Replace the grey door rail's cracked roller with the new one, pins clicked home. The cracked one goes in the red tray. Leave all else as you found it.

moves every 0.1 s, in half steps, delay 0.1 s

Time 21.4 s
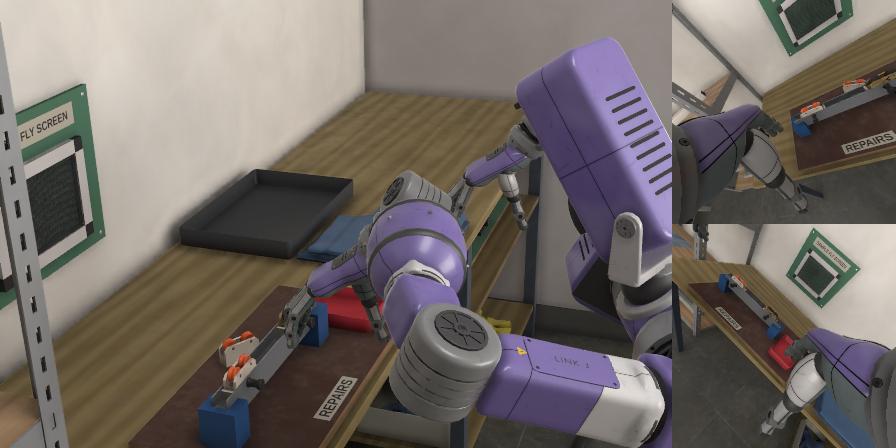C523 R561665637500600500401500511096t515488623i521606624m504606625r487607622e638665654 L500667550500600500599500489096t515512623i521394624m504394625r487393622e528632472

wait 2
Li501500500r500511501
Li502500500m501500500r500542494
Li502500500m502500500r502564467
Lr503552447
hold
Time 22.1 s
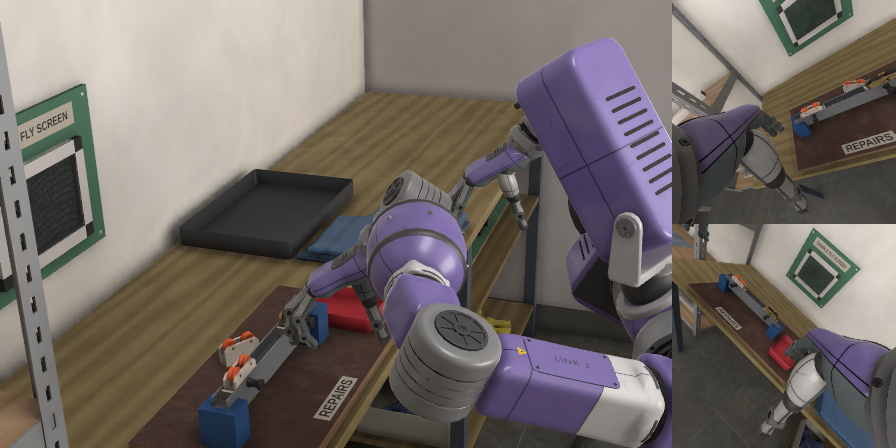C523 R561665637500600500401500511096t515488623i521606624m504606625r487607622e638665654 L500667550500600500599500489096t515512623i523395624m505394625r488436615e528632472

Li501500500r501503475
Lr500500492
Lr500500496
hold
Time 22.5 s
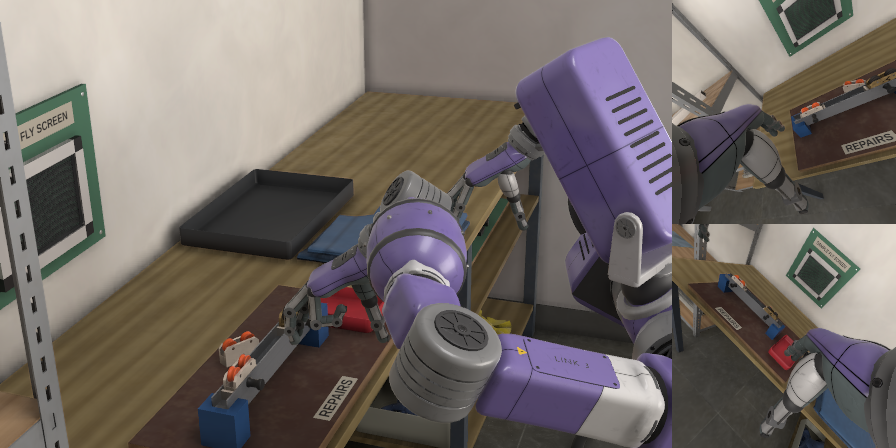C523 R561665637500600500401500511096t515488623i521606624m504606625r487607622e638665654 L500667550500600500599500489096t515512623i524395624m506394625r490460568e528632472

Ri501500500r500489501
Ri502500500m501500500r500458494
Rm502500500r502436467
Rm502500500r503448447
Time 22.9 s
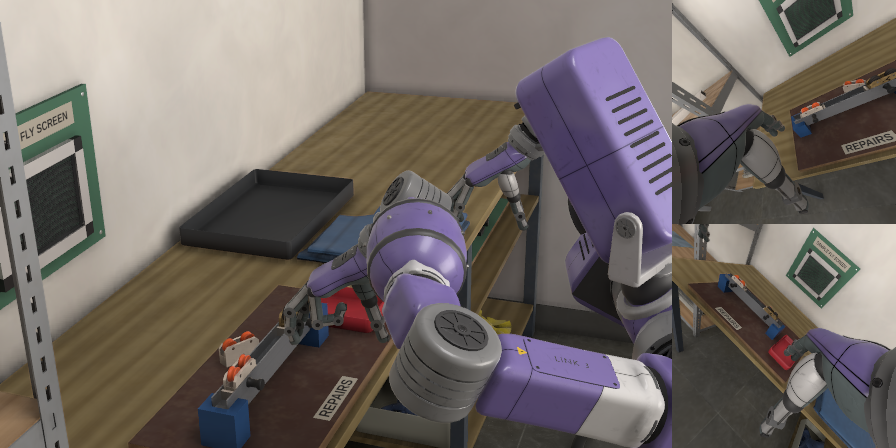C523 R561665637500600500401500511096t515488623i522605624m504606625r487579621e638665654 L500667550500600500599500489096t515512623i524395624m506394625r490460566e528632472

Ri501500500r502476456
Rr501496478
Rr500499493
Rr500500495
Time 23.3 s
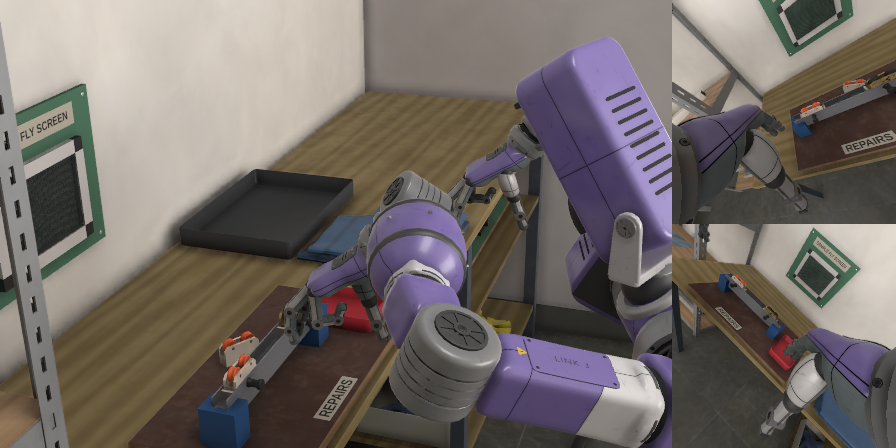C523 R561665637500600500401500511096t515488623i524605624m506606625r490540571e638665654 L500667550500600500599500489096t515512623i524395624m506394625r490460566e528632472

B505500500
B518500500
B534500500
B546500500
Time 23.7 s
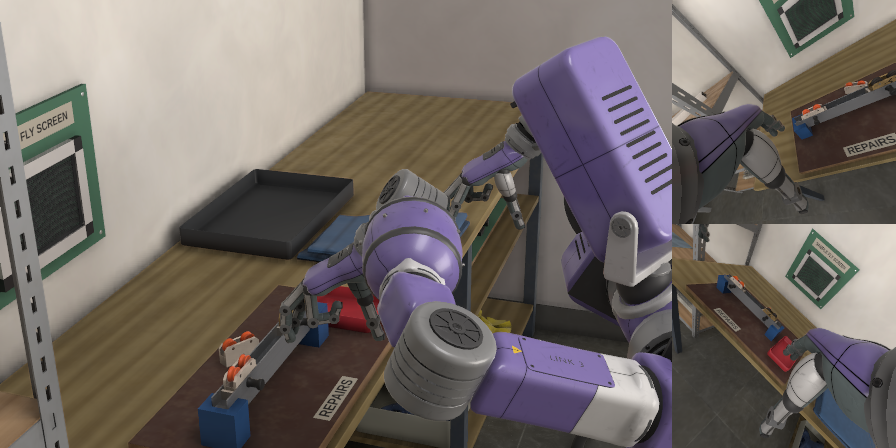C523 R558664637499600500401499511096t515488623i524605624m506606625r490540566e635665654 L496666550499600500599501489096t515512623i524395624m506394625r490460566e525632472

B548500500
B540500500
B523500500
hold
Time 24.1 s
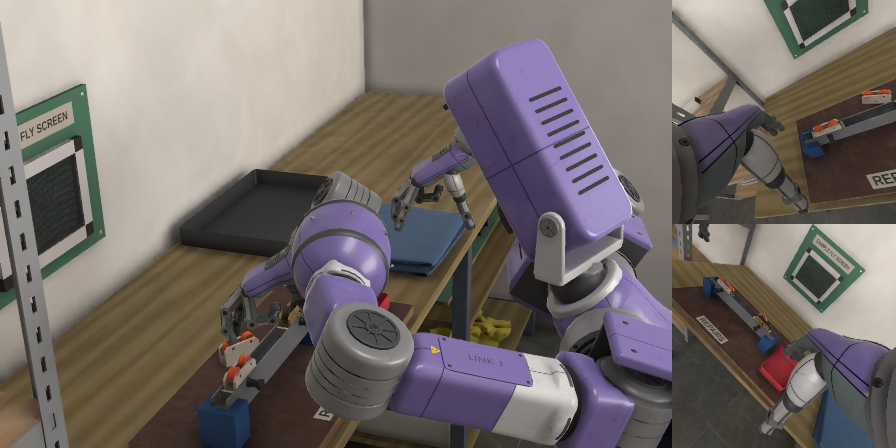C523 R538665639500600500401500511096t515488623i524605624m506606625r490540566e617665656 L477667552500600500599500489096t515512623i524394624m506394625r490460566e507632474

hold
hold
hold
hold
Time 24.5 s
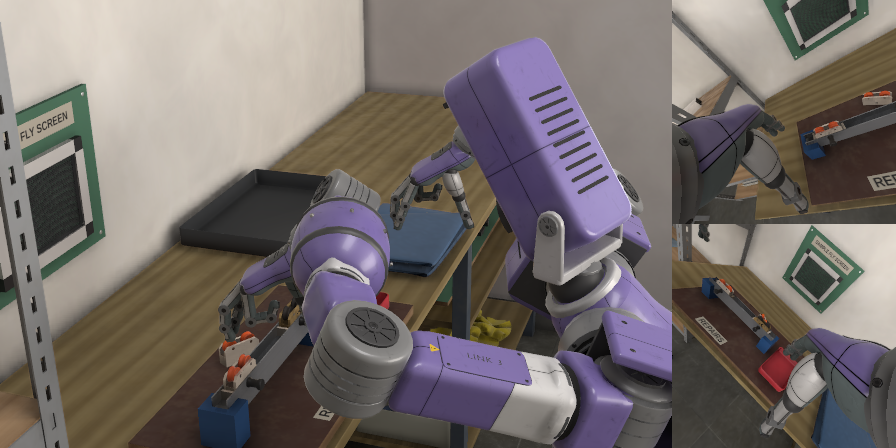C523 R539665639500600500401500511096t515488623i524605624m506606625r490540566e615665656 L477666552500600500599500489096t515512623i524394624m506394625r490460566e505632475

hold
hold
R485506499500502500500t500503501i500494501m500497500 L503502505497504503500t500497501i500506501m500503500
R467512497500504500500t500508501i500489501m500492500 L504506512496508507500t500492501i500512501m500508500
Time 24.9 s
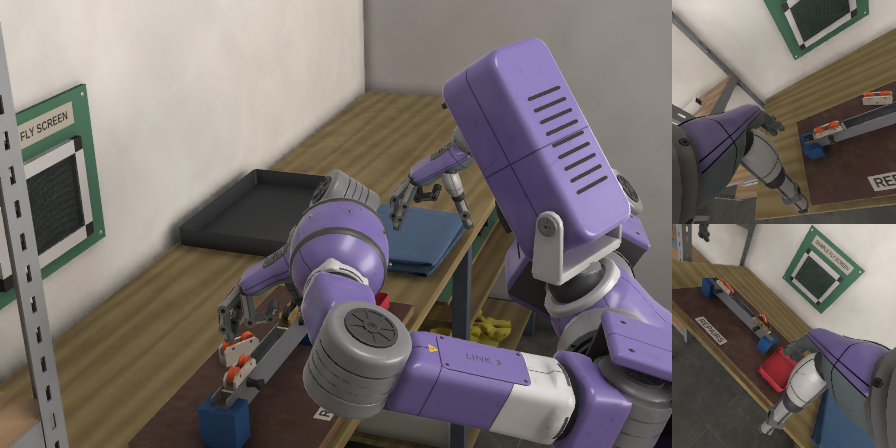C523 R539665639500600500401500511096t515488623i524605624m506606625r490540566e615665656 L477667552500600500599500489096t515512623i524395624m506394625r490460566e505632475

R442524495500508500500t500512501i500486501m500488500 L509510524491514514500t500488501i500514501m500512500
R420532494500510500500t500511501i500488500m500488500 L511514531485520518500t500489500i500512500m500512500
R405538493500512500500t500511500i500489500m500488500 L513516536482524521500t500489500i500511500m500512500
R397540492500514500500t500512500i500489500m500488500 L514518539482526521500t500488500i500511500m500512500
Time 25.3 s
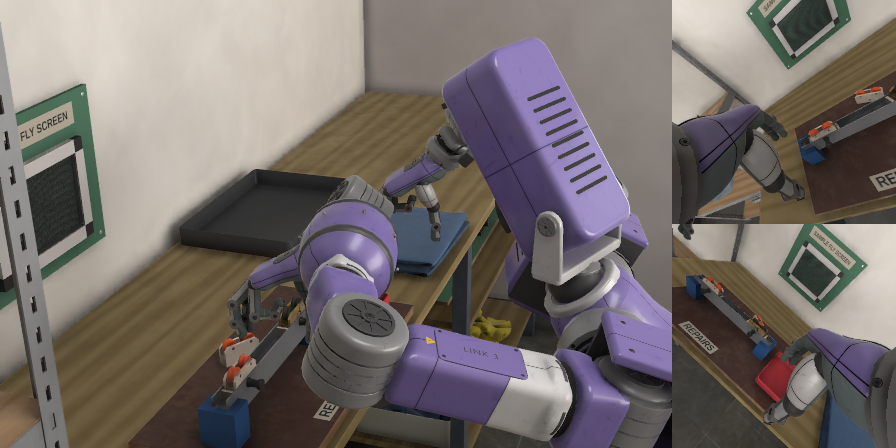C523 R525670638500600500401500517076t515500625i524589626m506593625r490540566e609662658 L479669557489599492597509477075t515499624i524411626m506407625r490460566e505632478

R397540492499514502500t500511500i500489500m500488500 L514518539484526522500t500486500i500512500m500512500
R395542492501514503500t500511500i500489500m500488500 L514520539483526524500t500488500i500512500m500512500
R395542492502514501500t500510500i500490500m500488500 L516520539483526524500t500489500i500512500m500512500
R397540492502514501500t500510500i500495500m500495500 L516520539482528523500t500490500m500512500e504490537
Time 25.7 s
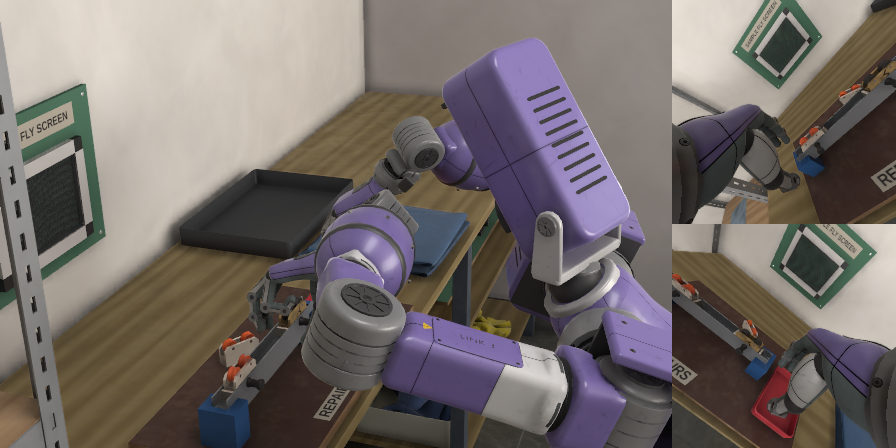C523 R504678637501600500404501527048t515514625i524575626m506578625r490540566e594656661 L481673565471594484588520458046t515485624i524426626m506422625r490460566e505631486

R409536494499514502500t500508500i500497500m500495500 L514520539482528523500t500491500i500506500m500511500e505490535
R428530495499512502500t500503500m500497500 L515520537484526522500t500492500i500504500m500505500e505494535
R454518497i500498500m500498500 L517518537484526522500t500497500m501503500
R475508498t500508498i500495499m500495499r500500498 L515520537482526523500
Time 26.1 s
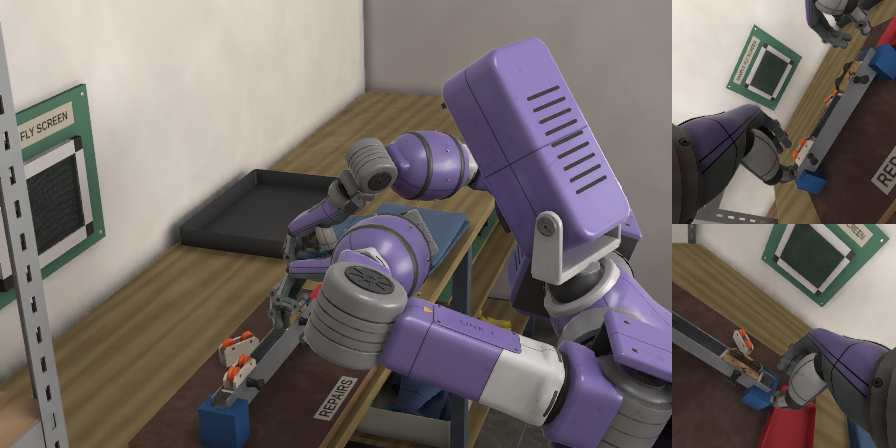C523 R487685636501600499406501535034t515522625i524571626m506572625r490540566e577652660 L483676573452585480574527439026t515474624i524434626m506433625r490460566e505629493

R491502501501502503500t500501500i500499500m500499500r500501500 L515520537482526523500t500497499i500503499m500503499
Ri500501500 L515520537484526522500t500498500i500500499m500501500
R500500500r500500501 L515520537484526522500t500497499i500501499m500502499
Rt500499500 L515522537482528523500t500494499i499502500m500503499r500499498e504510533
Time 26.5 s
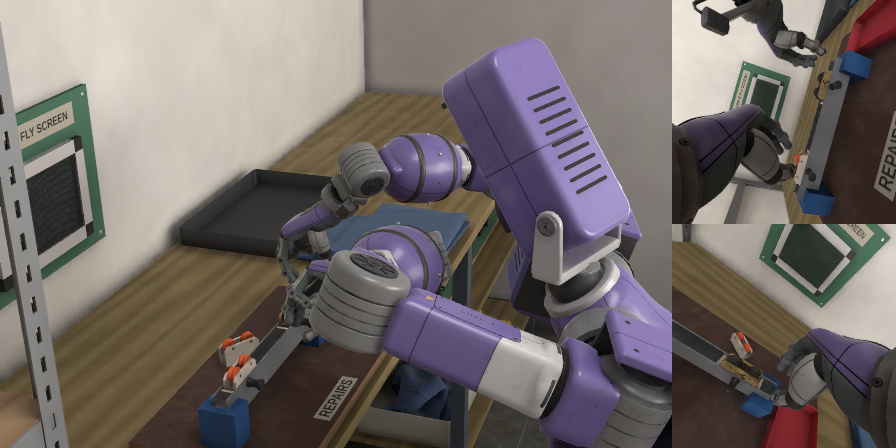C523 R485686636500600500407500536031t515524624i524570625m506570625r490541566e575651660 L486680580435574480557529423022t515472624i524436625m506435625r490460566e506629501

L515522537482528523500t500500501i500499501m500499500r500499500e495528526
Re498508499 L514522534484526522500t500502501e488548521
L512522534484526522500r500500501e488556517
L514522534482526523500e489556515
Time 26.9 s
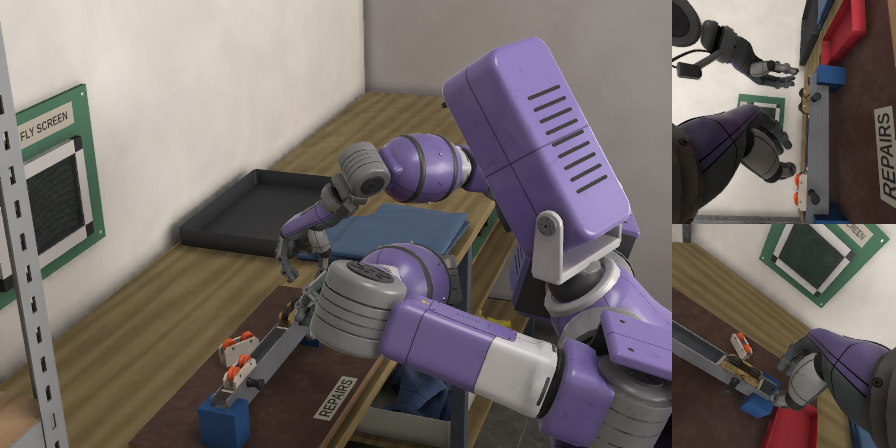C523 R485686636500600500407500536032t515523624i524570625m506570625r490540566e574652660 L488684588421559486536527410021t515471625i524435626m506435625r490459566e506635507

L514520534482526523500e493554515
L514520534483526524500e492556510
L512522534483526524500e494552506
L512522534482528523500e496552505
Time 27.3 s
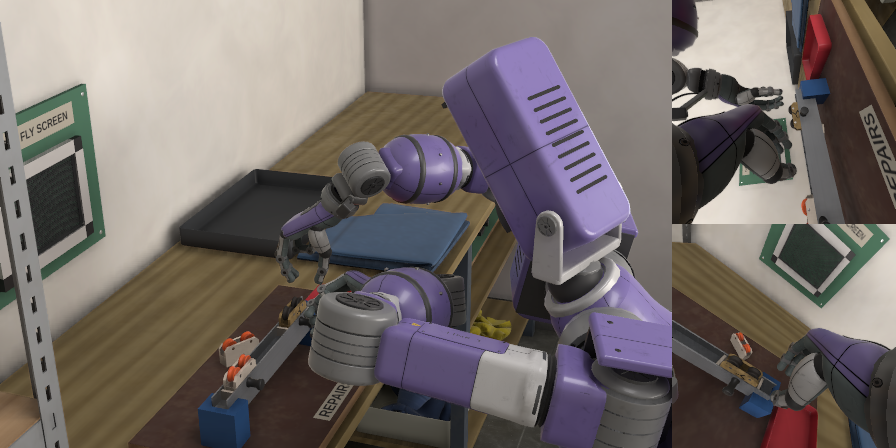C523 R485686636500600500407500536032t515523624i524570625m506570625r490540566e574652660 L491688595410544495514519403023t515472625i524434626m506434625r490459566e504646510

L511522535482528523500e497552503
L512522534484526522500e497550501
L512522534484526522500e500552500
L512520534482526523500e501548498
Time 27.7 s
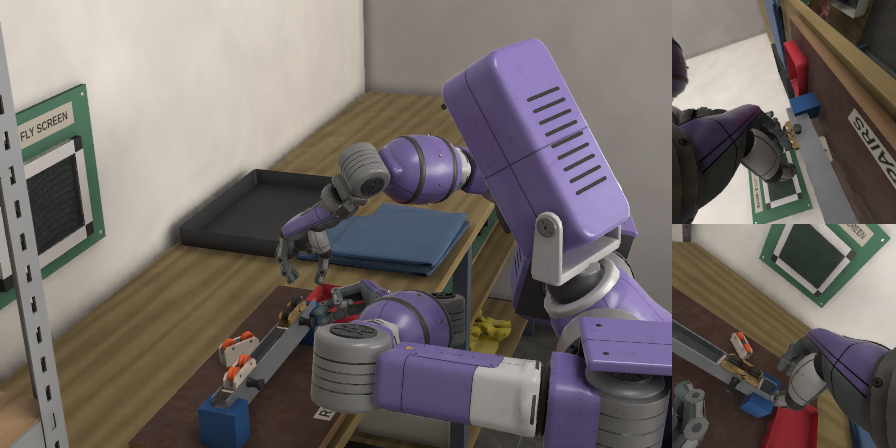C523 R485686636500600500407500536032t515523624i524570625m506570625r490540566e574653660 L493691603404528508493507400023t515472625i524434626m506434625r490459566e504657511

L510520533482528523500e501546496
L510520533483528524500e502546494
L508520532484526522500e504540495
L509518529485524520500e504530499
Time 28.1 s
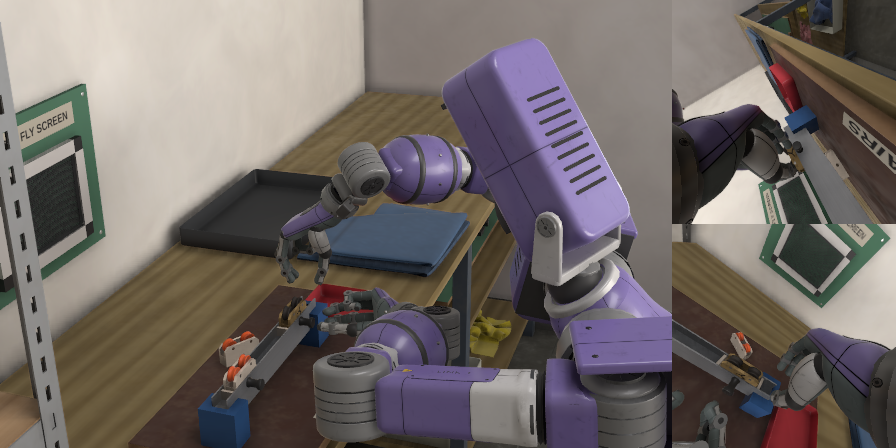C523 R485686636500600500407500536032t515523624i524570625m506570625r490540566e574653660 L495695611404514524475491404023t515472625i524434626m506434625r490459566e504666511

L507514522489518515500e503518499
L504510514492512510500e503514499
L502504507496506505500
hold
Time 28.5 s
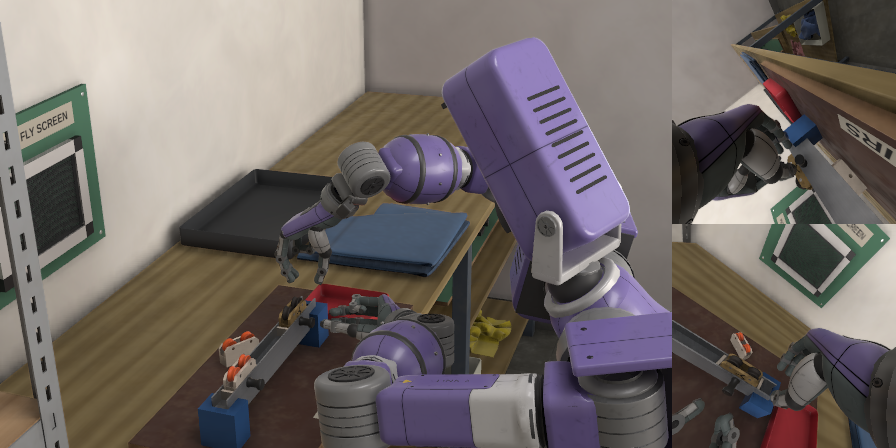C523 R485686636500600500407500536032t515523624i524570625m506570625r490540566e574652660 L496697615406507534465481408023t515472625i524434626m506434625r490459566e505671510

hold
hold
R500508500 L493502502e501510498
R500518500 L488506504e502520494
R500534500 L478510507e504530493
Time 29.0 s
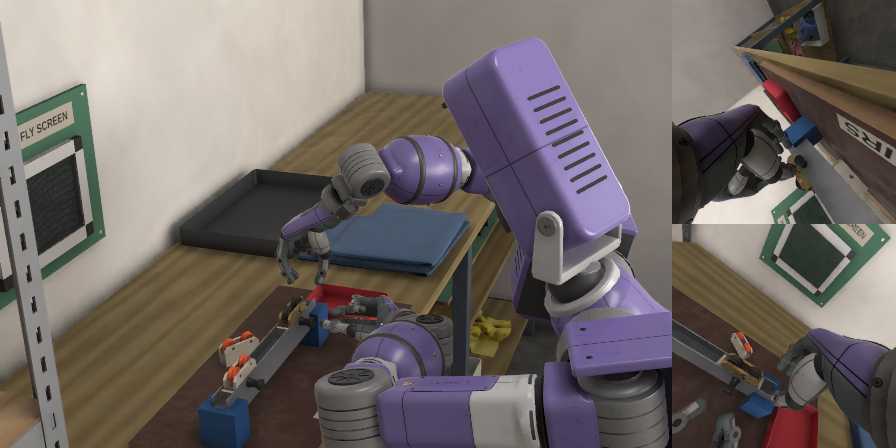C523 R485687636500600500407500536032t515523624i524570625m506570625r490540566e574653660 L496698616406507534465481408023t515472625i524434626m506434625r490459566e505672510

R500544500 L471510509e506534494
R500548500 L469508511e507536492
R500544500 L471506511e508534494
R500538500 L476504509e508526496
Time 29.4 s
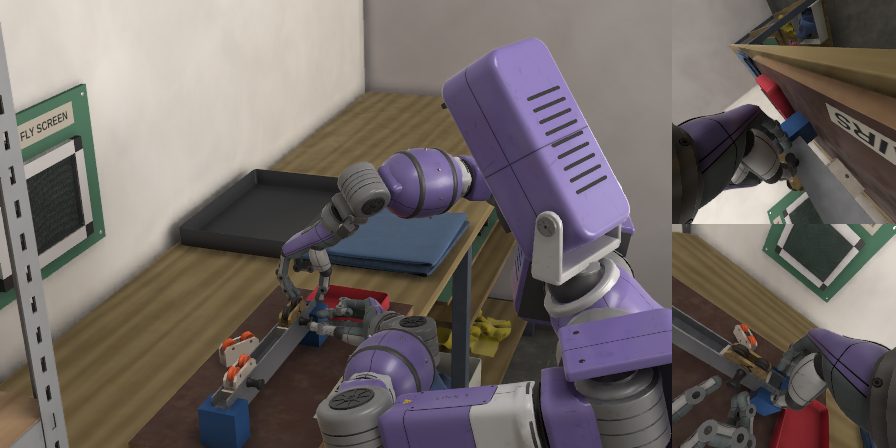C523 R485696636500600500407500536032t515523624i524570625m506570625r490540566e575654660 L490699618406507534465481408023t515472625i524434626m506434625r490459566e506679509

R500530500 L481502506e505518497
R502528501 Le505516497
R502532501 L493502502
R501534503m501500500 Le503510499
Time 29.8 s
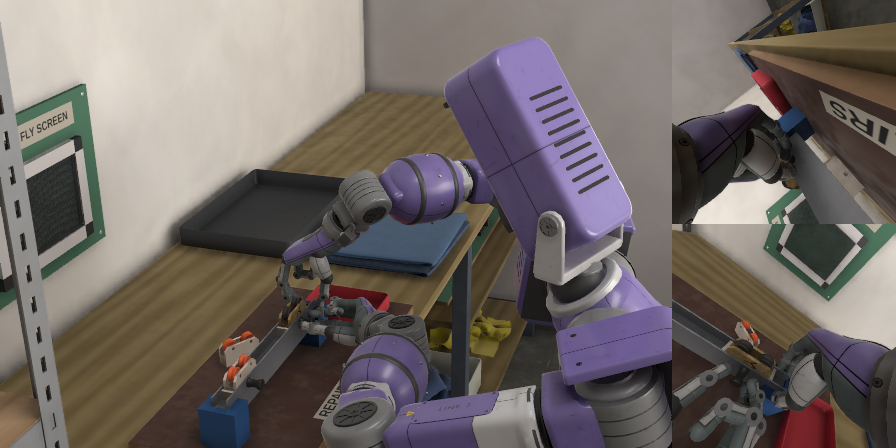C523 R485698636499600500407499536032t514523624i523570625m506570625r490540566e576655660 L487700619406507534465481408023t515472625i524434626m506434625r490459566e507683508

hold
Rt501502500i500499500m500499500
Rt501507499i500497499m500497499r500500497
Rt502509499i500496499m500496499
R502532501t502510499r500500497
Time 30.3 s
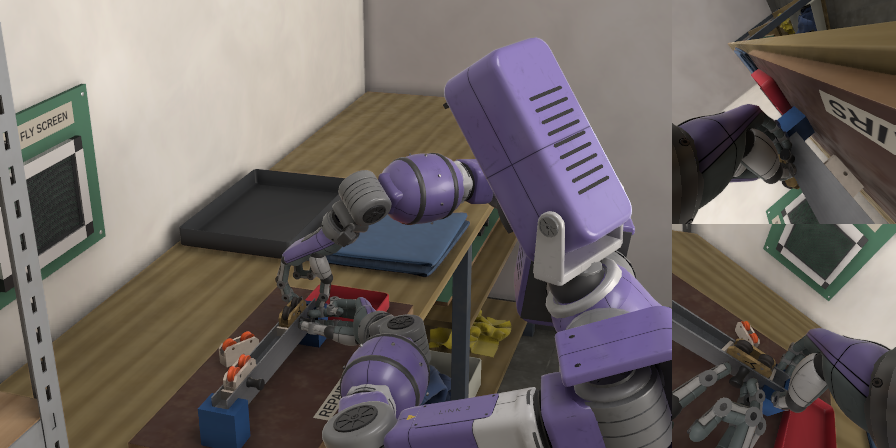C523 R484698636499600500407499536032t514522624i523570625m506569625r490540566e576655660 L487700618406507534465481408023t515472625i524434626m506434625r490459566e508684508

Rt502510499i500496500r500500497 L494502504
L494504504
Rt502508499r500500497
Rt502507500i500498500r500501497
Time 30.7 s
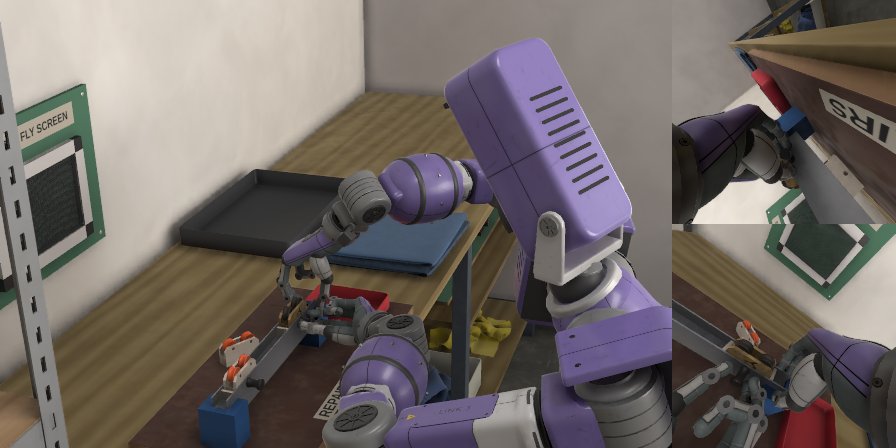C523 R485698635500600499407500536029t513523623i523567625m507567624r490540562e575655660 L487700619406506534465481408023t515472625i524434626m506434625r490459566e508684508

Rt502506500i500499500
Rt502504500m500500501r500501498
Rt502503500i500501500m500501500r500501500 Lt500494500i500506500m500504500
Rt502502500m500501500r500500502
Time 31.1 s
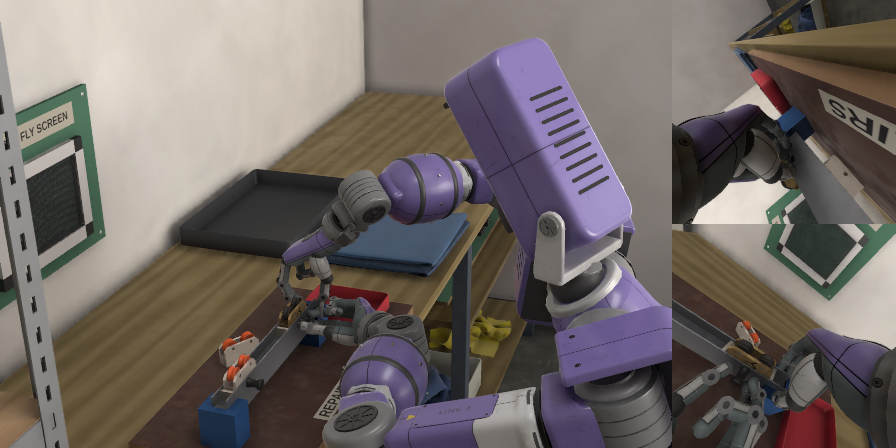C523 R485698635500600499407500536029t513523624i523567625m507567625r490541558e575655660 L487700619406507534465481408023t515472625i524435626m506434625r490459566e508684508

Rr500500503 Lt500494500i500506500m500504500
Rm500501501r500499503 Lt500495500i500506500m500505500
Rt502504500m500501500 Lt500495500i500506500
Rt502505500r500500499 Lt500500499i500507499m500505500
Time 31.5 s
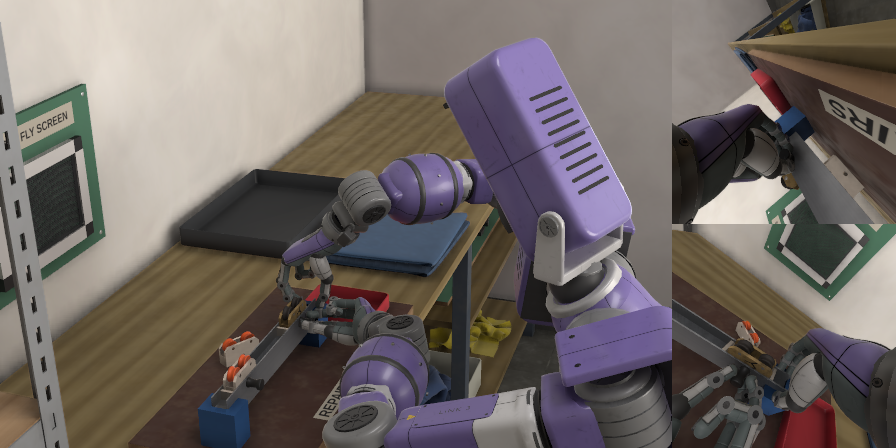C523 R485698635500600499407500536029t513523623i523567624m506568624r490541561e575655660 L487700619406507534465481408010t515466625i524442626m506440625r490459566e508684508

Lt500500499i499501499m500505500
Rm499500500 Lm500505500
Rt502506500i500499500m500499500r500501498 Li499502499m499500500
Rt502507500 Lt500493498i499506498m500501498r500500499
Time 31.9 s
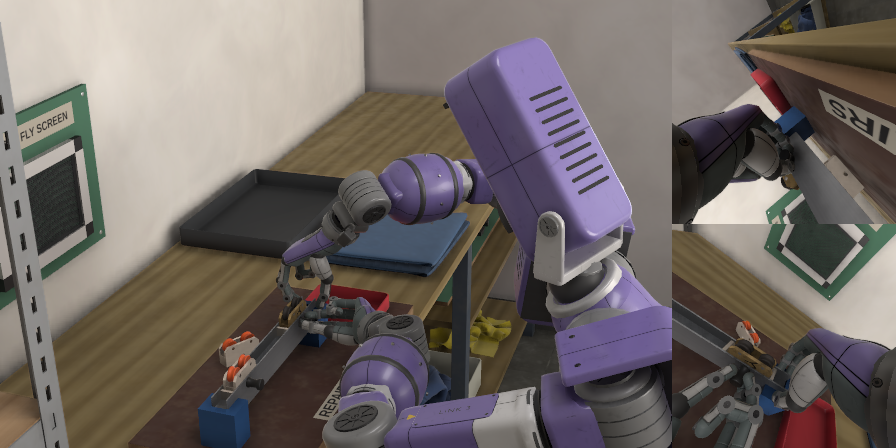C523 R485698635499600499407500536029t513523623i523568624m506568624r490541560e575655660 L487700619406506534465481408008t515467624i524443626m506444626r490459566e508684508

Rr500501498 Lt501488497i499509498m500504498r500500497
Lt501488497m500505498
Rt502506500r500500499 L499502502t501488497r500500497
L502502501t501488496i498508497m499505497r500500497e503512497
Rt502505500i500500501 L510502497e506520496
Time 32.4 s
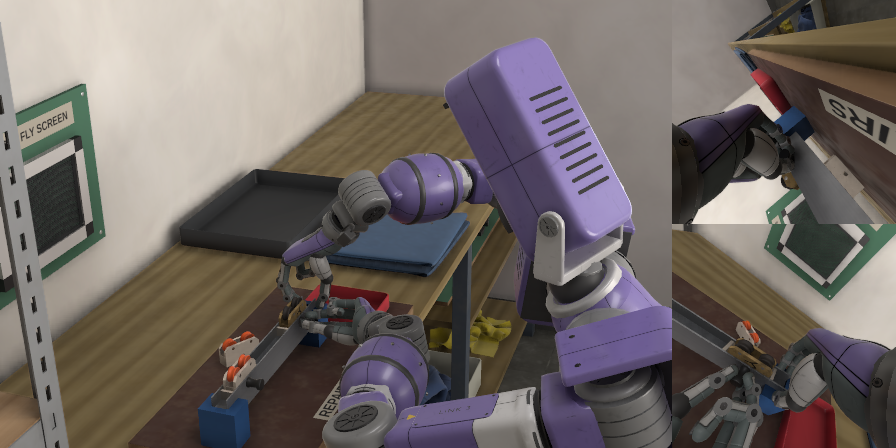C523 R485698635500600499407500536029t513524623i523568625m506568624r490542558e575655660 L487700619406506534465481408005t515465624i525444626m506444625r490459563e508684508

Rt502504500r500500501 L519502494t501486495i497509496m500506497r500500497e508524494
Rm500501500 L529502491t502485495i497510496e508520494
Rt502503500i500502500r500499502 L531502489r500499497
Rr500499502 L531504489r500499497
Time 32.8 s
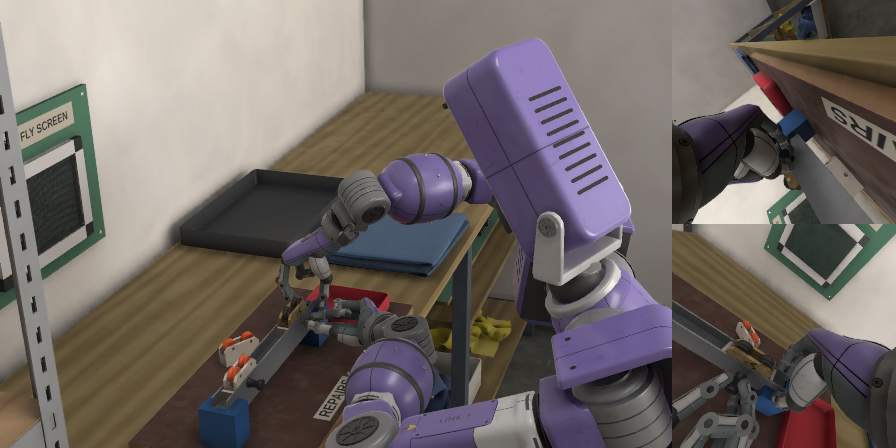C523 R484698635499600499407500536029t513523624i523567625m506567624r490542558e575655660 L490700618406506534465481408005t514465624i524444626m506444625r490459559e509688507

Rt502502500r500499503 L529504491t502488496i498509497
Rt502503500 L519502494t502490497i498507498m499504498r500499498
Rt502506500i500499500m500499500r500500501 L512502496e505514497
Rt502507500r500501498 L507502498r500499499e507516498
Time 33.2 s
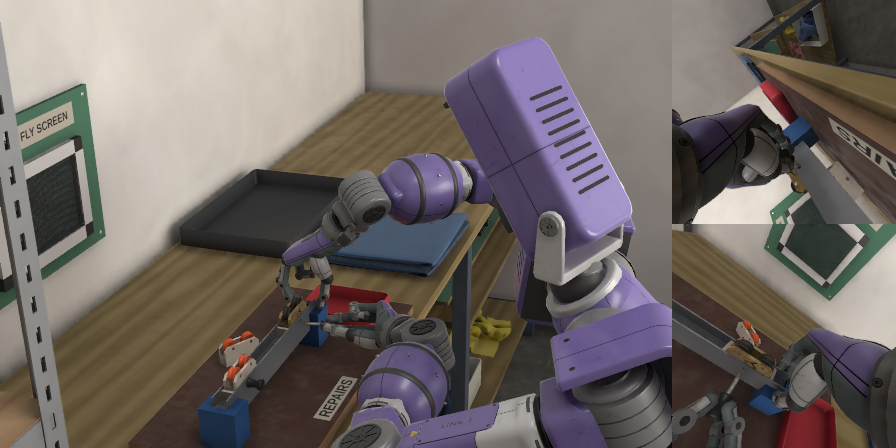C523 R485698635500600499407500536029t513523623i523568624m507568624r490541561e575655660 L496700615406506534465481408004t514464624i524445626m506445625r490458556e510690507

Rm500498500 Li499508497
Rr500501497
Ri500498500r500501497 L497504503
Rt502505500i500499500r500500498
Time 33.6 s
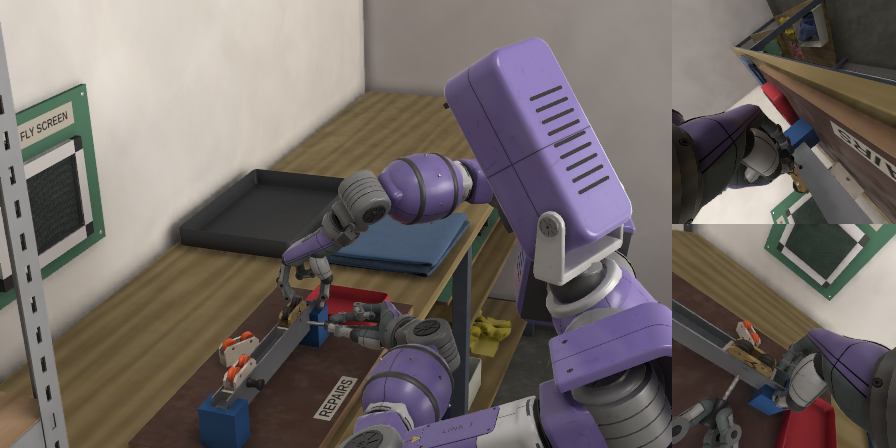C523 R485698635500600499407500536029t513524623i523568625m507567624r490542559e575655660 L497700615406506534465481408004t515464624i524445626m506445624r490457555e511692506

Rt502504500r500499500
Rt502503500m499500500r500499502 L496500501t502489496
R501528504t502502500i500501500m500501500r500499503 L490494492t502490497
R501522504t502500501i501503501m500503501r500499505 L480484478499500497500
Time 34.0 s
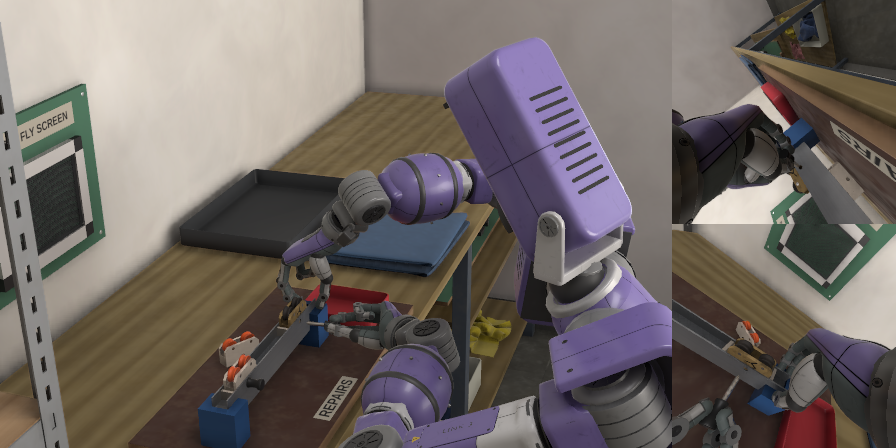C523 R485698635500600499407500536029t513523623i523567625m506567624r490542559e575655660 L497699615406507534465481408004t514464624i525445626m506445624r490457555e511692506

R501510503t502498501i501505501m500505501r500499506 L464468458497500495500
R501498503r500499505 L448456442496498492500
R499488502i500506501m500505501r500500503 L430458438496498492500
R500478500t501498501 L418462443498498493500
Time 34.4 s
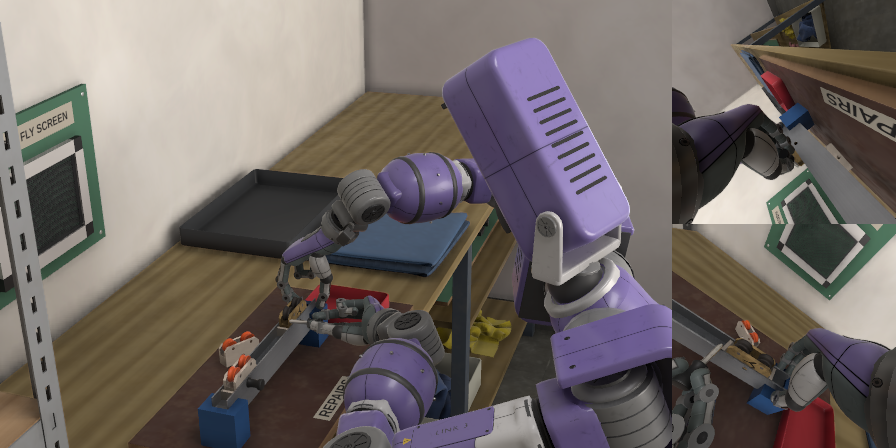C523 R485697636501600500407501536034t515522624i524571625m506571625r490540565e575655660 L489693605406511534465481408004t514464624i525445626m506445624r490457555e506687498

R500478500t500499500i500501500m500501500r500500501 L407476464498498493500e482450454
R501486498i500499500m500499500 L402488490497498490500
R496494494 L397498516497498490500
R494498487 L402508528498498493500
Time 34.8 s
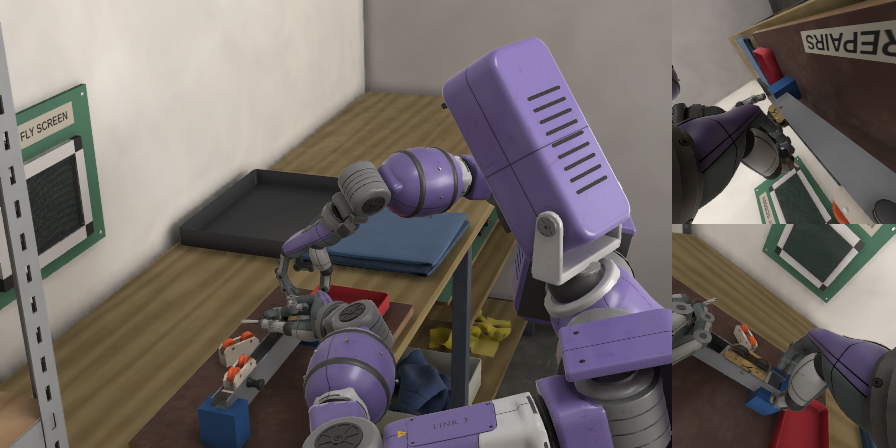C523 R485694635500600500407500536037t515521624i524573626m506573625r490540566e575654660 L470688600407517532465481408004t514464624i525445626m506445624r490457555e502677488

R491500478 L416520531497498495500
R489500471 L439528526
R488500468 L463534517
R488500468 L482536509
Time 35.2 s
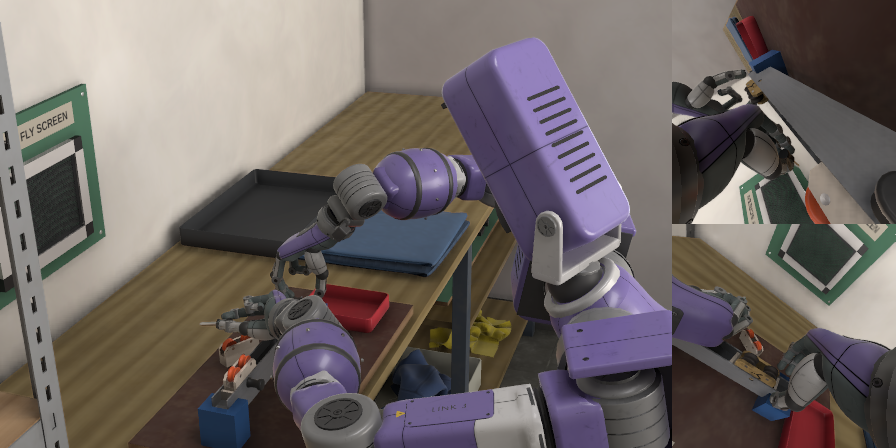C523 R483693631500600500407500536036t515521624i524572626m506572626r490540566e572653659 L454692605407520531465481408004t514464624i525445626m506445624r490457555e502673495

R489502471 L495530503
R490502473 L500522500
R491504478
R490504480
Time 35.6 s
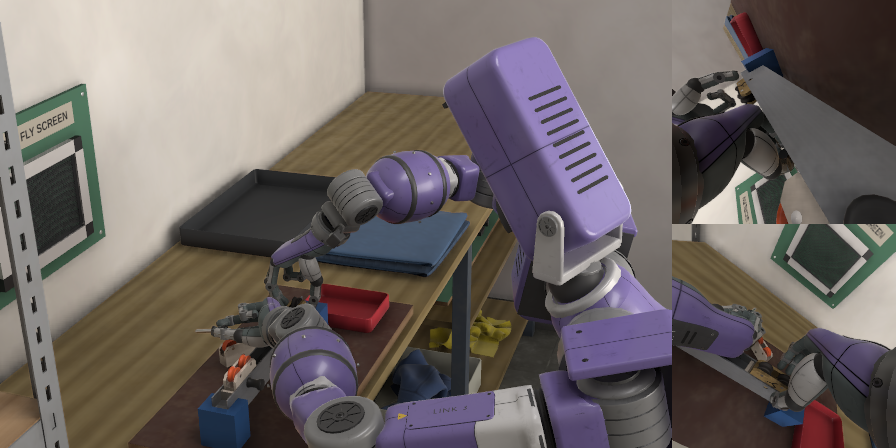C523 R481693625500600500407500536036t515521624i524572626m506572626r490540566e567652658 L452695606407521531465482408004t514465624i525446626m506445624r490457555e502675497

R492504487 L500520500
R494502492
L500518500498500506500
hold
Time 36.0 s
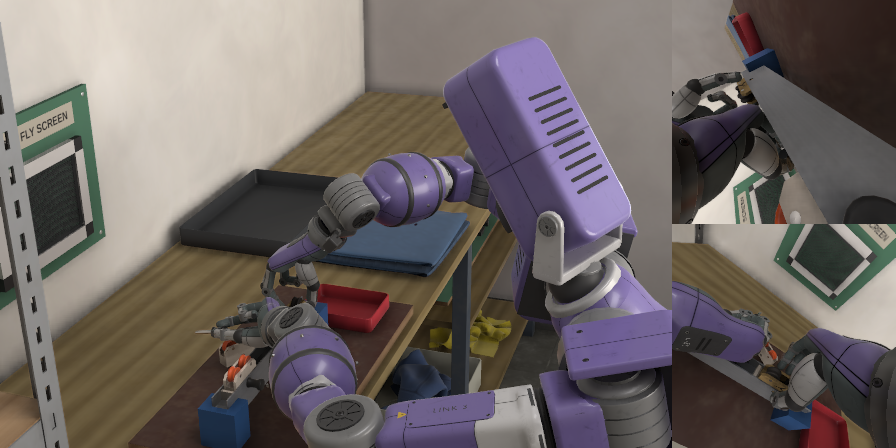C523 R479694622500600500407500536036t515521624i524572626m506572626r490540566e564652657 L452696606408523531464483408004t514465624i524446626m506445624r490457555e502675497

hold
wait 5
Rt500505500i500494500m500495500
hold
Ri500494500m500494500
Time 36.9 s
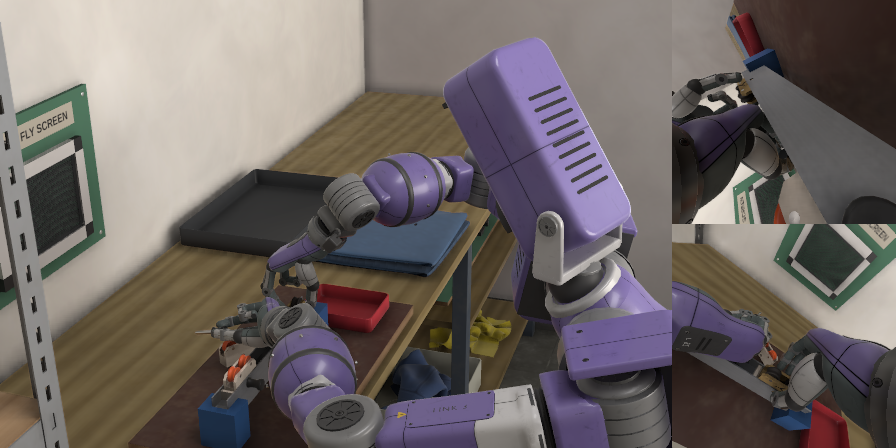C523 R479694622500600500407500536031t515523624i524570626m506570626r490540566e564652657 L452696606408523532464483408004t514465624i525446626m506445624r490457555e502675497

Rt500504500i500494500m500494500
Rt500504500i500494500m500494500
Rt500504500i500494500m500494500
Rt500504500i500499499m500499499
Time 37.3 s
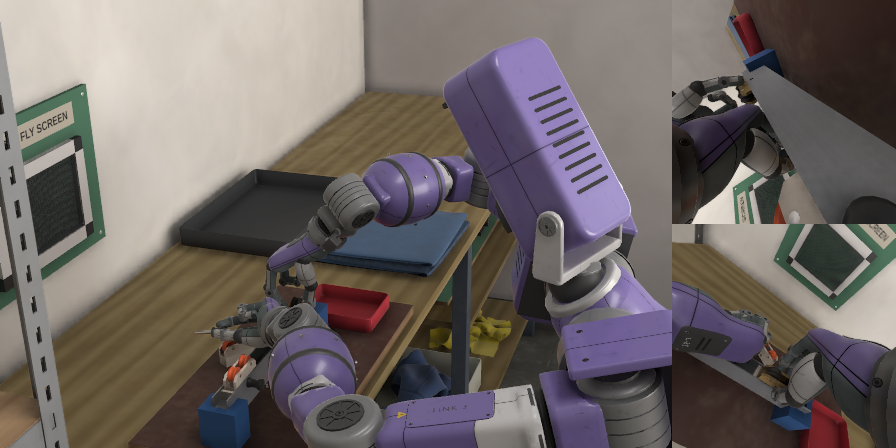C523 R479694622500600500407500536020t515528624i524563626m506564626r490540566e564652657 L452696606408523532464483408004t514465624i525446626m506445624r490457555e502675497

Rt500504500m500500499
Rt500506498i499494498m500495498
Rt501518494i498487497m499488496r500500497
Rt503528488i497481494m499483493
R499502502t504531487i497481493m499482492r500500497
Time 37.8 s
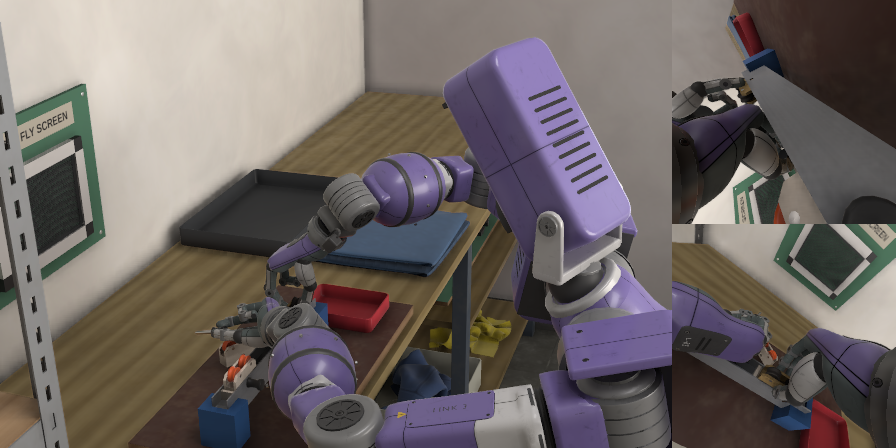C523 R479694622500600500407500536016t515531624i524562626m506562626r490540566e564652657 L452696606408523532464483408004t514465624i525446626m506445624r490457555e502675497

R499500502t504531486r500500497
R500498500i496481493r500500497
R500490500
R500480500r500501497
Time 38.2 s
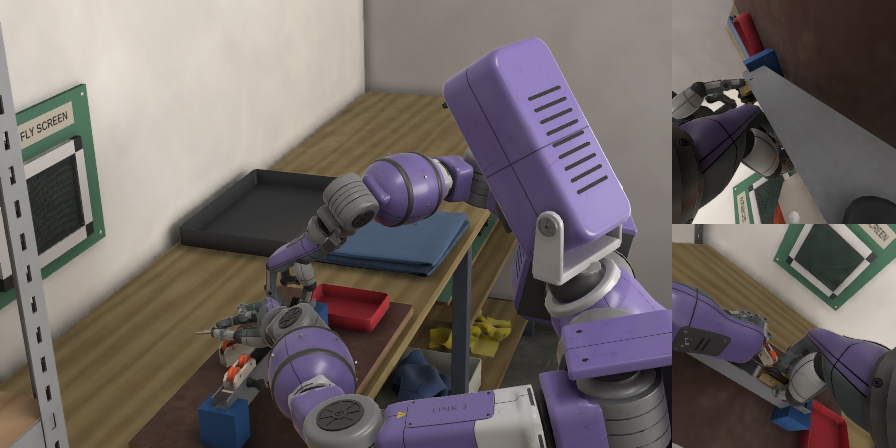C523 R479694622500600500407500536015t515532624i524561626m506561626r490540561e564652657 L452696606408523532464483408004t514465624i525446626m506445624r490457555e502675497

R499472502
R499466502
R500468500i498480492r500501497
R498468499
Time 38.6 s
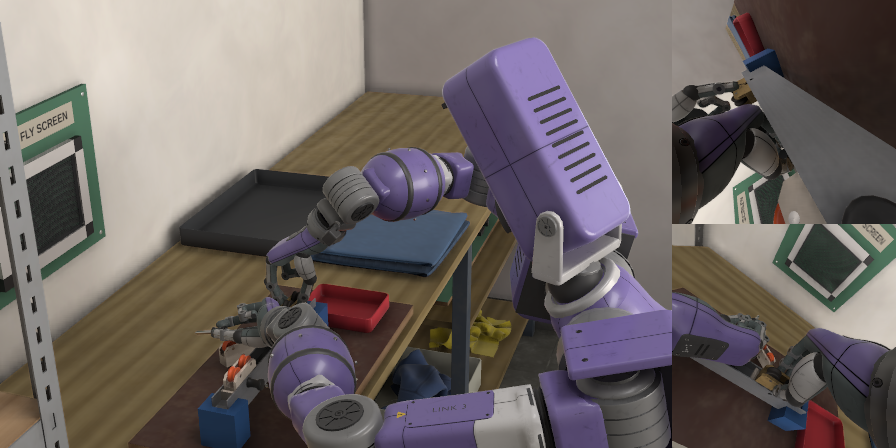C523 R479690622500600500407500536015t515532624i523562626m506562626r490541559e564651657 L452696606408523532464483408004t514465624i525446626m506445624r490457555e502675497

R497482501
R497494501
R499504502
hold
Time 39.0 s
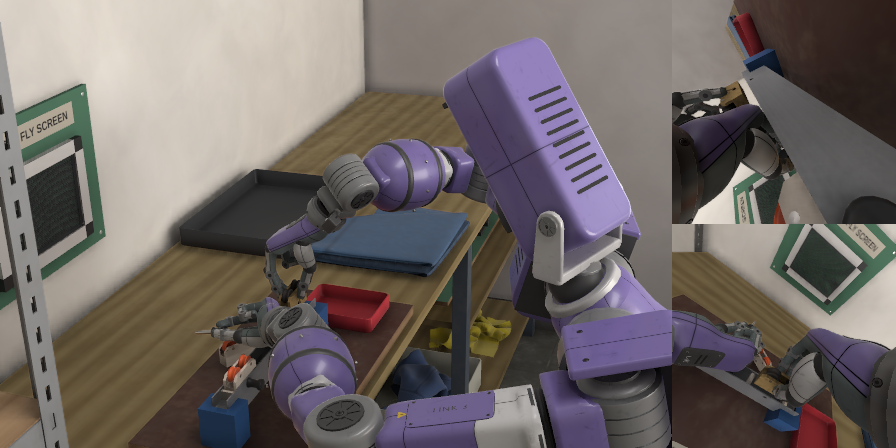C523 R479686622500600500407500536014t515531624i524561626m506561626r490542556e564649657 L452696606408523532464483408004t514465624i525446626m506445624r490457555e502675497

hold
R506496513 L501506498
R516492529 L503492499
R532488555 L515470492499500510500
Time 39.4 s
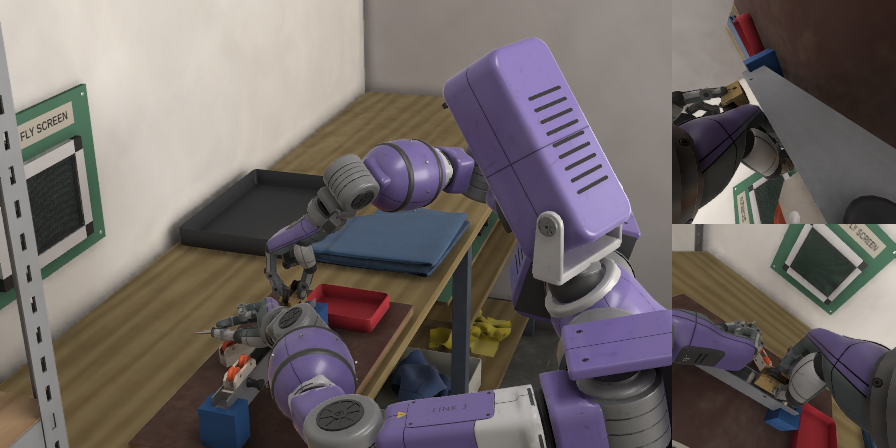C523 R480686623500600500407500536014t515531624i524561626m506561626r490542556e564649657 L452696606408523532464483408004t514465624i525445626m506445624r490457555e502674497

R546490575 L530452485
R554496590 L556454471501502509500t502491497i498506498m500503499
R556504597 L579466461503502510500e498506451
R552518589 L592484453503502510500t502490497
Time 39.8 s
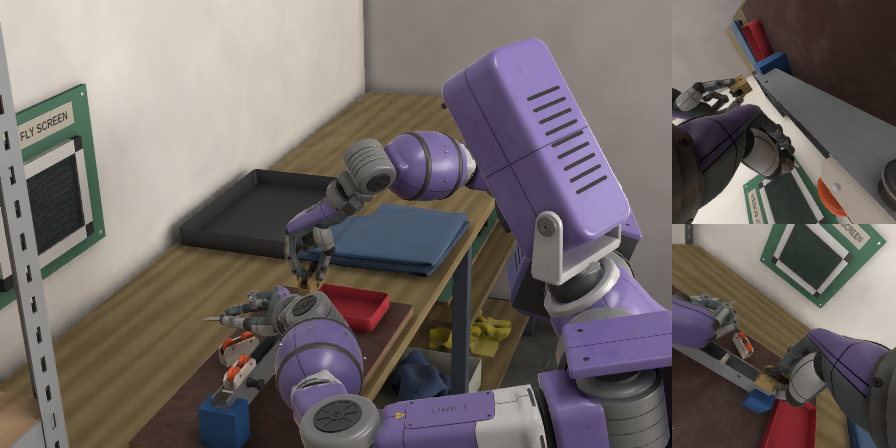C523 R488684637500600500407500536014t515531624i524561626m506561626r490542556e578652660 L459688603407519532465481408004t514465624i525445626m506445624r490457555e501673492

R548534582 L598498447503502510500t502489497i498507497m500504498
R536556561 L598512447503502510500
R526574543 L595522450503500510500
R512576521 L574526462504500508500
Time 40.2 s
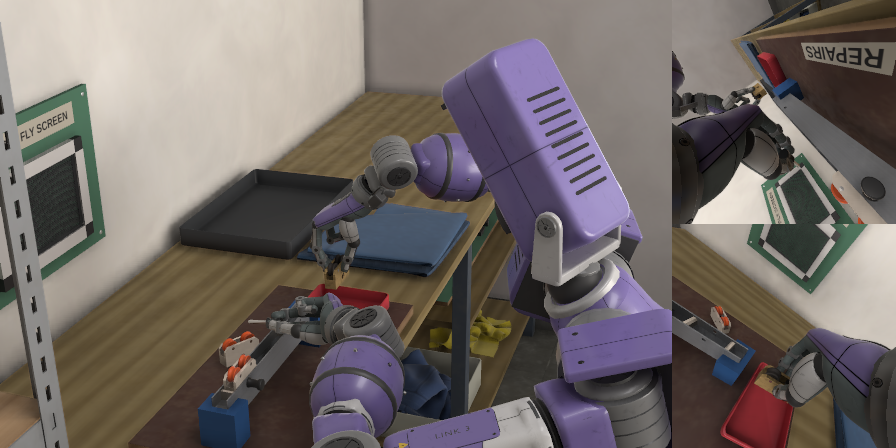C523 R498691654500600500407500536014t515531624i524561626m506561626r490542556e593657661 L478686592407511534464481409004t514464624i524445625m506445624r490457555e503679481

R506570508 L556528471503500505500
R502554501e506500502 L531520483501500504500
R500536500e502496501 L515510494
R500522500e499498502 L504504499
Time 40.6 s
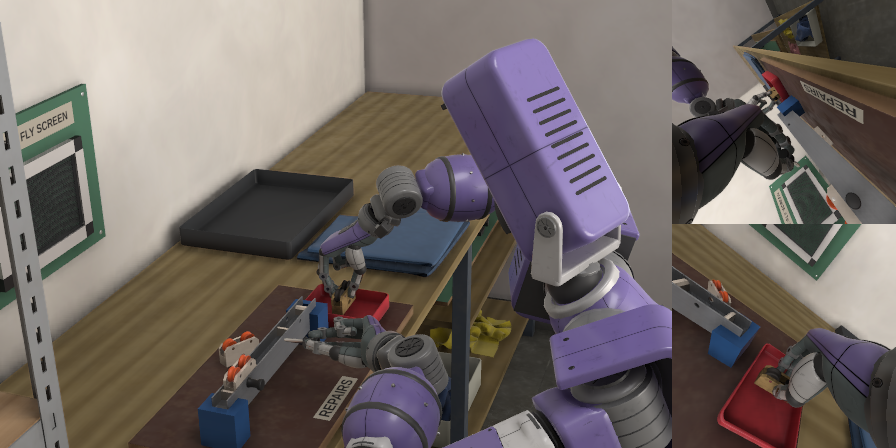C523 R500705656500600500407500536014t515531624i524561626m506561626r490542556e597659661 L490691586406507534465481408004t514464624i524445625m506445624r490457555e506687477

R500512500e499500502
R500504500
R500504500
hold
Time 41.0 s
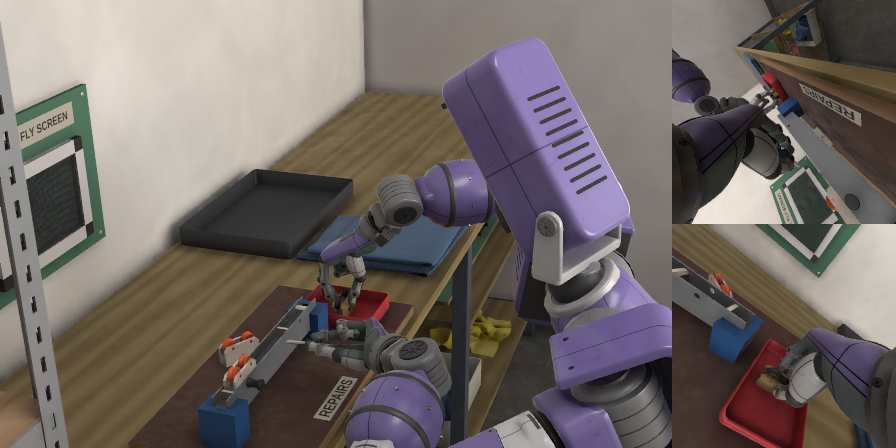C523 R500708657500600500407500536014t515531624i524560626m506561626r490542556e597659661 L491691586406506534465481408004t514464624i524445625m506445624r490457555e507688477

L498500499501500498500
hold
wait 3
L502500501
hold
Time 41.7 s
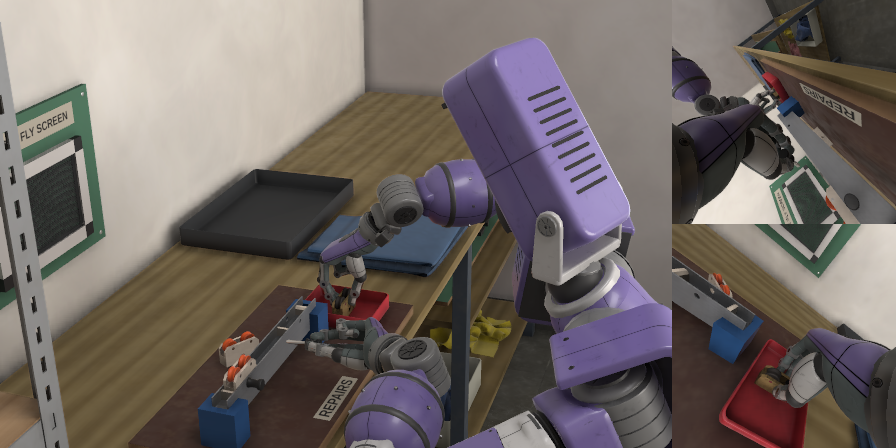C523 R500708657500600500407500536014t515531624i524560626m506561625r490542556e597659661 L491691585406507534465481408004t514464624i524445625m506445624r490457555e507688477

hold
L500500500
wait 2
R500502500t502517495i499491497m500492497r500501500
Rt499500500i500499500m500499500r500501500
R500500500t500499500i500501500m500501500r500499500
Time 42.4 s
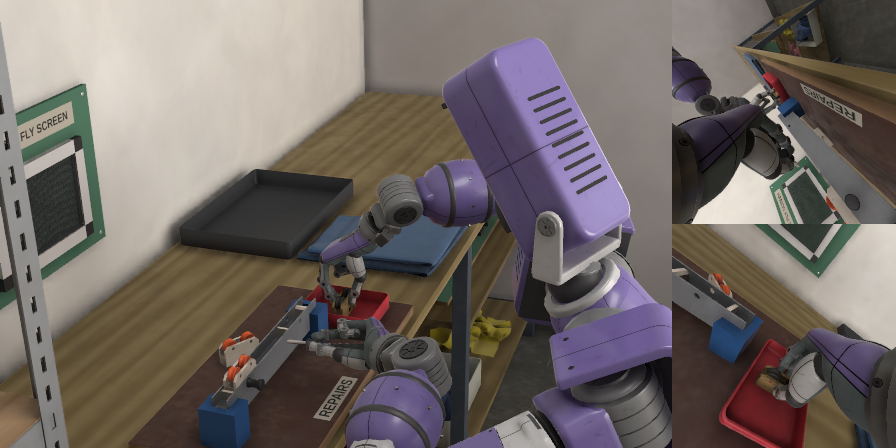C523 R500708657500600500407500536015t515530624i524560626m506561626r490543556e597659661 L491691585406507534465481408004t514464624i524445625m506445624r490457555e507688477

R500498500t500499500i499502500m500502500r500499500
R500492500t500499500i500503500m500502500
R498480499t500498500i500503500m500503500
R496458499500504500500t500493500i500509500m500508500r500499504
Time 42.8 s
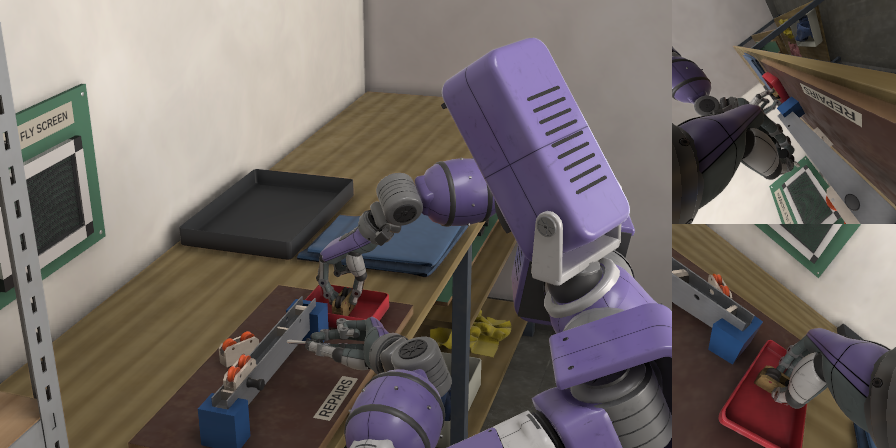C523 R500707657500600500407500536020t515528624i524563626m506563626r490542556e597659661 L491691585406507534465481408004t514464624i524445625m506445624r490457555e507688477

R493438496500508500500m500509500r500499505
R482428485500512500500t500496500m500506499r500499505
R467434472500518500500r500499506
R447458457500520500500
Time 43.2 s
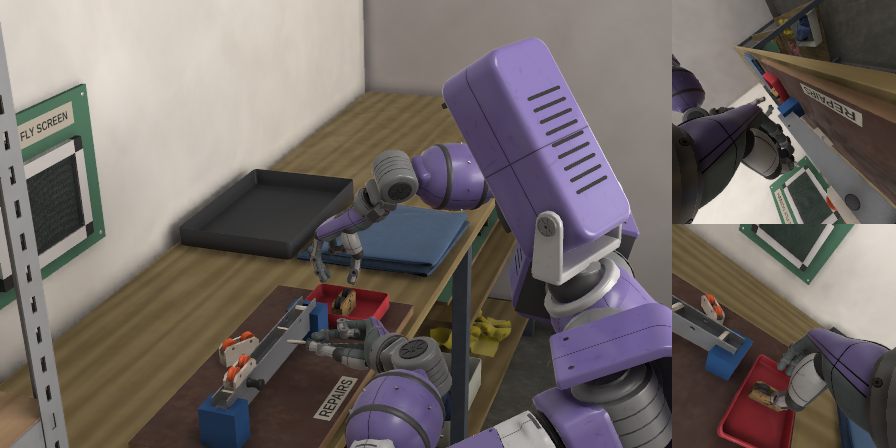C523 R497694655500600500409500542035t515522624i524571626m506571625r490541561e594658661 L491691585406507534465481408004t514464624i524445625m506445624r490457555e507688477

R430480445500522500500r500500504
R419494434500522500500e388478487
R414500429500522500500e381484477 Le496492499
R413502428500522500500
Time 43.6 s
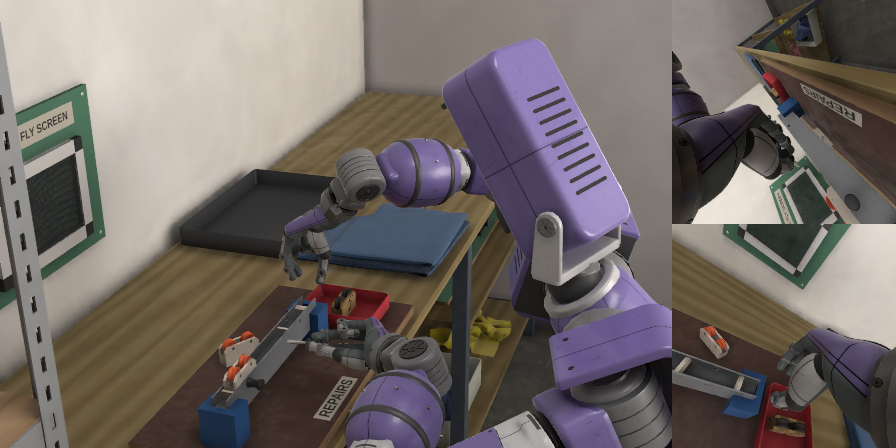C523 R483690643500600500417500556035t515522624i524572626m506572625r490540566e575653660 L491691585406507534465481408004t514464624i524445625m506445624r490457555e507688477

R414502429500522500500
R416508429502522501500
R423512436502522501500
R434522446500520500500i500500499
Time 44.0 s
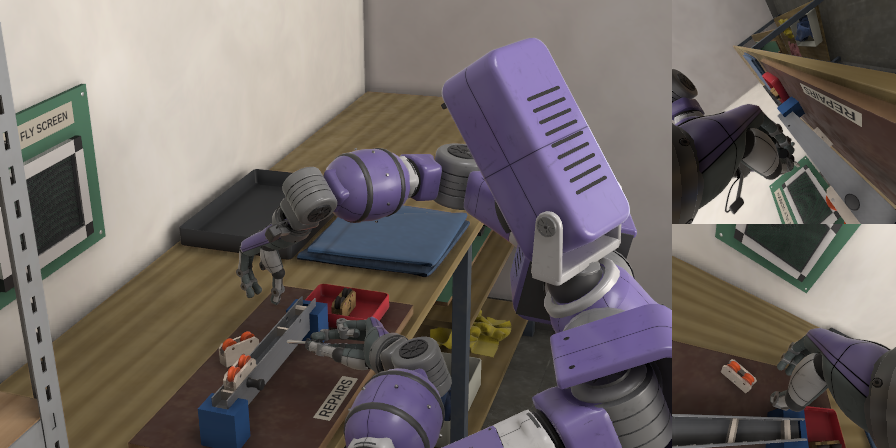C523 R465691628500600500427500568035t515522624i524572626m506572625r490540566e551649651 L491691585406507534465481408004t514464624i524445625m506445624r490457555e506687477

R449530457500520500500e436512453
R465530471499516502500
R480522483501510503500
R492510493
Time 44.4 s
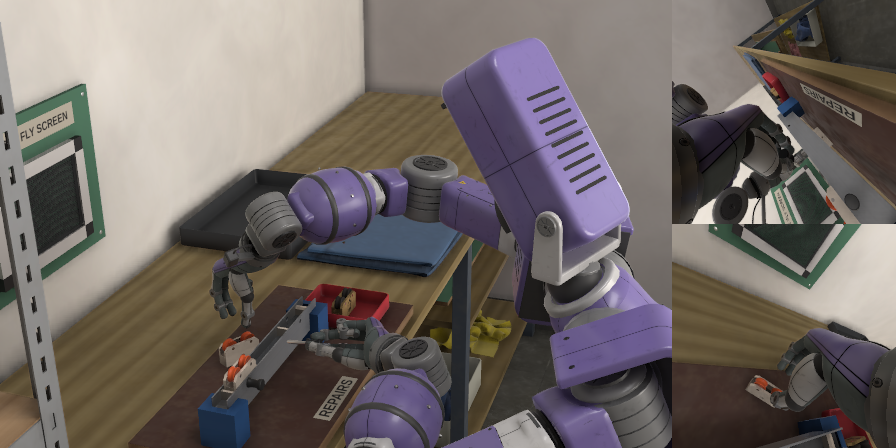C523 R455696621500600500436501577035t515522624i524572625m506572625r490540566e537650641 L491691585406507534465481408004t514464624i524445625m506445624r490457555e506687477

hold
hold
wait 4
Li498506498m500505497
hold
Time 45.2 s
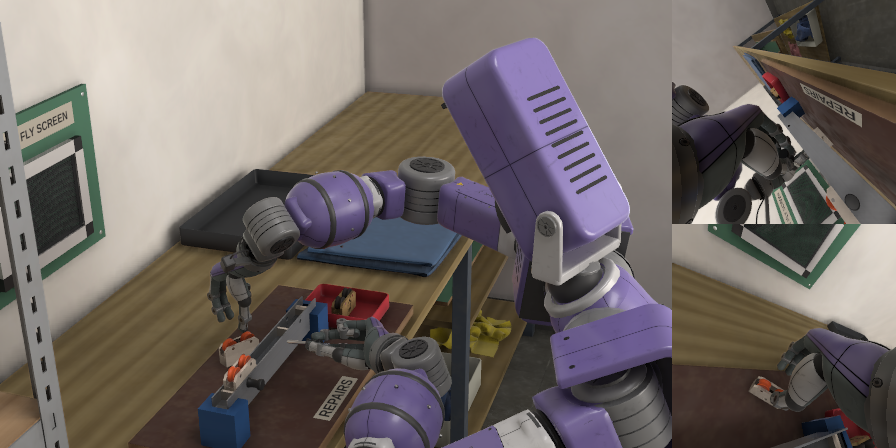C523 R455697620500600500437500578035t515522624i524572625m506572625r490540566e536651640 L491691585406507534465481408004t514464624i524445625m506445624r490457555e506687477

hold
R500508500
R500516500
R500530500498502499500 Lt501493498i499505499m500503499
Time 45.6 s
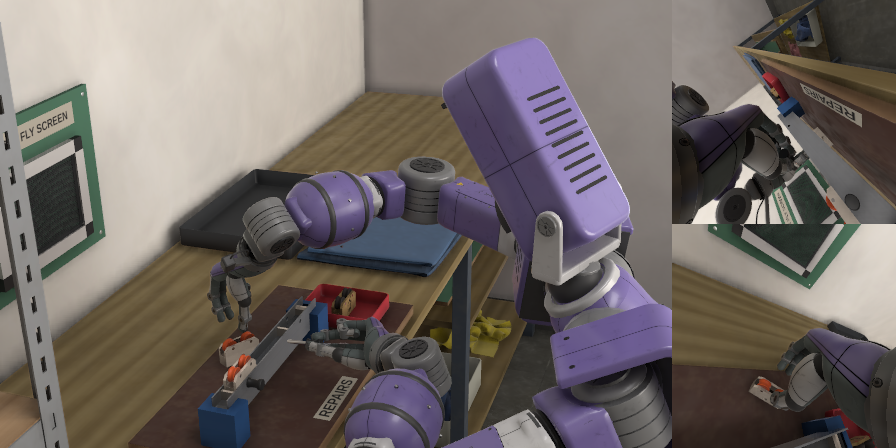C523 R455697620500600500437500578035t515522624i524572625m506572625r490540566e536651640 L491691585406507534465481408004t515464624i524445626m506445624r490457555e506687477

R500538500
R500538500
R501534498 Li499506498
R500524500
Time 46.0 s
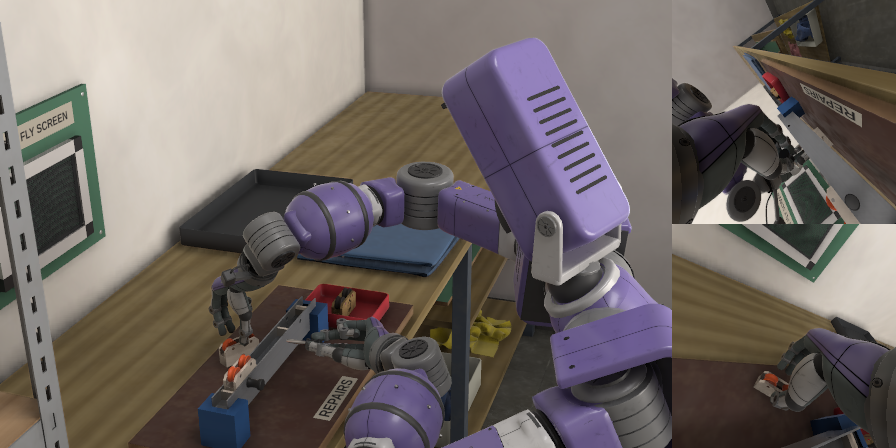C523 R455704620500600499438500578035t515522624i524572625m506572625r490540566e535653640 L491691585406507534465481408005t515464624i524444626m506445625r490457555e506687477

R500516500
R500508500
hold
hold
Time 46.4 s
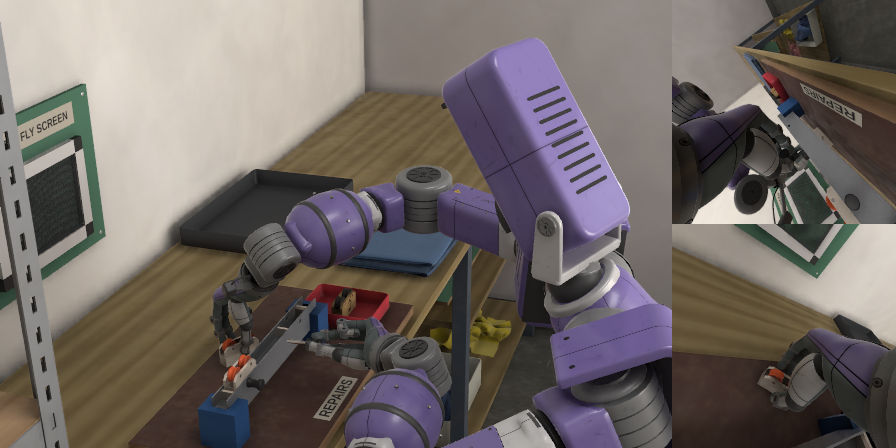C523 R455708620500600499438500578035t515522624i524572625m506572625r490540566e535655640 L491691585406507534465481408005t514465624i525445626m506445625r490457555e506687477

Rt500503500i500498500m500498500
Rt500505500i500496500m500496500
Rm500496500
Rt500504500i500496500m500496500
Rt500504500i500496500m500496500
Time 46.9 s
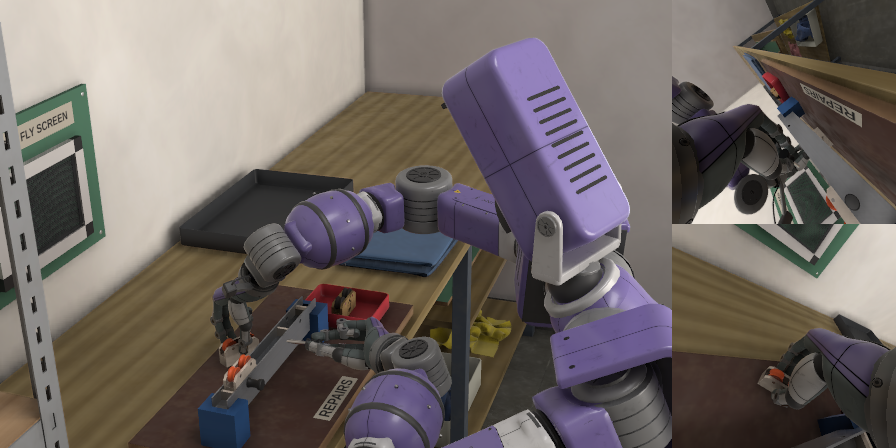C523 R455708620500600499438500578027t515526624i524568625m506568625r490540566e535655640 L491691585406507534465481408005t514465624i525445626m506445625r490457555e506687477

Rt500504500i500496500m500496500
Rt500504500i500496500m500496500
Rt500504500i500496500m500496500
Rt500499500i500496500m500498500
Rt500504499i500499500
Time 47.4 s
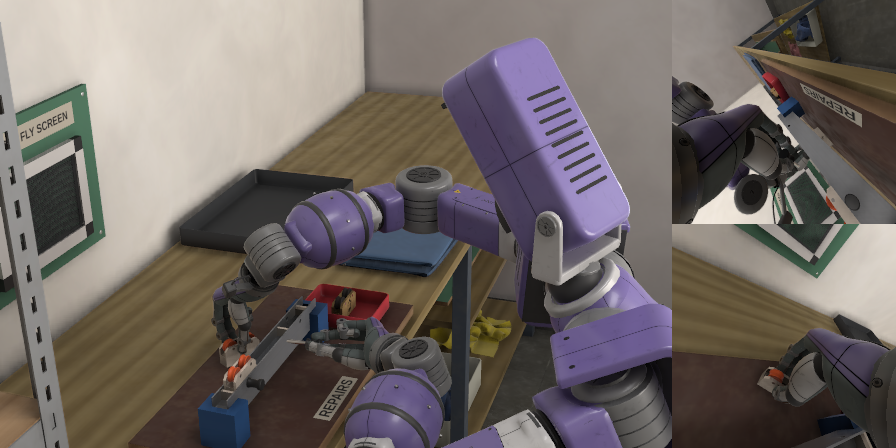C523 R455708620500600499438500578018t515530625i524563625m506563625r490540566e535655640 L491691585406507534465481408005t514465624i525445626m506445625r490457555e506687477

Rt501511497i499497499m500496498r500500498
Rt502518494i499495498m500494497r500500497
Rt502517495i499493498m499493497
R500494500t502517495i499492498m499492497r500500497
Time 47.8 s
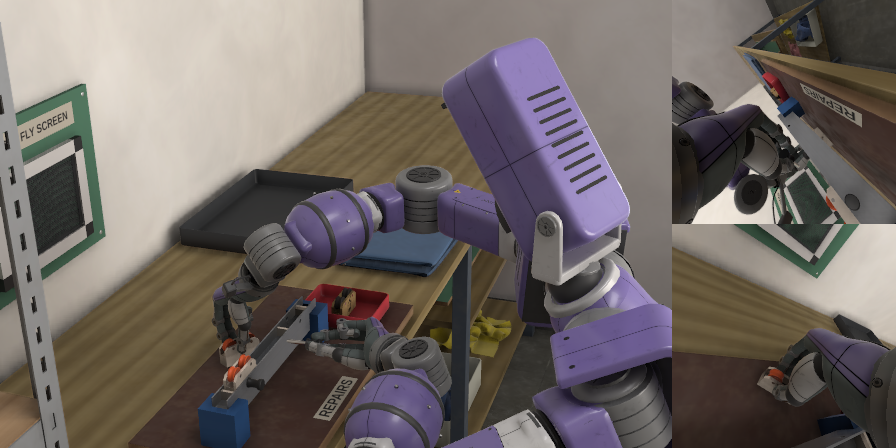C523 R455708620500600499438500578016t515531624i524563625m507563625r490540564e535655640 L491691585406507534465481408005t514465624i525445626m506445625r490457555e506687477

R502486501502498501500t501516495i499491497r500500497
R504466499501494503500m500491497 L500502506
R506448500503488503500r500500497 L501506517
R513428500504482506500e528480522 L502510537
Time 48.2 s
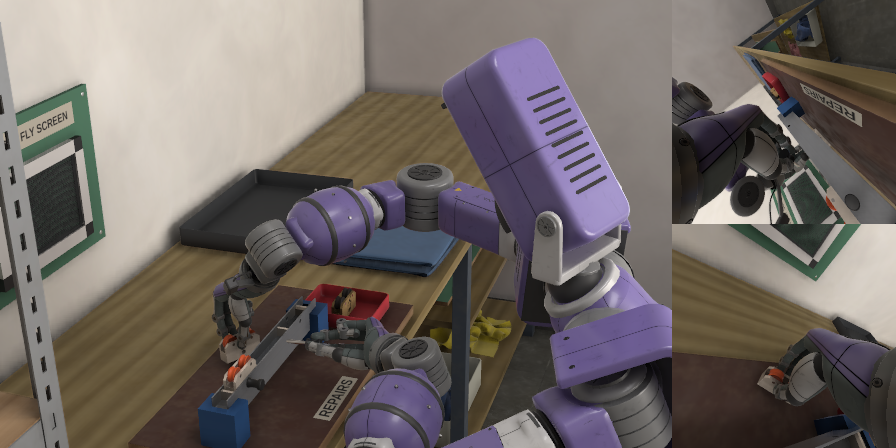C523 R455705620499600500436499577016t515532624i524563625m506563625r490540561e536653641 L491691586406507534465481408005t514465624i525445626m506445625r490457555e506687477

R525418500508474509500r500501497 L502514549
R546426501507470511500 L504514546
R561440500507468511500 L504510533t503493498i498505498
R574462500507468511500m499491496r500501499 L502504518
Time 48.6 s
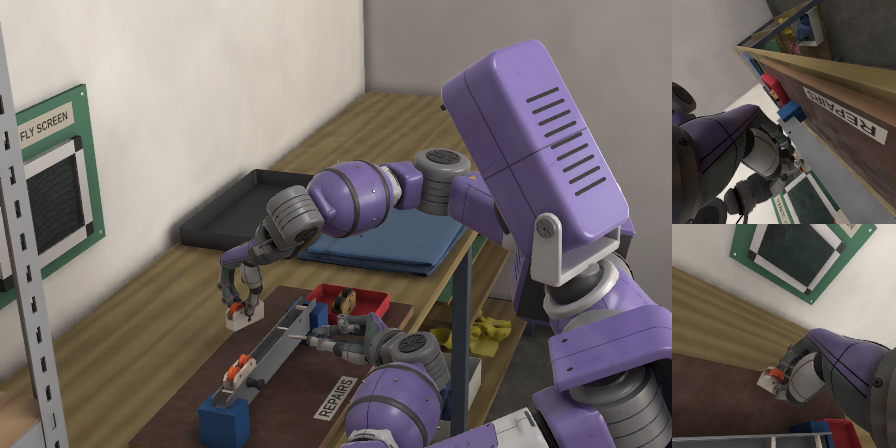C523 R460690620493600504424492565016t515532624i524563625m507563625r490541558e544649647 L491694594406507534465481408005t514465624i525445626m506445625r490457555e506690486

R574480500507468511500
R563500500508470509500
R549510500506472508500r500501499
R532512500504480506500
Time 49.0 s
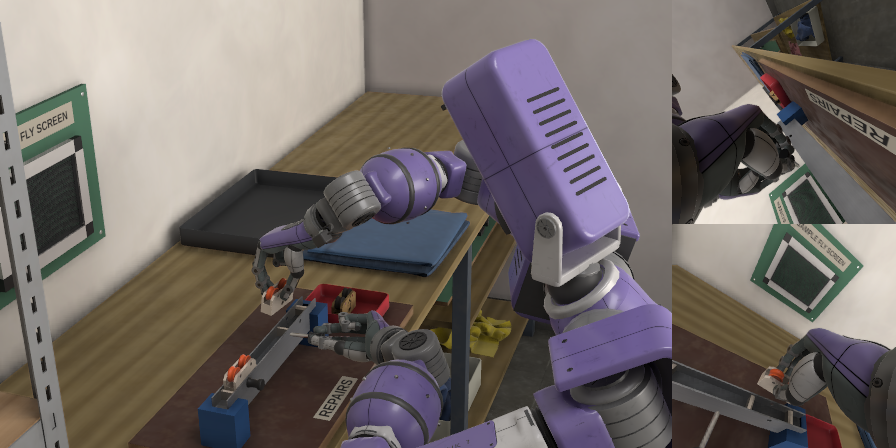C523 R475684620483598507413482545015t515532624i524563625m506563625r490542557e561649656 L491694597406507534465481408005t516465624i524444626m506445624r490457555e507690488

R521510501503486503500 Lt501492497
hold
R503502499 Lt500491498i499506498
hold
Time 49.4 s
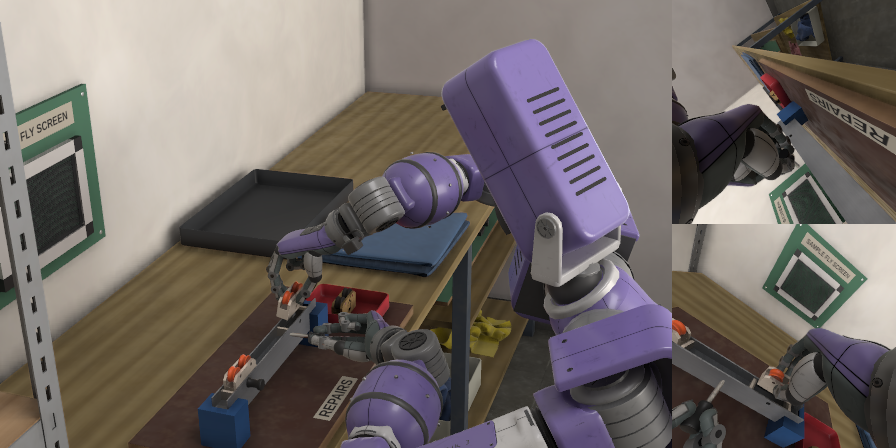C523 R480686620479598508409478535015t515532624i524563625m506563625r490543556e568651658 L491694596406507534465481408005t515465624i524444626m506445624r490457555e506690488

Lt501491498m500504498
hold
R500506500501500503500
R500512500503500505500 Lt501493498i498505498m499503498
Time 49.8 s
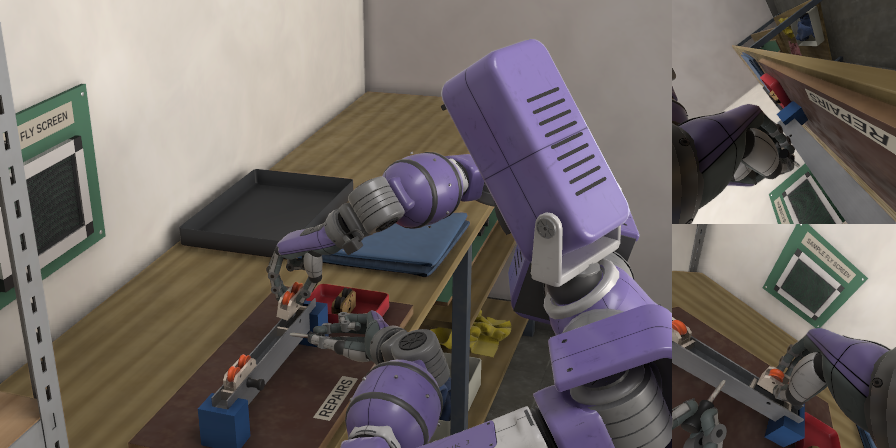C523 R480686620480598508409478535015t515532624i524563625m506563625r490543556e568651658 L491694596406507534465481408005t515465624i525445626m506445625r490457555e506690488

R502516501503500503500
R503512499
R508508496 Lm500503499
R510504497
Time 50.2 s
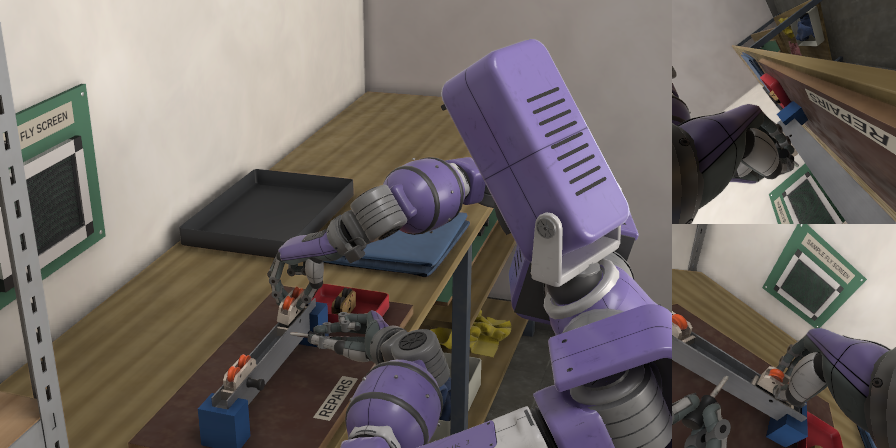C523 R480689620478597509409476535015t515532624i524563625m506563625r490543556e569652658 L491694596406507534465481408005t515465624i524445626m506445624r490457555e506690488

R502504501496500488500
R492504504491500476500
R486506504489500469500e465492490
R486508504489500471500 Lt501492497
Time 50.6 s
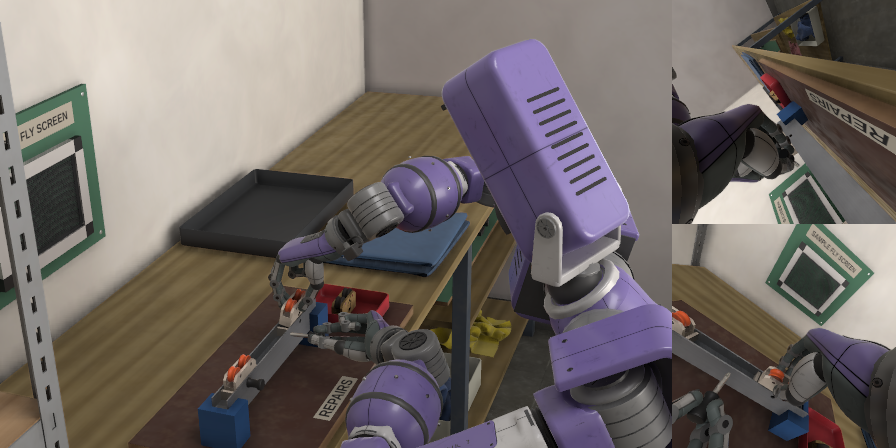C523 R480690620485599506408484535016t515532624i524563625m506563625r490543556e567651658 L491694596406507534465481408005t515465624i524445626m506445624r490457555e506690488

R492506504493500483500
R497502501 L500500500m500504498
Li499506498
Lt502491498
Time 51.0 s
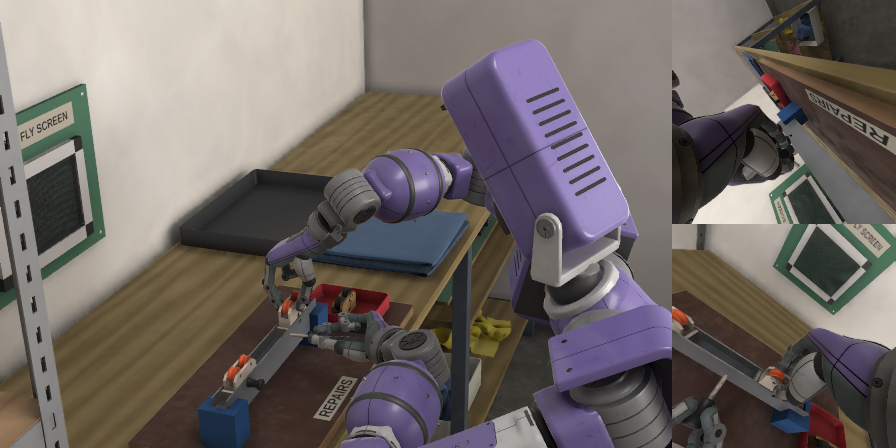C523 R479691620498600501407498536015t515532624i524563625m506563625r490543556e563651657 L491694596406507534465481408005t515464624i524445626m506445624r490457555e506690488

R500502500498500499500t503519494i498490497m500490496
R503502505488500504500t503522492i498489496m500489495
R502502511480500508500 Lt501491497
R504504512483500507500
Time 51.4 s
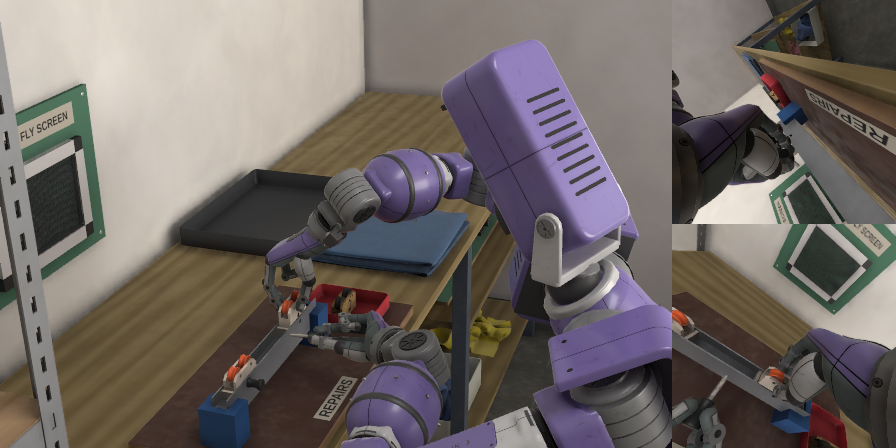C523 R479691620497600498407498536015t515532624i524562625m507562625r490543556e564651657 L491694596406507534465481408004t515464624i525445626m506445624r490457555e506690488

R503504510495500503500
R501502503510500495500
R499502497522500491500
R496504492527500490500
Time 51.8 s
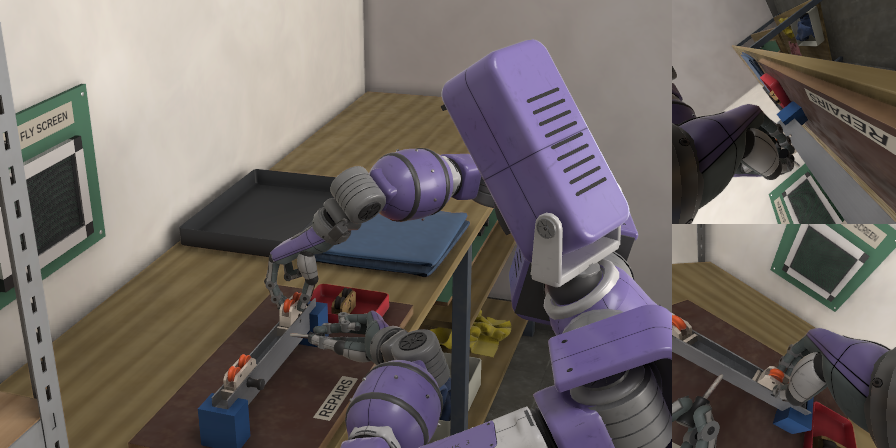C523 R479691622495600494407498536015t515532624i524562625m507562625r490543556e568652658 L491694596406507534465481408004t515464624i525445626m506445624r490457555e506690488

R497504490526500492500
R498506493517500493500
R499510497508500496500
R500514500497500501500
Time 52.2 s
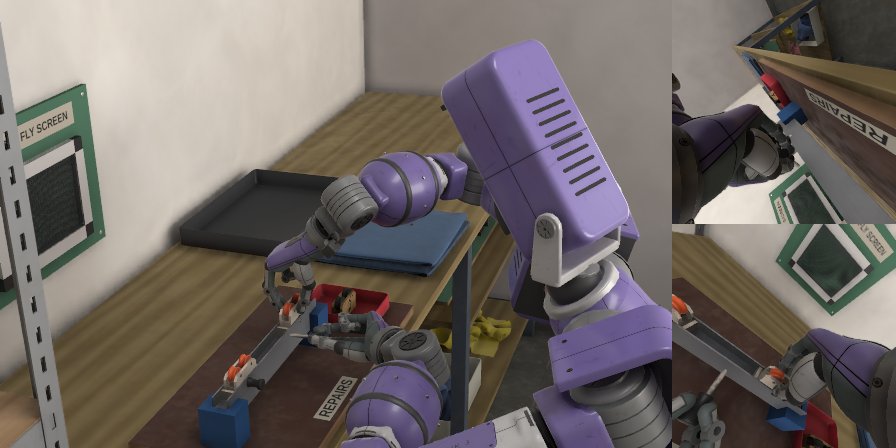C523 R479692621502599510406498535015t515532624i524562625m507562625r490543556e560649655 L491694596406507534465481408004t515464624i525445626m506445624r490457555e506690488

R501516503490500505500
R503518505486500504500
R501520503486500504500
R501518503
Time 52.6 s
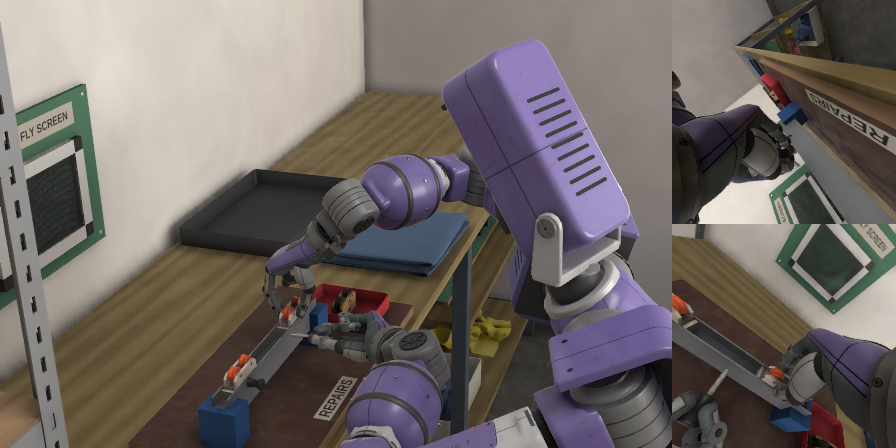C523 R479694621499600505406497535015t515532624i524562625m507562625r490543556e562651656 L492694596406507534465481408004t515464624i525445626m506445624r490457555e506690488

hold
hold
R502508501494500498500t501511497i499494499m499494498
R501496503492500497500t500501500i500500501m500500501
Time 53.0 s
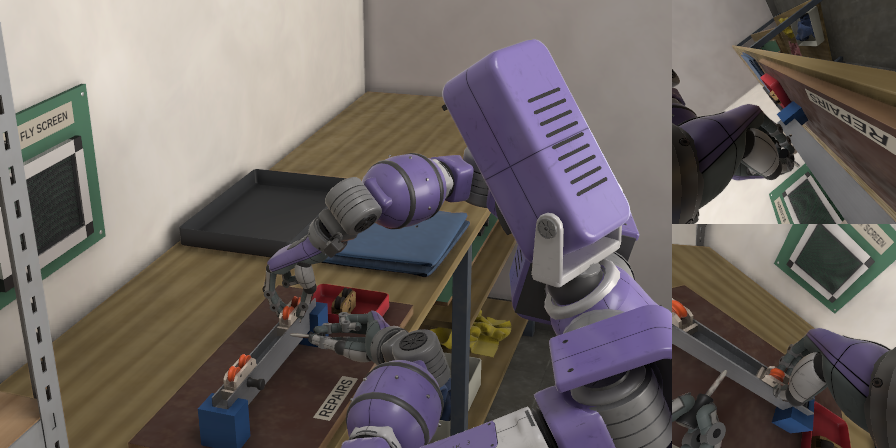C523 R479694621498600502407497535015t515532624i524562625m507562624r490543556e564651657 L492694596406507534465481408004t515464624i525445626m506445624r490457555e507690488

R500484506495500496500t500499500i500501500m500501500
R501474511t500498500i500501500m500501500e504500501 Le502500501
R501476509i500501499m500501499
hold
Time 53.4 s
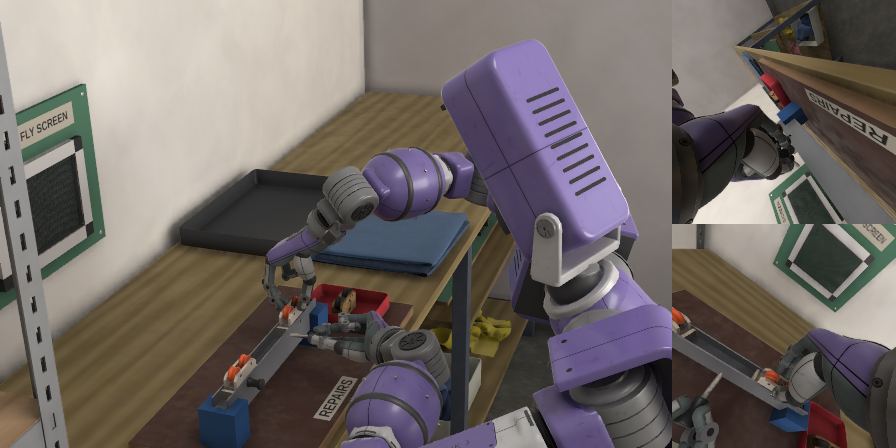C523 R479690622500600499407500536019t515530624i524564625m507564625r490543556e564651657 L491694596406507534465481408004t515464624i525445626m506445624r490457555e507690488

R500498500t500498500m500501500r500498504
Ri500501500m500502500r500499505
Rt500502500i500500501m500499501r500498510
Rt500505501i500497501m500496501r500499507
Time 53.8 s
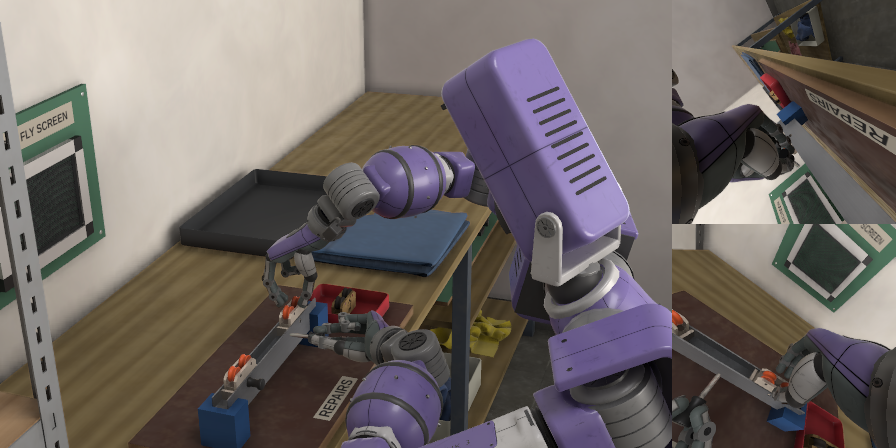C523 R479690622500600499407500536022t515528624i524565625m507565625r490541560e565651657 L491694596406507534465481408004t515464624i525445626m506445624r490457555e507690488

R500502500t500504500
Rt500505500i500495500m500494500
Rt500506500i500494500m500494500
Rt500504500i500494500m500494500
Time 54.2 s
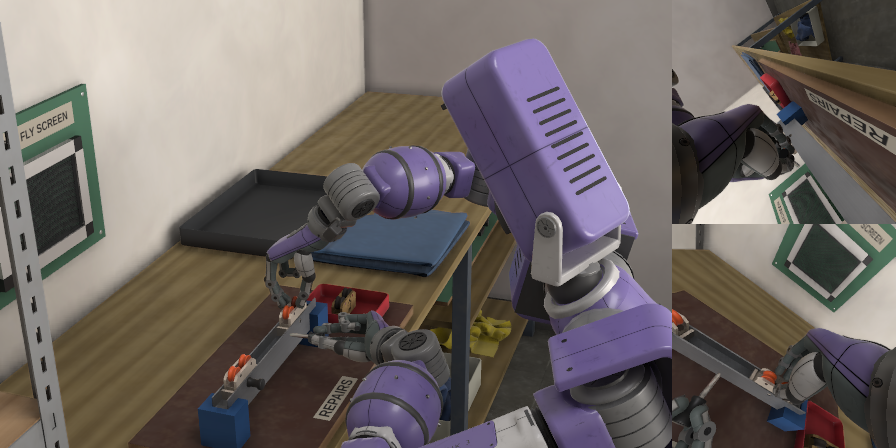C523 R479690622500600499407500536012t515534624i524561626m507560626r490540566e565651657 L491694596406507534465481408004t515464624i525445626m506445624r490457555e507690488

Rt500505500i500494500m499493500
Rt500505500i500494500m499493499
Rt500505500i500496500m499498499
R503510497t500502500i499497499m500496498
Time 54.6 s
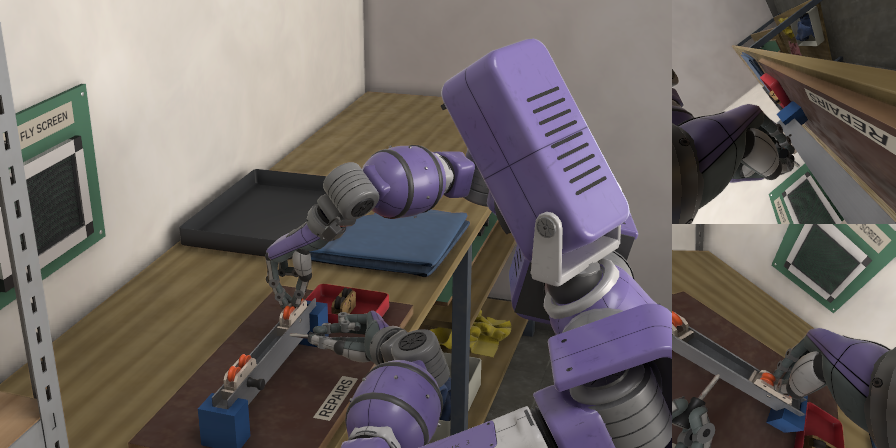C523 R479690623499600499407500536001t515540625i524555626m506556627r490540566e565651657 L491694596406507534465481408004t515464624i525445626m506445624r490457555e507690488

R504518495t501513494i498492496m499490495r500500499
R504524493t503526487i496485493m499484492r500500497
R505530491499500497500t505533480i495481491m498479489
R507530492t505528482i495482491r500500497
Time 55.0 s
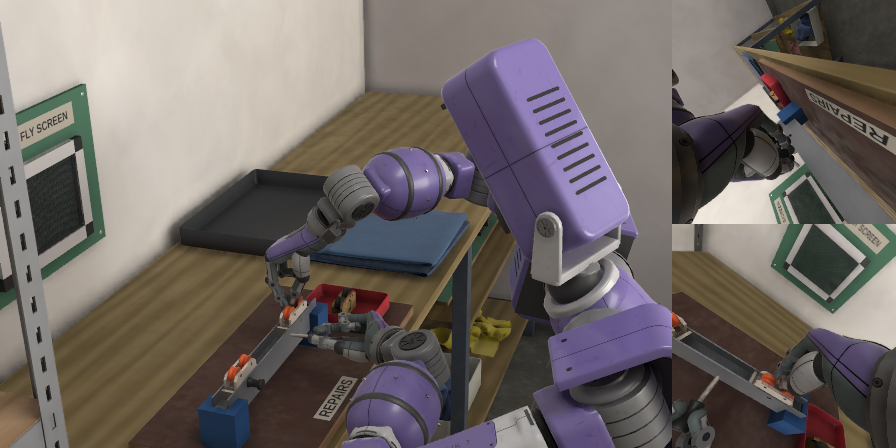C523 R478690623498600499407498536000t515549621i524552625m506555625r490540564e565651657 L491694597406507534465481408004t515464624i525445626m506445624r490457555e507690488

R509532492t505525484m498481490r500500497
R512536496
R513538498i495484492r500500497
Rr500501497
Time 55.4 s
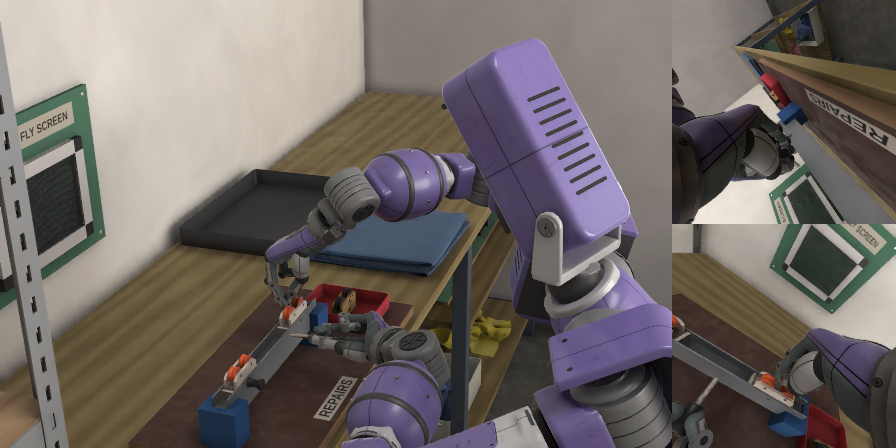C523 R478691623496600499407497536000t515551620i524551624m507553624r490541561e565651657 L491694596406507534465481408004t515464624i525445626m506445624r490457555e507690488

hold
Rr500501497
Rr500501498
R511536498t504521488i497485493m498484492r500501498
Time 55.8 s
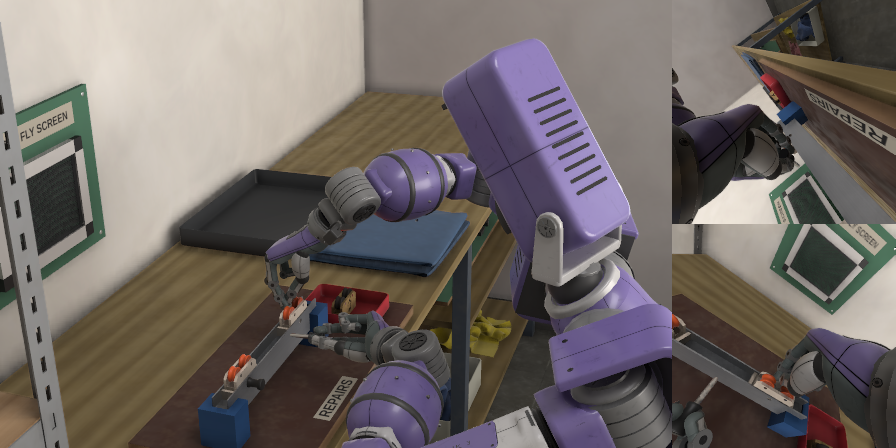C523 R478691623496600499407497536000t515551620i523551624m506554624r490542557e565651657 L491694596406507534465481408004t515464624i525445626m506445624r490457555e507690488

R507518498501500492500t502509494i499494497m499492496r500500501
R503500499503500491500t501487501i503510501m499507500r500499505
R504494499t502472503i506519502m499516501r500499507
R508490501t500471504m499517502r500500507
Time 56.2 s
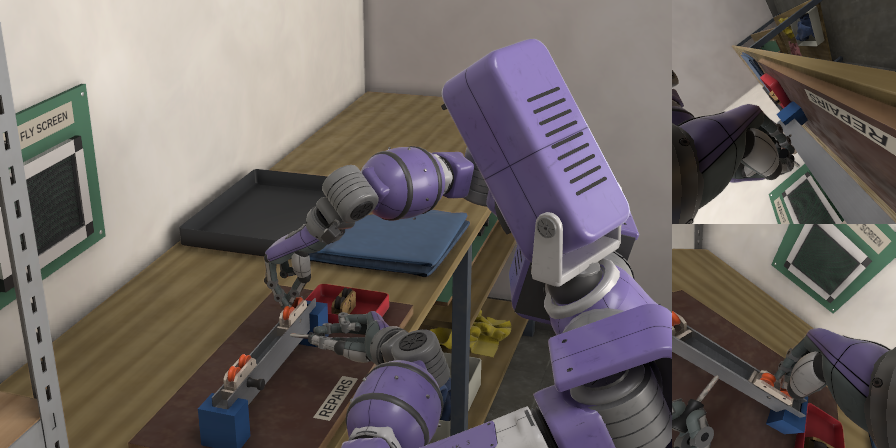C523 R478690623500600500407500536000t514547620i523555625m506557624r490541559e564651657 L491695596406507534465481408004t515464624i525445626m506445624r490457555e507690488

R509492503t499480502i501513501r500499505
R506498508t500493501m500505500r500499503
R508506520 L502504507500502500500
R511510531 L504506514
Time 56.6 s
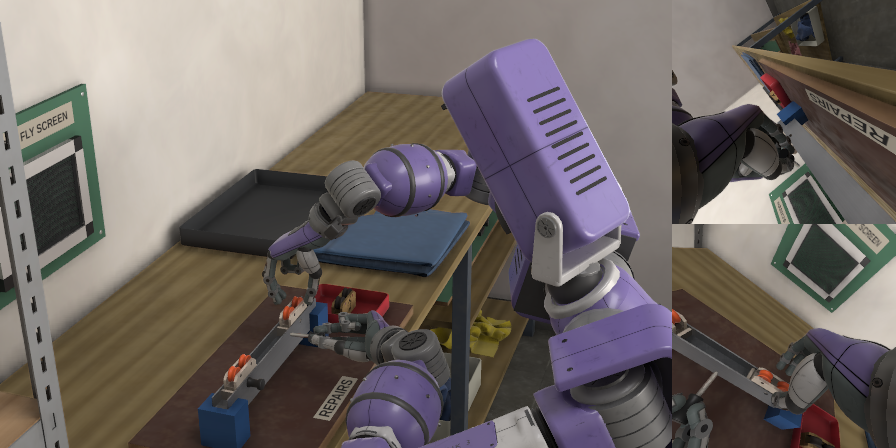C523 R480689624500600500407500536036t514521623i525572626m506572626r490540565e565650657 L491694596406507534465481408004t515464624i525445626m506445624r490457555e507690488

R516514539m500499499 L510510527501504503500
R515518543t501501500i499499499 L514512539501504503500
R516526541 L518514546501504503500e507506541
R512530534 L517514548501506504500
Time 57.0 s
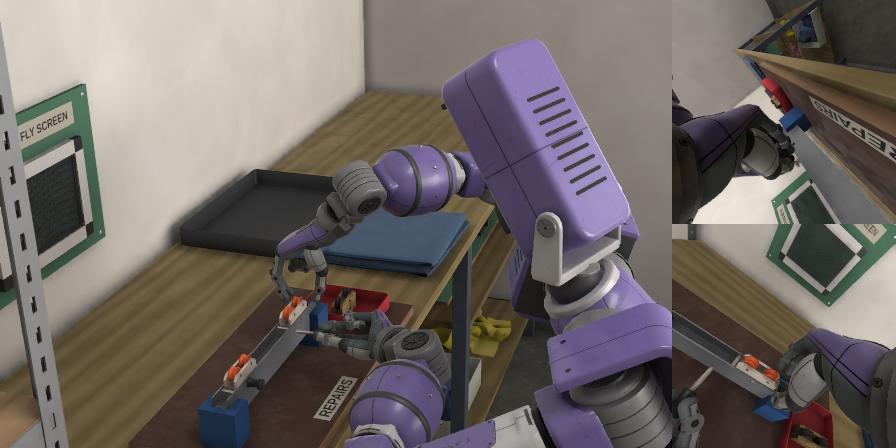C523 R483692632500600500407500536035t514521624i524572626m506572625r490540566e571652659 L494696603407506537463481409004t515464624i525445626m506445624r490457555e508692492

R509532522 L516516548
R504530512 L511514542501504503500
R503528503 L505510534502504501500
R502528501 L500506525
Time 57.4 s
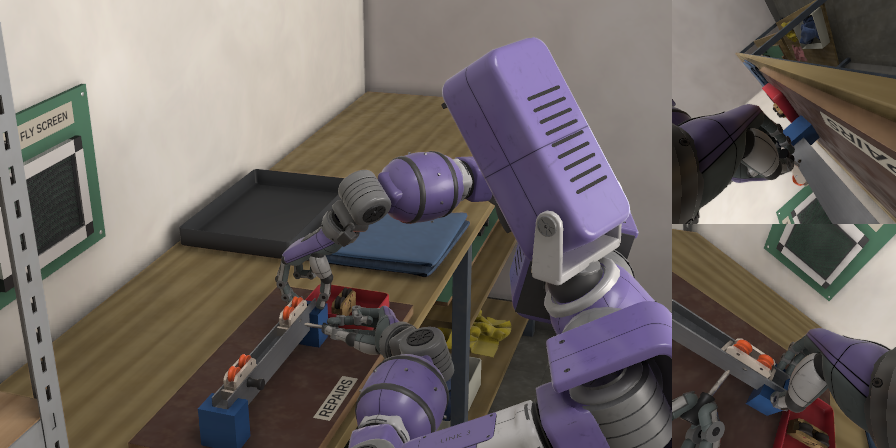C523 R485698636499600500407499536034t515522624i524571625m506571625r490540566e576654660 L497699612408503540461481410004t515464624i525445626m506445624r490457555e510693500

R502532501t501502500i500499500m500499500 L496506518
R501534503t501508499i500496499m500496499r500500498 L494504511
Rt502514498i499493499m500493498r500500497
Rt502516497m500493498 L497502503
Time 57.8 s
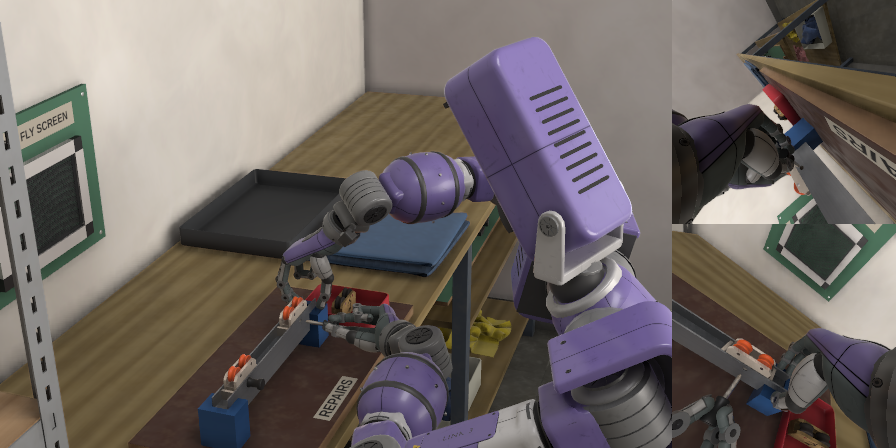C523 R485698636499600500407499536033t514522623i524571625m506569624r490540565e576654660 L497700615409503540460481410004t515464624i525445626m506445624r490457555e511694503

Rt502515498r500500497
Rt502513498r500500497
Rt501504500i500499500m500500501
R501532503t500495502i501502501m501504502r500501497
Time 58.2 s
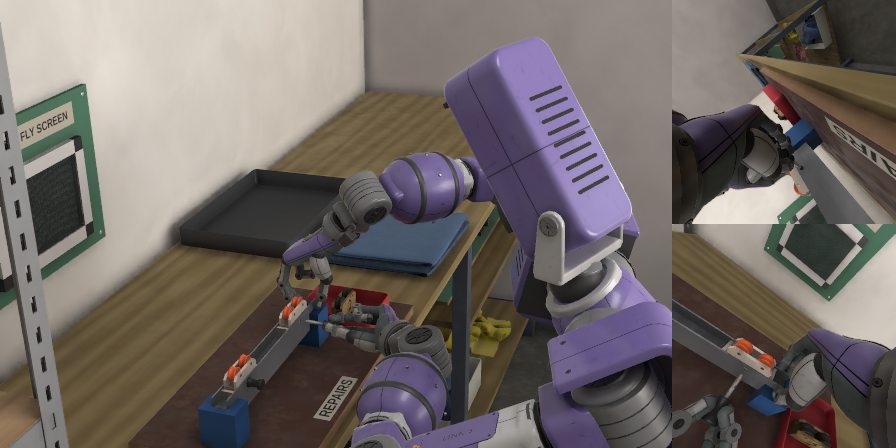C523 R485698636499600499406499535024t515528622i523567624m506566623r490540561e576654660 L497700615409503540460481410004t515464624i525445626m506445624r490457555e511694504

Rr500501499 L495502503
Rr500501502
L495502503
Ri500503501r500499504
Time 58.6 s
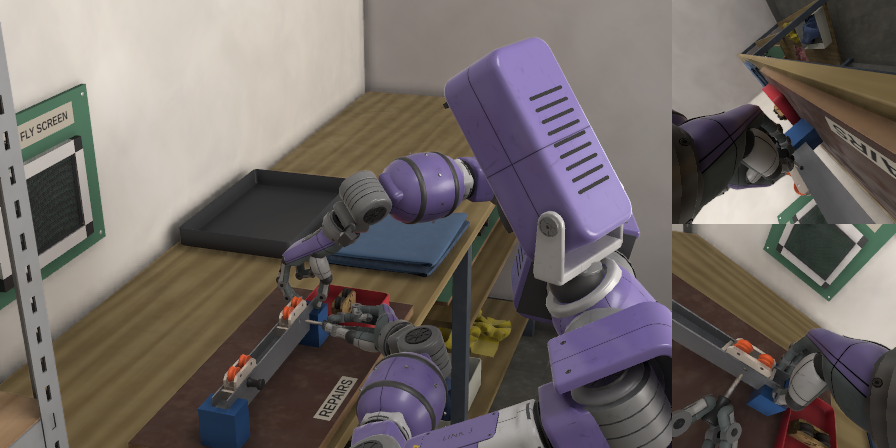C523 R484698636499600500407499536024t515527623i524567624m506567624r490541561e576654660 L496700615409503540460481410004t515464624i525445626m506445624r490457555e511694504

hold
hold
L494504504
L490504505
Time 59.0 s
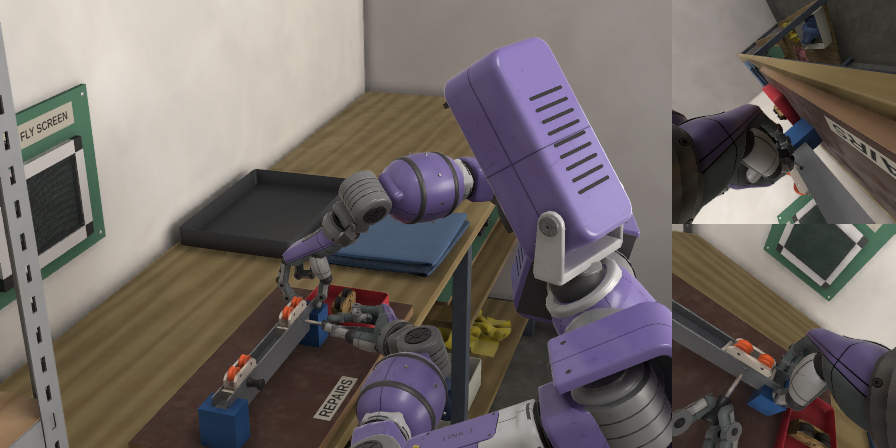C523 R484698636499600500407499536025t515527623i523567624m507568624r490540564e576654660 L496700615409503540460481410004t515464624i525445626m506445624r490457555e511694503

L487502506
L485500506
L487502506
L485502506
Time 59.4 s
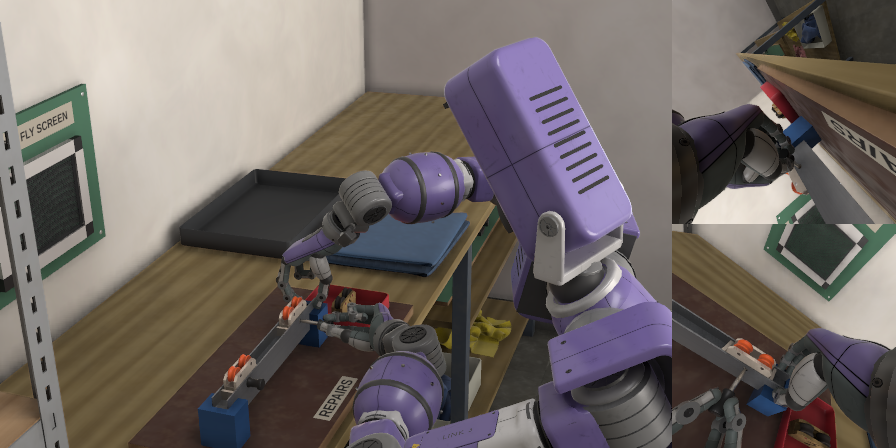C523 R484698636499600500407499536025t515527623i523567624m507568624r490540564e576654660 L494700616409503540460481410004t515464624i525445626m506445624r490457555e511694504

L485502506
L487502506
hold
hold
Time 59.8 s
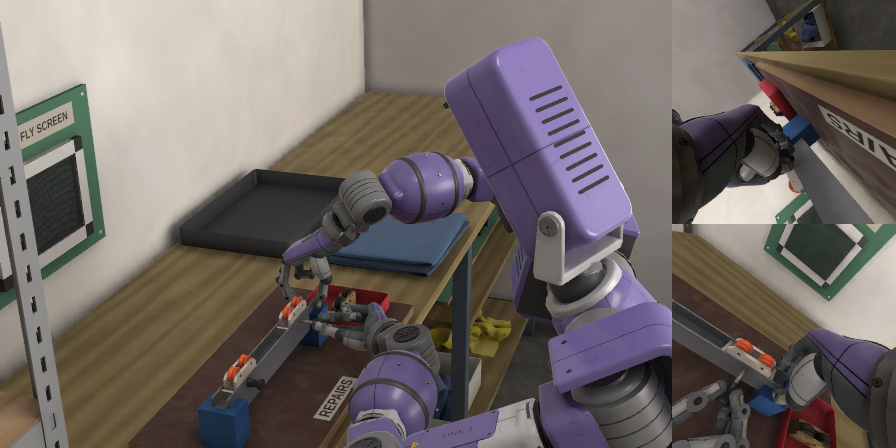C523 R484698636499600500407499536025t515527623i523567624m507568624r490540564e576654660 L492700617409503540460481410004t515464624i525445626m506445624r490457555e510693504

hold
L490502503t502489497i498507498m500506497
L485502506t503483494i497510496m499508496r500500501
L477502507t503482494m499509496
L472502507i497511496m499509496
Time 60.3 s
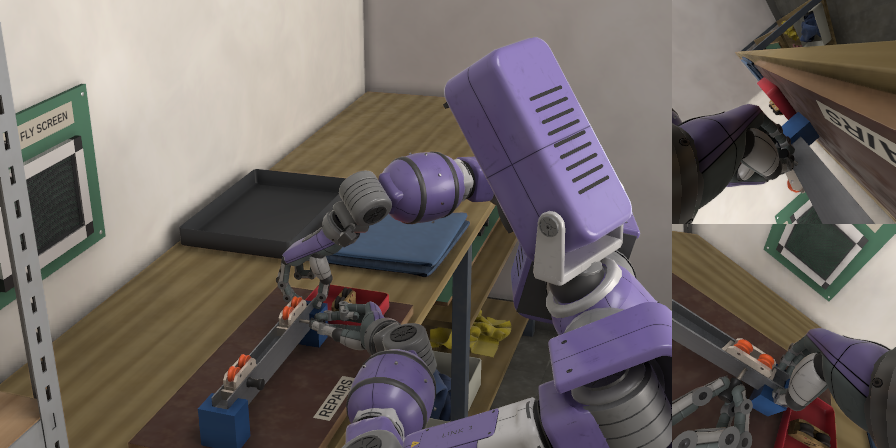C523 R484698636499600500407499536025t515527623i523567625m507568624r490540564e576654660 L491700617409503541460481410003t515464624i525446625m506446624r490457556e510693504

L468502508t503481493
L466504507t503480493i497511496m500508496r500500499
L466504505i496513495
L469502504t502482493
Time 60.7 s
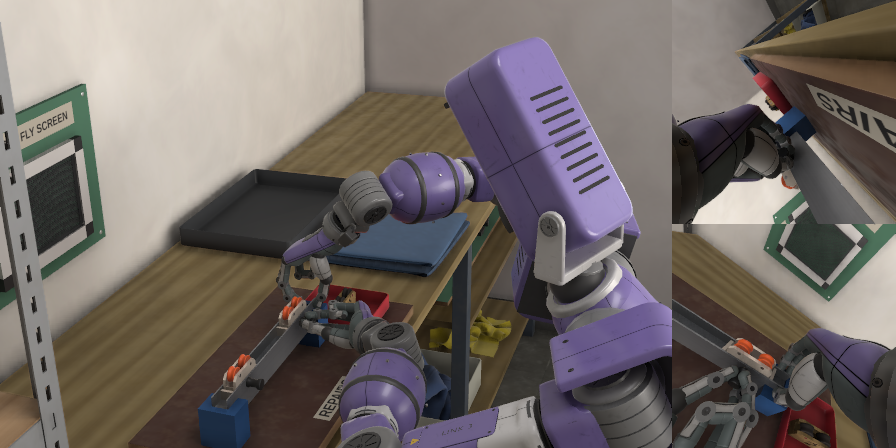C523 R485698636499600500407499536025t515528623i523567625m507568624r490540564e576654660 L486700619409503541459481411000t515461623i525445626m505448623r490457556e510692505

L477502505
L482504504i496514494m500504498
L490504505
L497504508e499496508
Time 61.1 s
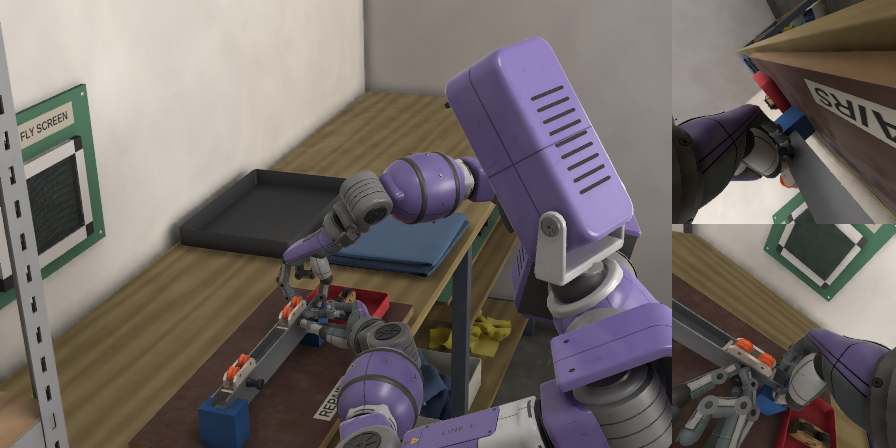C523 R485698636498600500407499536025t515528623i523567625m507568625r490540564e576654660 L486700619409503541459482411000t515461623i525445626m505449623r490457555e510691505

hold
L496502505
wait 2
R501520503t500498500i500501500m500501500r500500501 L496504507t501491497i498507497m500502499
R501506503t500501500i500499500m500499500r500500501 L497504508t500499500i500501500m500501500
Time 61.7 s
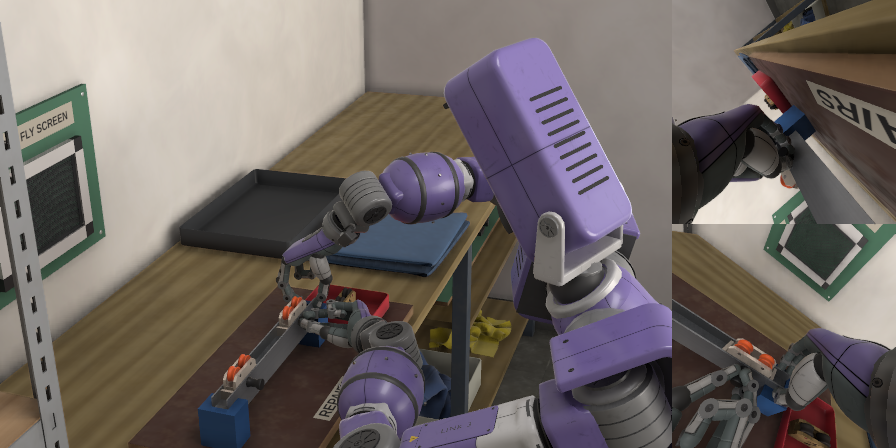C523 R484698636499600500407499536025t515528623i523567625m507568624r490540564e576654660 L486700619408503540460481410000t515461623i525445626m505449623r490457555e509691505

R503494505t500499500i500501500m500501500r500500499 Lt500501500i500499500m500499500
R505480510t500498500i500502500m500502500r500500499 L500502506t500501500i500498500m500497500
R508460515t500497500i500502500m500503500 L501502503t500501500i500497500m500496501
R513450519t500496500i500503500m500503500 L506502502t500501500i500496500m500495501
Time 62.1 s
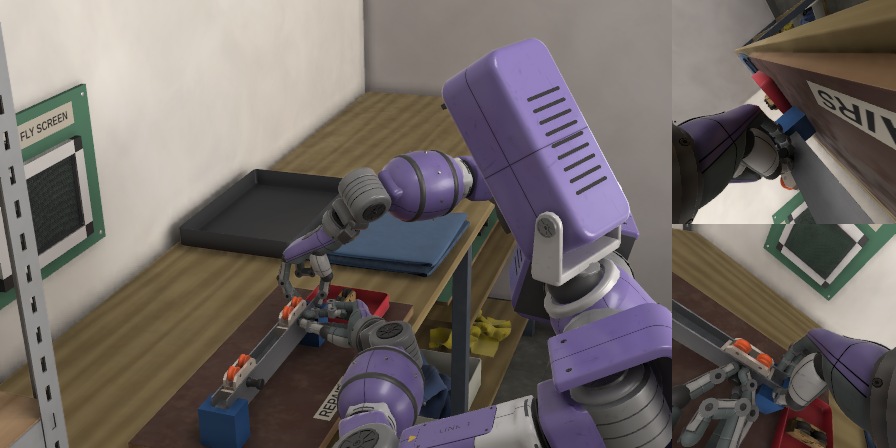C523 R485696636500600500407500536027t515527623i523568625m507569625r490540563e576654660 L486700620408503540460481410003t515465624i525444626m505450622r490457555e510691506

R518446523t500490501i500510501m500509501r500500501 L512504496t500508500i499490500m500487502r500501504
R521448526t500489501i500511500m500510500r500500502 L521502488t500516500i499486500m501482502r500501505
R523448527t500490501i500509500m500509500 L531496477500498500500t501521499i499485500m501482502r500501505
R522454522r500500502 L538486469499496497500t500512500m501488501r500501506
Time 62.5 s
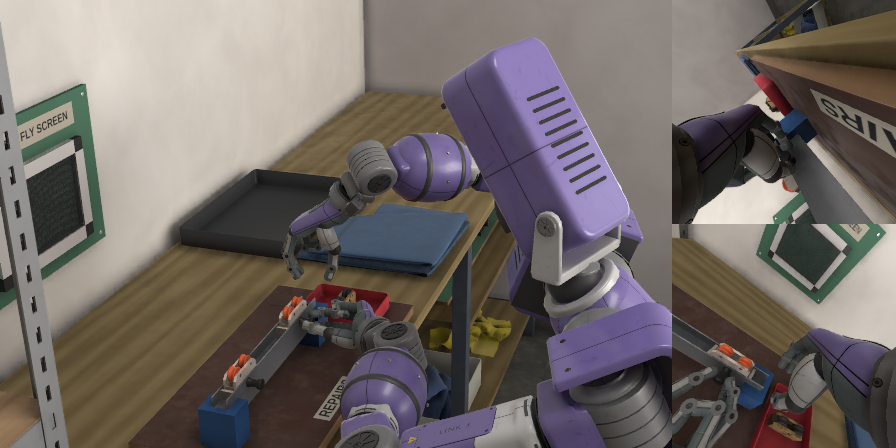C523 R489685641500600500407500536044t515518624i523577625m507577625r490540564e580652661 L488700619409503541460481410022t515473624i525435626m505437624r490458558e510692505

R518466517 L541470459499494497500t500503500r500501505
R509478511t500498500 L537458453497492497500t500497501r500501504
R503492505 L529460459497492497500r500501502e487480487
Ri500501500 L520468471499494497500
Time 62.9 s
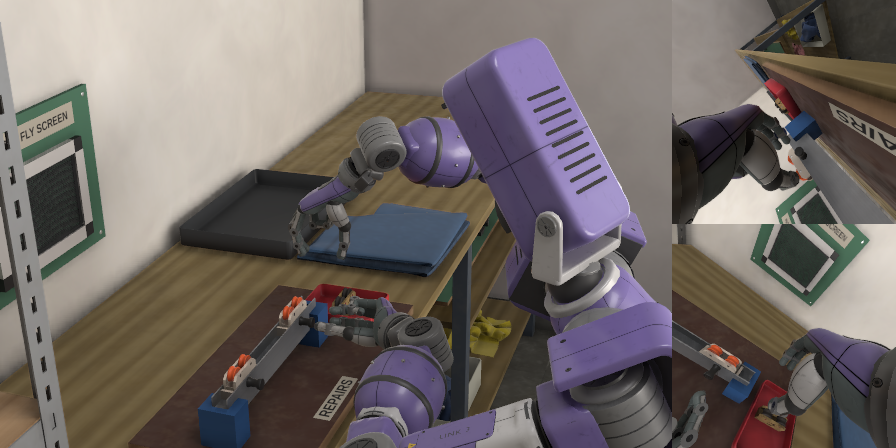C523 R492678645500600500407500536054t515513624i523581625m507582625r490540566e583652661 L496695610407505537463481409043t515483624i524425626m506425626r490459565e509691501

L510482482r500500501
R500500500
hold
hold
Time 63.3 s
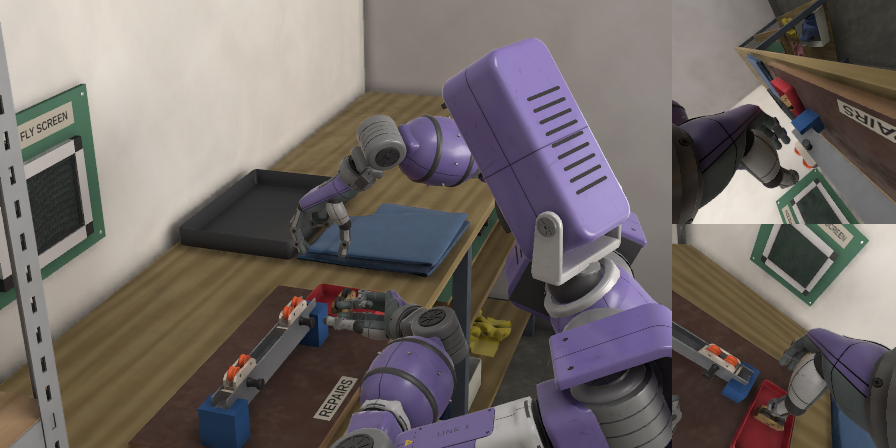C523 R492678645500600500407500536055t515512624i523582625m507582625r490540566e583652661 L499690606406506535465481408042t515482625i524425626m506425626r490460566e508689500

hold
hold
L502500501
L504498499
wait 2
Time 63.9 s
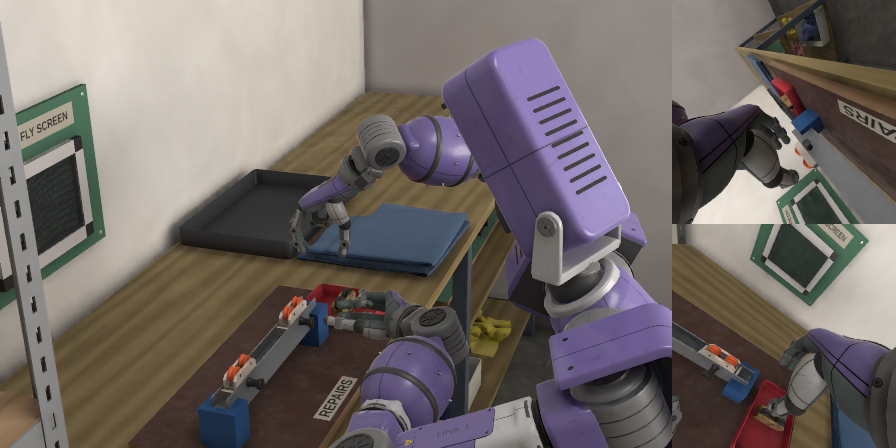C523 R492678645500600500407500536055t515512624i523582625m507582625r490540566e583652661 L499690606406506535465481408042t515482625i524425626m506425626r490460566e508689500

hold
hold
hold
hold
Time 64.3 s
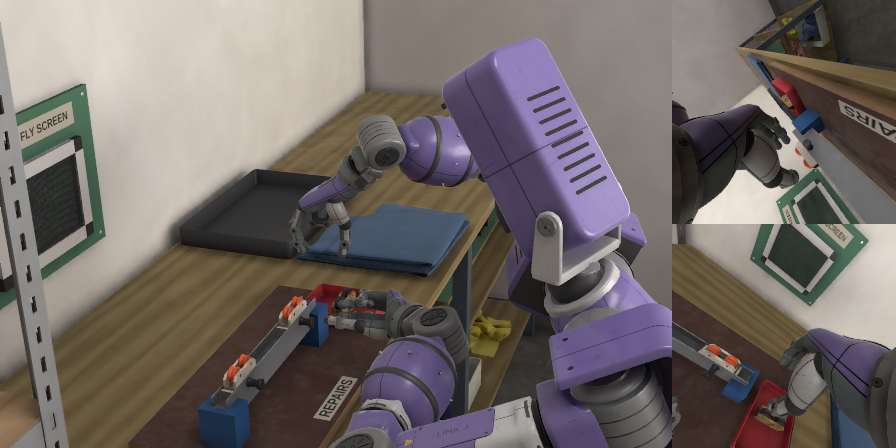C523 R492678645500600500407500536055t515512624i523582625m507582625r490540566e583652661 L499690606406506535465481408042t515482625i524425626m506425626r490460566e508689500

hold
hold
hold
hold
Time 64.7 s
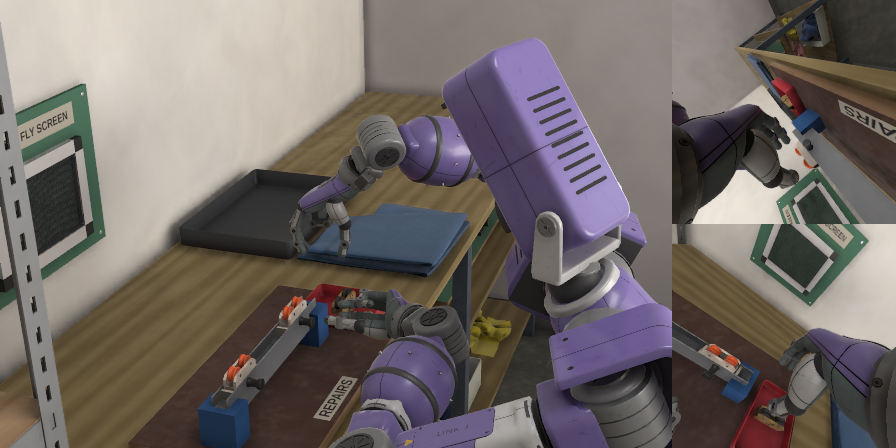C523 R492678645500600500407500536055t515512624i523582625m507582625r490540566e583652661 L499690606406506535465481408042t515482625i524425626m506425626r490460566e508689500

done
